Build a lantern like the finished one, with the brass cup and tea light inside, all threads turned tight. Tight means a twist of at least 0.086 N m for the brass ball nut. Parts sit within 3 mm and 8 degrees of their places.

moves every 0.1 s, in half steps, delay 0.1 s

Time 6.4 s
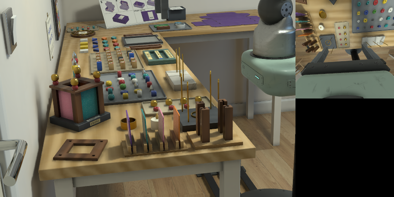C518 R508554608500600500486500599110e583469650

hold
B500504500
B500516500
B500531500
B500544500
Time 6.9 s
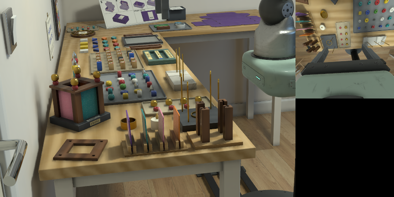C518 R508554604500600500487500599110e584469647

B500552500
B500555500
B500554500
B500549500
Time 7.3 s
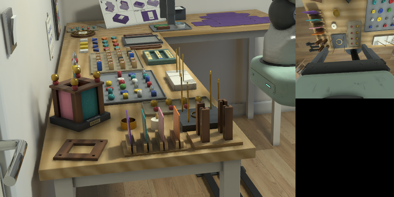C518 R511554580500600500486500599110e587469626

B500539500
B501525500
B501510500
hold
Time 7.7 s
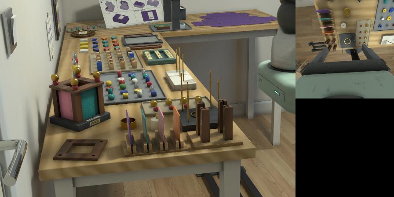C518 R513554565500600500486500599110e589469608

hold
hold
hold
hold
R485528500500500500460
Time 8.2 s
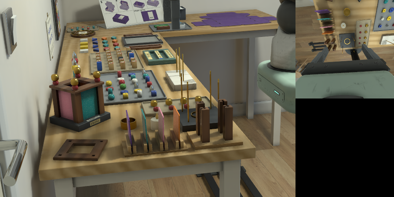C518 R513554566500600500486500599110e589469608

R467558502500500500460
R451584504500500500460
R444598505500500500478
R440606504
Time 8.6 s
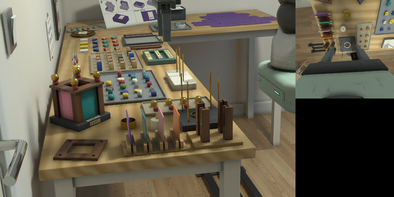C518 R507565566500600500486500599070e581472604

R438608503
R439608506
R440610504
R440608504
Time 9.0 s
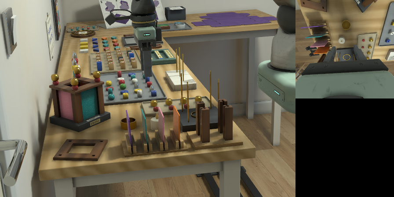C518 R493590567501600500486500599058e563483598

R445604503499502502500
R458584502
R473558502
R487530501
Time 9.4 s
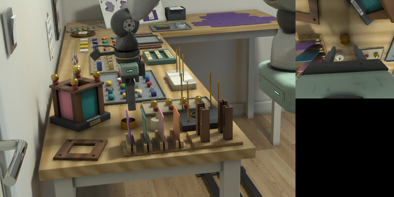C518 R482612568501600500487500599058e547497594

R496512500
hold
hold
hold
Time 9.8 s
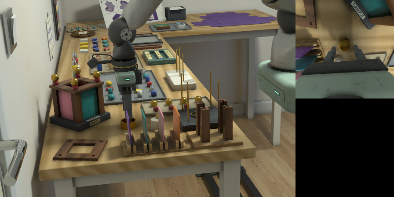C518 R480616568500600500487500599058e545499593

R501518498
R501536498
R500536500
R500524500
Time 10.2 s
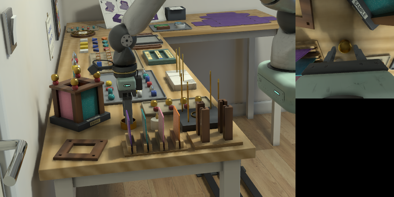C518 R480621567500600500487500599058e543501592

R500514500
hold
hold
hold
R500500500500500500480
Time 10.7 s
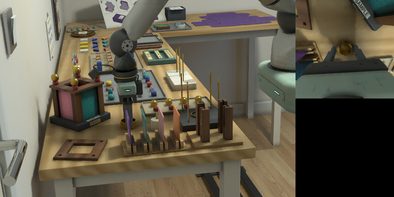C518 R480624568500600500487500599058e542503592

hold
hold
hold
R500496500
R500480500
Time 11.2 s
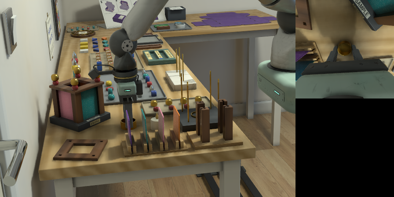C518 R480624568500600500487500599045e542503592

R500456500500500500490
R508428501
R523408503
R546406504
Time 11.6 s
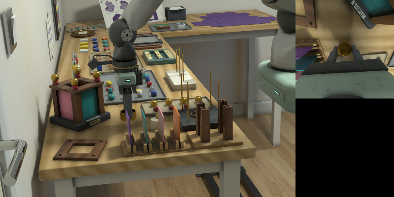C518 R481614568500600500487500599045e546498593

R569418506
R589438508
R602454509
R608462510
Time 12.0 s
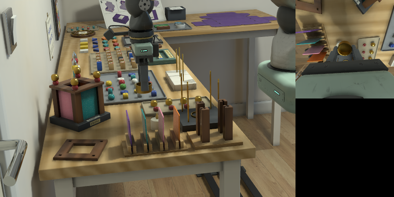C518 R495596569499600500487500599045e562483598

R608468510
R605480508
R597496507
R575524507
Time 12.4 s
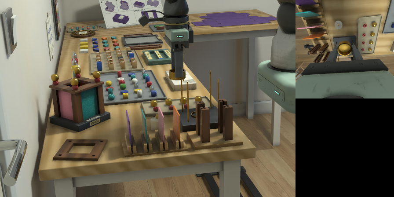C518 R519589571499600500487500599045e581473604

R552552504
R530582501
R513596501
R502582501
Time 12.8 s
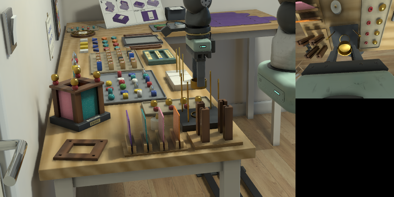C518 R532600572500600500487500599045e581473602

R500556500
R500530500
R500512500
hold
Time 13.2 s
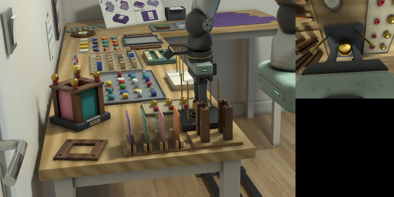C518 R532614572500600500487500599045e572478597

hold
hold
R500510500
R498522499
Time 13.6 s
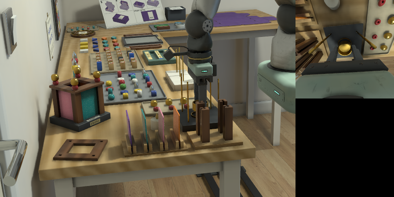C518 R532614572500600500487500599045e572478597

R498522499
R498514499
R500508500
hold
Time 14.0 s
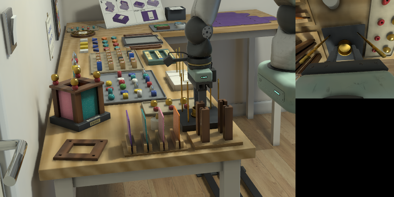C518 R532619572500600500487500599045e569480595

hold
R500500500500500500511
hold
R500496500
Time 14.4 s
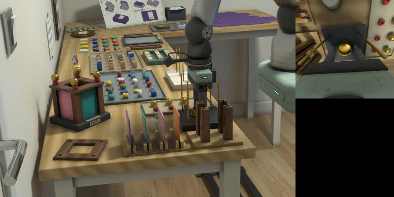C518 R532619572500600500487500599056e568480594

R500472500
R500442500
R500412500500502500500
R496394498500506500500
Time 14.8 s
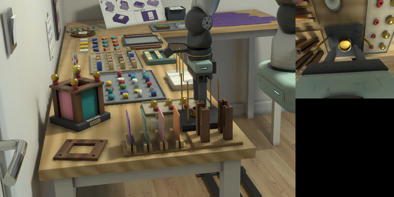C518 R532610572500600500487500599056e573477597

R486398497500516500500
R471420492501528498500
R445456482501536498500
R424490475500540500500
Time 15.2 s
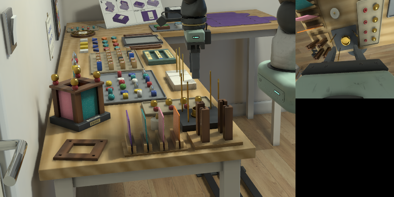C518 R527589570500600500503500600056e586471605

R410524472500548500500
R407550473500554500500
R419576476500552500500
R438590481499548502500
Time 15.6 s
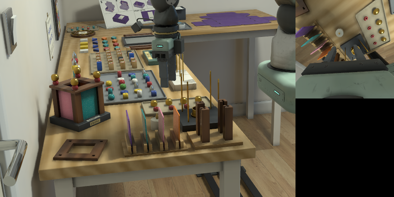C518 R507596565500600500540500592056e572478596

R466580488499536502500
R487558495499522502500
R498534499499510502500
R499514502
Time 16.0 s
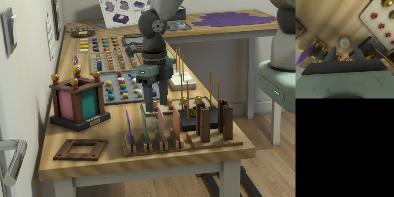C518 R501612562500600500560500580056e560488588

R499504502
hold
hold
hold
R500522500500500500496
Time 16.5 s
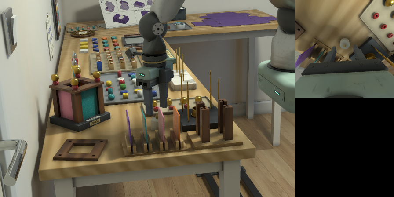C518 R500613563500600500561500580056e559489587

R501540498
R501540498
R500528500
R500514500
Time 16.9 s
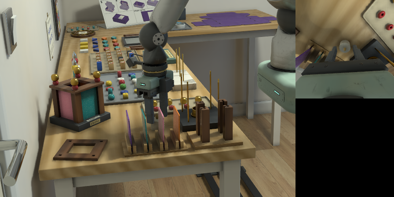C518 R501620562500600500561500580052e556492585

R500504500
hold
hold
R500500500500500500479
hold
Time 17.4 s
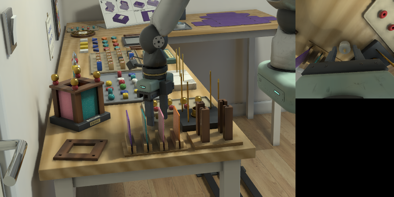C518 R501621562500600500561500580052e555493585

hold
hold
R500496500
R500480500500500500492
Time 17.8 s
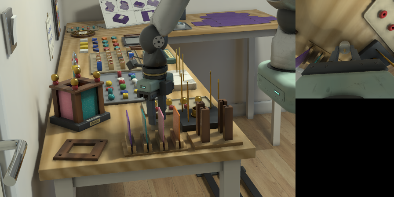C518 R501621562500600500561500580036e555493585

R500458500
R502428501500496500500
R504402502500490500504
R519392506501480498500
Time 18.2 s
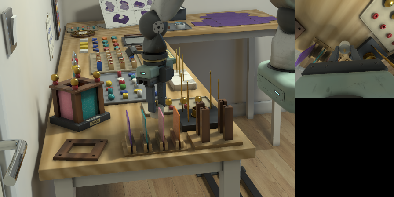C518 R501609562499600500559501581035e560489587

R538398513501470498500
R563412521500462500500
R581430524500458500500
R591456526503458499500
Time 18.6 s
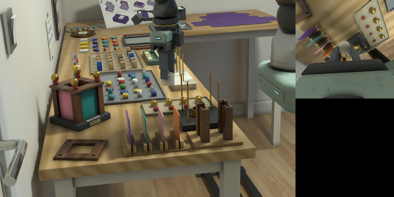C518 R512587566499600499537501593036e575476597

R588482527503462499500
R571516522501466498500
R550548516501470498500
R527582507500468500500
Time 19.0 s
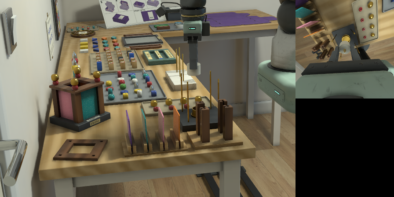C518 R529586571500600500509500600036e589470606

R514598503500468500500
R504582502498476499500
R500556500498486499500
R500530500500492500500
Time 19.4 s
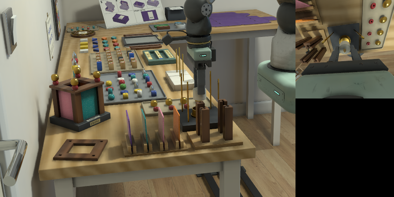C518 R532605572500600500489500599036e580474601

R501512498
R500502500
hold
hold
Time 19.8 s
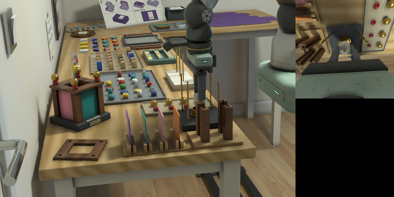C518 R532608572500600500486500599036e576475599

hold
R500510500
R501522498
R501526498
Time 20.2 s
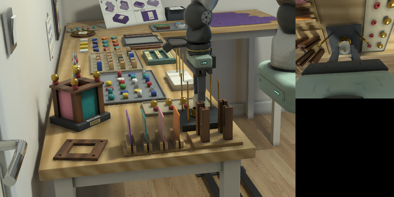C518 R531609572500600500486500599036e576476599

R500522500
R499520502499500502500
R500518500
R500510500
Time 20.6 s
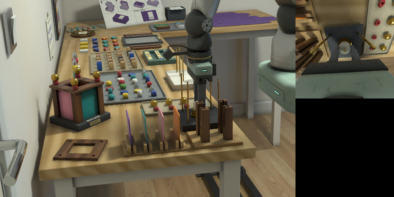C518 R531614572500600500486500599036e572478596

R500504500
hold
hold
R500500500500500500512
hold
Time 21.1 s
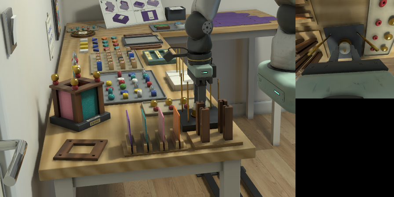C518 R531615572499600500486500599036e571478596

hold
hold
R500486500
R500460500500498500500
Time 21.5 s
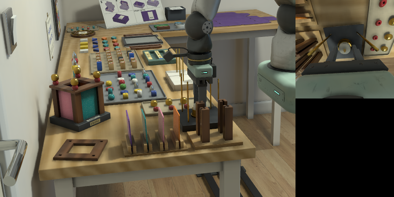C518 R532615572500600500486500599048e571478596

R505442487500482500500
R512440466500454500500
R518450445501430498500
R526464431501412498500
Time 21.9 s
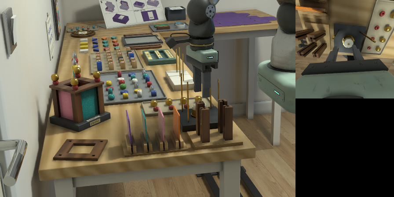C518 R533603567499600500463500593048e579474600

R529474423500404500500
R530478421500402500500
R529482419500402500500
R531486413498404499500
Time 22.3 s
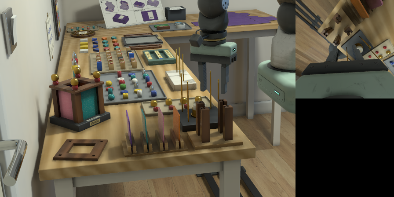C518 R540597550500600500410500543048e580474599

R529492423498418499500
R520502446500442500500
R512508466500468500500
R505506483500488500500
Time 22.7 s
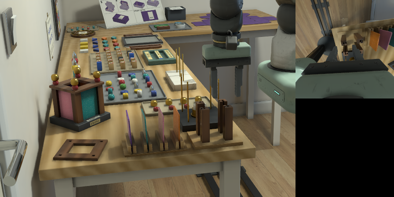C518 R545596535500600500401500490048e577476594

R502502494
hold
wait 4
R499500502
hold
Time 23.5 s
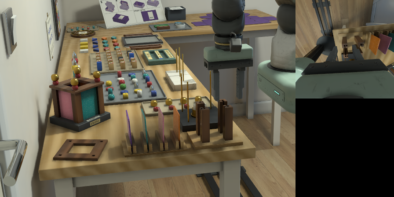C518 R545596533500600500401500487048e576477593

hold
hold
R500516500500500500484
R500532500
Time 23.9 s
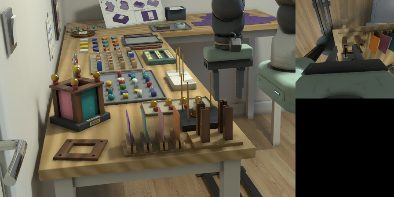C518 R545597534500600500401500487048e576477593

R500538500
R502538501
R500530500
R500520500
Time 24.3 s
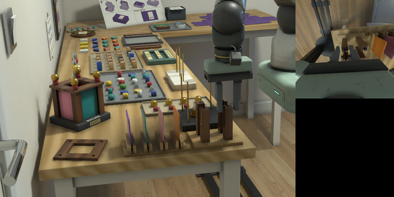C518 R545605534500600500401500487032e573480590

R500510500
hold
hold
hold
R500498500498500499468
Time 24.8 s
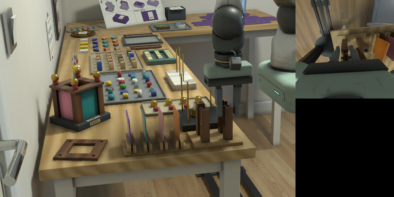C518 R545607534500600500401500487032e571481588

hold
hold
hold
R500492500
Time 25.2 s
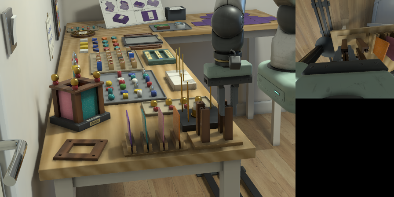C518 R545607534500600499401500487019e571481589

R500474500
R500446500
R501420503
R499406513
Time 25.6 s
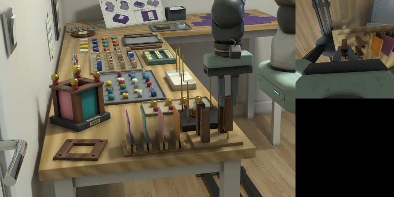C518 R545598534500600499401500487019e574478592

R498402527
R497410550
R497428572
R493448586
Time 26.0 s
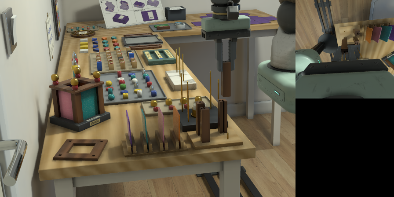C518 R545578542500600499401500487019e587471603

R493466592502498501500
R494482579
R496496552
R496506526
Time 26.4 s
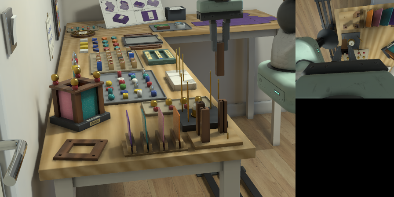C518 R544571560500600499401500486019e601467613

R499506513
hold
hold
hold
R500512500
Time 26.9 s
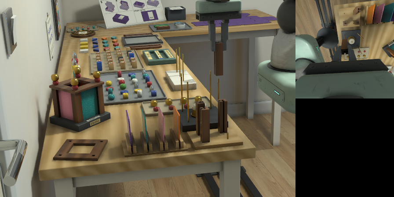C518 R544572563500600500401500486019e602466614

R501524498500502500500
R501534498
R500540500
R500550500
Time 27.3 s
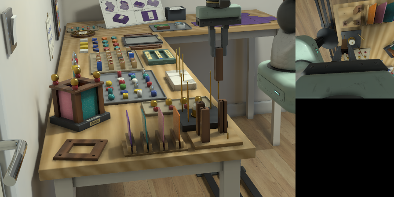C518 R544577563500600500401500487019e599467613

R500562500
R500566500
R500566500
R500564500
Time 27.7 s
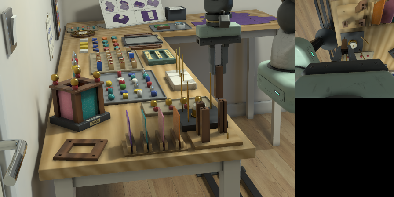C518 R544590563500600500401500487019e590469609

R500560500
R500546500
R500530500
R500514500
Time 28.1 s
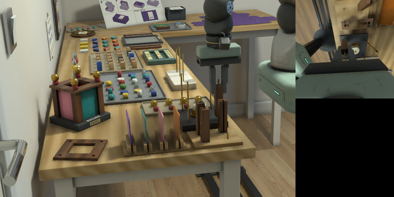C518 R544603563500600500401500487019e580473605

R500504500
hold
hold
R500500500
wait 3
R500500500500500500513
hold
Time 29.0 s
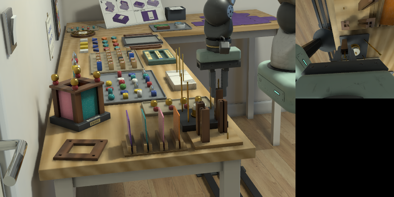C518 R544604563500600500401500487019e579473604

hold
hold
R500492500
R500470500
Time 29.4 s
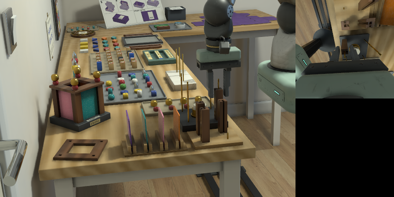C518 R544604563500600500401500487032e579473604

R500450500
R499440502
R500448496
R499466480
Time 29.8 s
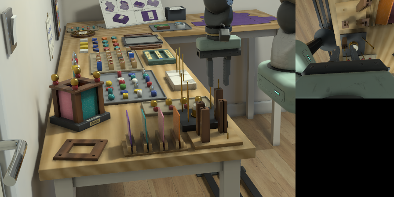C518 R544595563500600500401500487032e586470608

R500488459
R500510435
R502524427500498500500
R500528446
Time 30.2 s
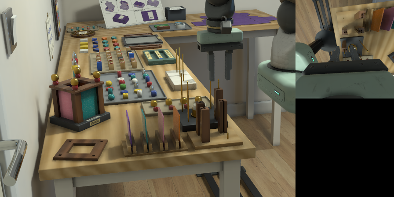C518 R544591554500600500401500487032e585471605

R501524470
R501514487
R500506496
hold
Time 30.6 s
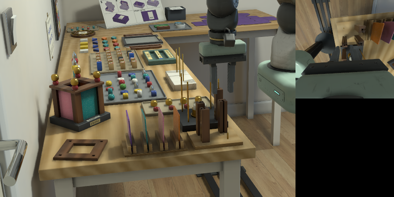C518 R544596546500600500401500487032e579474600

R500500500
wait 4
R501500498
hold
hold
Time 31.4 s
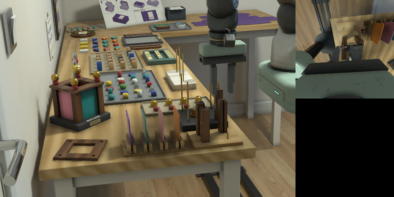C518 R544596546500600500401500487032e579474600

hold
R500516500
R500532500
R500538500
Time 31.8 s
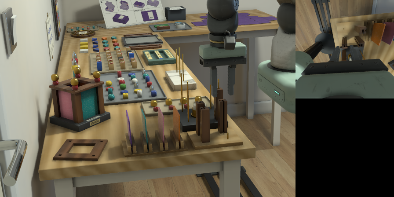C518 R544599546500600500401500486032e578474599

R502538501
R500530500
R500520500
R500508500
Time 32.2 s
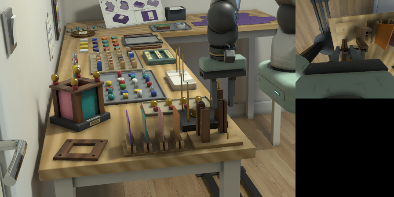C518 R544606545500600500401500486032e574477595

hold
hold
R500500500
R500500500500502500468
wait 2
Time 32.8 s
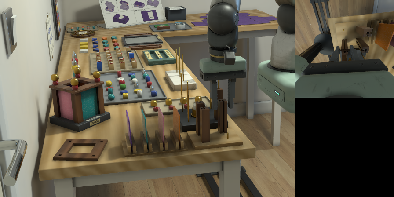C518 R544607546500600500401500487020e573478595

hold
R500498500
R500482500
R500460500
R500430500
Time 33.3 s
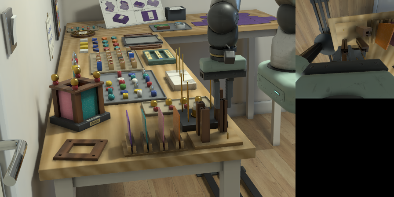C518 R544605545500600500401500487019e574477595

R499408502
R501396509
R499396519
R496414542
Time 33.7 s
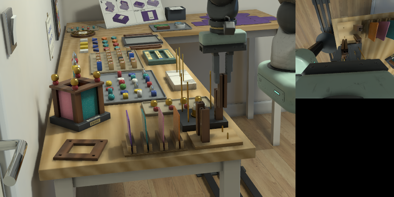C518 R544586546499600500401499487019e586471604

R493434564
R492458588
R493478603
R491492607
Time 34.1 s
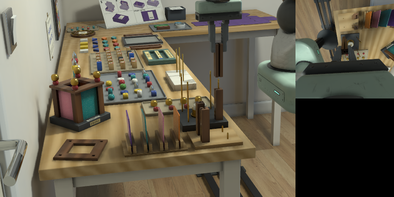C518 R543571560500600499401500487019e601467613

R492500600
R494508573
R497512544
R497510523
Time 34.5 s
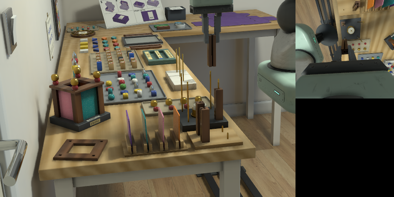C518 R541570581500600499401500487019e610466617

R498504510
hold
hold
hold
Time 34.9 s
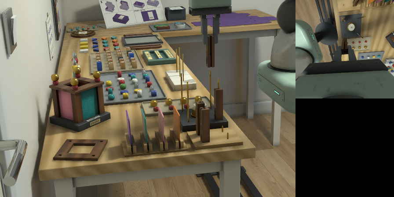C518 R541572584500600500401500487019e611466618

R500512500
R498526499
R498534499
R500538500
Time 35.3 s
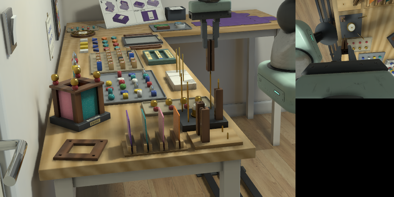C518 R541576584500600500401500487019e609466617

R500550500
R500562500
R500566500
R500566500
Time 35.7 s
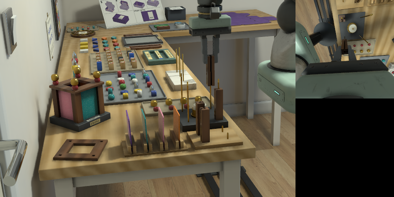C518 R541588584500600500401500487019e600467616

R500564500
R500560500
R500546500
R500530500
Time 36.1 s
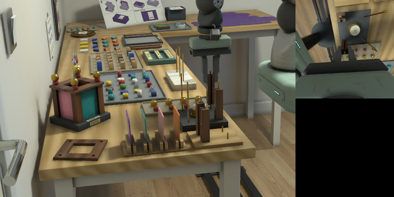C518 R541602584500600500401500487019e587469613

R502514501
hold
R500500500
hold
R500500500500498500513
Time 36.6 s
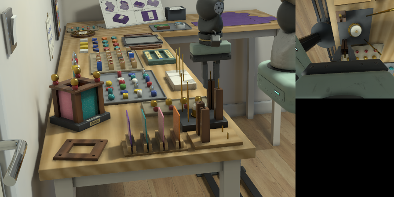C518 R541604584500600500401500487019e583471611

hold
hold
hold
R500494500
R498470499
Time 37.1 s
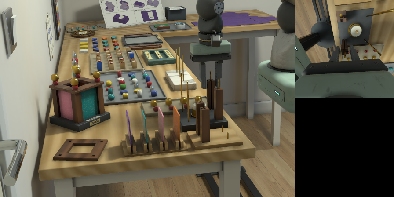C518 R541604584500600500401500486032e583471611

R498440499
R500422500
R500418494
R495438470
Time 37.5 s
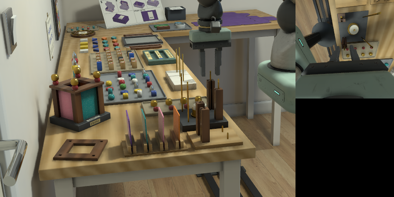C518 R541593584500600500401500487032e594468614

R490468444
R481496414
R477514391
R477526381
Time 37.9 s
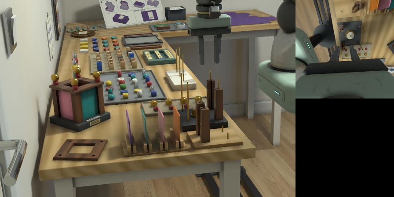C518 R538584572500600500401500486032e595468613

R478530379
R477530381
R479532388
R485532416
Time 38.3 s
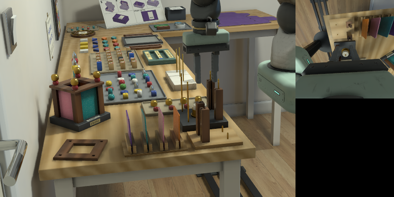C518 R533590545500600500401500486032e577475600

R490530446
R493518474498498499500
R497508490
R498502499499500502500
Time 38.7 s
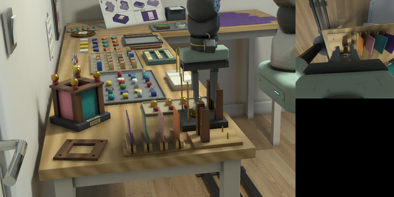C518 R531596532501600500401501486032e569481591

hold
hold
R500516500
R500532500500502500500
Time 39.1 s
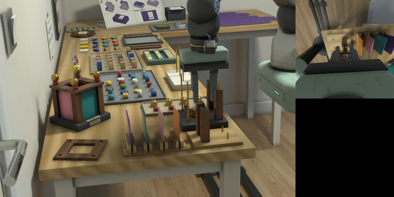C518 R530596532500600500401500486032e569481591

R500538500
R503538499
R502530501
R500520500
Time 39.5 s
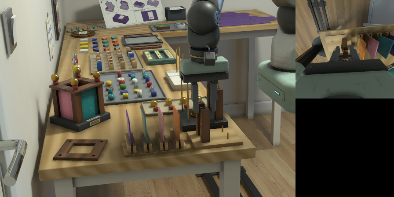C518 R531604531500600500401500487032e566484588

hold
hold
hold
R500500500500500500468
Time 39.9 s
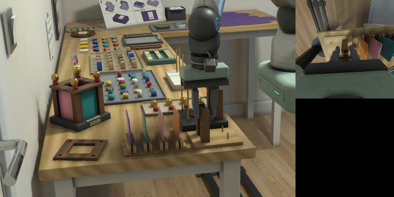C518 R531607532500600500401500487032e565485587

hold
hold
hold
R498496499
R498480499
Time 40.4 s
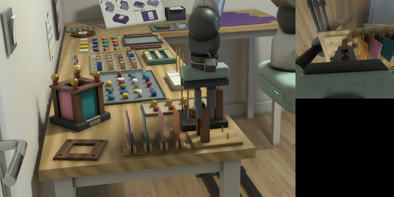C518 R531607532500600500401500487019e565485587

R500460500
R501432503500506500500
R499408502500516500500
R498402510500546500500
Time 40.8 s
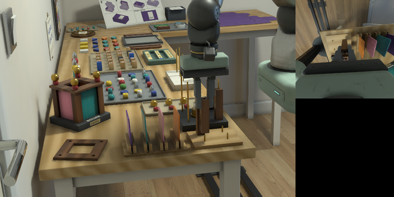C518 R530598532500600500401500489019e568482591

R494410519500576500500
R491426533501588498500
R486442544501590498500
R482460555500590500500
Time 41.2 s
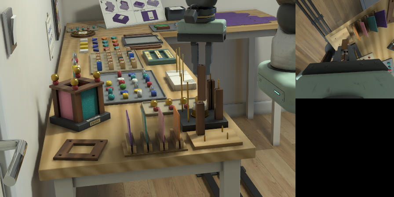C518 R529578536500600500408500538019e579475597

R481474563500590500500
R477482573500588500500
R478490575500584500500
R483498558500564500500
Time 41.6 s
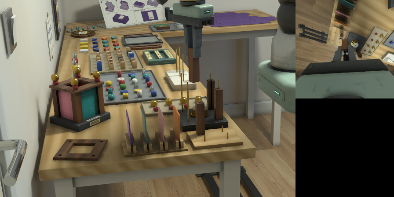C518 R525571550500600500453500588019e586471603

R489506537500540500500
R494508519502518501500
R496504509
hold
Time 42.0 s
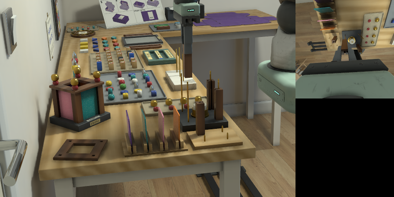C518 R522572560499600500486500599019e588470606

R500500500501500498500
hold
hold
R500514500
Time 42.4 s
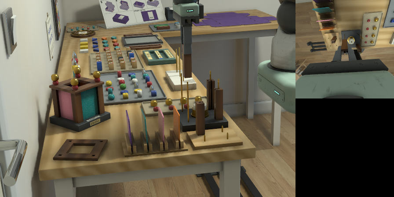C518 R522572560500600500487500599019e587470605

R500526500499500502500
R500534500
R502538501
R500552500
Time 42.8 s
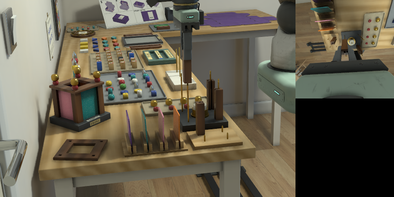C518 R522577560499600500487500599019e586471604

R501572498
R501588498
R502570501
R502562501
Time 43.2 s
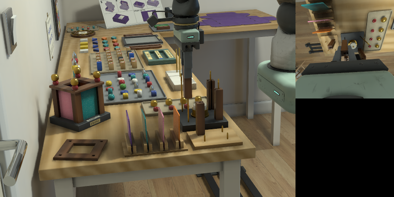C518 R522590560500600500487500599019e579474600

R500560500
R500546500
R500530500
R500514500
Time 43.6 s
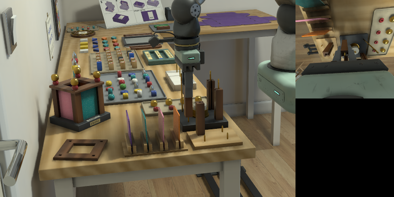C518 R522603560499600500487500599019e572478596

hold
hold
R500508500
R500514500
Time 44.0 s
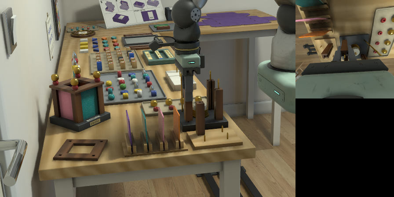C518 R522605560499600500487500599019e571478595

R500510500
hold
hold
R500502500500500500513
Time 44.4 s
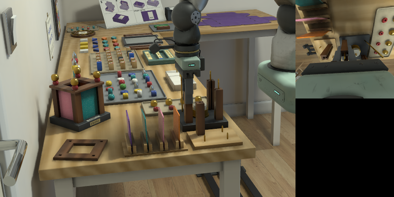C518 R522606560499600500486500599019e570479595

hold
hold
hold
R500484500
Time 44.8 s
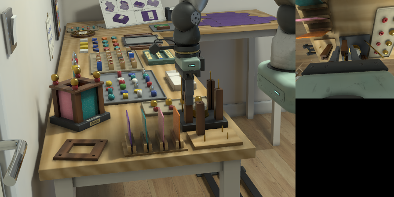C518 R522607560499600500486500599032e570479595

R500460500
R501438498
R501424498
R505434489
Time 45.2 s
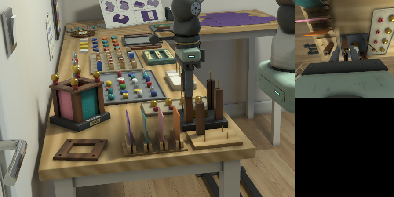C518 R522598560499600500487500599032e575476598

R511458472
R519488449
R528514431
R526530435500502500500
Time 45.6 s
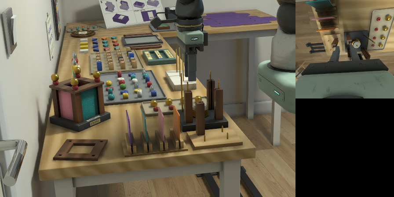C518 R525589554499600500486500599032e580474598

R517538459
R507532483
R502518494498500499500
hold
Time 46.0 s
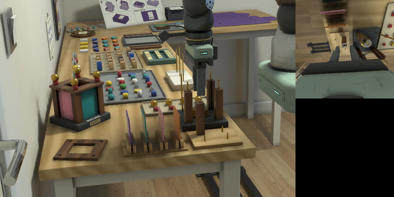C518 R528596544499600500487500599032e577477592

hold
hold
R500516500
R500532500
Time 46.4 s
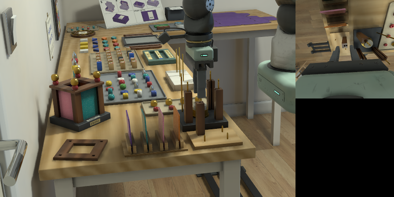C518 R529597544500600500487500599032e576477592

R500540500
R500538500
R500530500
R500520500
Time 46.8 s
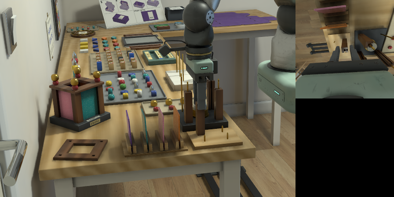C518 R529605544500600500487500599032e573480588

R500508500
R500502500
hold
hold
R500500500500500500468
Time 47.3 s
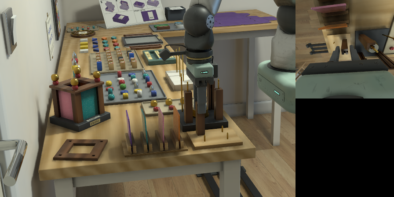C518 R529607544500600500487500599032e571481587

hold
hold
hold
R500488500
R500468500
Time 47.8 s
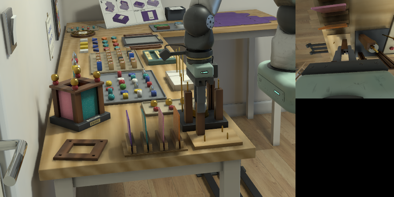C518 R529607544500600500487500599019e571481587

R500438500
R500410500
R500392506500518500500
R495390517501554498500
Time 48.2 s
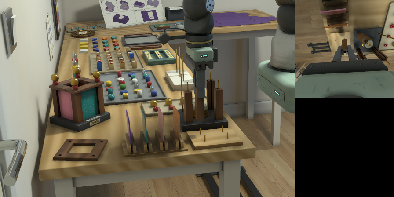C518 R529594544499600499487500599019e578476593

R489406537501580498500
R485430559500592500500
R482456577500596500500
R478478586501596498500
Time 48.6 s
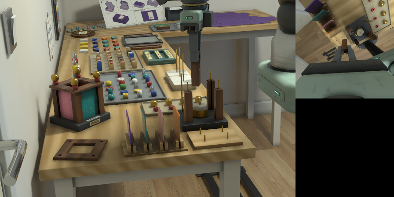C518 R527573552500600500541501591019e589471602

R476492590503596499500
R477498594502594501500
R479502584500578500500
R484510560500554500500
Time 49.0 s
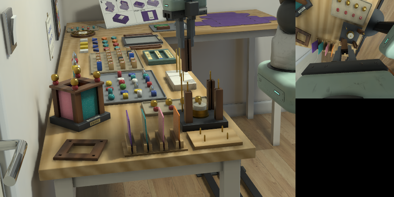C518 R522570572500600500592500540019e593468608

R490512535502530501500
R497508518502512501500
hold
hold
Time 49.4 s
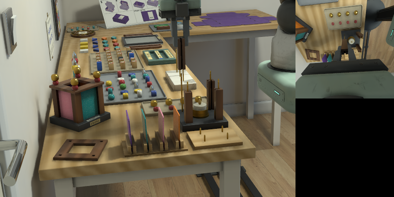C518 R520572581500600500599500513019e593468610

hold
hold
R498512499
R498526499
R500534500
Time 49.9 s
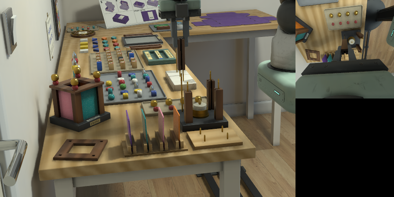C518 R519573581500600500599500513019e592468609

R502538501
R502550501
R500562500
R500566500
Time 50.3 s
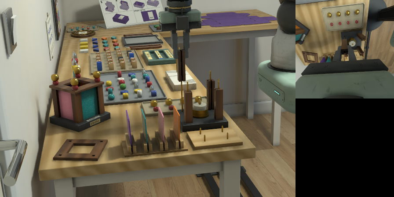C518 R519582581500600500599500513019e588470607

R500566500
R500566500
R500560500
R500546500
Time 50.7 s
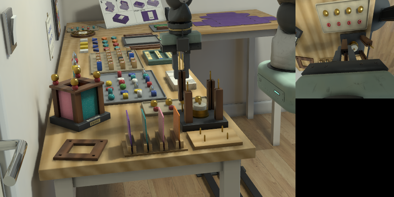C518 R519597581500600500599500513019e579474601

R500530500
R500514500
hold
hold
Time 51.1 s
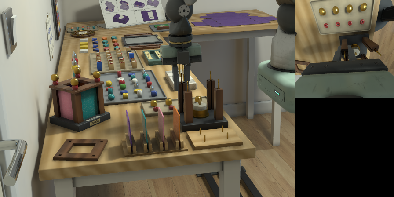C518 R519604581500600500599500513019e574476599

R500500500500500500511
hold
hold
hold
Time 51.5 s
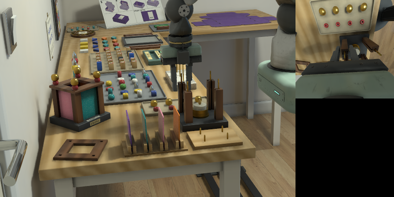C518 R519604581500600500599500513030e574476599

R500484500
R500456500
R500434500
R500424500
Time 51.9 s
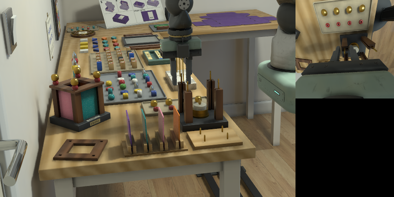C518 R519598581500600500599500513030e577474601

R496436490
R489460469
R478488442
R468508414
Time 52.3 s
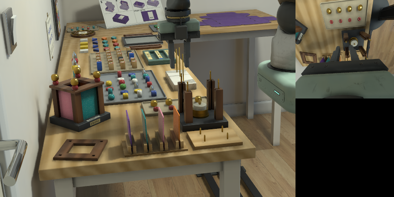C518 R518586576500600500599500513030e584471604

R463520394
R462524387
R461528389
R458530390
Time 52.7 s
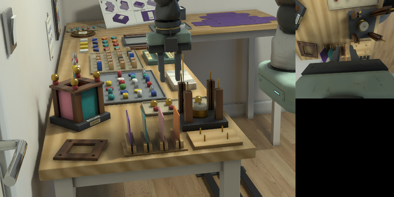C518 R509590553500600501599500513030e575478591

R466530404
R477530434
R486524464497500501500
R493512484
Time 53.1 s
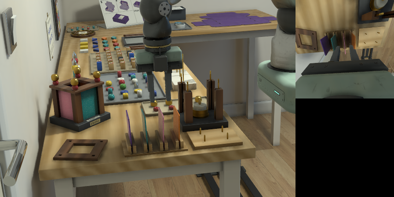C518 R503597535500600501599500513030e566489579

R498502495
hold
hold
hold
R502516501500498500490
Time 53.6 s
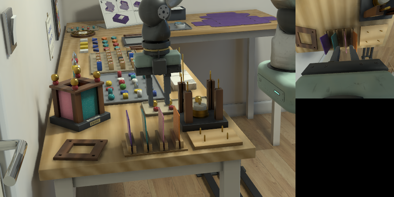C518 R502598534500600500599500513030e565490577

R502532501
R500538500
R500534500
R500528500
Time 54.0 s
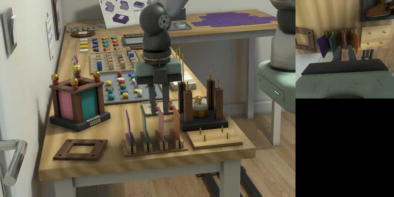C518 R502604534500600500599500514020e563492576

R501520503
hold
R500502500
hold
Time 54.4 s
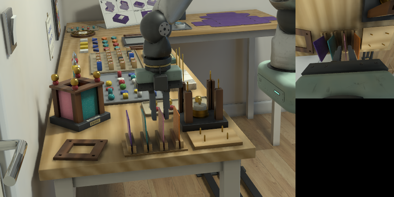C518 R502608534500600500599500514020e562494575

hold
R500500500500500500480
hold
hold
hold
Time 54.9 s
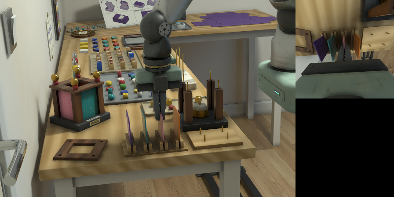C518 R502608534500600500599500514002e562494575

R500496500
R500476500
R500452500
R500422500500496500500
R503398503500490500500
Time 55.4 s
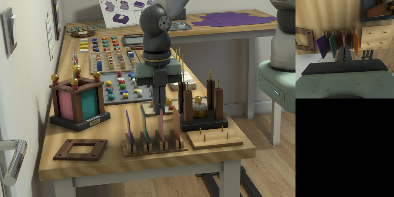C518 R502603534500600500599500514002e564492576

R517398516500470500500
R534412529500448500500
R554428548500426500500
R572442566501412498500
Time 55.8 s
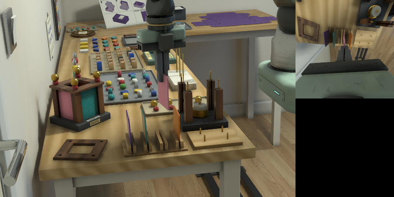C518 R506581537499600499593501537002e572482585

R579448571501406498500
R575450570503404499500
R571460564503414499500
R562476555501430498500
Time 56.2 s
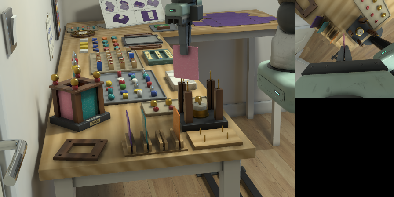C518 R523569552499600500546501589002e587471602

R541512538500442500500
R522546520500452500500
R510558508501462498500
R504552502501470498500
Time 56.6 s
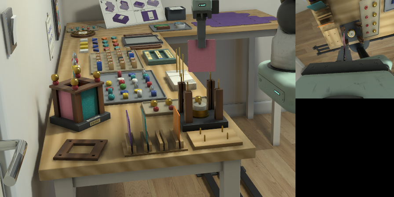C518 R533571561500600500501500600002e596468609

R500532500500482500500
R498514499
hold
R500500500
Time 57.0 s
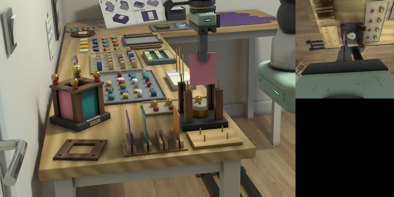C518 R533578561500600500486500599002e592469607

hold
hold
R500512500
R500524500
R498526499
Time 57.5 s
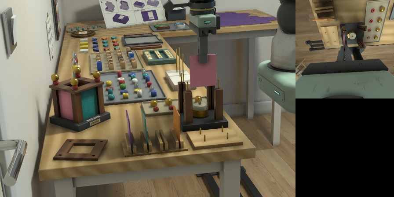C518 R533580561500600500487500599002e592469607

R499526502
R499536502
R500548500
R501554498
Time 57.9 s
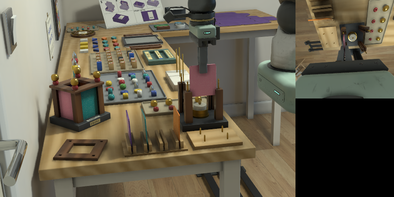C518 R533588561500600500487500599002e588470604

R500556500
R500554500
R500548500
R502536501
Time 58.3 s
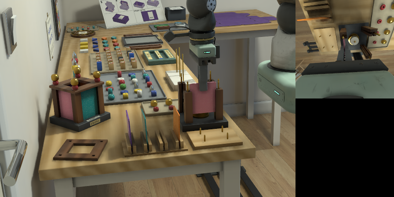C518 R533600561500600500487500599002e581474600

R502524501
R500512500
hold
hold
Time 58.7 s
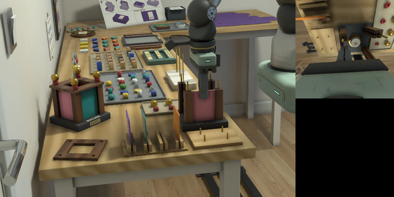C518 R533605561500600500487500599002e577475597

R500500500500500500518
hold
hold
hold
R500484500
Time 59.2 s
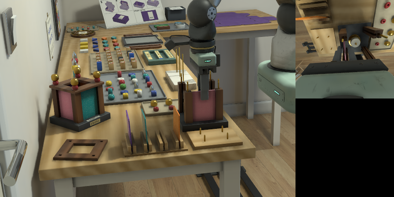C518 R533605561500600500487500599020e577475597

R500456500
R495436496500494500500
R486432492500480500500
R463446479500462500500
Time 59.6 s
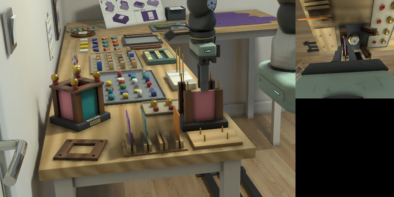C518 R533596561500600500485500599020e582473601

R436468461500442500500
R413492447500426500500
R403508441500414500500
R399516440500406500500
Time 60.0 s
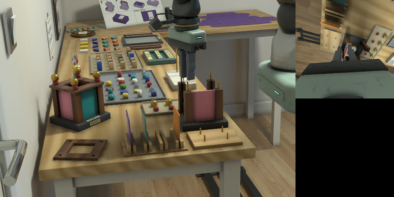C518 R519588553500600500445500584020e576475599

R399520440500404500500
R401522440499408502500
R401524440497414501500
R415526448497430501500
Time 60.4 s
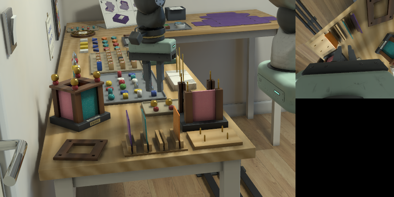C518 R497592540500600500404500527020e555489593

R441528465499452502500
R468522478499472502500
R485512490
hold
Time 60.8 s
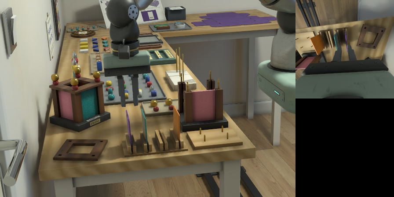C518 R483598532501600500401501488020e543503589

hold
R501500498
hold
hold
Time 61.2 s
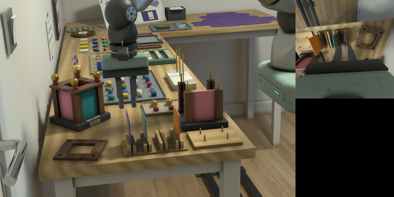C518 R482598531500600500401500487020e543504589

R500516500
R500532500
R500538500
R500534500
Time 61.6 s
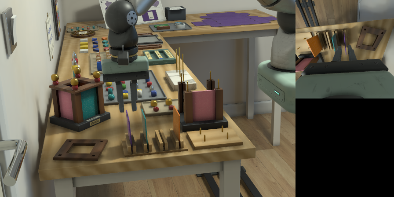C518 R483601531500600500401500487020e542505588

R500528500
R500520500
R500508500502498501500
hold
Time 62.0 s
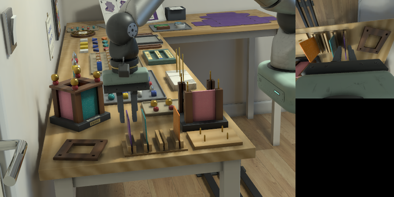C518 R482608531500600500401500487020e540508587

R500500500500500500500
hold
R500500500500500500480
hold
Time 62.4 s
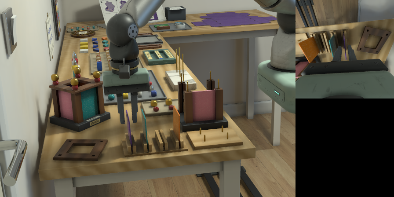C518 R482608531500600500401500487020e540508587

hold
hold
R500496500
R500480500
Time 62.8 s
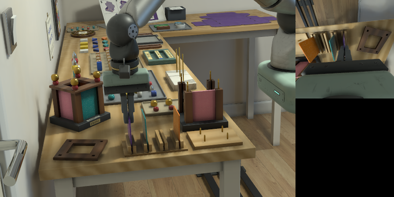C518 R483608531500600500401500486002e540508587

R500458500
R502430501
R505412504
R515414517
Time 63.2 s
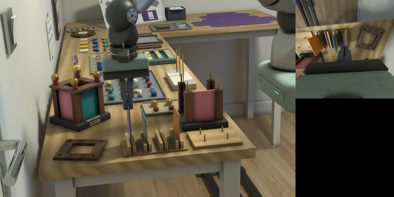C518 R483596531500600500401500486002e543504588

R530430532
R551446551
R565456568
R573460575
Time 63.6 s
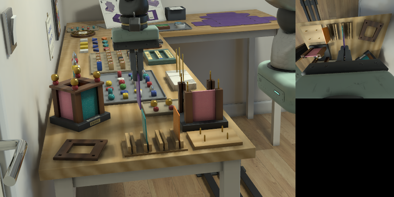C518 R491582540500600500401500486002e552491596

R574460578
R575460576
R573462575
R568468571
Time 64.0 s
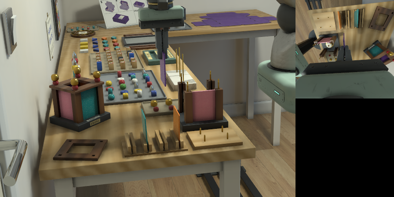C518 R508573557499600500401499486002e569477607

R561478564
R544502546
R527528528
R512542513
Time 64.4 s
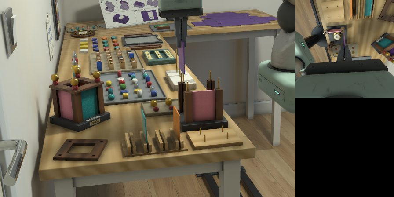C518 R520571569500600500401500486002e586470614

R505542504500502500500
R502528501
R500514500
hold
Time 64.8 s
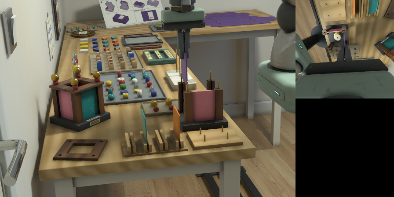C518 R521578570500600500401500487002e584470613

hold
hold
R500510500
R500522500
R500526500
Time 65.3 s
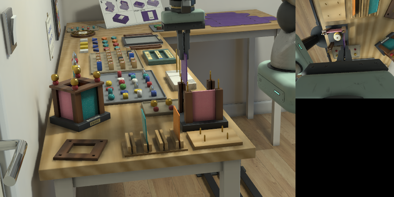C518 R521579570500600500401500487002e583471613

R500526500
R500536500
R500548500
R500556500
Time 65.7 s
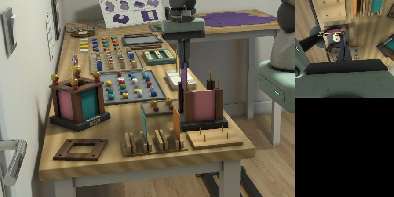C518 R521586570500600500401500487002e579472612

R500556500
R500554500
R500548500
R500536500
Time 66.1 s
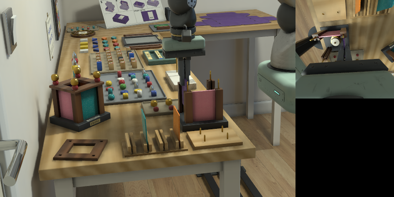C518 R521599570500600500401500487002e571476610

R500524500
R500512500
hold
hold
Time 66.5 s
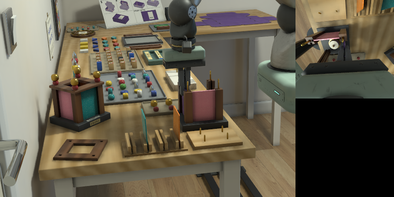C518 R521604570500600500401500487002e567478609

R502500501500498500518
hold
hold
hold
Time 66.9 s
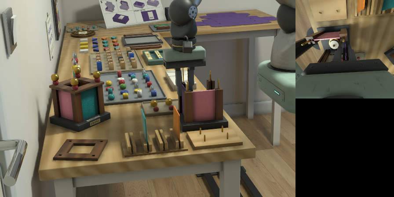C518 R521605570500600500401500486020e567478609

R498484499
R498456499
R494438493
R485434479
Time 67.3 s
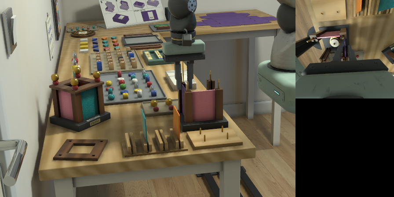C518 R521598570500600500401500486020e570476610

R468446457
R452470433
R439498417
R431516409
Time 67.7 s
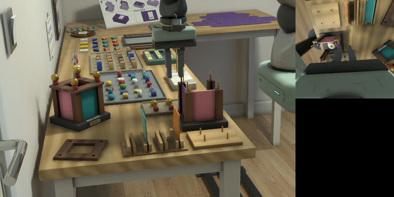C518 R512589559500600500401500486020e570476608

R430524407
R432528407
R443530423
R461530447
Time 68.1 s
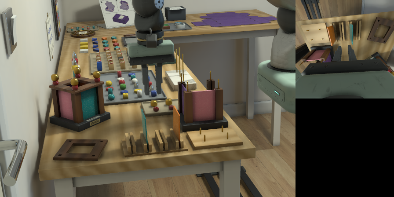C518 R497594539500600500401500486020e554489596

R478522469
R488512487
hold
hold
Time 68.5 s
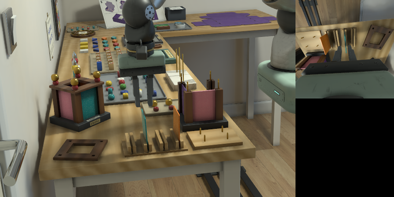C518 R493598533500600500401500486020e548497590

R500500500
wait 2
R500516500
R498530499
R498538499
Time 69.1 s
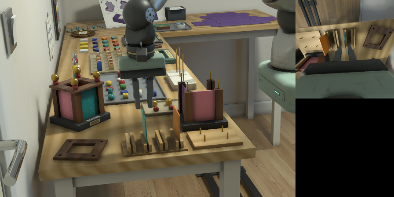C518 R493600533500600500401500486020e548497590

R500536500
R502528501
R502518501
R500508500
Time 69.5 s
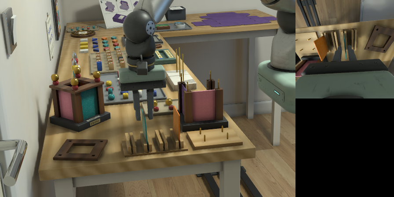C518 R493607533500600500401500486020e545501589

hold
R500500500
hold
R500500500498500499480
hold
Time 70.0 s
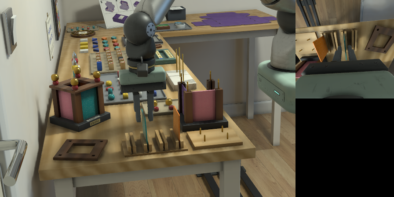C518 R493608533500600500401500486020e545501588

R500500500500500500500
hold
R500496500
R500478500
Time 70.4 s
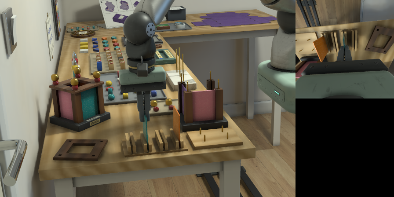C518 R493608533500600500401500486002e545501589

R500454500
R503434503
R511422511
R534420529
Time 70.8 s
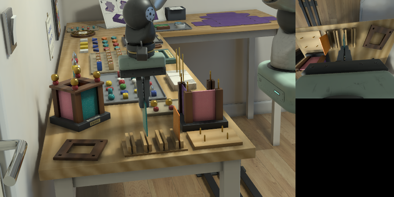C518 R493596533500600499401500486002e548497591

R558424548
R575432561
R582442568
R588446570
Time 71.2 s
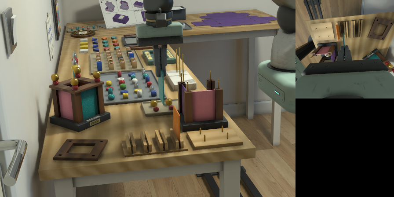C518 R506580544499600499401499486002e562483600

R587446572
R585448571
R585450571
R582462568
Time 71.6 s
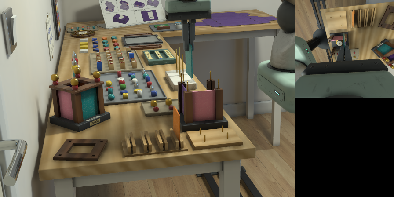C518 R526569560499600499401499486002e585470611

R575482561
R557518547
R538550533
R519562516
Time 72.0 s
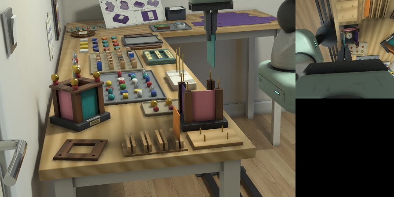C518 R541568572500600499401500486002e606466616

R507554505
R500534500
R500514500
hold
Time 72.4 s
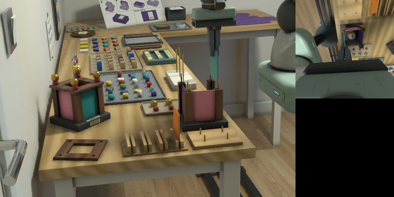C518 R542578573500600500401500486002e603466615

hold
R500512500500502500500
R500524500
R498526499
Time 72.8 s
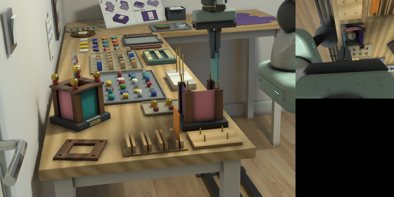C518 R542580573500600499401500487002e602466615

R500524500
R500536500
R500548500
R500554500
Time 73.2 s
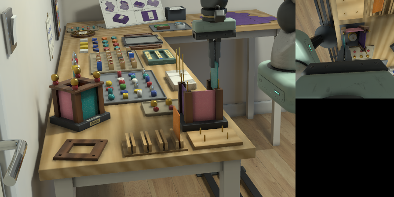C518 R542588573500600500401500487002e596467614

R500556500
R500554500
R500548500
R500536500
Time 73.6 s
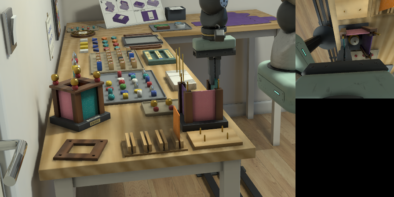C518 R542600573500600500401500487002e585470611

R500524500
R502510501
hold
R500500500
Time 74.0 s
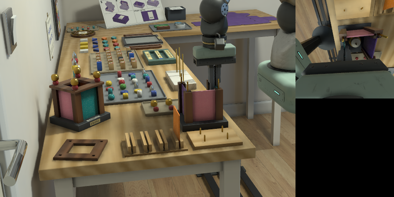C518 R542604573500600500401500487002e580472610

hold
R500500500500500500518
hold
hold
hold
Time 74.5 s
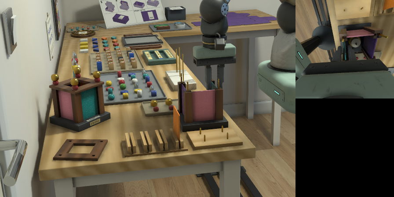C518 R542604573500600500401500487020e580472610

R500496500
R498470499
R497444497
R489432485
R474436468
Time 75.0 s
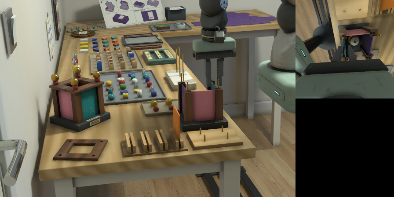C518 R542598573500600500401500487020e586470612

R454460444
R438488423
R429510410
R429520409
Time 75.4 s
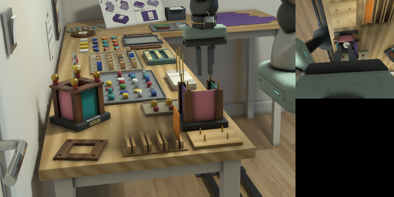C518 R532589561500600500401500487020e582471609

R429526409
R430528413
R447530433
R467528459
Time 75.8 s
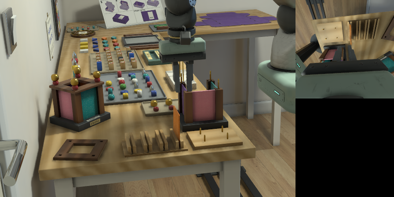C518 R516594541500600500401500487020e563482598

R483516478
R492506493
R498502499
hold
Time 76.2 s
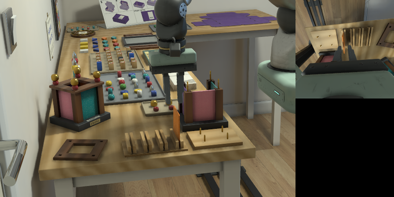C518 R512598535500600500401500487020e558487593

R500500500
hold
R500502500
R502514501
R506528502500502500500
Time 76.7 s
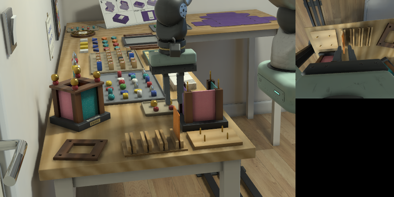C518 R512599535500600499401500487020e558487593

R504536502
R503538499
R503530499
R500518500
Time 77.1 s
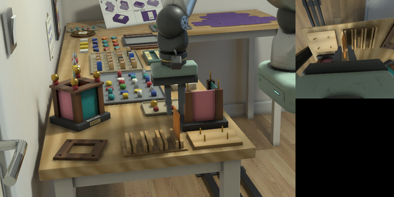C518 R512606535500600500401500488020e555490592

R500508500
hold
R500500500
hold
R500500500500500500480
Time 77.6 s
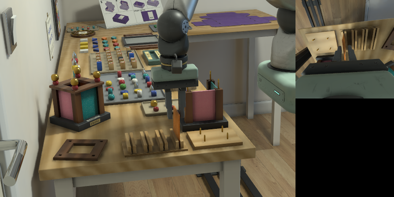C518 R512608535500600500401500488020e554491591

hold
hold
hold
R500496500
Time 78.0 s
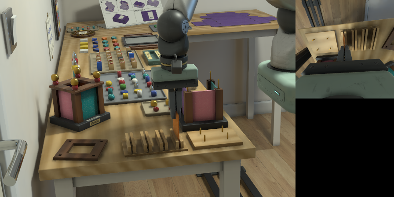C518 R512608535500600500401500488002e554491591

R500478500
R500452500
R500420500
R500396500
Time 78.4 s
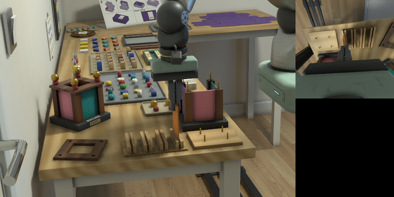C518 R512600535500600499401500488002e556489592

R501390507502510501500
R505398515500524500500
R516422541501540498500
R524446568501554498500
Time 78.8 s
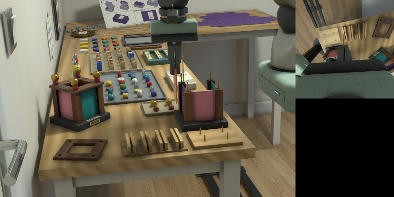C518 R513577538499600499400499501002e567480598

R532460591500570500500
R539468606500584500500
R541470612501590498500
R540472609501590498500
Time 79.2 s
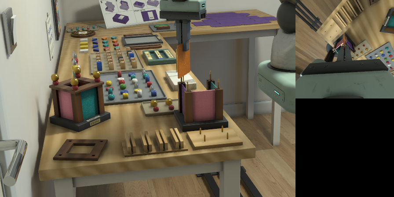C518 R521568559499600499417500555002e583471608

R536480601503580499500
R532492586503568499500
R521522560501556498500
R512550535500546500500
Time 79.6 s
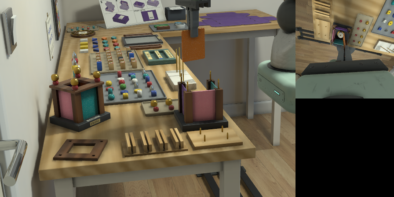C518 R529566580500600500461500592002e601466615

R503560514500536500500
R501554503500528500500
R500534500500516500500
R500514500
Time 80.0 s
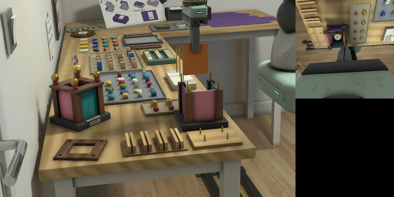C518 R530578583500600500486500599002e597467615

hold
hold
hold
R502512501502500501500
R503524499501500503500
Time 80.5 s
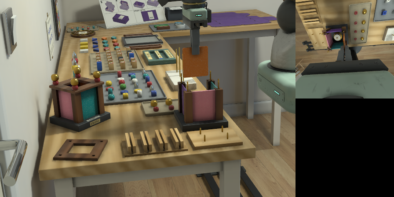C518 R530578583500600500487500599002e596467615

R501526498
R502524501
R500536500
R500548500
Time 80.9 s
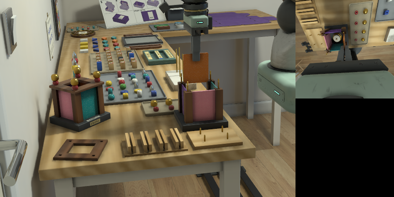C518 R530584583499600500487500599002e593468614

R500554500
R500556500
R500554500
R500548500
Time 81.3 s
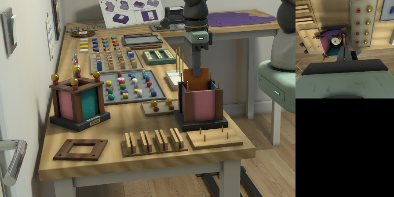C518 R530596583499600500487500599002e585470611

R500536500
R500524500
R500512500
hold
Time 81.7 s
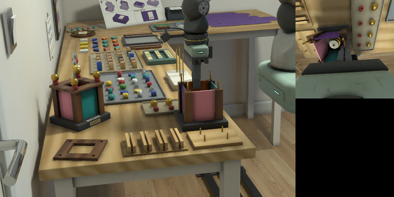C518 R530604583499600500487500599002e578473609

hold
R500500500500500500538
hold
hold
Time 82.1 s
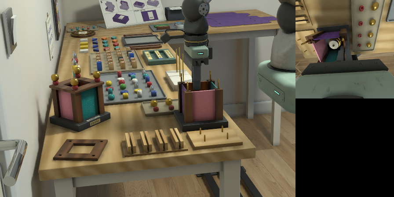C518 R530604583499600500487500599016e577473609

hold
R500486500500498500500
R500460500
R495436496500492500500
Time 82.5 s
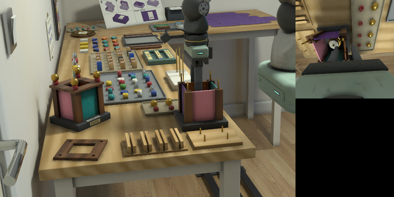C518 R530603583499600500486500599040e578472609

R485424490500484500500
R469436476500478500500
R452462463500474500500
R436494450501468498500
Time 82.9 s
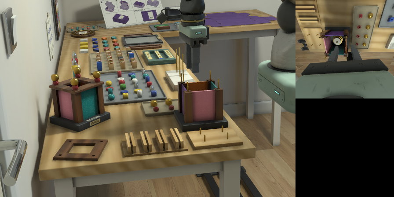C518 R527588580499600500476500597040e587470612

R425522441500462500500
R418540436500456500500
R416544436500454500500
R415544433500452500500
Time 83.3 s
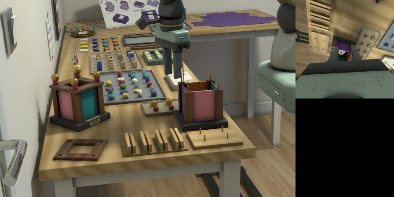C518 R511591568499600500449499586040e570477606

R415544433499450502500
R414544435499450502500
R417544434500452500500
R417544434500454500500
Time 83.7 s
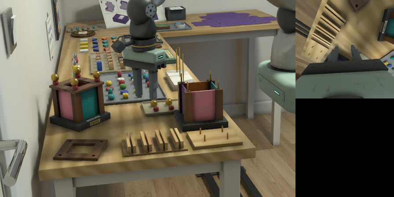C518 R491601553500600500421500561040e550491599

R416544436499456502500
R415544437499458502500
R418548436499462502500
R432546444499470502500
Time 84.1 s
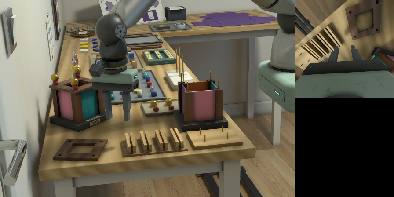C518 R473610539500600501405500531040e535513591

R454538464499480502500
R473526481499488502500
R489514491
R495506496
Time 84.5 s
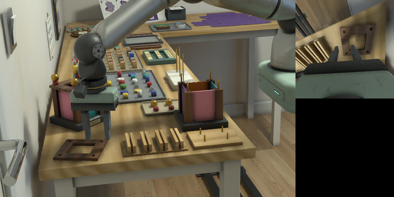C518 R462619530500600500401500514040e529531583

hold
hold
hold
R501516498
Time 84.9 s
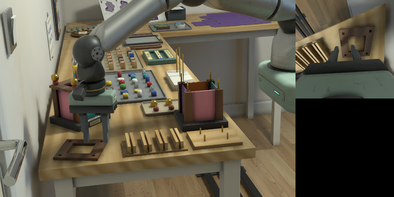C518 R461619530499600500401499514040e529532583

R501532498
R501534498
R500522500498500499500
R500512500
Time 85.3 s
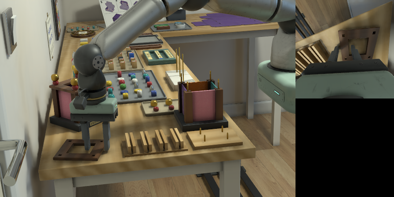C518 R462625529499600500401499514040e529535582

hold
hold
R500500500500500500460
hold
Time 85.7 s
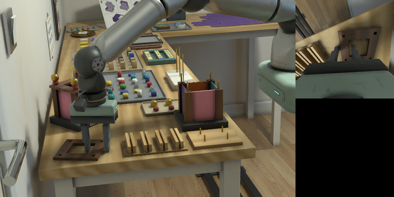C518 R461626529500600500401500514040e528536582

hold
hold
R500496500
R500478500500502500500
R504454502500504500500
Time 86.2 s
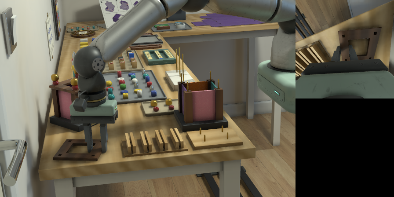C518 R461626529500600500401500514026e528536582

R517426507500514500500
R531408513500528500500
R559412526501538498500
R582430538501544498500
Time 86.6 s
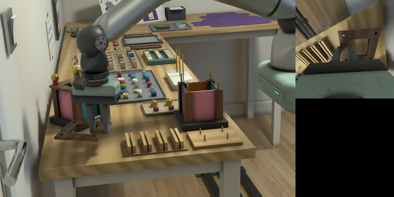C518 R465611531499600499403499525026e532523585

R595446543500548500500
R600456545501552498500
R604460547501554498500
R604460547501556498500
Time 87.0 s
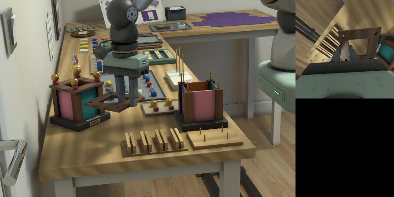C518 R485598540499600499419500559026e546498592

R604460547501556498500
R604460547501554498500
R606460547501552498500
R602464546503548499500
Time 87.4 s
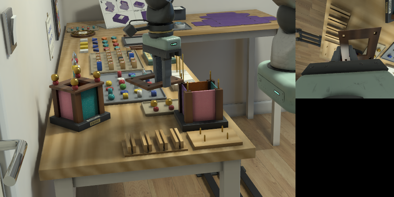C518 R508589550499600499451500587026e567480599

R596478541503540499500
R583496536501532498500
R553516524501522498500
R526526511500514500500
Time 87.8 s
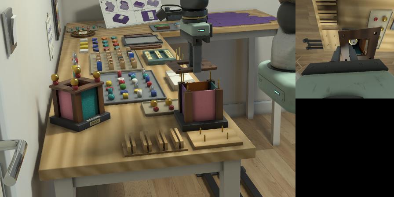C518 R529584560500600500480500598026e585471605

R509522504
R506510502
hold
hold
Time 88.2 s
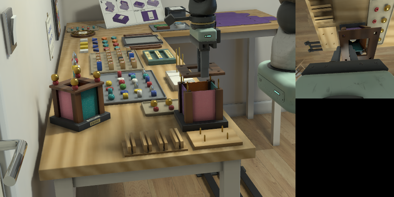C518 R533588561500600500487500599026e586471605

hold
R497512501
R497526501
R498534499
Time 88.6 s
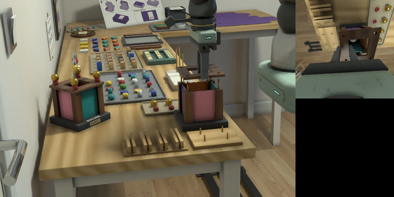C518 R533590561500600500486500599026e585471605

R500534500
R500530500
R500526500
R500514500
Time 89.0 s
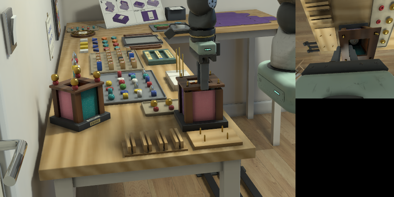C518 R533598561500600500486500599026e580473602

R500504500
hold
hold
R500500500500500500511
hold
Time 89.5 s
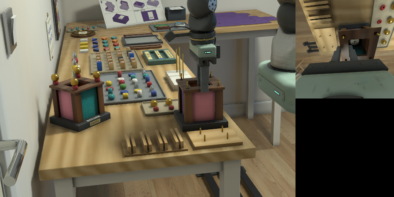C518 R533599561500600500486500599026e579474601

hold
hold
R500488500
R500468500
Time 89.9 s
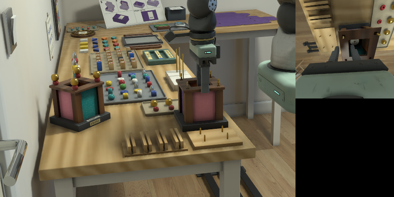C518 R533599561500600500486500599037e579474601

R493458506500496500500
R482462518500490500500
R463472539501480498500
R442482563501468498500
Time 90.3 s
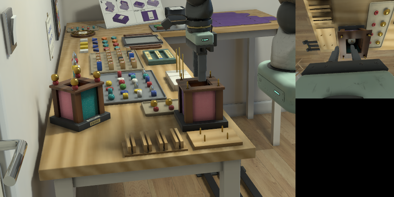C518 R530590564500600500481500598037e583471605

R427490578500458500500
R423494583500450500500
R424502581500446500500
R424514579500446500500
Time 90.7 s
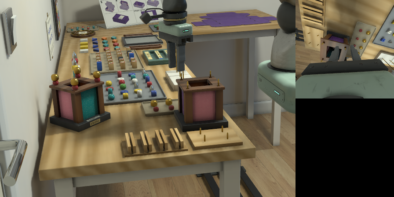C518 R514588581500600500449500586037e579472611

R435532569499448502500
R451556551499452502500
R470580531502456501500
R485600516502456501500
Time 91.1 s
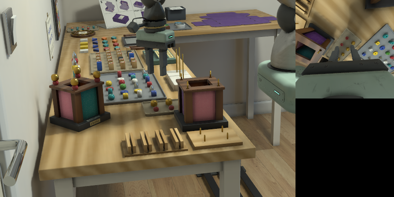C518 R501598595500600500420500560037e567477616

R496594505500462500500
R500570500499476502500
R501542498499486502500
R500520500
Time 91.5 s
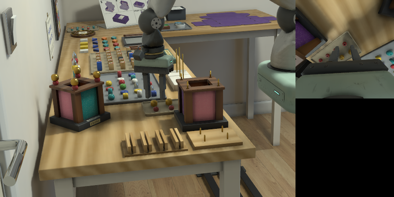C518 R500616596500600500408500539037e553486617

hold
hold
hold
hold
R501520498502500501493
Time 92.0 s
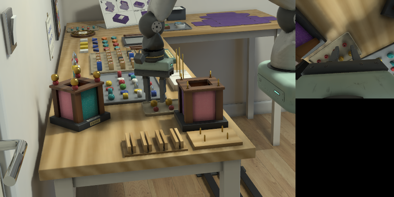C518 R500617596500600500407500538037e552487617

R501536498
R501536498
R502526501
R500514500
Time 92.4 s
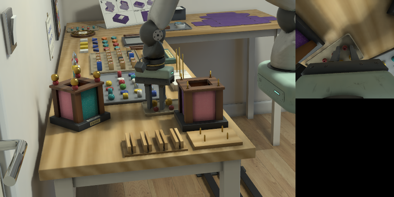C518 R500624596500600501407500538030e548490615

hold
hold
R500498500500500500470
hold
R500500500
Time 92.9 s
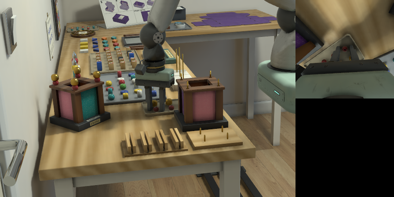C518 R500625596500600501407500538018e547491615

hold
R500498500
R500482500
R500460500
R501434498
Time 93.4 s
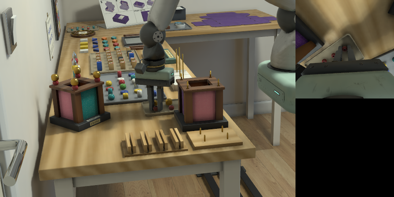C518 R500623596500600501407500538016e548490615

R505412493
R514404477
R524408462
R537424442
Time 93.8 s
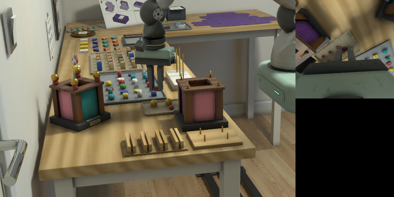C518 R501605594499600500407499538016e560481617

R545440426
R549454416
R552464415
R551470417498500499500
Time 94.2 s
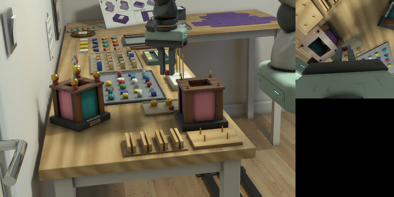C518 R511591578499600501407499538016e572475612

R548476425
R535488445
R520500467
R509506484
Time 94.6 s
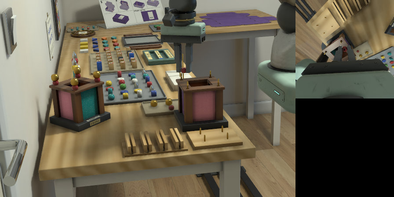C518 R521586562499600500407499538016e577473608

R503504493
hold
hold
R500516500
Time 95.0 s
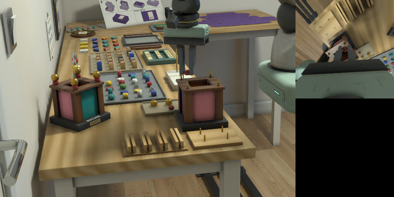C518 R522587560500600500407500538016e577473607

R501532498
R501534498
R500528500
R500526500
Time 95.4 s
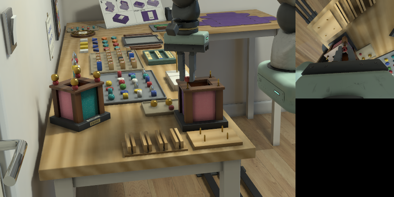C518 R522592560500600500408500538016e574475606

R500524500
R500514500
R500504500
hold
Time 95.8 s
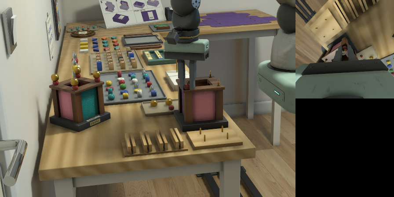C518 R522596560500600500407500538016e571476605

hold
R500502500500500500514
hold
hold
hold
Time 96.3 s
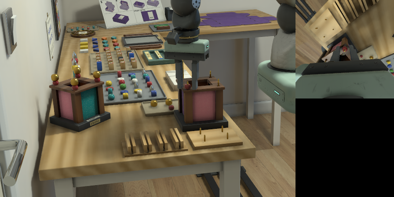C518 R522597560500600500407500538030e571476605

R500488500
R500466500
R497456514500498500500
R490462535500492500500
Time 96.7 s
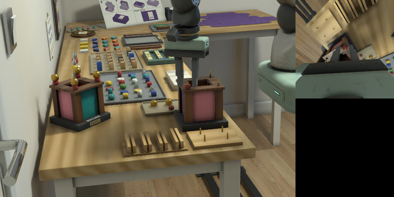C518 R522593560500600500407500538030e573475606

R481474563500484500500
R475486593500478500500
R471500609500474500500
R468512610500470500500
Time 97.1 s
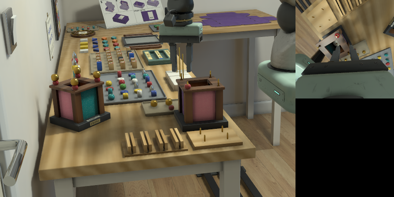C518 R518587573500600500404500527030e578472612

R472534596501470498500
R481560574501472498500
R487582549502472501500
R494600526501472503500
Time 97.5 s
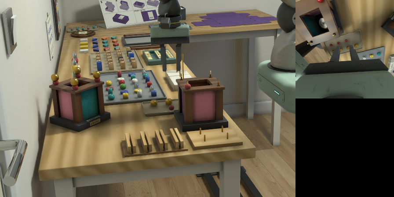C518 R513595595501600499400501505030e573474619

R499598508499478502500
R500574500500486500500
R501544498502492501500
R500520500
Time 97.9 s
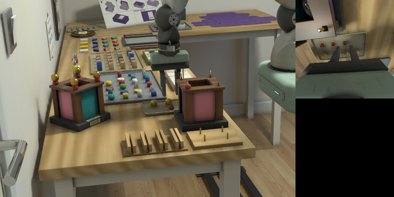C518 R512615598500600500401500488030e559482620

R500506500
hold
hold
hold
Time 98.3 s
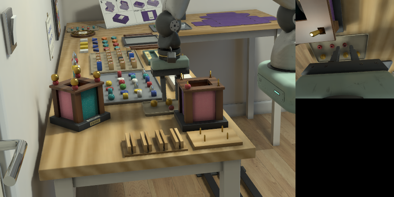C518 R512617598500600500401500487030e557483619

R500518500
R500536500
R500536500
R502526501
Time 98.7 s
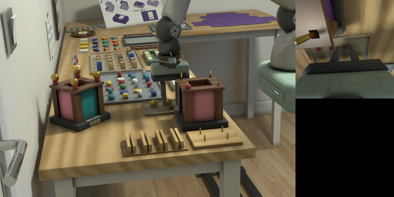C518 R512622598500600500401500487030e554485618

R500514500
R500504500498498499500
hold
R500500500500500500500
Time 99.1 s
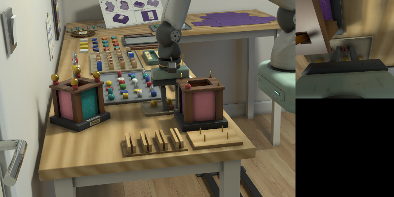C518 R512625598500600500401500486030e551487618

hold
R500500500500500500470
hold
hold
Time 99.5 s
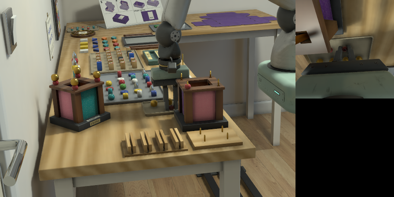C518 R512625598500600500401500486017e551487618

hold
R500496500
R500478500
R501454498
R506424491
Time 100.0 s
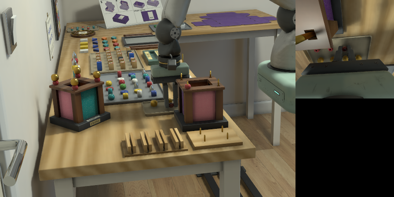C518 R512621598500600500401500486016e553486619

R507402483
R515396469
R520400456
R524410447
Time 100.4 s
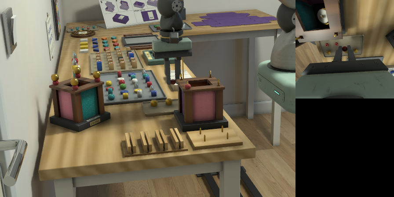C518 R514600593500600500401500487016e568476620

R524426445
R517456459
R509484478
R505496489
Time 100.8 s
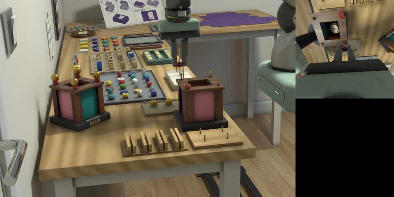C518 R519587583500600500401500486016e580471617

R503498493
hold
hold
hold
R500516500
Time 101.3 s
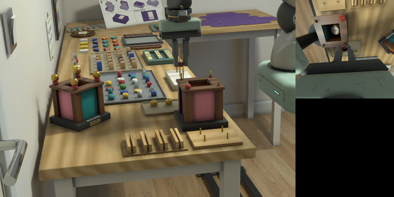C518 R519586581500600500401500486016e581471617

R500532500
R500534500
R503528499
R500526500
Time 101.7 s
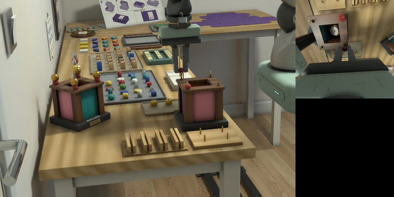C518 R519592581500600500401500486016e577473616

R500524500
R500516500
hold
hold
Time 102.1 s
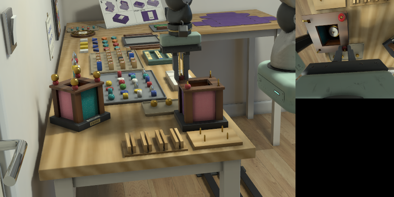C518 R519596581500600500401500486016e573474616

hold
R500500500502500501514
hold
hold
hold
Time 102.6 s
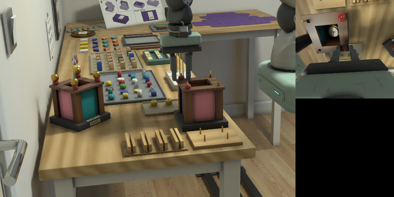C518 R519597581500600500401500486030e573474615

R500486500
R500460500
R503454510
R507472526
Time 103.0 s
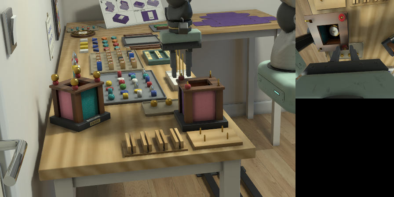C518 R519592581500600500401500486030e576473616

R510508545
R514548566
R515582569
R512602555
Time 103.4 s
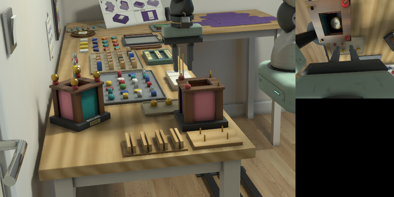C518 R522594591500600500401500486030e579471619

R508598533500502500500
R505576515
R502548505
R500522500
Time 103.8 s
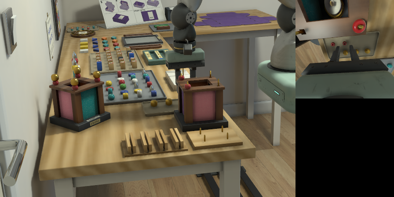C518 R524614599500600500401500487030e565478620

R500506500
hold
R500500500
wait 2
R500520500
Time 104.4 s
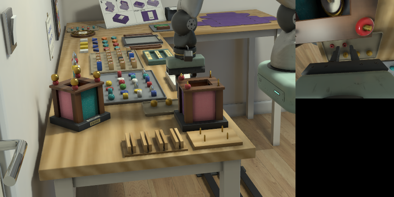C518 R524617599500600500401500487030e563479619

R501536498
R501536498
R502526501
hold
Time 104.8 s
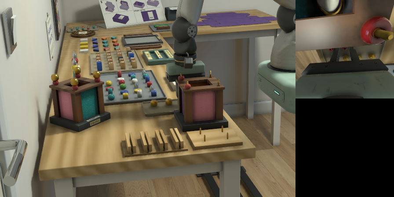C518 R524623599500600500401500487030e558483617

R500504500
hold
hold
R500500500500500500469
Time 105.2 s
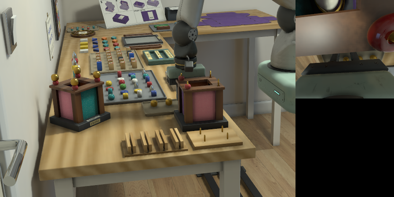C518 R524625599500600500401500487030e556484617

hold
hold
hold
R500496500
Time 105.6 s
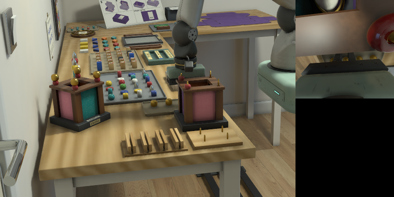C518 R524625599500600500401500487016e556484617

R500476500
R501452498
R509422493
R518400483
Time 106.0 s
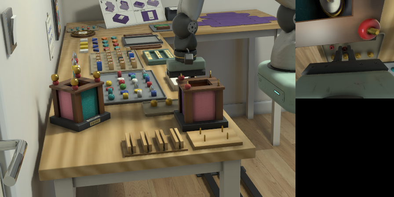C518 R524617599500600500401500487016e561480618

R534396471
R545402458
R555412451498498499500
R557428450
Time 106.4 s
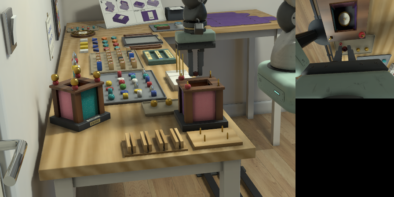C518 R532595592499600500401499487016e584470619

R541458463
R522484477
R512496487
R507498494
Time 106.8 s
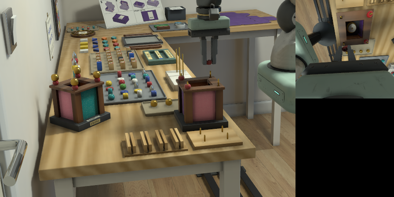C518 R540587584500600500401499486016e599467617

hold
hold
R500516500
R500532500
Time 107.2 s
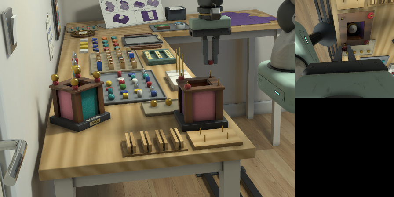C518 R541587584500600499401499486016e599467616

R498534499
R500528500
R502526501
R501524498
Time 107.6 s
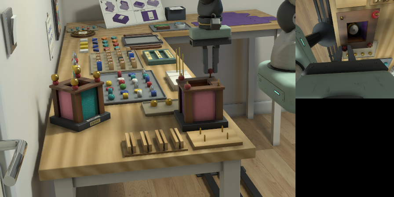C518 R541594584500600500401500486016e593468616

R501514498
hold
R500500500
hold
R500500500500500500514
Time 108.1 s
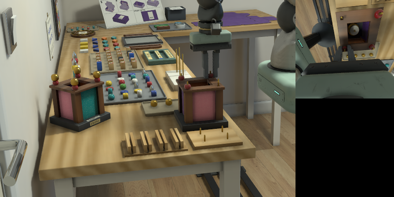C518 R541597584500600500401500486016e589468616

hold
hold
hold
R500496500
R499476502
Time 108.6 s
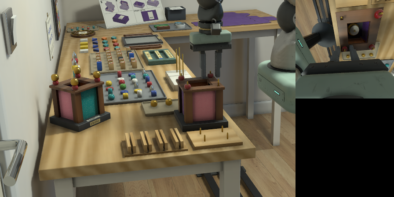C518 R541597584500600500401499486030e589468616

R498458506
R494468519
R487492538
R483528558
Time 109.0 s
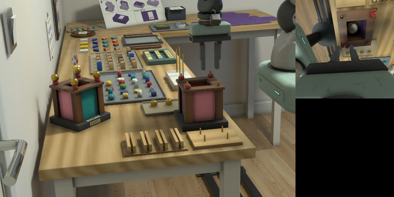C518 R540590586499600500401499486030e596467617

R481560568
R481588557
R488602536
R496588516
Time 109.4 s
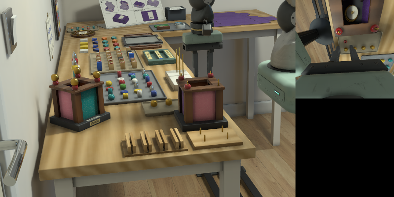C518 R536602599500600499401500487030e584470620

R500562504
R500534500
R498514499
hold
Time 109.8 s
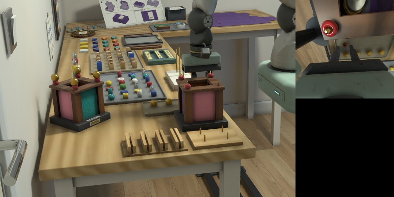C518 R536617601500600499401500486030e569476619

R500500500
hold
hold
R500518500
R502536501501502498500
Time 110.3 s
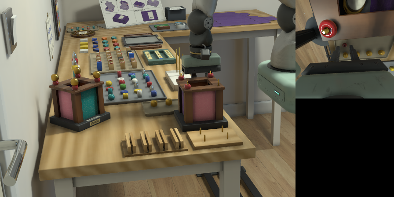C518 R536618601500600500401499486030e568476619

R500536500
R500524500
R500512500
hold
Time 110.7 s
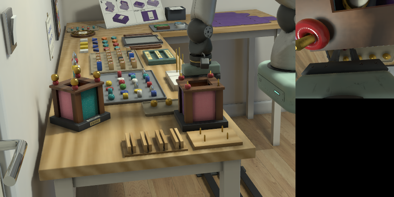C518 R536624601500600500401500487030e561480616

hold
R500500500500500500469
hold
hold
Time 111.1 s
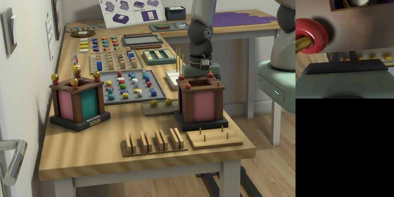C518 R536625601500600500401500487017e561481616

hold
R500496500
R500482500
R500460500
R500432500
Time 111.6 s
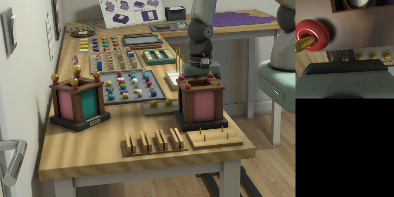C518 R536623601500600500401500487016e563479617

R501408498
R502398490
R505400476500500500500
R511412453
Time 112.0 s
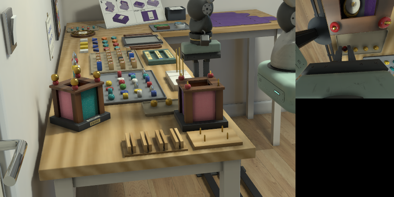C518 R536604600500600500401500487016e582471621

R516428429
R517452410
R519470400
R520480398
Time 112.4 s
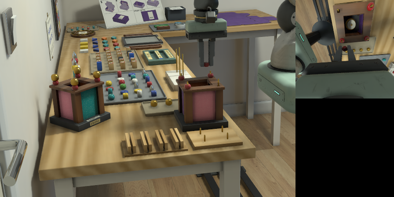C518 R539588586500600500401500487016e596467617

R520488404
R515498431
R508506458
R505506478
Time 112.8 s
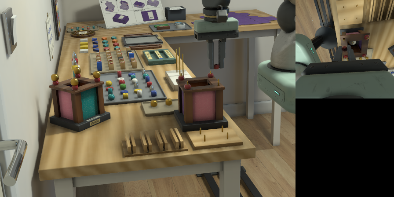C518 R543585566500600501401500487016e592468613

R502504490
hold
hold
hold
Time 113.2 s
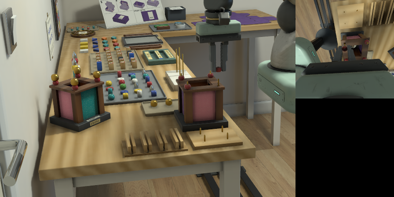C518 R543586563500600500401500487016e590468613

R499518502
R501534503
R500534500
R500528500
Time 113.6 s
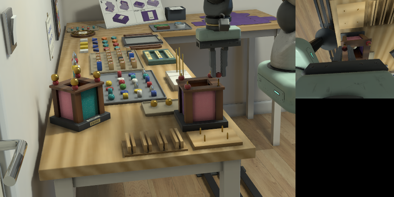C518 R544591563500600500401500487016e587469612

R500526500
R500524500
R502514501
hold
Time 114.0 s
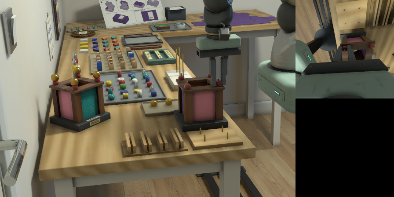C518 R544596563500600500401500487017e582471611

hold
R500502500500500500517
hold
hold
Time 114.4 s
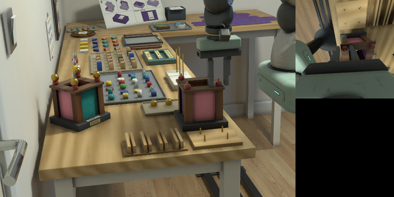C518 R544597563500600500401500487033e582471611

hold
R500494500
R498476499
R497456503
R489454517
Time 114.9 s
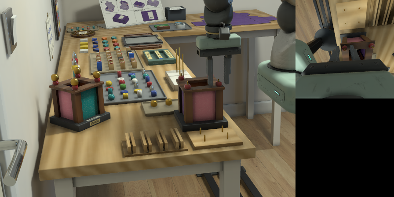C518 R543594563500600500401500487033e584470611

R476464533
R457484558
R444502579
R437514587
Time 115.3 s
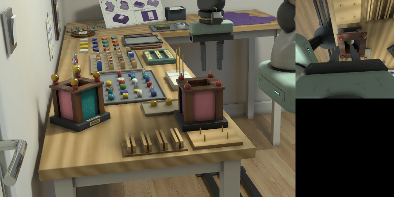C518 R538587570500600500401500487033e590468615

R436520588
R435522590
R436524588
R440538584
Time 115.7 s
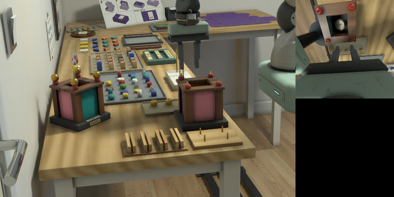C518 R524591590500600500401500487033e583470620

R446552575e436526536
R460572557
R473586534501498503500
R488574514
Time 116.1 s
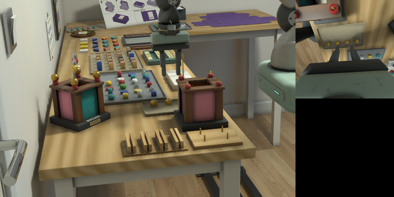C518 R512602607500600500401500487033e569476627

R496552505
R499528502
R501512498
hold
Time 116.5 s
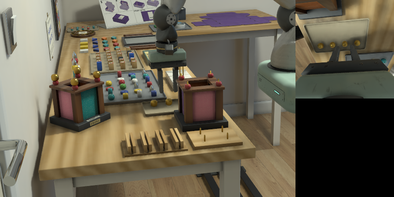C518 R510615609500600500401500486033e559482628

R500500500
hold
hold
R500522500
R501542498
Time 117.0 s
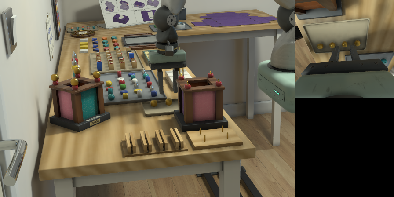C518 R510615609499600500401499486033e559482628

R499542497
R500530500
R500516500
hold
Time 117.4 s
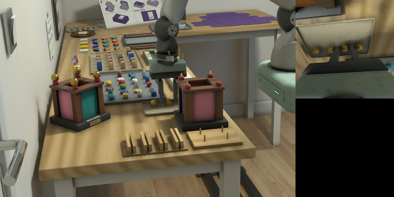C518 R510623609499600500401499486033e553486626

hold
R500498500500502500466
hold
R500500500
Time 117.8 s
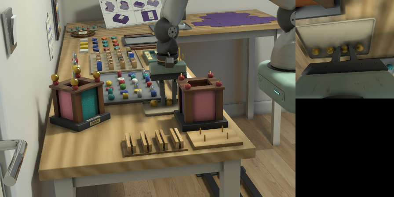C518 R510624609499600500401499487021e552487626

hold
R500498500500498500500
R500482500500496500500
R502460496500492500500
R505436487500484500500
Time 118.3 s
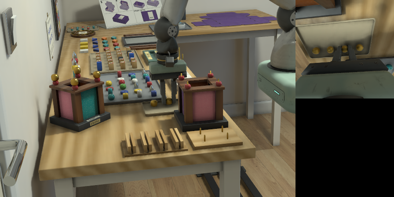C518 R510622609499600500401499486021e553486627

R508418475500474500500
R512412460499464497500
R517414447499460497500
R519422437500460500500
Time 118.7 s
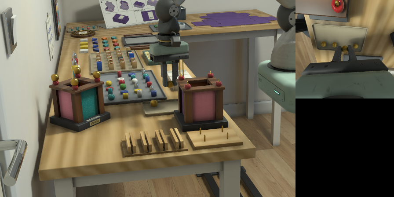C518 R512605603500600500406500467021e566478628

R524428430500462500500
R523438432501466498500
R520448439498472499500
R514468456498482499500
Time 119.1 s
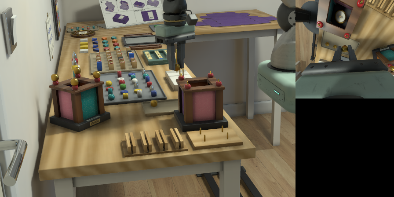C518 R517589588500600500419500441021e577472624

R508488475500490500500
R503500486
hold
R499500497
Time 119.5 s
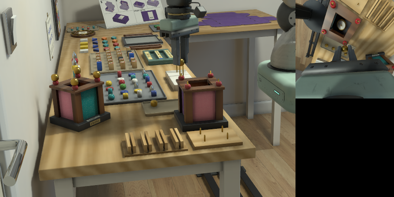C518 R519585582500600500425500434021e579471622

hold
R500500500
hold
R500502500
R500514500
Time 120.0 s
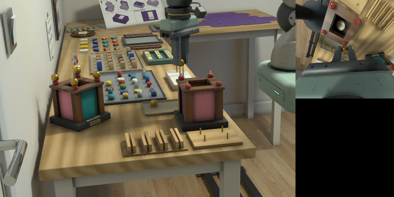C518 R519585581500600500425500434021e579471622

R502524501
R503524499
R501520498
R500518500
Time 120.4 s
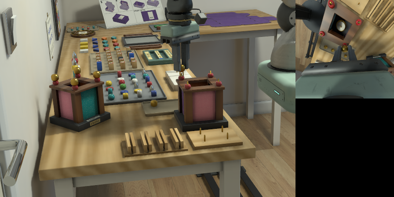C518 R520590581500600500425500434021e576473622

R499514502
hold
R500502500
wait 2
R500504500500550500500
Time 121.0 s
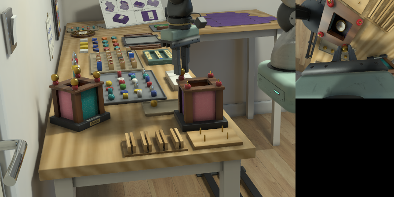C518 R519592581500600500425500434021e574473622

R500504500500598500500
R500502500500614500500
R500502500500616500500
R500502500500616500500
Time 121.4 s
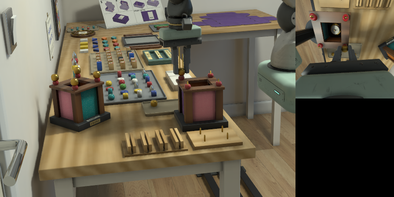C518 R519592581500600500401500486021e576473618

R500502500500616500500
R500502500500616500500
R500502500500616500500
R500502500500616500500
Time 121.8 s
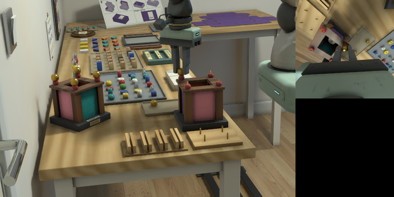C518 R519592581500600500427500568021e578472614

R500502500500616500500
R500502500500616500500
R500502500500616500500
R500502500500616500500
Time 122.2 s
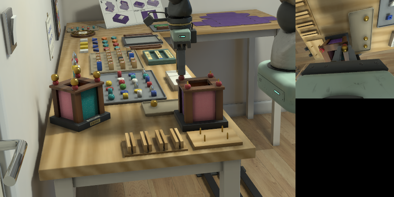C518 R519592581500600500507500600021e579472611

R500502500500616500500
R500502500500616500500
R500502500500616500500
R500502500500616500500
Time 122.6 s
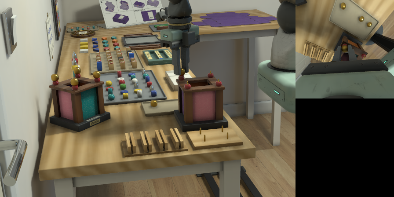C518 R519592581500600500582500557021e580472608

R500502500500614500500
R500502500500614500500
R500502500500608500500
R500502500500566500500
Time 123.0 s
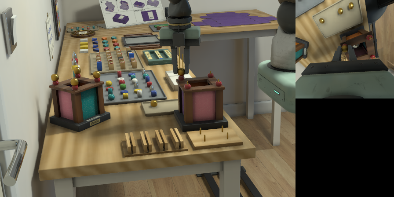C518 R519592581500600500596500473021e582472604

R500502500500522500500
hold
hold
R500502500500452500510
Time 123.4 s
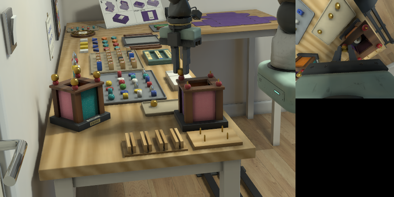C518 R519592581500600500584500446021e582472603

R500502500500404500507
R500502500500390500500
R500500500500390500500
R500500500500388500500
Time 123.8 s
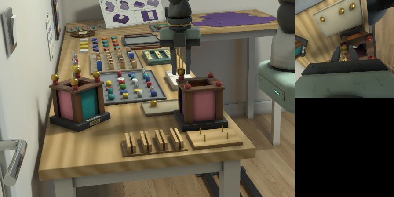C518 R519592581500600500600500499028e581472605

R500500500500388500500
R500500500500390500500
R500500500500392500500
R500500500500390500500e492502520
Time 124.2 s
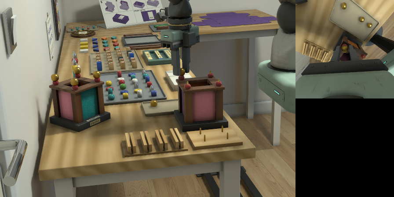C518 R519592581500600500566500575028e580472608

R500500500500390500500
R500500500500390500500
R501500498500390500500
R500500500500390500500
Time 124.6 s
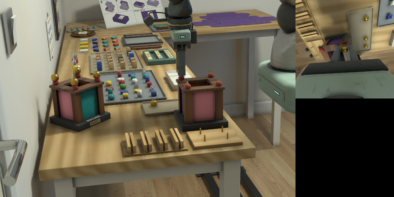C518 R519592581499600500487500599028e579472612

R500500500500390500500
R500500500500390500500
R500500500500390500500
R500500500500390500500
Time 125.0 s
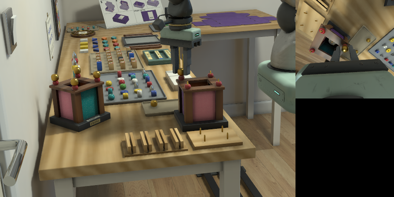C518 R519592581500600500417500555028e577472615

R500500500500390500500
R500500500500390500500
R500500500500390500500
R500500500500390500500
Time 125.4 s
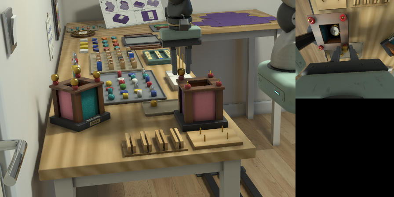C518 R520592581500600500403500474028e575473619

R500500500500390500500
R500500500500390500500
R500500500500390500500e485508533
R500500500500390500500
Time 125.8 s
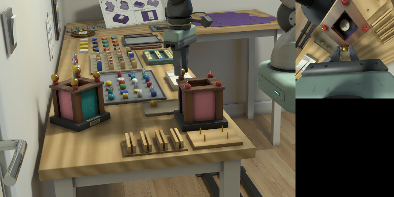C518 R520592581500600500456500410028e573474624

R500500500498398499500
R500500500498438499500
R500500500500480500500
hold
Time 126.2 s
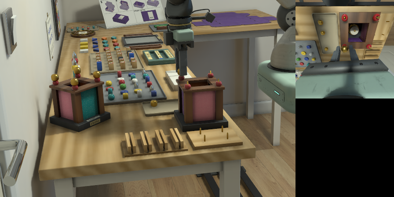C518 R520592581501600500524500403028e570476630

hold
R499500502500548500486
R500500500500596500500
R500500500500612500500
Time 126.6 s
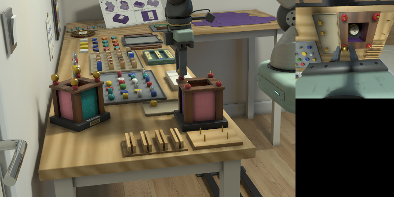C518 R519592581500600500510500401021e570476629

R500500500500612500500
R500500500500612500500
R500500500500612500490
R500500500502612501500
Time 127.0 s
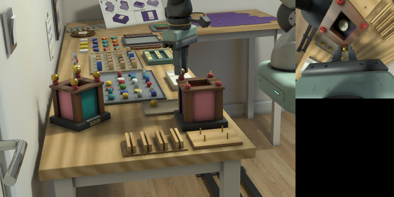C518 R519592581500600499431500428021e574474622

R500500500502612501500
R500500500500612500500
R500500500500612500500
R500500500500614500500
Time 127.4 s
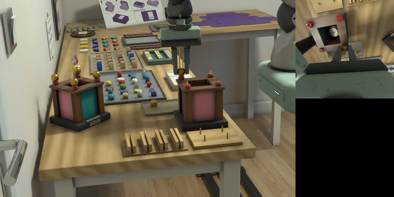C518 R519592581500600500400500505021e576473617

R500500500500612500500
R500500500500612500500
R500500500500612500500
R500500500500612500500
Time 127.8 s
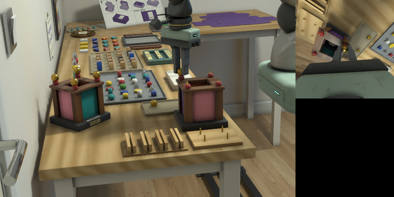C518 R519592581500600500440500580021e578472614

R500500500500612500500
R501500498500612500500
R501500498500612500500
R501500498500612500500
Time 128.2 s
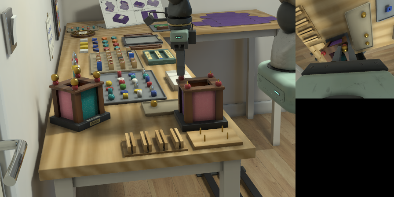C518 R519592581500600500522500598021e579472610

R501500498500612500500
R501500498500612500500
R501500498500612500500
R501500498500612500500
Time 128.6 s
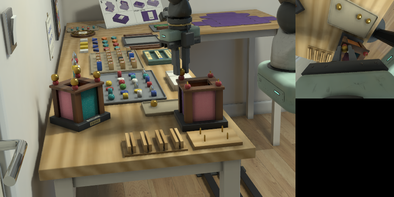C518 R519592581500600500589500546021e581472607

R501500498500612500500
R501500498500612500500
R501500498500604500500
R501500498500564500500
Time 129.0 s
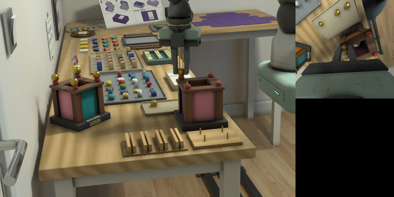C518 R519592581500600500593500462021e582472604

R501500498500522500500
hold
hold
R501500498500450500510
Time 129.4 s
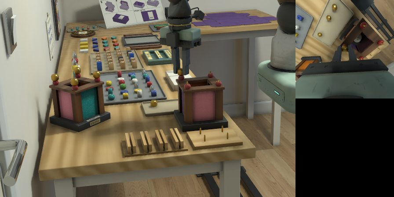C518 R519592581500600500578500437021e582472603

R501500498500402500507
R499500502500388500500
R499500502500388500500
R500500500500388500500
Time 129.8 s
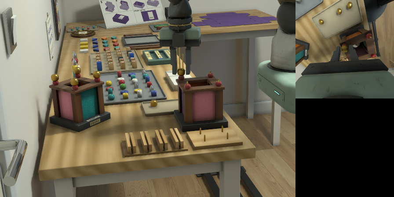C518 R519592581500600500600500490028e582472605

R500500500500388500500
R500500500500386500500
R500500500501388498500
R500500500501388498500
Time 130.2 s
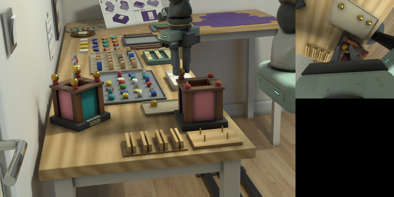C518 R519592581500600500571500570028e581472608

R500500500500388500500e490500520
R500500500500388500500
R500502500500388500500
R500502500498388499500
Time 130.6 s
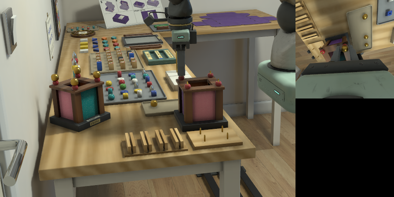C518 R519592581500600501493499600028e579472612

R500500500500388500500
R500498500500388500500
R500498500500388500500
R499500502500388500500
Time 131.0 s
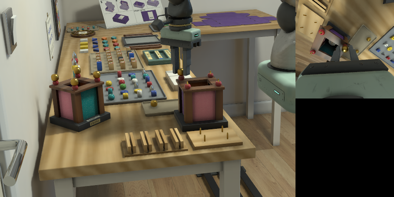C518 R520592581500600500419500559028e577472615

R500502500500388500500
R501500498500388500500
R500500500500388500500
R500500500500388500500
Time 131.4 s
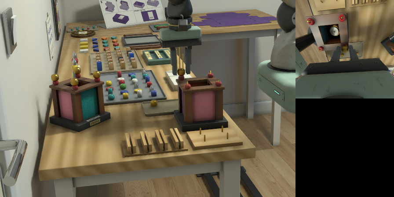C518 R520592581500600500403500477028e575473619

R500500500500388500500
R500500500500388500500
R500500500500388500500
R500500500500388500500
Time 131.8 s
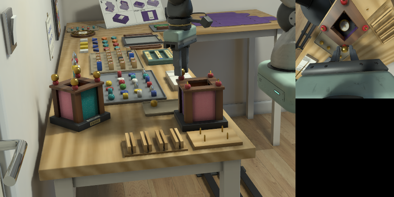C518 R520592581500600500455500411028e573474623

R500500500500396500500e483512536
R499500502500436500500
hold
R501500498498498499500
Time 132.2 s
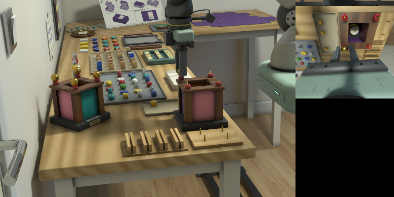C518 R519592581500600500524500403028e570476630

hold
R500500500500500500500
R500500500500508500487
R500500500500548500500
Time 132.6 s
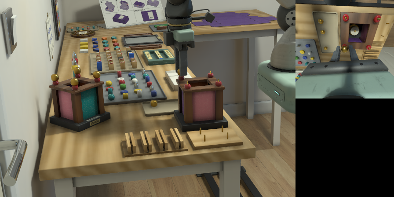C518 R520592581500600500525500403028e570476630

R500500500500592500500
R501500498500610500500
R500500500500612500500
R500500500500612500500
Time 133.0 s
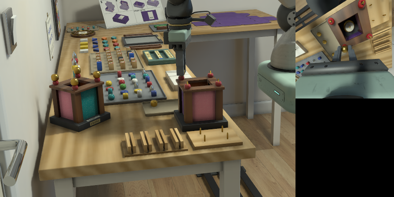C518 R519592581500600499468499405021e572475625

R500500500501612498490
R500500500501612498500
R500500500502612501500
R500500500502612501500
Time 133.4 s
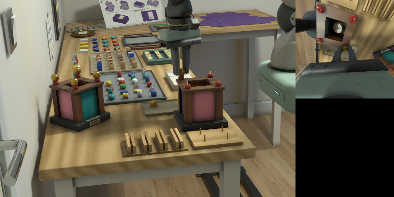C518 R519592581500600499407500464021e575473620

R500500500500612500500
R500500500500612500500
R500500500500612500500
R502500501500612500500
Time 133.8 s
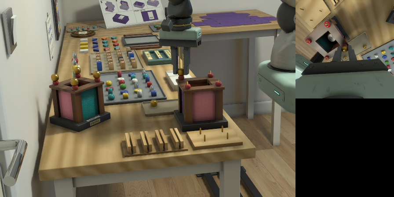C518 R519592581499600500412499547021e577473615

R502500501500612500500
R502500501500612500500
R503500499500612500500
R503500499500612500500
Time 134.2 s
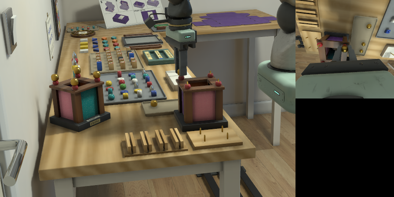C518 R519592581499600500479500598021e579472612

R503500499500612500500
R503500499498612499500
R503500499498612499500
R501500498500612500500
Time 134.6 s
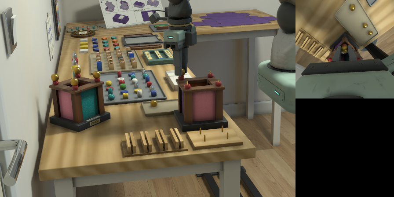C518 R519592581500600500561500579021e580472608

R501500498500612500500
R501500498500612500500
R501500498500612500500
R501500498500612500500
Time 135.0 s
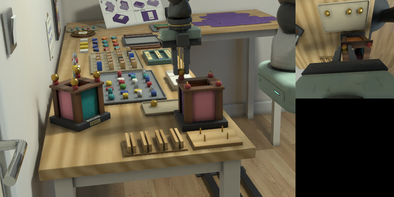C518 R519592581500600500600500504021e581472605

R501500498500604500500
R501500498500564500500
R501500498500522500500
hold
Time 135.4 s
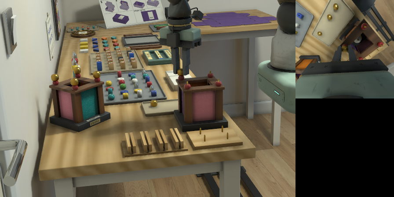C518 R519592581500600500579500438021e582472603

hold
R501500498500450500510
R501500498500402500507
R500500500500386500500
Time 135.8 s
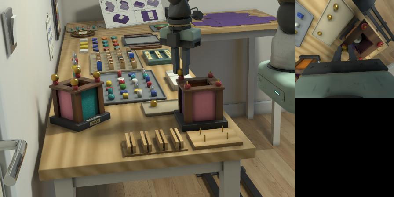C518 R519592581500600500586500449030e582472603

R499500502498386499500
R500500500498388499500
R500500500500388500500
R500500500500388500500
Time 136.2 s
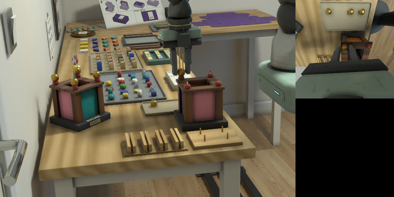C518 R519592581500600500594500533028e581472606

R500500500500388500500
R500500500500388500500
R500500500500388500500
R500500500500388500500
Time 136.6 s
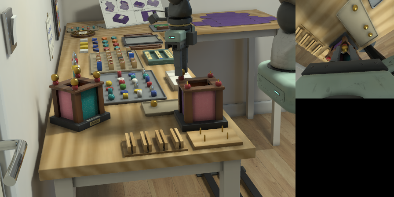C518 R519592581500600500536500593028e580472609

R500500500500386500500e490502520
R500500500500386500500
R500500500500388500500
R500500500500388500500
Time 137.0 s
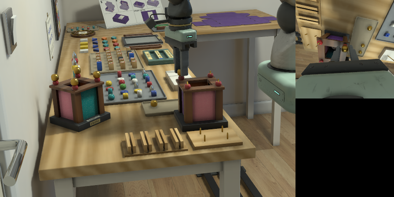C518 R519592581500600500451500587028e578472613

R500500500500388500500
R500500500500388500500
R500500500500388500500
R500500500500388500500
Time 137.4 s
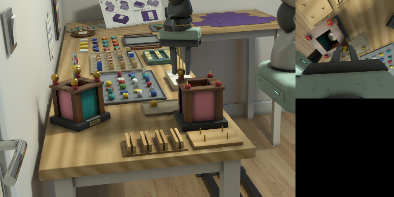C518 R520592581500600500402500519028e576473617

R500500500500388500500
R500500500500388500500
R500500500500390500500
R500500500500388500500
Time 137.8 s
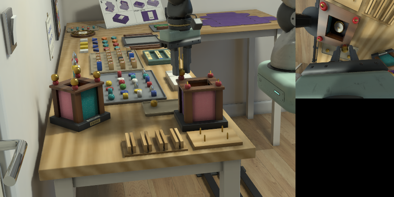C518 R519592581500600500422500437028e574473621

R500502500500388500500e482508534
R500500500500388500500
R500500500498396499500
R500500500498436499500
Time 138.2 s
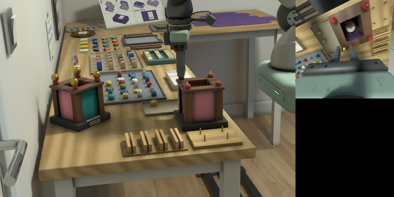C518 R520592581500600500497500400028e571475627

R500500500500480500500
R500500500
hold
hold
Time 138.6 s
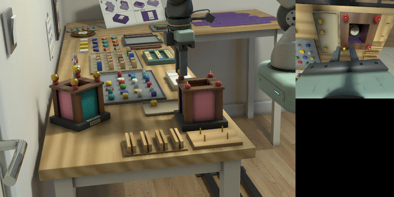C518 R520592581500600500525500403028e569476630

R500500500500500500500
R500500500500526500487
R500500500500572500500
R501500498500602500500
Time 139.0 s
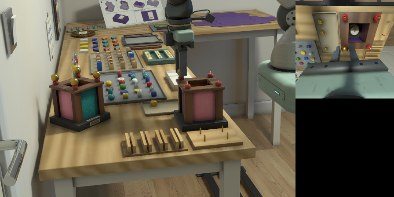C518 R519592581500600500517500402023e570476629

R501500498500612500500
R501500498500612500500
R500500500500612500500
R500500500500612500490
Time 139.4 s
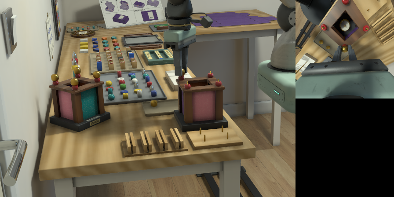C518 R519592581500600500439500421021e573474623

R500500500500612500500
R501500498500612500500
R501500498500612500500
R500500500500612500500
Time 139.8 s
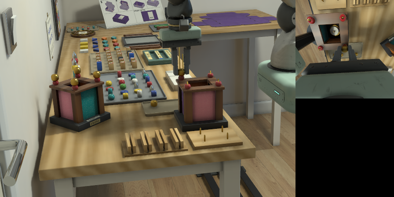C518 R519592581500600500400500495021e576473618

R500500500500612500500
R500500500500612500500
R501500498500612500500
R501500498500612500500
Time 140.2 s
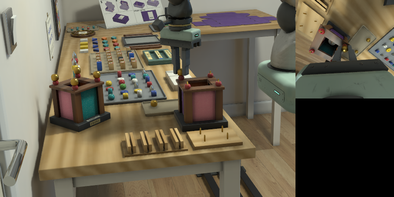C518 R519592581500600500431500573021e578472614

R500500500500612500500
R500500500500612500500
R501500498500612500500
R501500498500612500500
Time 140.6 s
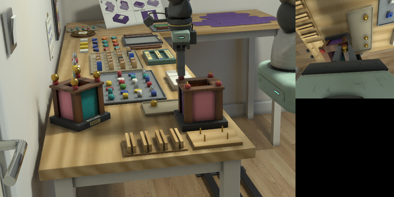C518 R519592581500600500511500599021e579472610

R501500498500612500500
R501500498500612500500
R501500498500612500500
R501500498500612500500
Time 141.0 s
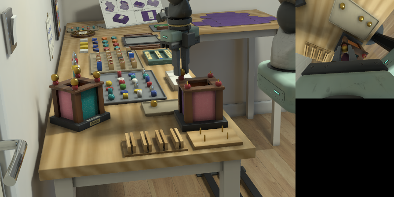C518 R519592581500600500583500556021e580472607

R501500498500612500500
R501500498500612500500
R501500498500612500500
R501500498500586500500
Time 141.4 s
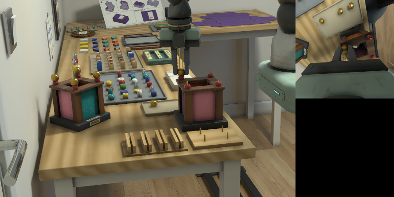C518 R519593581500600500596500473021e582472604

R501500498500540500500
hold
hold
R501500498500452500510
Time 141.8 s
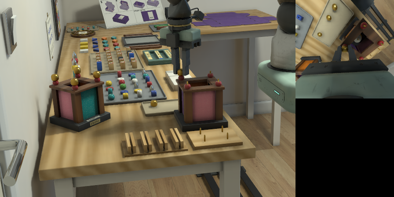C518 R519593581500600500578500438021e582472602

R501500498500404500507
R500500500500388500500
R499500502500386500500
R500500500500386500500
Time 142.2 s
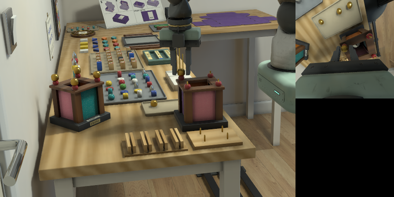C518 R519593581500600500600500490028e581472604

R500500500498388499500
R500500500500390500500
R500500500500390500500
R500500500500388500500
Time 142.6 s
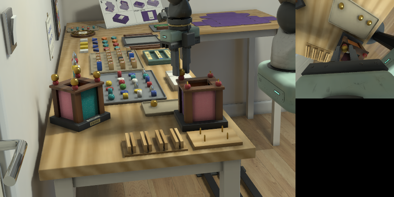C518 R519592581500600500572500569028e580472607

R499500502500388500500
R500500500500388500500e490502520
R500500500500388500500
R500500500500390500500
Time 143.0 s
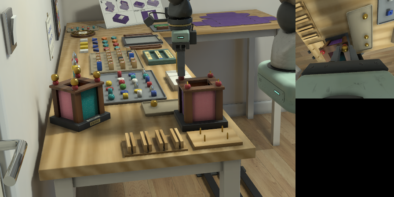C518 R519592581500600500494500600028e579472611

R503500499500388500500
R500500500500388500500
R499500502500390500500
R500500500500390500500
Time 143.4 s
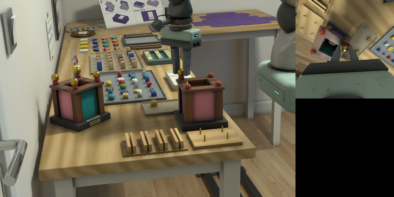C518 R520592581500600500420500560028e577472615

R500500500500388500500
R500500500500388500500
R500500500500390500500
R500500500500390500500
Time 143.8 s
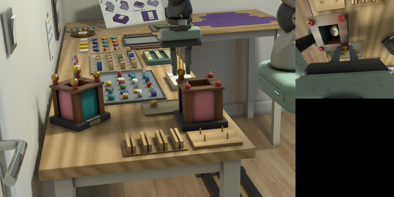C518 R520592581500600500402500479028e575473618

R500500500500388500500
R500500500500388500500
R500500500500388500500e485508531
R500500500500388500500
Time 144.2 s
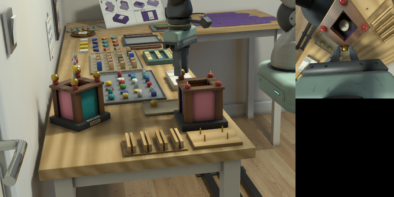C518 R520592581500600500453500412028e573474623

R500500500498396499500
R500500500498436499500
hold
hold
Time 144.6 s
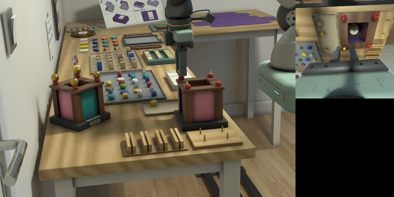C518 R519592581501600500521500402028e570476629

hold
R500500500500548500487
R500500500500596500500
R500500500502610501500
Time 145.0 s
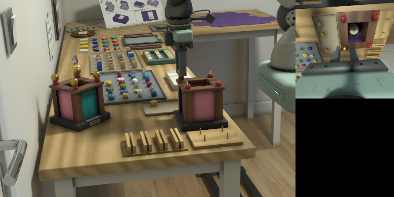C518 R519592581501600500507500400021e570476628

R500500500502612501500
R500500500500612500500
R500500500500612500490
R500500500500612500500
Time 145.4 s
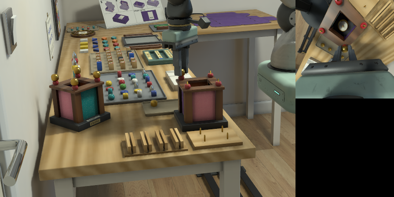C518 R519592581500600500429500429021e574474622

R500500500500612500500
R500500500500612500500
R500500500500612500500
R500500500500610500500
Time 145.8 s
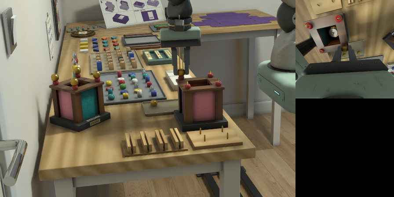C518 R519593581500600499400500509021e576473617

R500500500500610500500
R502500501501612498500
R502500501501612498500
R502500501500612500500
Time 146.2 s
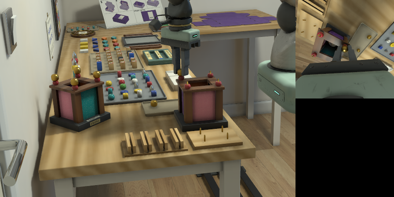C518 R519593581500600500442500581021e578472613

R503500499500612500500
R503500499500612500500
R503500499500612500500
R503500499501612498500
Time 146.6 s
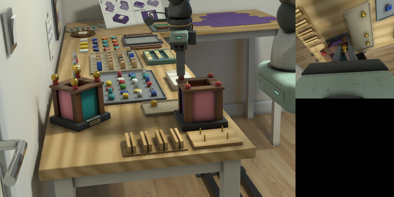C518 R519593581499600500524500597021e579472610

R503500499501612498500
R501500498500612500500
R501500498500612500500
R501500498500612500500
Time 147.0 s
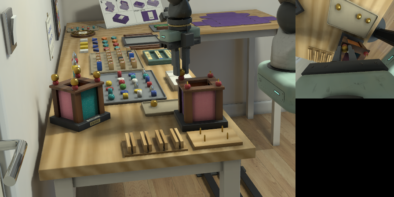C518 R519593581500600501589500545021e581472606

R501500498500612500500
R500500500500614500500
R502500501500606500500
R502500501500564500500
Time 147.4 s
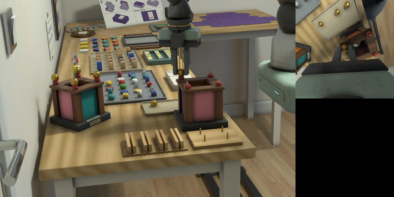C518 R519593581500600500592500461022e582472603

R502500501500522500500
hold
hold
R501500498500500500510
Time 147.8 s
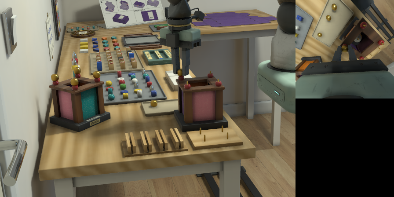C518 R519593581500600500577500437021e582472602

R501500498500500500509
hold
hold
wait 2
R499474502500500500504
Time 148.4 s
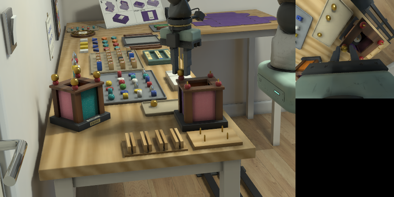C518 R519593581500600500577500436030e582472602

R501452503
R505458509500498500500
R509484521500496500500
R521516545500492500500
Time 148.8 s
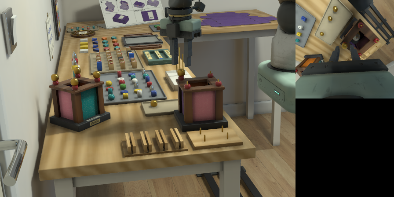C518 R520585582500600500578500437034e587470605

R531546567500486500500
R537566578500480500500
R540574583500476500500
R538580580500476500500
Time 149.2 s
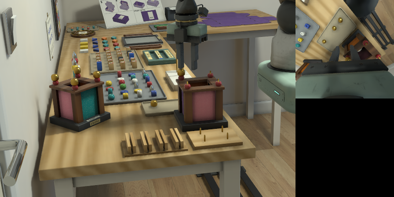C518 R526594595500600500584500445034e587470609

R535582573500478500500
R525570551500484500500
R514552529500490500500
R506530511
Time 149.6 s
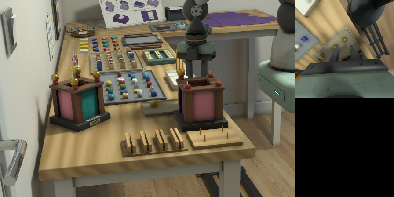C518 R534611611500600499591500459034e577473610

R501512503
hold
R500500500
hold
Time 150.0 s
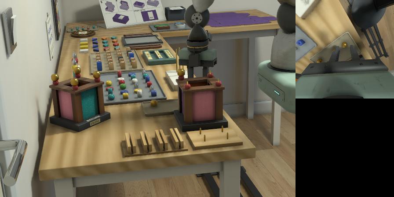C518 R534615612500600500592500461034e573475611

hold
R500522500
R500542500502498501500e454522501
R498542499
R500528500500500500500
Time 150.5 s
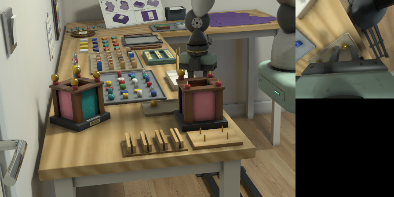C518 R534620612500600500592500462034e568477611

R500514500
R500504500
hold
hold
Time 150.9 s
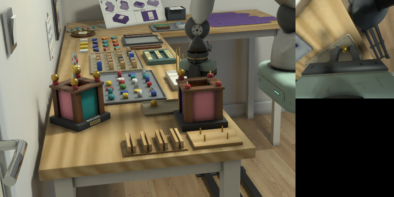C518 R534624612500600500592500462034e563479611

R500500500500500500466
hold
hold
hold
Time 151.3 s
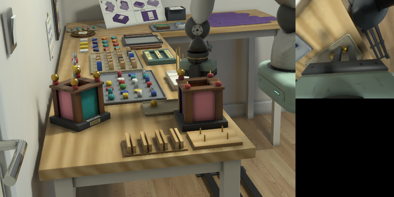C518 R534624612500600500592500462021e564479611

R500496500
R500478500
R500456500500498500500
R500434500500486500500
R501420498501468498500
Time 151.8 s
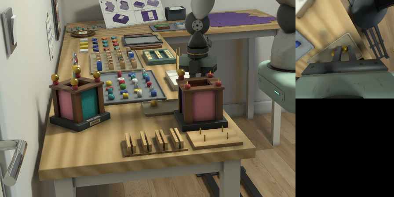C518 R534619612500600500593500462021e569476611

R500424494501438498500
R500438489500414500500
R502450484500406500500
R505456478500404500500
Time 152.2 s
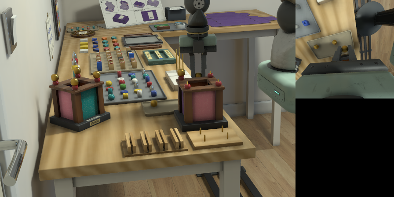C518 R534603611500600500600500506021e586469615

R505464472500402500500
R507468468501402498500
R507474466501404498500
R506480464498404499500
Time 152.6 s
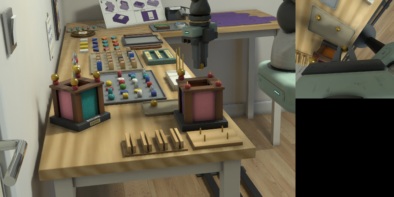C518 R536594605500600501568500573021e594467617

R506484464498404499500
R506486464500402500500
R507488462500402500500
R507490462500404500500
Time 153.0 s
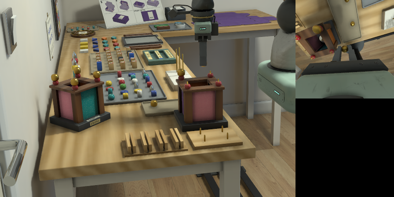C518 R537590597500600500500500600021e598467616

R507490462500404500500
R507490462500402500500
R508492460500402500500
R508492460500404500500
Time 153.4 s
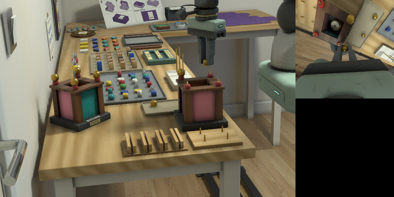C518 R539588588499600500431500573021e599467615

R508490460500404500500
R508490458500402500500
R509490456500402500500
R508490454498404499500
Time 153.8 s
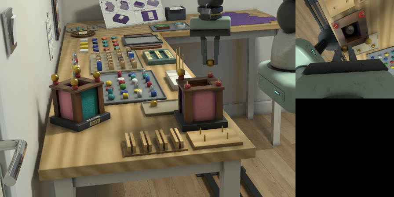C518 R541586579499600500400499506021e598467614

R509490452498404499500
R510494450500406500500
R510500454500418500500
R508506464500434500500
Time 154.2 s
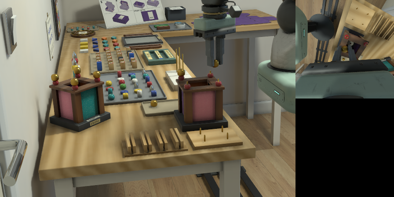C518 R543584568500600500422500437021e597467612

R504506480500462500500
R502502490
hold
R500500500
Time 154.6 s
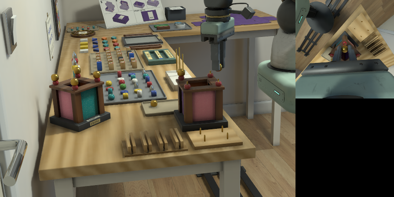C518 R544585563500600500446500416021e594468610

hold
R500500500500500500500
R500502500
R500514500
R500524500
R500524500
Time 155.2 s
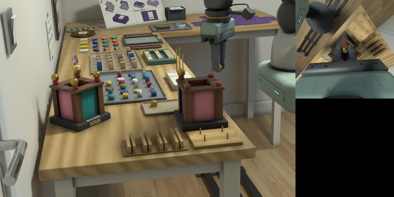C518 R544586563500600500446500416021e593468610

R500520500
R500516500
R500514500
R500508500
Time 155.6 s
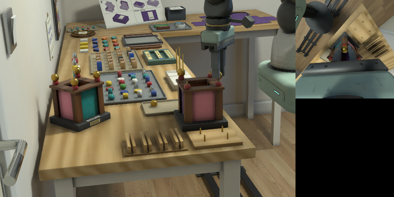C518 R544591563500600500446500416021e590469609

hold
hold
R500502500500546500500
R500502500500592500500
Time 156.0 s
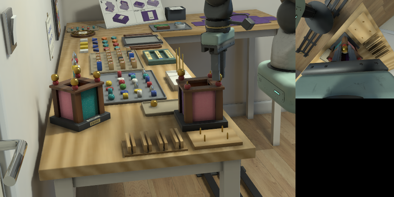C518 R544592563500600500442500419021e589469608

R500502500500608500500
R500502500500610500500
R500502500500608500500
R500500500500608500500
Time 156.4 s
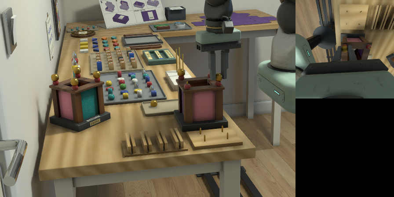C518 R544592562500600500401500487021e590469607

R500500500500608500500
R500500500500608500500
R500500500500610500500
R502500501500608500500
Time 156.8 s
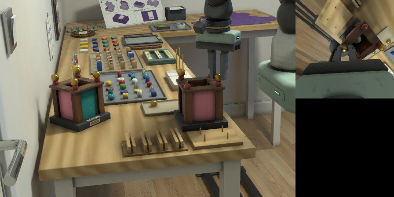C518 R543592562500600500424500565021e591469606

R502500501500608500500
R502500501501608498500
R502500501501608498500
R502500501500608500500
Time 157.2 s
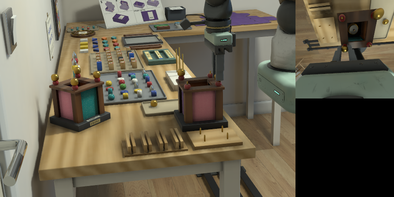C518 R543592563500600500497500600021e592469605

R502500501500608500500
R502500501500608500500
R503500499500608500500
R503500499500608500500
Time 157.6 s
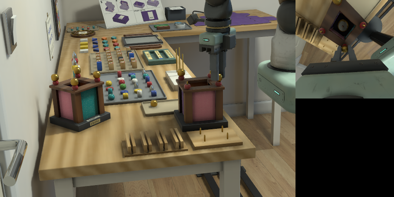C518 R543592563500600500572500569021e593469603

R503500499500608500500
R501500498500608500500
R501500498500608500500
R501500498500600500500
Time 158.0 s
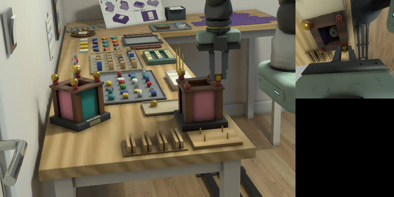C518 R544592563500600500600500493021e594469602

R501500498500562500500
hold
hold
hold
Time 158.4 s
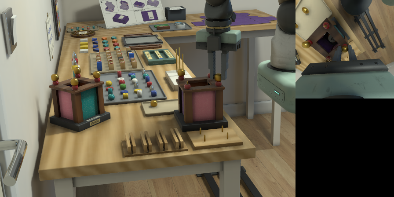C518 R544592563500600500590500456021e595469601

R501500498500452500510
R501500498498402499507
R501500498498384499500
R498500499500384500500
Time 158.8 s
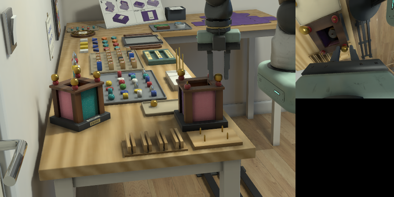C518 R544592563500600500600500502028e594469602

R500500500500386500500
R500500500500386500500
R500500500500386500500
R500500500500388500500
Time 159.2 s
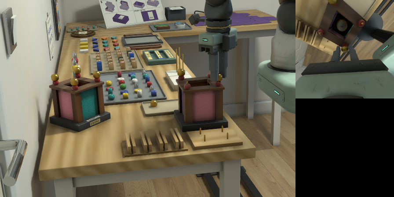C518 R544592563500600500561500579028e593469603

R500500500500388500500
R500500500500386500500
R500500500500386500500
R500500500500386500500
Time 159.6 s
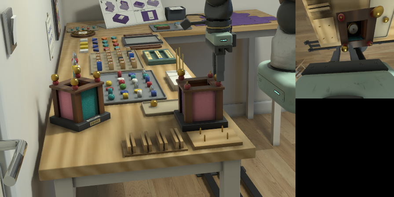C518 R544592563500600500479500598028e592469605

R500500500500386500500
R500500500500386500500
R499500502500388500500
R499500502500388500500
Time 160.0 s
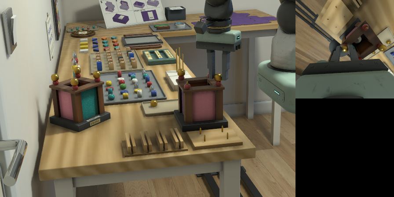C518 R544592563500600500411500546028e591469606

R500500500500386500500
R500500500500386500500
R500500500500386500500
R500500500500386500500
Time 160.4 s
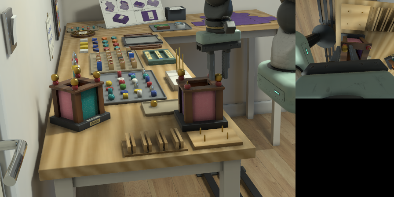C518 R544592563500600500408500461028e589469608

R500500500500388500500
R500500500500388500500
R500500500500386500500
R500500500500386500500e499500502
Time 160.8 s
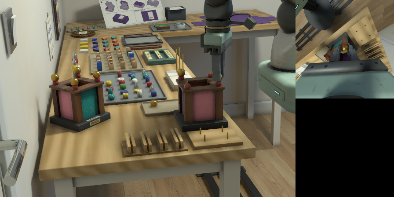C518 R544592563500600500471500404028e588469609

R500500500500386500500
R501500498498394499500
R498500499498436499500
R500500500500478500500
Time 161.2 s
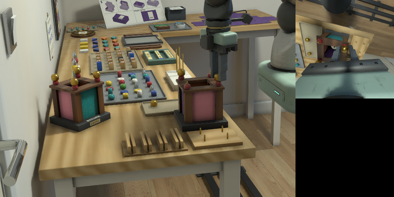C518 R544592563500600500548500412028e587470610

hold
R500500500
R500500500500510500487
R500500500500550500500
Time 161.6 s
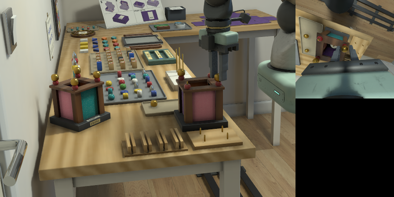C518 R544592563500600500551500414028e587470610

R500500500500594500500
R500500500500612500500
R500500500500616500500
R500500500500616500500
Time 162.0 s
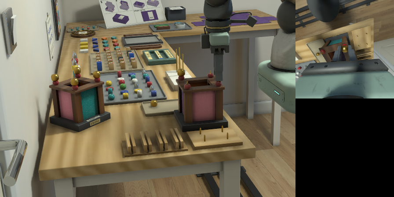C518 R544592563500600500484500401021e588469609

R500500500500616500490
R500500500500616500500
R500500500502616501500
R500500500502616501500
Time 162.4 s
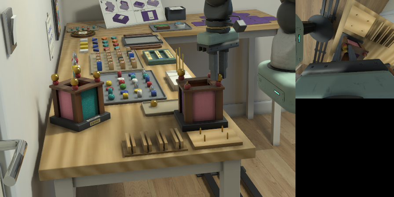C518 R544592563500600500413500451021e589469608

R500500500500616500500
R500500500500616500500
R500500500500614500500
R500500500500614500500
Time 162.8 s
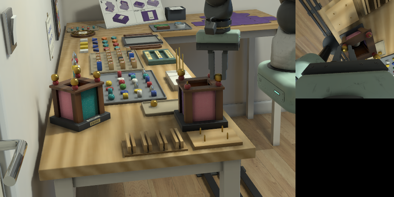C518 R543592563500600500407500537021e590469606

R500500500500616500500
R500500500500616500500
R500500500500616500500
R500500500500616500500
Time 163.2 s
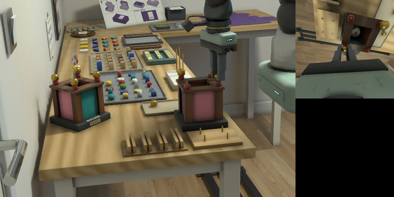C518 R543592563500600500471500596021e591469605

R500500500500616500500
R500500500500616500500
R500500500500614500500
R500500500500616500500
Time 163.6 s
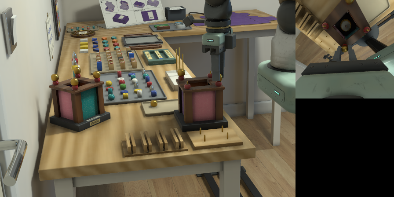C518 R543592563500600500556500583021e592469604

R500500500500616500500
R501500498500616500500
R501500498500616500500
R500500500500614500500
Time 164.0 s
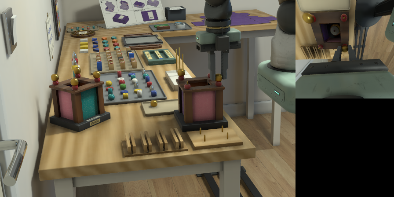C518 R543592563500600500600500508021e594469602

R500500500500606500500
R500500500500566500500
R500500500500524500500
hold
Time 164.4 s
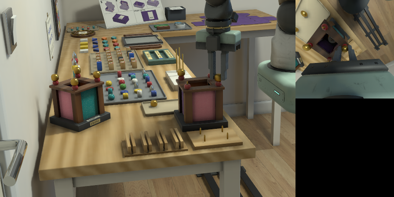C518 R544592563500600500586500448021e595469601

hold
R500500500500450500510
R500500500500400500507
R500500500500384500500
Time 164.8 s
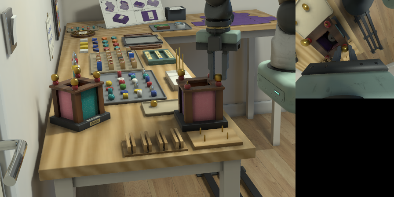C518 R544592563500600500596500472030e594469602

R500500500500384500500
R500500500500386500500
R500500500500384500500
R500500500500384500500
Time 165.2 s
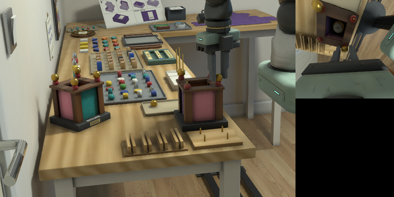C518 R544592563500600500582500557028e593469603

R500500500500384500500
R500500500500384500500
R500500500500386500500
R500500500500386500500
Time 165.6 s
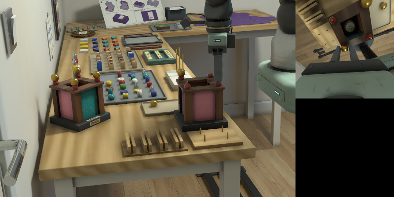C518 R544592563500600500507500600028e592469604

R500500500500384500500
R500500500500384500500
R500500500500384500500
R500500500500384500500
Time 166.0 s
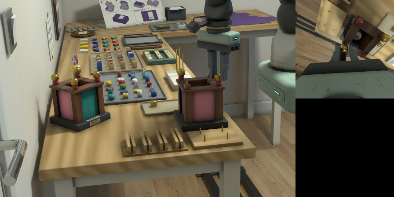C518 R544592563500600500427500568028e591469606

R500500500500384500500
R500500500500386500500
R500500500500386500500
R500500500500384500500
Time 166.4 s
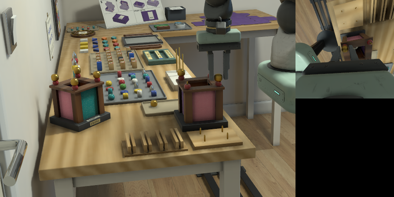C518 R544592563500600500401500486028e590469607

R500500500500384500500
R500500500500384500500
R500500500499384502500
R500500500499384502500e499500502
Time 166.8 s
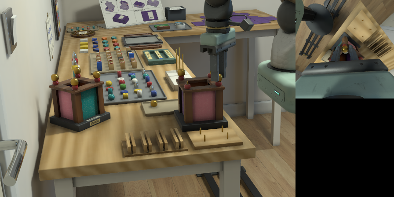C518 R544592563500600500449500414028e588470609

R500500500500384500500
R500500500500386500500
R499500502500394500500
R500500500500434500500
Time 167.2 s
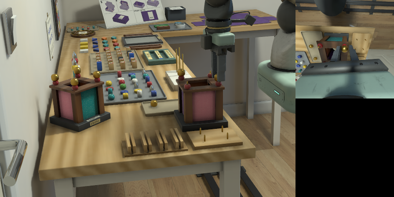C518 R544592563500600500534500406028e587469610

R500500500500478500500
R500500500
hold
R500500500500508500487
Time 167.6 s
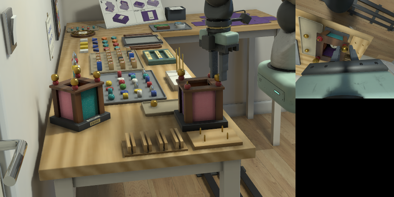C518 R544592563500600500552500414028e587470611

R500500500500550500500
R500500500500594500500
R500500500500612500500
R500500500500614500500
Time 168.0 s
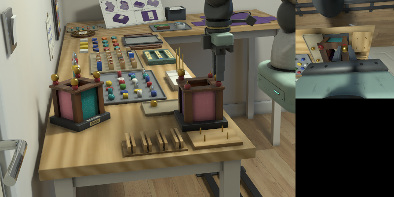C518 R544592563500600500506500400021e587469610

R500500500500616500490
R500500500500616500500
R500500500500616500500
R500500500500616500500
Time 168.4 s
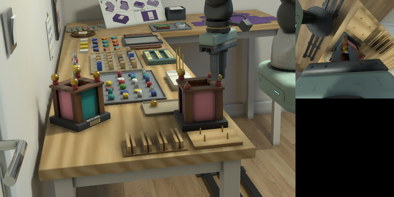C518 R544592563500600500426500433021e589469608

R500500500500614500500
R500500500500616500500
R500500500500616500500
R500500500500616500500
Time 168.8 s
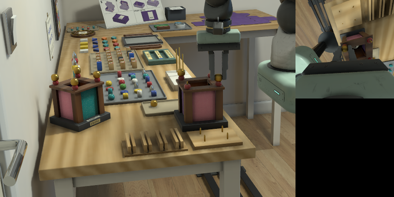C518 R543592563500600500401500516021e590469607

R500500500500616500500
R500500500500614500500
R500500500500614500500
R500500500500616500500
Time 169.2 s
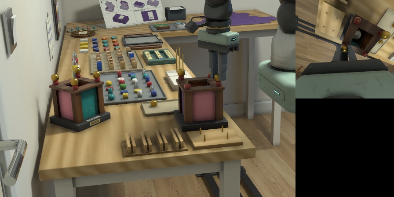C518 R543592563500600500450500586021e591469605

R500500500500616500500
R500500500500616500500
R500500500500616500500
R500500500500616500500
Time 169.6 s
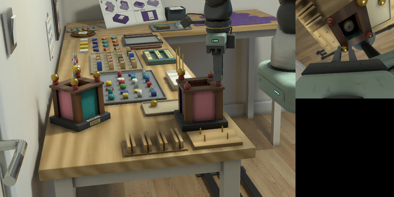C518 R543592563500600500536500593021e592469604

R500500500500616500500
R500500500500614500500
R500500500500616500500
R500500500500616500500
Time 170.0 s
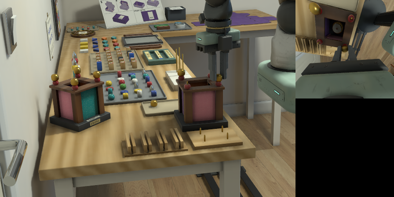C518 R543592563500600500595500530021e593469603

R500500500500616500500
R500500500500608500500
R500500500500566500500
hold
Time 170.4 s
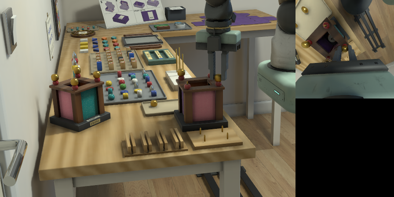C518 R544592563500600500587500451021e594469601

hold
R500500500500500500500
hold
R500500500500492500510
R500500500500450500507
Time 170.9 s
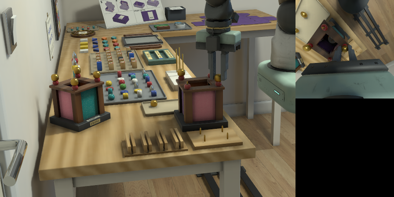C518 R544592563500600500586500449023e595469601

R500500500500406500500
R500500500500388500500
R500500500500386500500
R500500500500384500500
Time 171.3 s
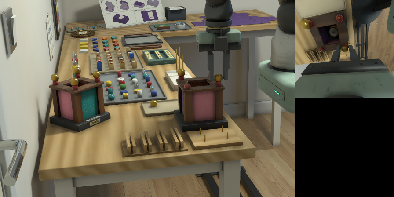C518 R544592563500600500599500516028e594469602

R500500500501384498500
R500500500500384500500
R500500500500384500500
R500500500500386500500
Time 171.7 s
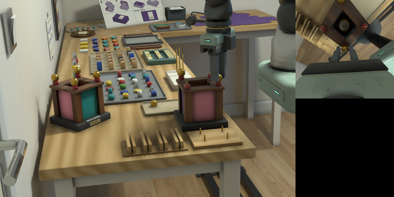C518 R544592563500600500549500587028e592469604

R500500500500386500500
R500500500500384500500
R500500500500384500500
R500500500500384500500
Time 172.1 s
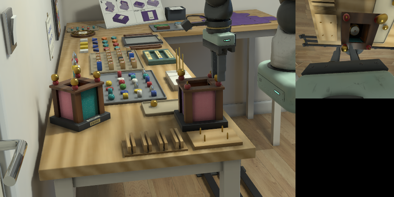C518 R544592563500600500463500593028e591469605

R500500500500384500500
R500500500500384500500
R500500500500386500500
R500500500500386500500
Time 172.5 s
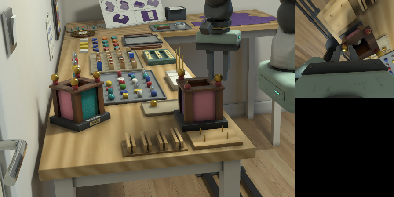C518 R544592563500600500404500529028e590469606

R500500500500384500500
R500500500500384500500e499500502
R500500500500384500500
R500500500500384500500
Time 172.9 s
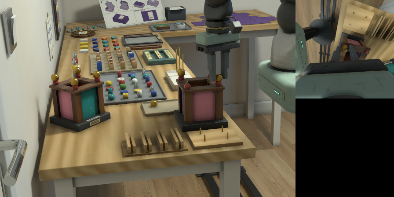C518 R544592563500600500417500444028e589469607

R499500502500386500500
R500500500500386500500
R500500500500384500500
R500500500500384500500
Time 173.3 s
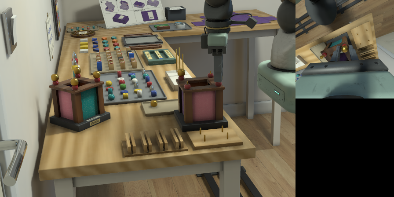C518 R544592563500600500491500400028e588469609

R500500500498392499500
R500500500498434499500
hold
R500500500500498500500
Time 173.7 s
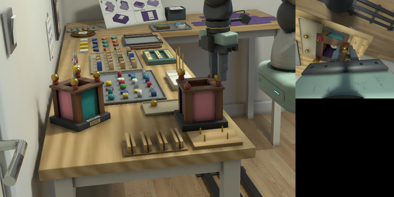C518 R543592563500600500552500414028e586470611

hold
R500500500500508500487
R500500500500550500500
R500500500500594500500
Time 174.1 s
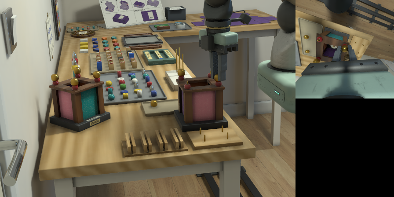C518 R543592563500600500545500411021e586470611

R500500500500612500500
R500500500500616500500
R500500500500616500490
R500500500500616500500
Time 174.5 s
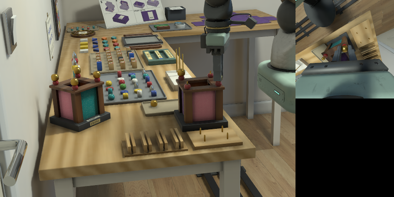C518 R543592563500600499462499407021e588469609

R500500500500616500500
R500500500500616500500
R500500500500616500500
R500500500501614498500
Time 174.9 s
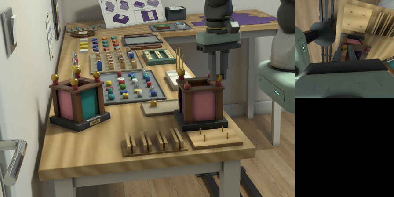C518 R543592563499600500404499472021e589469607

R500500500501616498500
R500500500500616500500
R500500500500616500500
R500500500500616500500
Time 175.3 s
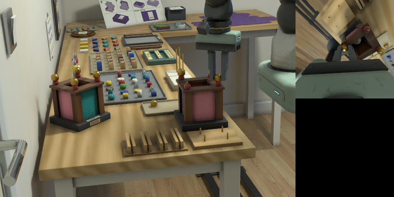C518 R544592563500600500418500557021e590469606

R500500500500614500500
R500500500500614500500
R500500500500616500500
R500500500500616500500
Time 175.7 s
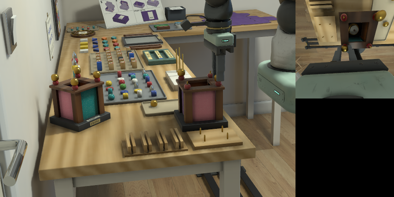C518 R544592563500600500492500600021e591469605

R500500500500616500500
R500500500500616500500
R500500500500616500500
R500500500500616500500
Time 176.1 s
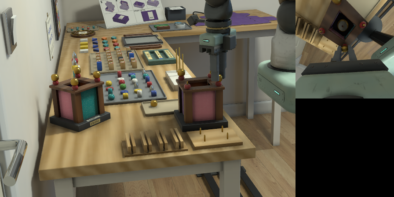C518 R544592563500600500573500568021e593469603

R500500500500616500500
R500500500500616500500
R500500500500614500500
R500500500500606500500
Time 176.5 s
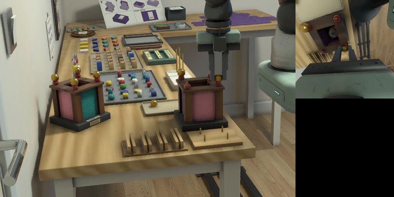C518 R543592563500600500599500486021e594469602

R500500500500566500500
R500500500500522500500
hold
hold
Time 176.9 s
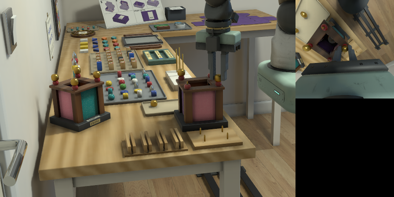C518 R543592563500600500585500448021e594469601

R500500500500452500510
R500500500500404500507
R500500500500390500500
R500500500500388500500
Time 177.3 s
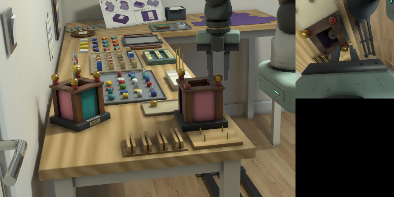C518 R544592563500600500600500492028e594469602

R500500500500388500500
R500500500500390500500
R500500500500388500500
R500500500500388500500
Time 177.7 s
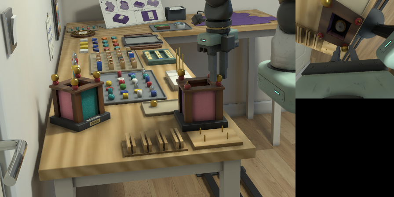C518 R543592563500600500571500571028e593469603

R500500500500388500500
R500500500501388498500
R500500500501390498500
R500500500500390500500
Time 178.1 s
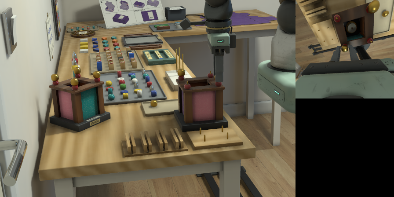C518 R543592563500600500492500600028e591469604

R500500500500388500500
R500500500500388500500
R500500500500388500500
R500500500500388500500
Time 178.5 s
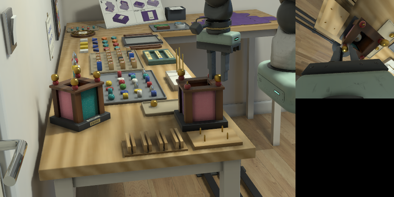C518 R544592563500600500419500559028e590469606

R500500500500390500500e499500502
R500500500500390500500
R500500500500388500500
R499500502500388500500
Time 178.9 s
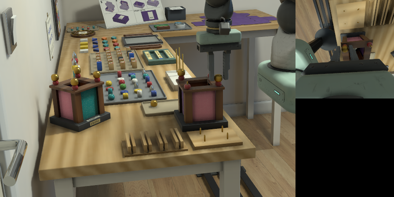C518 R544592562500600500403500477028e590469607

R500500500500388500500
R500500500500388500500
R500500500500388500500
R500500500500396500500
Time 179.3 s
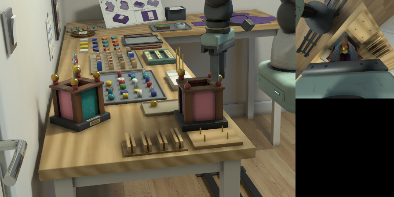C518 R543592563500600500454500411028e588469608

R500500500500438500500
R500500500500480500500
hold
hold
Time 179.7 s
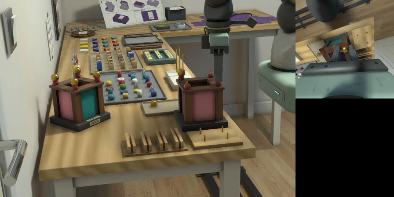C518 R544592563500600500492500400028e587470609

R500500500500548500486
R500500500500596500500
R500500500500612500500
R500500500500614500500
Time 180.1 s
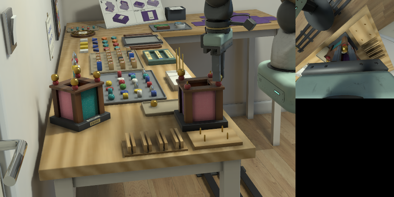C518 R544592563500600500447500415021e588469609

R500500500500614500500
R500500500500612500490
R500500500500612500500
R500500500500612500500
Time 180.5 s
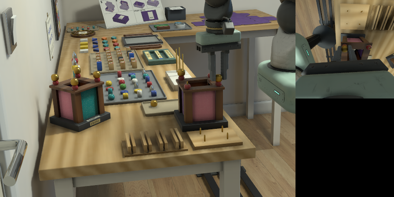C518 R544592563500600500401500486021e589469607

R500500500500612500500
R500500500500612500500
R500500500500614500500
R500500500500614500500
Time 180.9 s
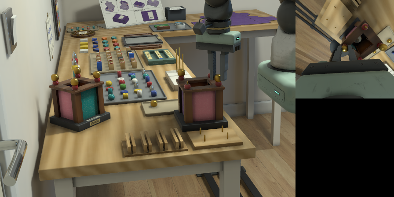C518 R543592563500600500425500566021e590469606

R500500500500612500500
R500500500500612500500
R500500500500612500500
R500500500500612500500
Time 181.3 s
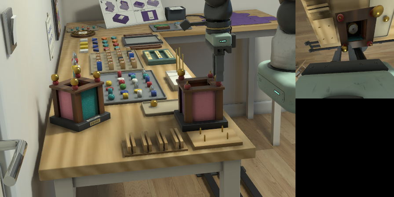C518 R543592563500600500502500600021e591469604

R500500500500614500500
R500500500500614500500
R500500500500612500500
R500500500500612500500
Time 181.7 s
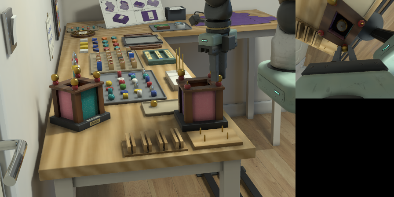C518 R543592563500600500578500563021e593469603

R500500500500614500500
R500500500500614500500
R500500500500614500500
R500500500500606500500
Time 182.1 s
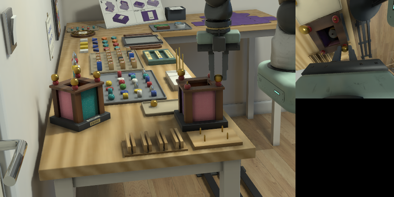C518 R544592563500600500598500482022e594469602

R500500500500566500500
R500500500500524500500
hold
hold
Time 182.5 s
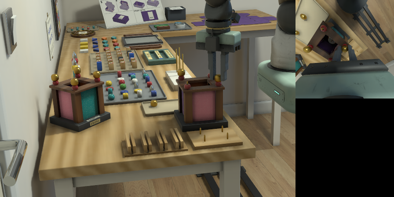C518 R544592563500600500583500444021e594469601

R500500500500500500510
R500500500500500500509
hold
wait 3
R500500500500452500500
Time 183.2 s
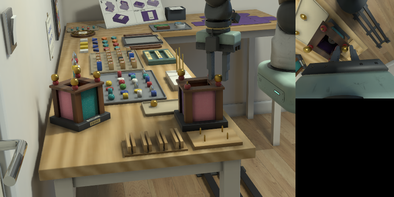C518 R543592563500600500583500444030e594469601

R500500500500404500497
R500500500500390500500
R500500500500390500500
R500500500500388500500
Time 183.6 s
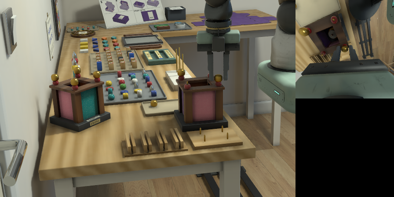C518 R544592563500600500600500499027e594469602

R500500500500396500500
R500500500500436500500
hold
hold
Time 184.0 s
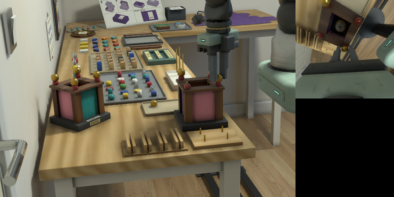C518 R544592563500600500577500564027e593469603

hold
R500500500500548500487
R500500500500596500500
R500500500500612500500
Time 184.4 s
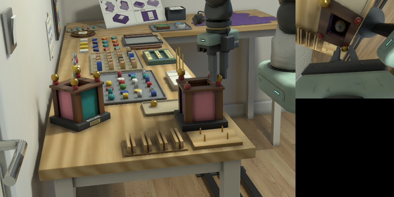C518 R543592563500600500585500552021e593469603

R500500500500614500500
R500500500500614500500
R500500500500606500490
R500500500500566500500
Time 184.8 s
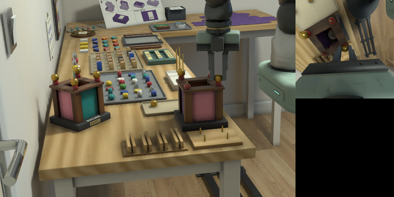C518 R543592563500600500595500469022e594469602

R500500500500524500500
hold
hold
R500500500500500500510
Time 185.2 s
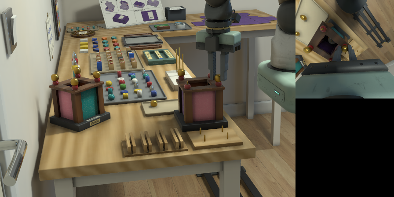C518 R543592563500600500582500443021e594469601

R500500500500500500509
hold
hold
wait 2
R500474500500500500504
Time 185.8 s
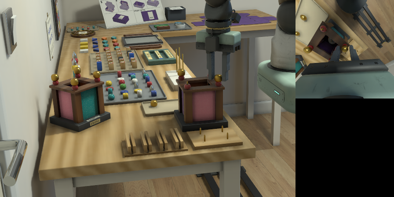C518 R543592563500600500582500443030e594469601

R499450502500498500500
R495454511500482500500
R488474523500462500500
R481494542500436500500
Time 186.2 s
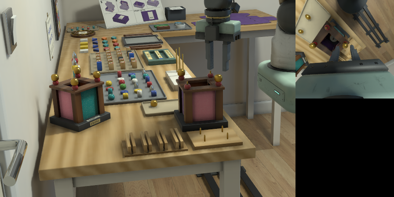C518 R543585564500600500585500448034e598468606

R477508557501412498500
R474516559501402498500
R476518553500400500500
R478518549499400502500
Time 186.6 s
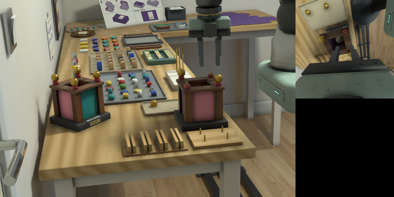C518 R538585575501600500600499506034e597467609

R479518547500400500500
R479518546500400500500
R480518544500400500500
R480516544502400501500
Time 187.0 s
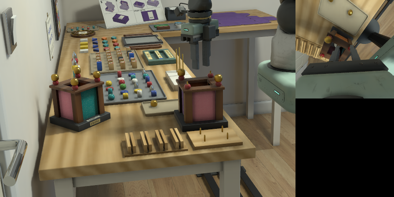C518 R533589585501600500567500574034e594468610

R481516542502400501500e484504498
R483518543500400500500
R481518542500400500500
R480520544500400500500
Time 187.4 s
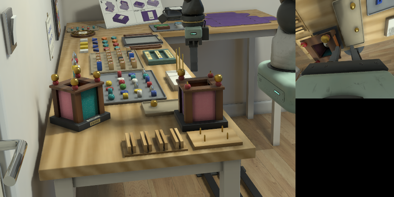C518 R529593595500600500497500600034e589469610

R481526542500400500500
R482534540500400500500
R485540537500400500500
R487548531500400500500
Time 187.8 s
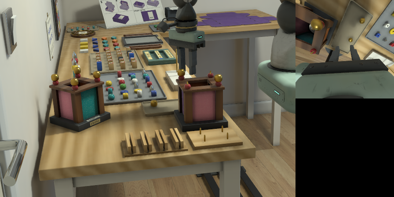C518 R525599605500600500428500570034e582471612

R489556526499402502500
R491556516499414502500
R497548507500432500500
R499530502500462500500
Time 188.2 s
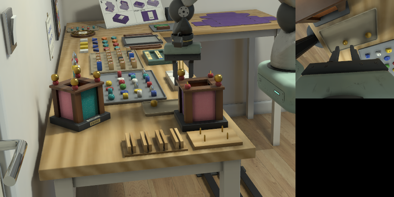C518 R523611610500600500400500504034e570475616

R500512500500488500500
hold
hold
hold
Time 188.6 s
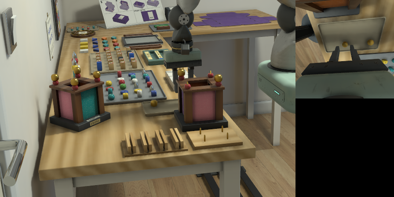C518 R522615610500600500401500487034e566478617

R500522500
R498542499
R498542499
R500530500
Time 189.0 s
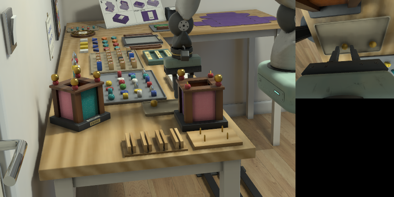C518 R522621610500600500401500487034e562480617

R500516500
hold
hold
R500498500501500503466
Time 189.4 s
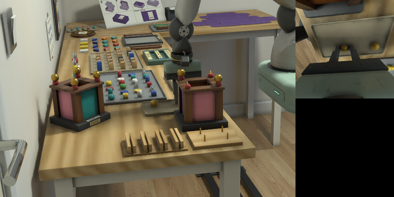C518 R522624610500600500401500487034e558483616

hold
R501500498500500500500
R500500500
R500496500
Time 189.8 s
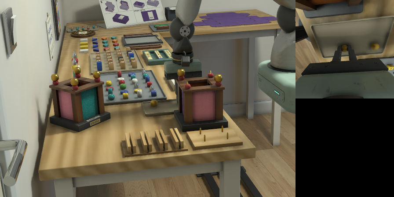C518 R522624610500600500401500487021e558482616

R500480500
R500460500
R500430500
R501406498500496500500
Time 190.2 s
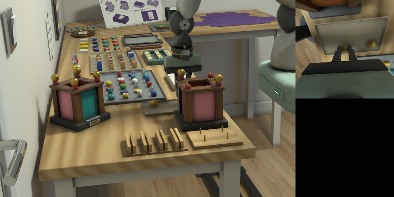C518 R522617610499600500401500487021e562480617

R500396489500480500500
R499398476501460498500
R499412450501446498500
R500428425498440499500
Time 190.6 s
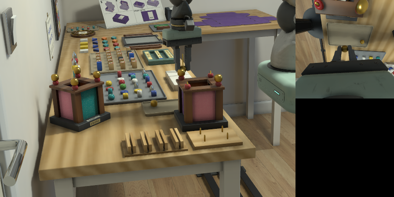C518 R522595606499600500406500466021e581471619

R499450407498434499500
R499468396500432500500
R500476390500432500500
R501478390498434499500
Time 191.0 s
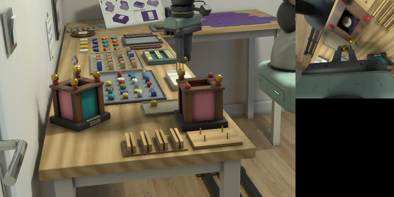C518 R522584585500600500435500424021e587469616

R499486396498442499500
R500496405500452500500e472512469
R500510435499466502500
R501520466497480501500
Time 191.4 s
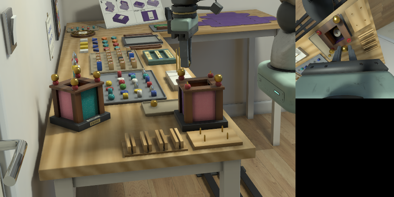C518 R522582563500600500471500404021e581471610

R498516488498492499500
R498508495500498500500
hold
R500500500
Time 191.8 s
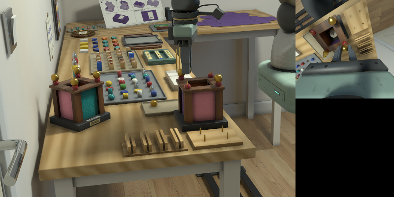C518 R522585560500600500478500403021e578473608

hold
hold
R500514500
R500526500
R500526500
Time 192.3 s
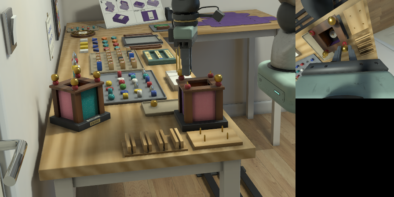C518 R522587560500600500477499403021e577473608

R502520501
R502516501
R499514502
hold
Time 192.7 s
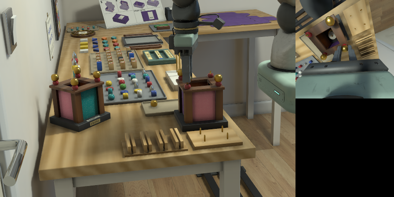C518 R522591560500600500477500403021e574475606

R500502500
hold
hold
R500500500
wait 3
R500502500500546500500
R500502500500592500500
R500502500500606500500
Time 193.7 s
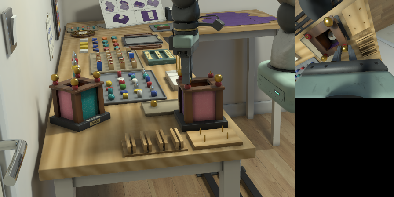C518 R522592560500600499464499407021e574475606

R500502500500608500500
R499502502500608500500
R499502502500608500500
R500502500500610500500
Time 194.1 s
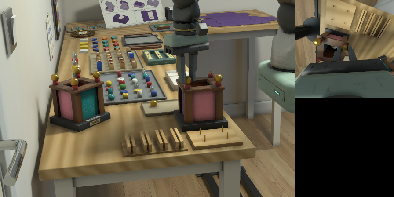C518 R522592560499600500407499463021e577474602

R500502500500608500500
R500502500501606498500
R500502500500608500500
R500502500500608500500
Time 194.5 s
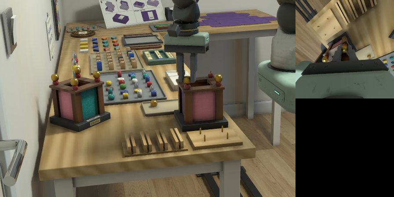C518 R522592560500600500410500544021e579474599

R502502501500606500500
R502502501500606500500
R500502500501608498500
R500502500501608498500
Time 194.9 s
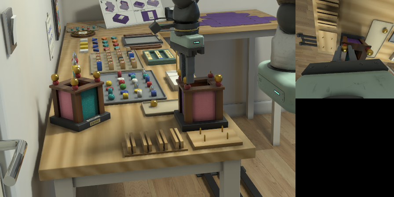C518 R522592560500600500472500596021e581474596

R500502500500608500500e514502477
R500502500500608500500
R500502500500608500500
R500502500500606500500
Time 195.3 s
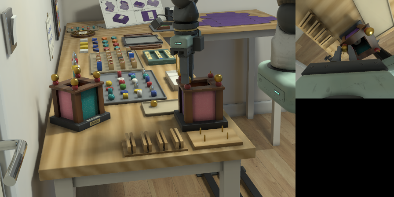C518 R522592560500600500552500585021e583475591

R500502500500606500500
R500502500500608500500
R500502500500608500500
R500502500500606500500
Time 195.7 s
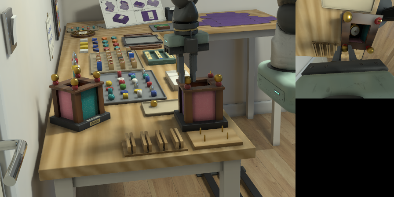C518 R522592560500600499598500519021e586475588

R500502500500598500500
R500502500500562500500
hold
hold
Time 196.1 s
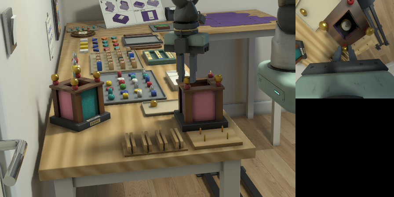C518 R522592560500600499589500454021e588476584

R500502500501500498500
hold
hold
R500502500500452500510
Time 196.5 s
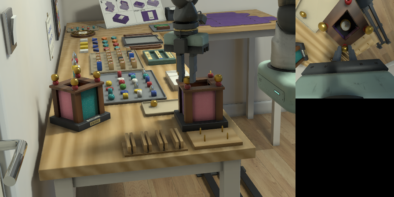C518 R522592560500600500588499452021e588476584

R500502500500406500507
R500500500500392500500
R500498500500392500500
R500500500500392500500
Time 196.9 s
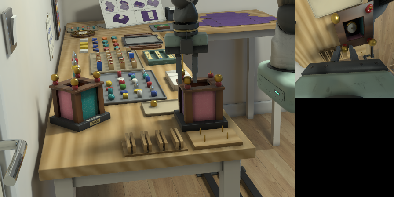C518 R522592560500600500600500506028e586476587

R500500500500392500500
R500500500500392500500
R500500500500392500500
R500500500501392498500
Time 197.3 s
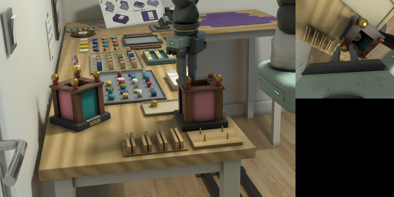C518 R522592560500600500562500578028e583475591

R500500500501392498500e493500512
R500500500498392499500
R500500500498392499500
R499500502500392500500
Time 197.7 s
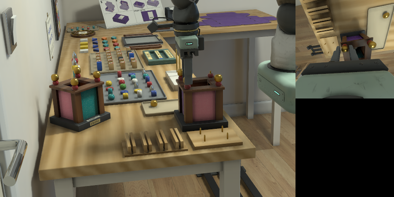C518 R522592560500600500484500599028e581475595

R500500500500392500500
R500500500500392500500
R500500500500392500500
R500500500500392500500
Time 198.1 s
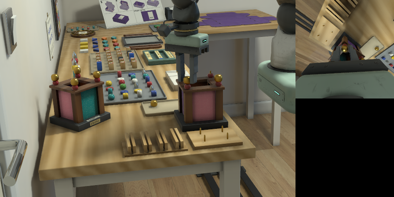C518 R522592560500600500416500554028e579474598

R500500500500392500500
R500500500500394500500
R500500500500394500500
R500500500500392500500
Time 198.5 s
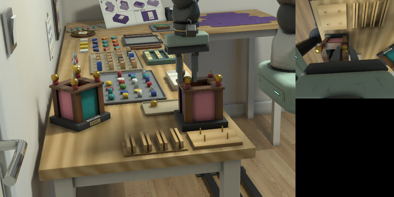C518 R522592560500600500403500474028e577475602

R500500500500392500500
R500500500500392500500e491500511
R500500500500392500500
R501500498498392499500
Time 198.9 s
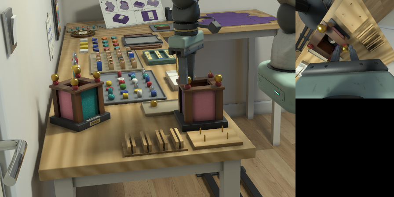C518 R522592560500600500454500411028e574475605

R500500500498400499500
R500500500500438500500
hold
R500500500500498500500
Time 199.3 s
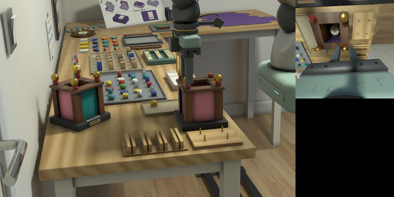C518 R522592560500600500521500402028e572475609

hold
R500500500500508500486
R500500500500548500500
R500500500500590500500
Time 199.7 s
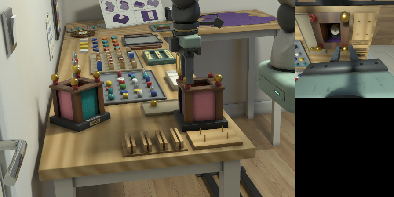C518 R522592560500600500520500402028e572475609

R500500500500610500500
R500500500500612500500
R500500500500612500500
R499500502500612500490
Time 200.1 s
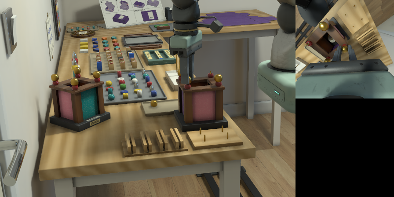C518 R522592560500600500446500416021e574475605

R499500502500612500500
R499500502502612501500
R499500502502612501500
R499500502500612500500
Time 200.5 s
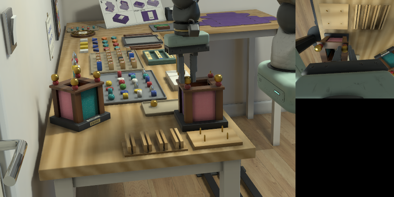C518 R522592560499600500401499487021e577474601

R499500502500612500500
R499500502500612500500e514500477
R500500500500612500500
R502500501501612498500
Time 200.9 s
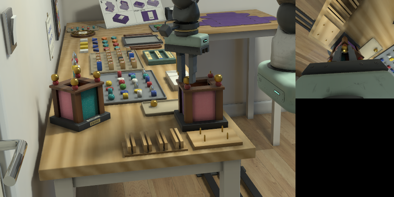C518 R522592560500600500426500567021e580474597

R502500501501610498500
R502500501500612500500
R502500501500612500500
R502500501500612500500
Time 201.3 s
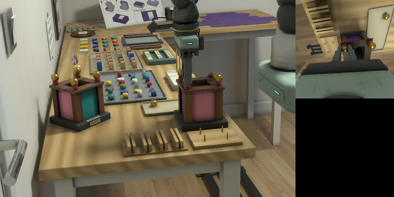C518 R522592560500600500503500600021e582474594

R502500501500612500500
R500500500500612500500
R500500500500612500500
R500500500500610500500
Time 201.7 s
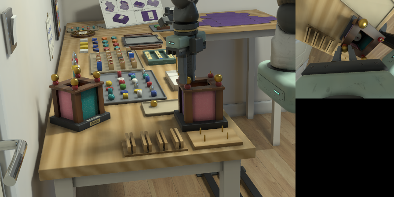C518 R522592560500600500578500562021e584475590

R500500500500610500500
R500500500500612500500e516508472
R500500500500612500500
R500500500500604500500
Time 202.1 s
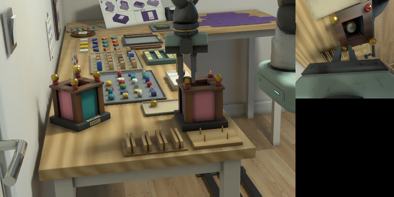C518 R522592560500600500598500481021e587476585

R500500500500564500500
R500500500500522500500
hold
hold
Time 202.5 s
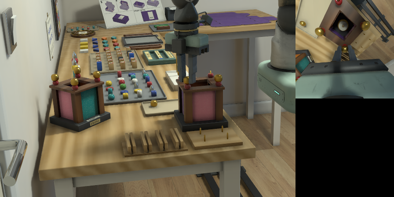C518 R522592560500600499577500436021e590477582

R500500500500452500510
R500500500500404500507
R500500500500388500500
R500500500500388500500
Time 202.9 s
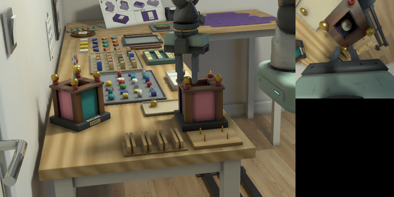C518 R522592560500600499595500467029e588476584

R500500500500390500500
R500500500500390500500
R500500500500388500500
R500500500500388500500
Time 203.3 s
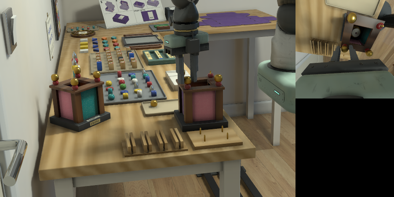C518 R522592560500600500586500550028e585475589

R500500500500390500500
R500500500500390500500
R500500500500388500500
R500500500500388500500
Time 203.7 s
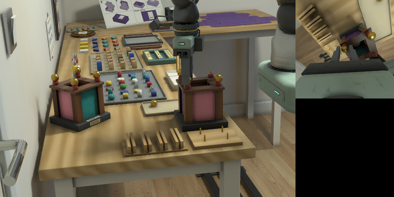C518 R522592560500600500518500598028e582475593

R500500500500388500500
R500500500500390500500
R500500500500390500500
R500500500500388500500
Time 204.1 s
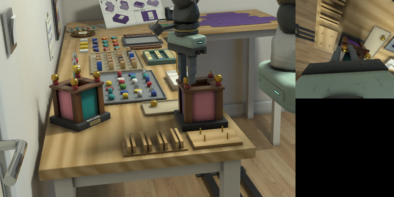C518 R522592560500600500437500578028e580474597

R500500500500388500500
R500500500502390501500e493500508
R500500500500390500500
R501500498500388500500
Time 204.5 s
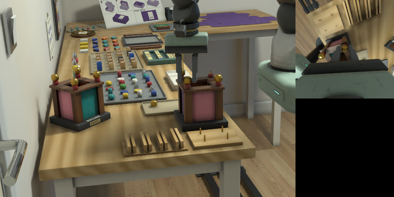C518 R522592560499600500400499503028e577474600

R499500502500388500500
R500500500500390500500
R500500500500390500500
R500500500500388500500
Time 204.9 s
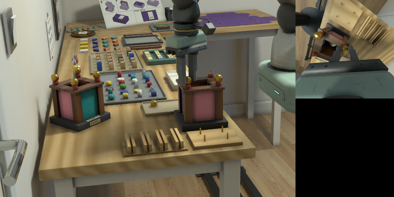C518 R522592560500600500432500426028e575475604

R500500500500388500500
R500500500500398500500
R500500500500436500500
hold
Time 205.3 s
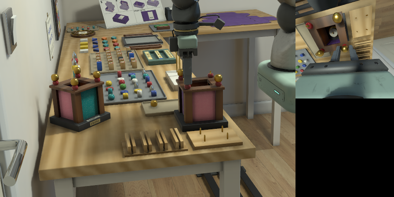C518 R522592560500600500509500400028e572475608

hold
hold
R500500500498548499487
R500500500500596500500
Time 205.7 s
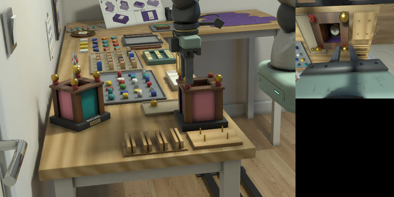C518 R522592560500600500519500402028e571475609

R500500500500610500500
R500500500500610500500
R500500500500610500500
R500500500500612500490e518498477
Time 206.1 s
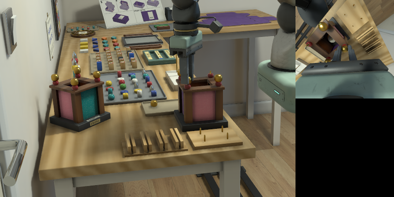C518 R522592560500600500444499417021e574475605

R500500500500612500500
R500500500500610500500
R500500500500610500500
R500500500500612500500
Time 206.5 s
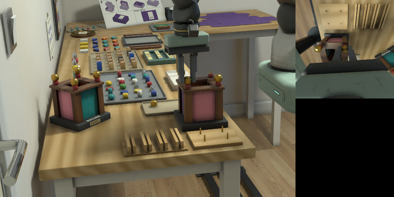C518 R522592560499600500401499489021e577474601

R500500500500612500500
R500500500501610498500
R500500500501610498500
R500500500500612500500
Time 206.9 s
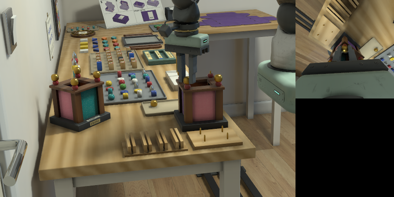C518 R522592560500600500426500568021e579474597

R500500500500612500500
R500500500500610500500
R500500500500610500500
R500500500500612500500
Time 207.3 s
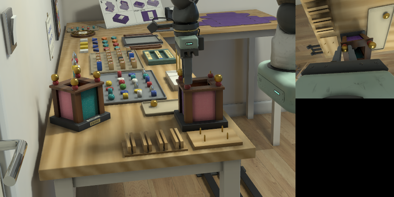C518 R522592560500600500503500600021e582475594

R500500500500610500500
R500500500500610500500e516504476
R500500500502612501500
R500500500502612501500
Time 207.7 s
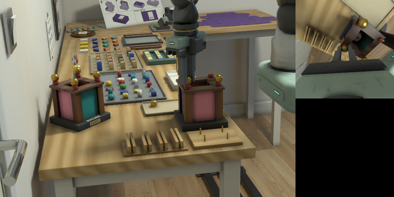C518 R522592560501600500578500563021e584475590

R500500500500610500500
R500500500500610500500
R500500500500612500500
R500500500500604500500
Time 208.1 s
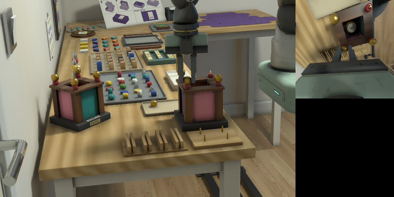C518 R522592560500600500598500482021e587476585

R500500500500562500500
R500500500500520500500
hold
R500500500500500500500
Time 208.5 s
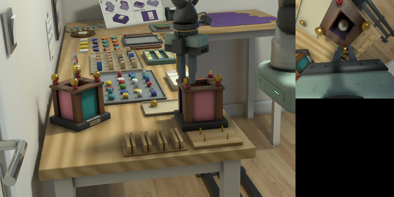C518 R522592560500600500578500437021e589477582

R500500500500492500510
R500500500500452500507
R500500500500410500500
R499500502500394500500
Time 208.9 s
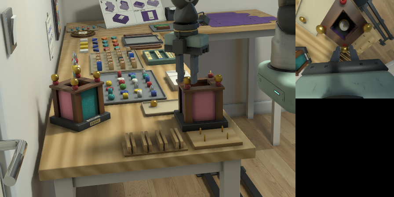C518 R522592560500600500587500451028e589477583

R500500500500390500500
R500500500500388500500
R500500500500388500500
R500500500500390500500
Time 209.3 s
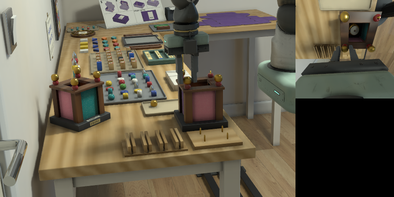C518 R522592560500600500595500532028e585475588

R500500500500390500500
R500500500501388498500
R500500500501390498500
R500500500500390500500
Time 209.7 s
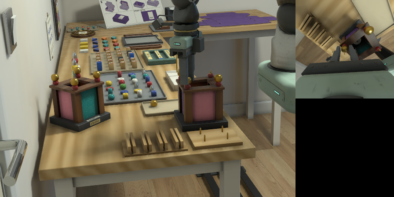C518 R522592560500600501538499593028e582475592

R500500500500388500500
R500500500500388500500
R500500500500390500500
R502500501500390500500
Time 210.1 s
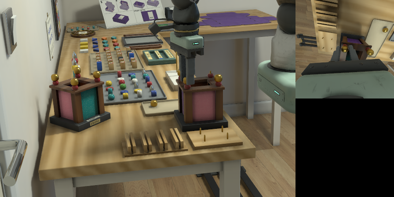C518 R522592560500600501454499589028e580475596

R500500500501390498500e492500510
R500500500501390498500
R500500500500388500500
R499500502498388499500
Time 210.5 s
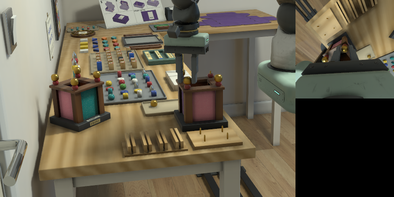C518 R522592560500600501403500524028e578474599

R500500500500390500500
R500500500500390500500
R500500500500390500500
R498500499500390500500
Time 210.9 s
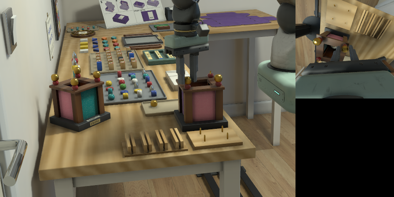C518 R522592560500600500418500442028e575475603

R500500500500388500500
R500500500498388499500
R500500500498398499500
R500500500500438500500
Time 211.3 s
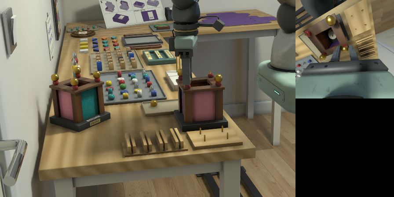C518 R522592560500600500491500400028e572475608

R500500500500478500500
hold
hold
R501500498500550500487
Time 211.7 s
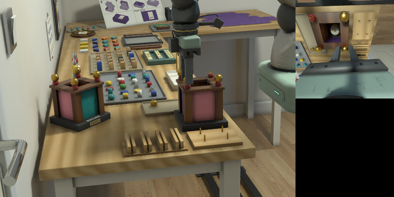C518 R522592560500600500519500402028e571476609

R500500500500596500500
R500500500500610500500
R500500500500612500500
R500500500502612501500e519496475
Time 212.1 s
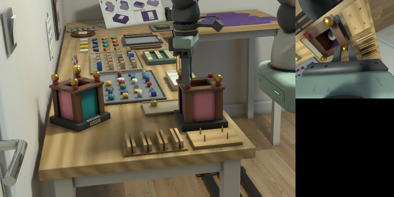C518 R522592560500600499463499407021e573475606

R500500500502610501500
R500500500500610500490
R500500500500612500500
R500500500500612500500
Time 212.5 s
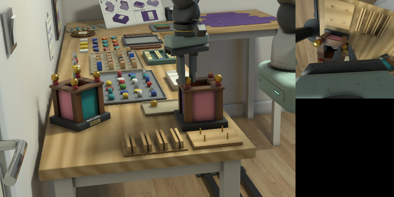C518 R522592560499600500405500468021e577474602

R500500500500612500500
R500500500500612500500
R500500500500610500500
R500500500500610500500
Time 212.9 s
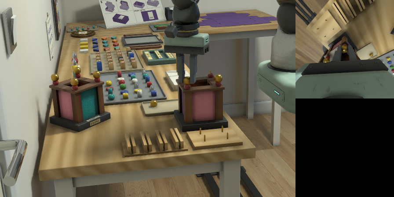C518 R522592560500600500414500551021e579474598

R500500500500612500500
R500500500500612500500
R500500500500610500500
R500500500500610500500
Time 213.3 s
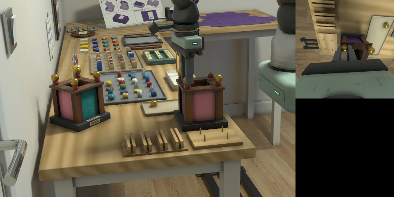C518 R522592560500600500483500599021e581475595

R500500500500612500500e514502477
R500500500500612500500
R500500500500610500500
R500500500500610500500
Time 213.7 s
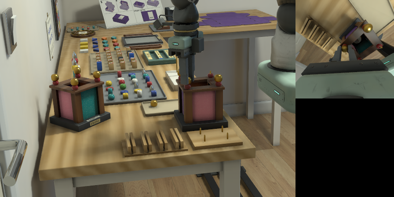C518 R522592560500600500564500577021e584475590

R500500500500612500500
R500500500500612500500
R500500500500612500500
R500500500500612500500
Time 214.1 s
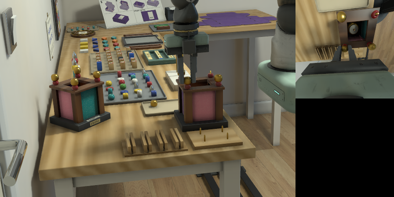C518 R522592560500600499600500502021e586476586

R500500500501602498500
R500500500501562498500
R500500500500522500500
hold
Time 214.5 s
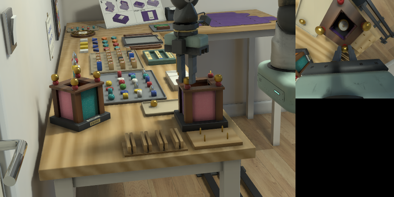C518 R522592560500600500578499437021e589477582

hold
R500500500500452500510
R502500501500404500507
R500500500500388500500
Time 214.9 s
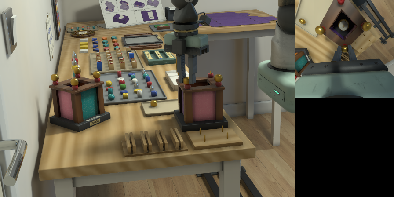C518 R522592560500600500585499448023e588477583

R500500500500388500500
R500500500500390500500
R500500500500390500500
R500500500500390500500
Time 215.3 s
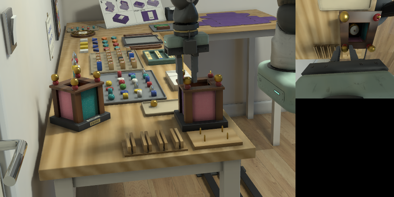C518 R522593560500600500595500531028e585475588

R499500502500390500500
R499500502500388500500e493498512
R500500500500388500500
R501500498500390500500
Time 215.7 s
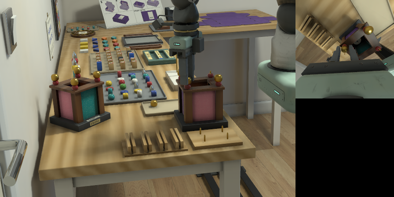C518 R522593560500600500539500592028e583475592

R500500500501390498500
R500500500501390498500
R500500500500390500500
R500500500500390500500
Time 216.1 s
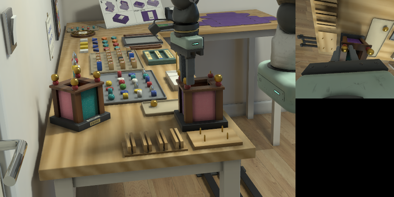C518 R522593560500600501456499590028e580475595

R500500500500388500500
R500500500500388500500
R500500500500388500500
R500500500500390500500
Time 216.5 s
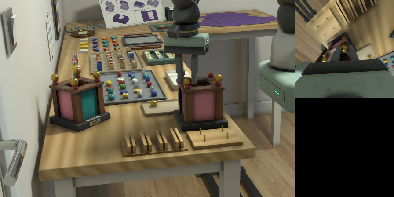C518 R522593560499600500403499525028e578474600

R500500500500390500500
R500500500500390500500
R500500500500390500500
R500500500500390500500
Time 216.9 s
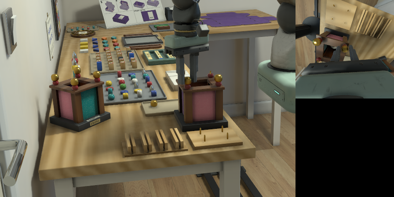C518 R522593560499600500418499443028e575475603

R500500500500398500500e491502511
R500500500500436500500
hold
hold
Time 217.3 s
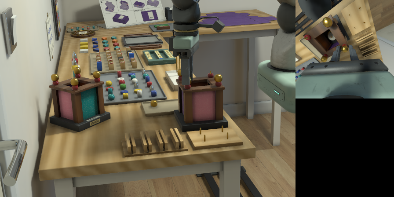C518 R522593560499600500474500404028e573475606

hold
R500500500500548500487
R500500500500596500500
R500500500500610500500
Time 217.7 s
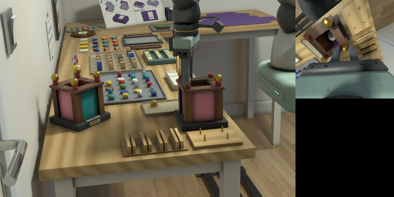C518 R522593560499600500460499408026e574475606

R500500500500612500500
R500500500500612500500
R500500500500612500500
R500500500500612500490
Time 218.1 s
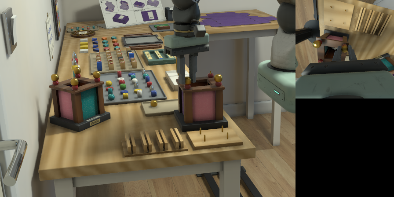C518 R522593560499600500405499470021e576474602

R500500500500612500500
R500500500500610500500
R500500500500610500500
R500500500500612500500
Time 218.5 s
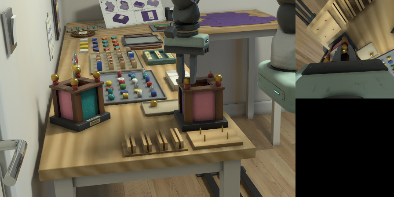C518 R522593560500600500415499553021e579474598

R500500500500612500500
R500500500500610500500
R500500500500612500500
R500500500500612500500e515502478
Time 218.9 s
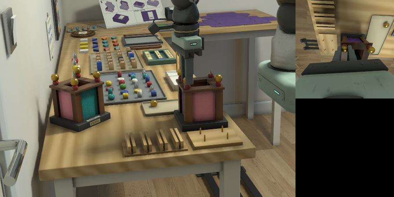C518 R522593560500600501484499599021e581475595

R500500500500610500500
R500500500500612500500
R500500500500612500500
R500500500500612500500
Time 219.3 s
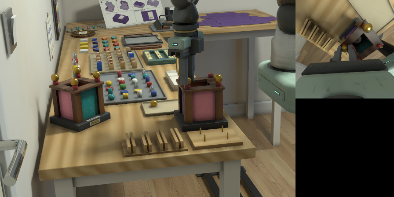C518 R522593560501600500565500576021e584475590

R500500500500610500500
R500500500500610500500
R500500500500612500500
R500500500502612501500
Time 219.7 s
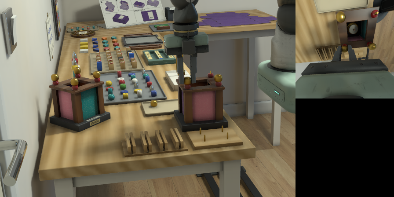C518 R522593560500600499600500500021e586476586

R500500500502604501500
R500500500500566500500
hold
R500500500500504500500
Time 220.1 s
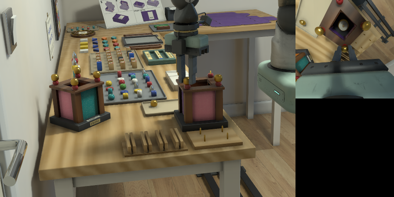C518 R522593560500600500577500436022e589477582

hold
R500500500500500500510
R500500500500500500509
hold
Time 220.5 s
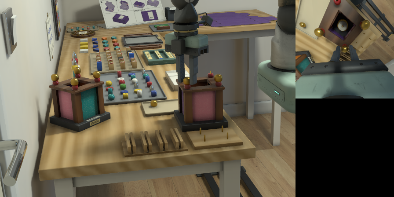C518 R522593560500600500575500434031e589477582

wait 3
R500472500500500500504
R499446502500496500500
R495446513500478500500
R487460527500456500500
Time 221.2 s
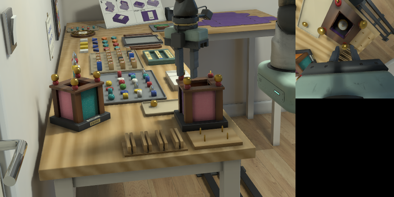C518 R522587560500600499576500435034e591475585

R476482549500432500500
R468502563500412500500
R465514564500404500500
R471518561500402500500
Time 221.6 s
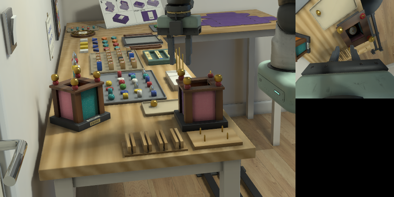C518 R517582570500600500598500480034e589473592

R472520558500402500500
R472520553500402500500
R475518550500400500500
R475518550500400500500e473506513
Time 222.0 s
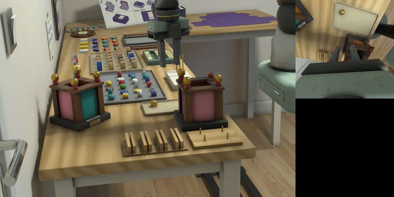C518 R511586583500600500585500552034e582474597

R473520551502402501500
R473522550502402501500
R475524550500400500500
R476530549500400500500
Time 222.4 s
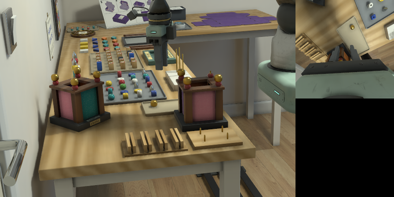C518 R505591594500600501526499597034e575475601

R478540543500402500500
R480548537500402500500
R485560533500400500500
R490570524500404500500
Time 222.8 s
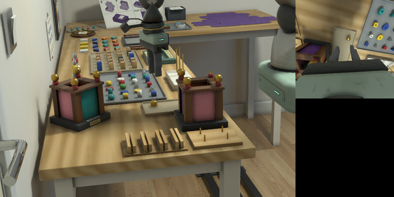C518 R500599604500600501451500587034e566479607

R495566513500420500500
R498554504500440500500
R500532500499466502500
R500512500
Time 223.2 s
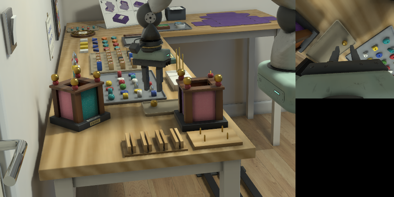C518 R499614607500600500410500543034e555485612

R500502500
hold
hold
hold
R500522500
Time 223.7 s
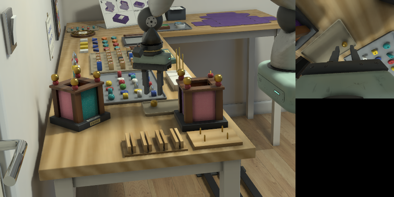C518 R499615607499600500408499539034e554485613

R499542497
R499542497
R500530500
R502516501
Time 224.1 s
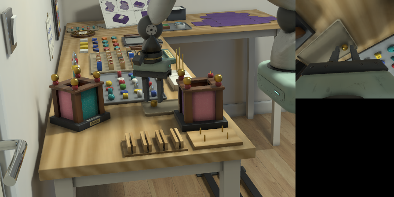C518 R498622607499600500408499539034e550489612

R500504500
hold
hold
R500500500501500498466
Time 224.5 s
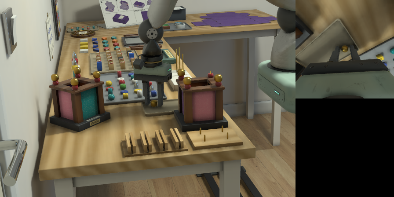C518 R499624607499600500408499539034e549490612

hold
hold
R500500500
R500496500
R500482500
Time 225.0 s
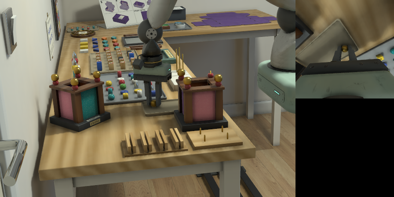C518 R499624607500600500408500539021e549490612

R503464499500498500500
R514452493500488500500
R530444484500474500500
R553438472500456500500
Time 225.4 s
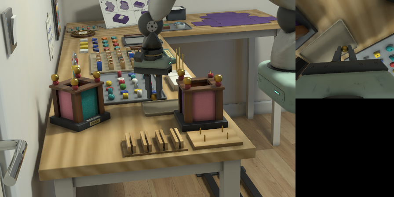C518 R500617606500600500406500535021e554486613

R572434462500442500500
R580434457500432500500
R581436455500428500500
R581436455501426498500
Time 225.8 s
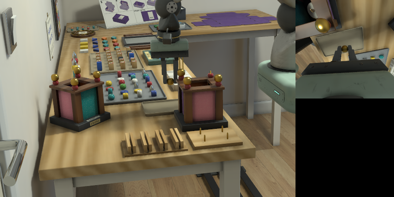C518 R514602598499600500400499493021e571475614

R583436456499428497500
R580442457499438497500
R572450460501448498500
R551470471501464498500
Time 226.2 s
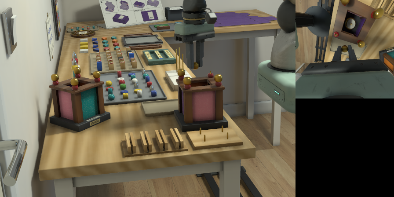C518 R532589589499600500417500443021e592468616

R530490484498480499500
R515500491498492499500
R509500495
hold
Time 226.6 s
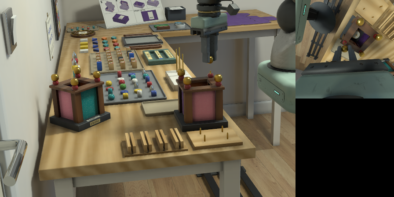C518 R541585584500600500430500429021e601466616

hold
R498514499
R498526499
R498526499
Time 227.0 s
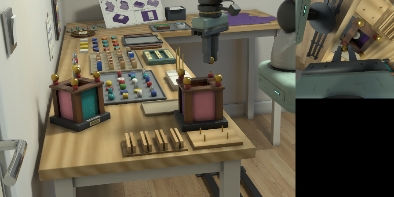C518 R541586584500600500430500429021e600466616

R501520498
R502516501
R502514501
R500508500
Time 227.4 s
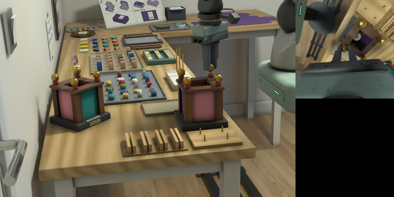C518 R541591584500600500430500429021e596467615

hold
hold
R500502500500546500500
R500502500500594500500
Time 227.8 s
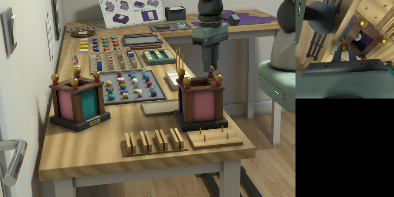C518 R541592584500600500426500433021e595467615

R500502500500608500500
R500502500500610500500
R500502500500612500500
R500502500500610500500
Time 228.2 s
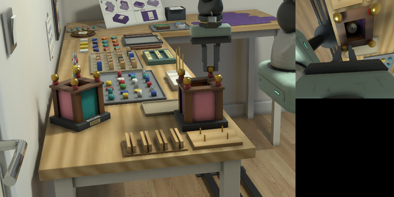C518 R541592584500600500400500509021e595467614

R500502500500610500500
R500502500500612500500
R501502498500610500500
R501502498500610500500
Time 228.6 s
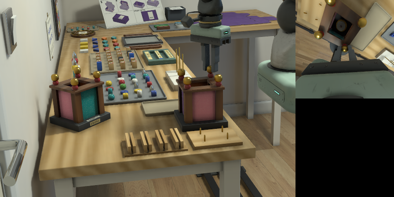C518 R541592584500600500440500580021e595467614

R501502498500610500500
R501502498500610500500
R501502498500612500500
R501500498500612500500
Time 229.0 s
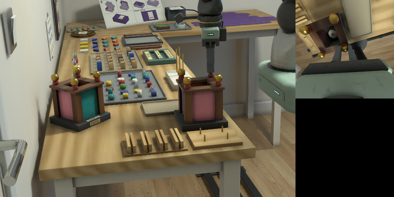C518 R541592584500600500520500598021e595467613

R501500498500610500500
R501500498500610500500
R501500498500610500500
R501500498500610500500
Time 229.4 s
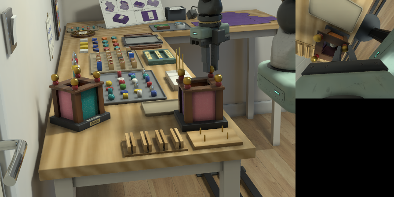C518 R541592584500600500587500550021e596467613

R501500498500610500500
R499500497500610500500
R499500497500610500500
R499500497500602500500
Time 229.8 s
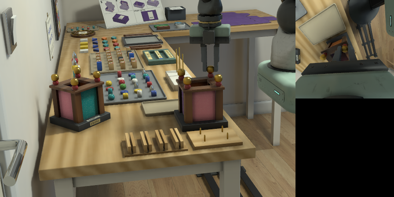C518 R541592584500600500595500468021e596467612

R499500497500562500500
R499500497500522500500
hold
hold
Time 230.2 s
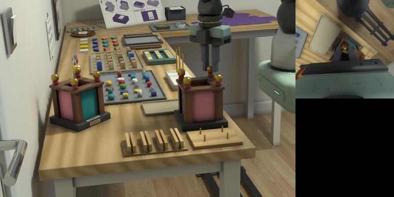C518 R541592584500600500575500434021e596467612

R500500500500500500500
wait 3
R500500500500450500510
R501500498500400500507
R501500498500386500500
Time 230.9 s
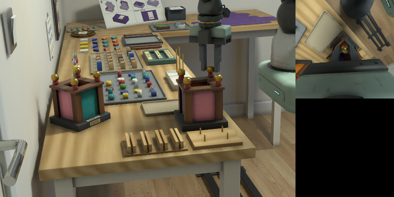C518 R541592584500600500590500456031e596467612

R500500500500388500500
R500500500500388500500
R499500502500386500500
R500500500498386499500
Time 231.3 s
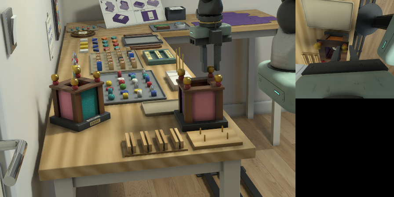C518 R541592584500600500591500540028e596467613

R500500500498386499500
R500500500500388500500
R500500500500388500500
R500500500500386500500
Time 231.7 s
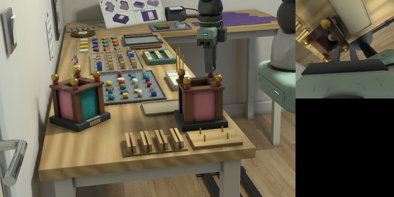C518 R541592584500600500528500596028e596467613

R500500500500386500500
R500500500500388500500
R500500500500386500500
R500500500500386500500
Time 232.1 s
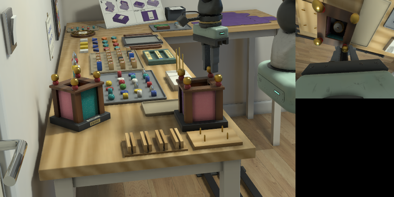C518 R541592584500600500444500583028e595467614

R500500500500388500500
R500500500500388500500
R500500500500386500500
R500500500500386500500
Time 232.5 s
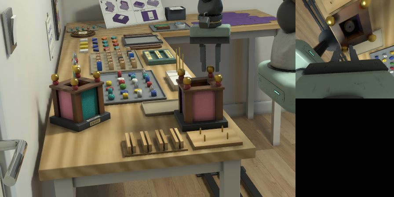C518 R541592584500600500401500510028e595467614

R500500500500386500500
R500500500500386500500
R500500500500388500500
R500500500500388500500
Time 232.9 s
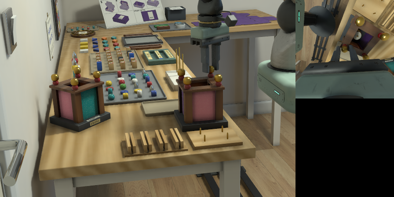C518 R541592584500600500429500430028e595467615

R500500500500386500500
R500500500498386499500
R500500500498396499500
R500500500500436500500
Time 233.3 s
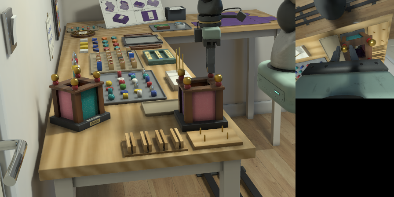C518 R541592584500600500507500400028e594467615

R500500500500478500500
hold
hold
R500502500500550500487
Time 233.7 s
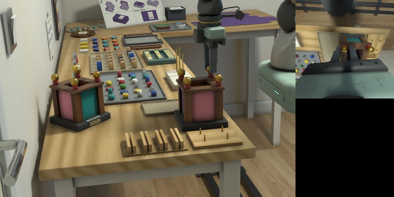C518 R541592584500600500526500403028e594467615

R500502500500598500500
R501500498500614500500
R501500498500616500500
R501500498500616500500
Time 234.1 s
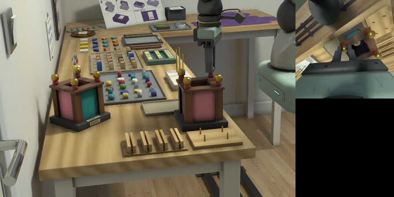C518 R541592584500600500457500410021e594467615

R501500498500614500490
R501500498500614500500
R501500498500616500500
R501500498500616500500
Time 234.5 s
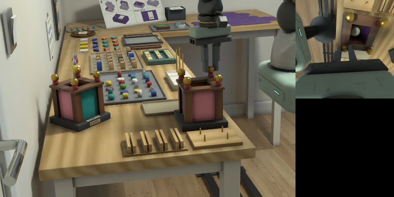C518 R541592584500600500403500477021e595467614

R499500497500614500500
R499500497500614500500
R499500497500616500500
R499500497500616500500
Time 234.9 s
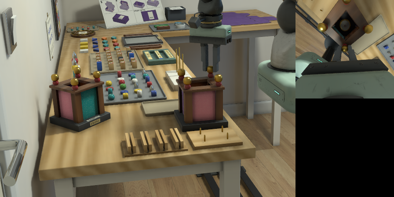C518 R541592584500600500420500561021e595467614

R499500497500616500500
R498500499500614500500
R498500499500614500500
R498500499500616500500
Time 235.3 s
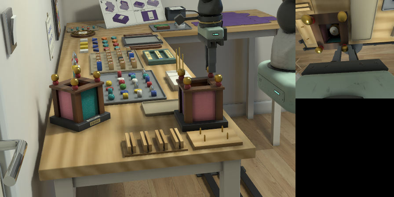C518 R541592584500600500497500600021e595467613

R498500499500616500500
R498500499500614500500
R498500499500614500500
R498500499502616501500
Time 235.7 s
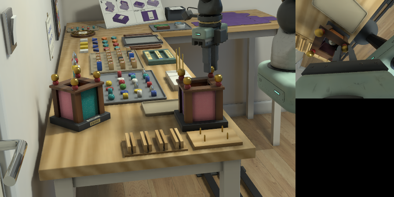C518 R541592584500600500576500565021e595467613

R500500500502616501500
R500500500500616500500
R500500500500614500500
R500500500500614500500
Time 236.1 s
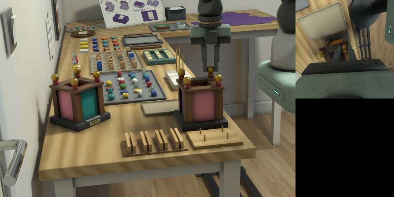C518 R541592584500600500598500482021e596467612

R500500500500608500500
R500500500500566500500
R500500500500522500500
hold
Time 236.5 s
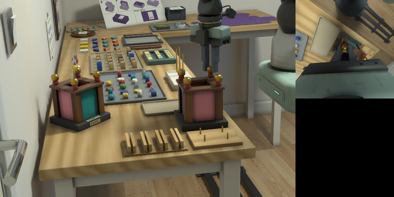C518 R541592584500600500569500428021e596467612

hold
R500500500500450500510
R500500500500402500507
R500500500500388500500
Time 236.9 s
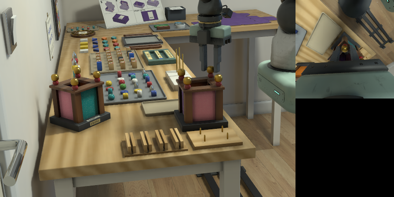C518 R541592584500600500586500448031e596467612

R500500500500386500500
R500500500500384500500
R500500500500384500500
R500500500500384500500
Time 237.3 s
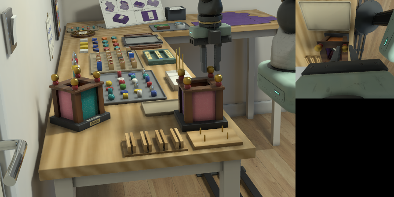C518 R541592584500600500594500533028e596467612

R500500500500384500500
R500500500500386500500
R500500500500386500500
R500500500500386500500
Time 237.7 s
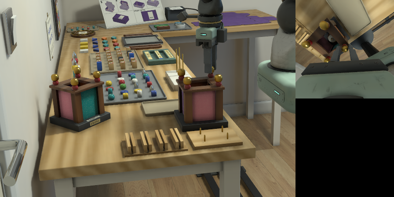C518 R541592584500600500534500594028e596467613

R500500500500386500500
R500500500501384498500
R500500500501384498500
R500500500500386500500
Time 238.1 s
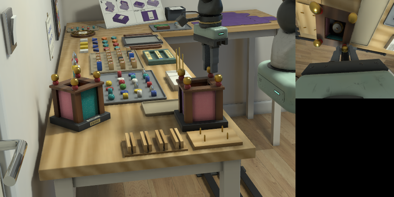C518 R541592584500600500448500585028e595467613

R500500500500386500500
R500500500500386500500
R500500500500384500500
R500500500500384500500
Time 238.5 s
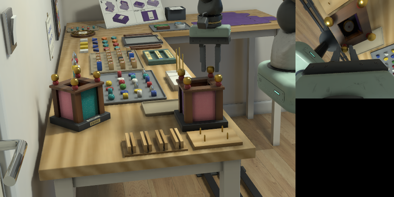C518 R541592584500600500401500514028e595467614

R500500500500384500500
R500500500500386500500
R500500500500386500500
R500500500500386500500
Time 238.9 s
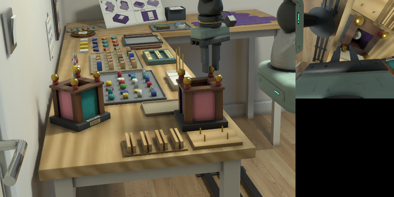C518 R541592584500600500426500432028e595467615

R500500500500384500500
R500500500500384500500
R500500500500394500500
R500500500500434500500
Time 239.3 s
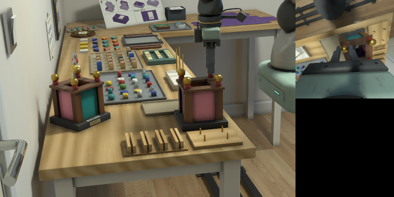C518 R541592584500600500506500400028e594467615

hold
hold
R500500500498500499500
hold
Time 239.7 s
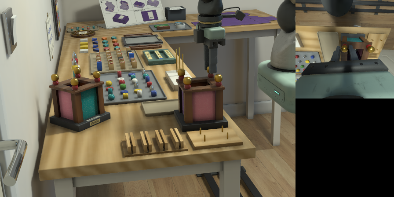C518 R541592584500600500524500403028e594467615

hold
R500500500500550500487
R500500500500598500500
R500500500500614500500
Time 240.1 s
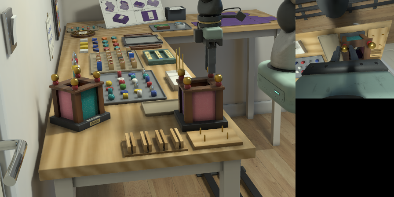C518 R541592584500600499498499400021e594467615

R500500500500616500500
R500500500500616500500
R501500498501614498500
R501500498501614498490
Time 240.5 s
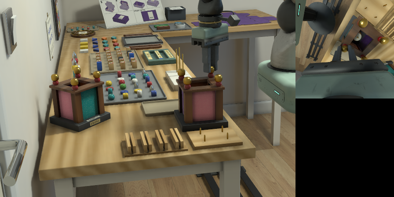C518 R541592584500600500421499438021e595467615

R501500498500614500500
R501500498500616500500
R499500497500616500500
R499500497500614500500
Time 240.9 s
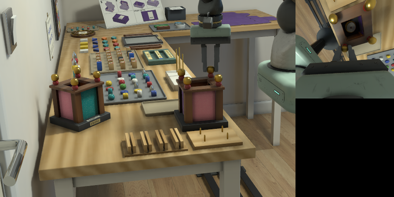C518 R541592584500600500402500522021e595467614

R498500499500614500500
R498500499500616500500
R498500499500616500500
R498500499500614500500
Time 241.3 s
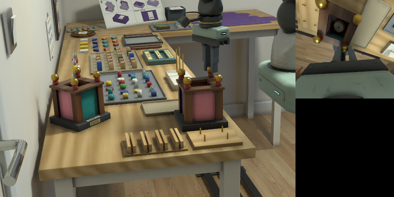C518 R541592584500600500455500589021e595467613

R498500499500614500500
R498500499500616500500
R498500499500616500500
R498500499500616500500
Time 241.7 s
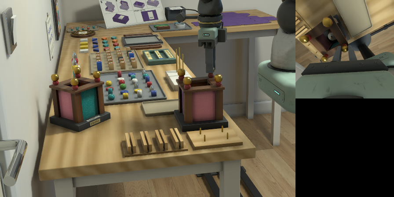C518 R541592584500600500541500591021e595467613

R498500499500614500500
R498500499500614500500
R500500500500616500500
R500500500500616500500
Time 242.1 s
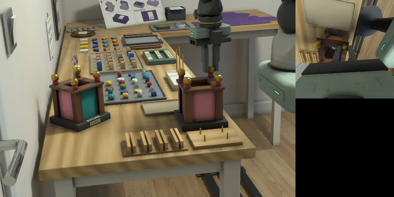C518 R541592584500600500597500526021e596467612

R500500500500616500500
R500500500500616500500
R500500500500606500500
R500500500500564500500
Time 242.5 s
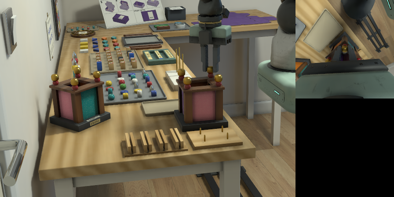C518 R541592584500600500581500442021e596467612

R500500500500522500500
hold
hold
R500500500500450500510
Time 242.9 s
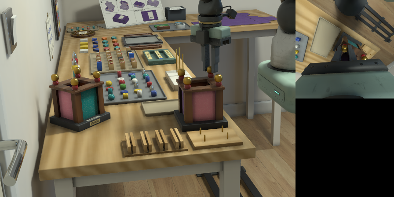C518 R541592584500600500569500427021e596467612

R500500500500402500507
R500500500500388500500
R500500500500384500500
R500500500500384500500
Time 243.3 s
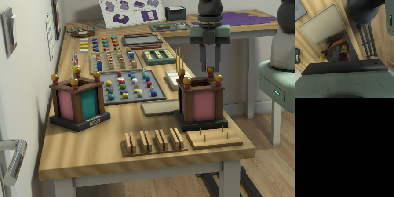C518 R541592584500600500599500489028e596467612

R500500500500386500500
R500500500500386500500
R500500500500386500500
R500500500500386500500
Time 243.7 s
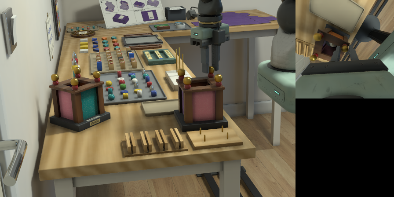C518 R541592584500600500571500570028e595467613

R500500500500384500500
R500500500500384500500
R500500500500386500500
R500500500500386500500
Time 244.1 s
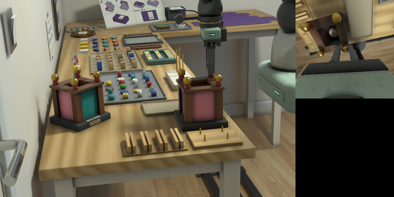C518 R541592584500600500491500600028e595467613

R500500500500386500500
R500500500500384500500
R500500500500384500500
R500500500500386500500
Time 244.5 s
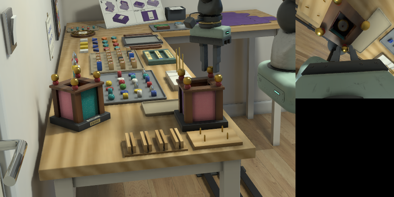C518 R541592584500600500417500555028e595467614

R500500500500386500500
R500500500500384500500
R500500500500384500500
R500500500500386500500
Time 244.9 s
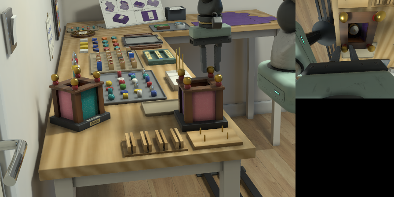C518 R541592584500600500404500471028e594467614

R500500500500386500500
R500500500500386500500
R500500500500384500500
R500500500500384500500
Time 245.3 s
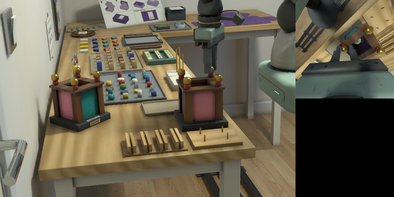C518 R541592584500600500462500407028e594467615

R500500500498394499500
R500500500498436499500
R500500500500478500500
hold
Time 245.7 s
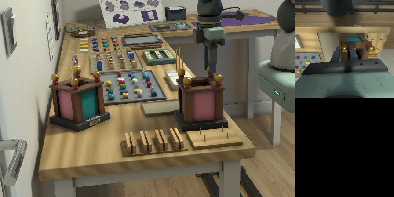C518 R541592584500600500523500403028e594467615

hold
R500502500500550500487
R500502500500600500500
R500500500500614500500
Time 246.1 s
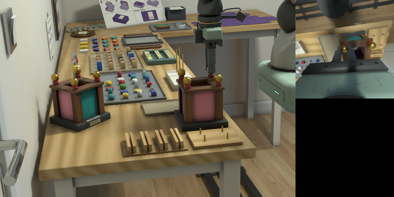C518 R541592584500600500498500400021e594467615

R500500500500614500500
R500500500500616500500
R501500498500616500490
R501500498500614500500
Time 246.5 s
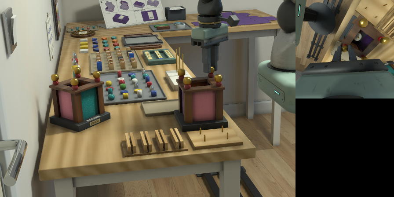C518 R541592584500600500421500439021e594467615

R501500498500614500500
R499500497500616500500
R499500497500616500500
R499500497500614500500
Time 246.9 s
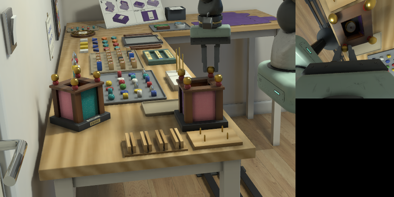C518 R541592584500600500403500523021e595467614

R499500497500614500500
R498500499500616500500
R498500499500616500500
R498500499500614500500
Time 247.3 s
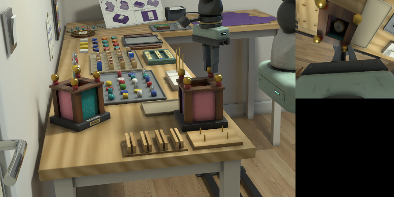C518 R541592584500600500456500590021e595467613

R498500499500614500500
R498500499500616500500
R498500499500616500500
R498500499502614501500
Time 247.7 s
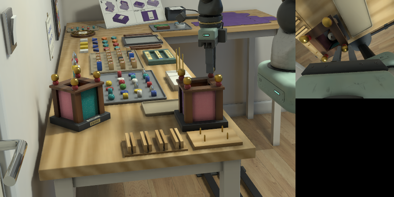C518 R541592584500600500542500591021e595467613

R497500501502614501500
R497500501500616500500
R497500501500616500500
R497500501500614500500
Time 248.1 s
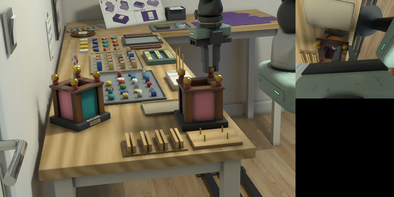C518 R541592584500600500597500525021e595467612

R499500502500614500500
R499500502500616500500
R500500500500608500500
R500500500500566500500
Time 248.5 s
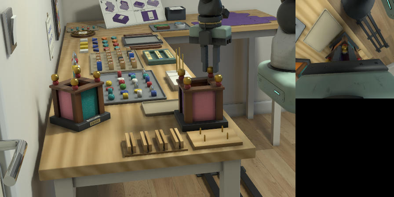C518 R541592584500600500581500441021e596467612

hold
hold
hold
R500500500500452500510
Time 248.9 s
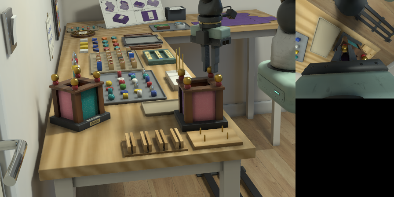C518 R541592584500600500568500427021e596467612

R500500500500402500507
R500500500500386500500
R500500500500386500500
R500500500500386500500
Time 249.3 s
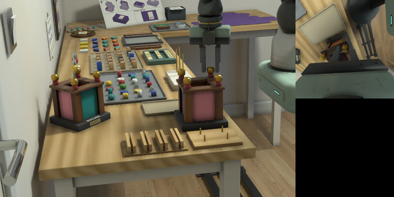C518 R541592584500600500599500488028e596467612

R500500500500386500500
R500500500500386500500
R500500500500384500500
R500500500500386500500
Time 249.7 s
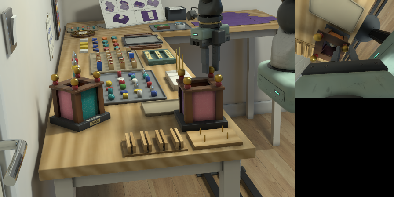C518 R541592584500600500572500569028e595467612

R500500500500386500500
R499500502500384500500
R500500500500386500500
R500500500500386500500
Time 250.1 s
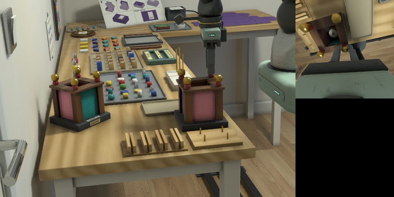C518 R541592584500600500492500600028e595467613

R500500500500386500500
R500500500500386500500
R500500500500386500500
R500500500500384500500
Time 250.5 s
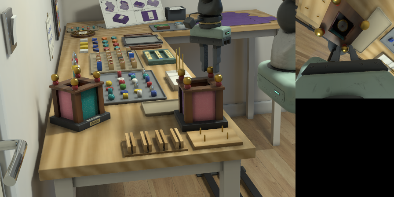C518 R541592584500600500418500557028e595467614

R500500500500386500500
R500500500500386500500
R500500500500386500500
R500500500500386500500
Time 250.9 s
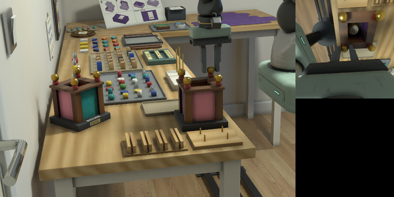C518 R541592584500600500404500473028e594467614

R500500500500386500500
R500500500500384500500
R500500500500392500500
R500500500500436500500
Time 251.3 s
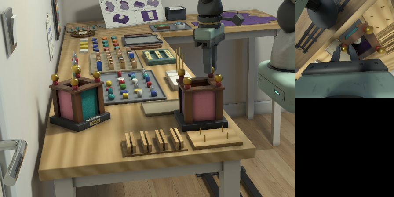C518 R541592584500600500460500408028e594468615

R500500500500478500500
hold
hold
R500500500500550500487
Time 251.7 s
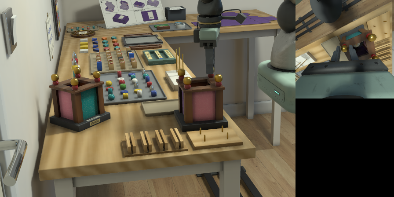C518 R541592584500600500478500402028e594468615

R500500500500598500500
R500500500499612502500
R500500500499614502500
R501500498500614500500
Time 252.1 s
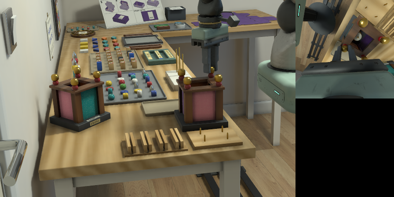C518 R541592584500600500421500439021e594467615

R499500497500614500490
R499500497500614500500
R499500497500614500500
R498500499500612500500
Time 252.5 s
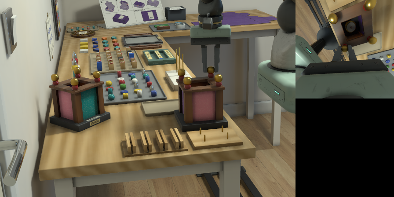C518 R541592584500600500403500522021e595467614

R498500499500612500500
R498500499500614500500
R498500499499614502500
R496500498499614502500
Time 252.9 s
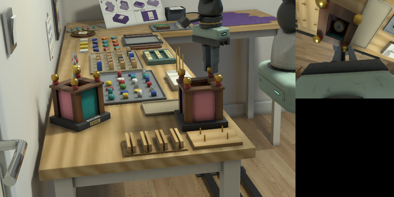C518 R541592584500600500454500589021e595467613

R498500499500614500500
R498500499500614500500
R498500499500612500500
R497500501500612500500
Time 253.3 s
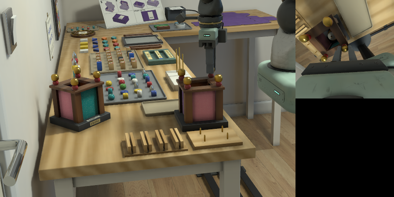C518 R541593584500600500539500592021e595467613

R497500501502614501500
R497500501502614501500
R497500501500614500500
R497500501500614500500
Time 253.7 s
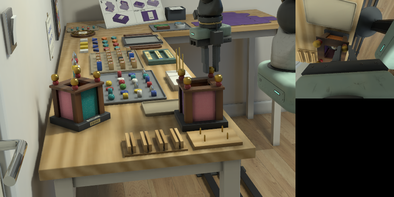C518 R541593584500600500596500529021e595467612

R498500499500614500500
R498500499500614500500
R498500499500608500500
R500500500502566501500
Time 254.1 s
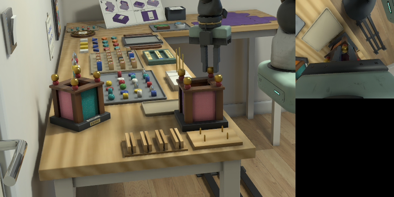C518 R541593584501600500585499447022e595467612

R500500500502524501500
hold
hold
R500500500500500500510
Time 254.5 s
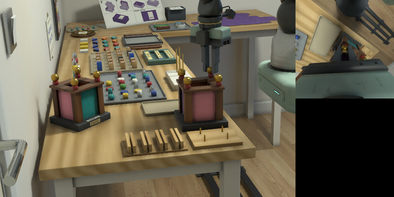C518 R541593584500600500572500431021e596467611

R500500500500500500509
hold
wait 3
R500476500500500500530
R500452500500496500500
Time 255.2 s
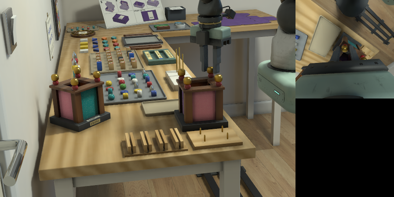C518 R541593584500600500572500431030e596467611

R501428503500474500500
R498414499500448500500
R500414500500430500500
R500420500500424500500
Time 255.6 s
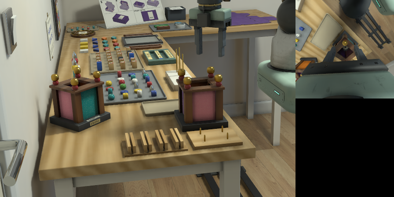C518 R541577584500600500585500447060e606466618

R498432499500434500500
R500446500500448500500
R500472500501468498500
R500494500501484498500
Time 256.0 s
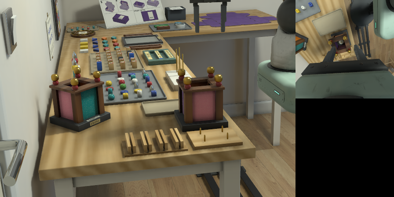C518 R541562584499600500600501495060e614466622

hold
R500502500
hold
hold
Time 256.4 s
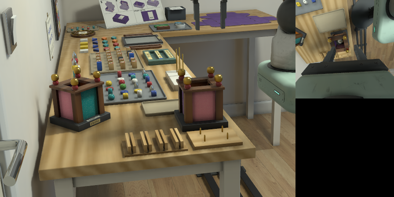C518 R541561584500600500600500502060e614466622

hold
hold
hold
hold
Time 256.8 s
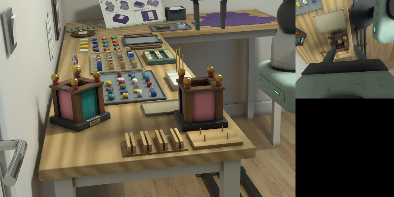C518 R541561584500600500600500502060e614466622

hold
hold
hold
hold
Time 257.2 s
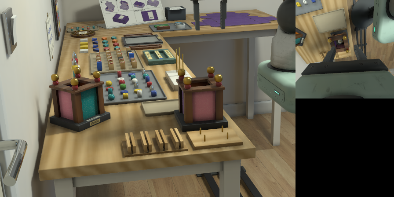C518 R541561584500600500600500502060e614466622

done
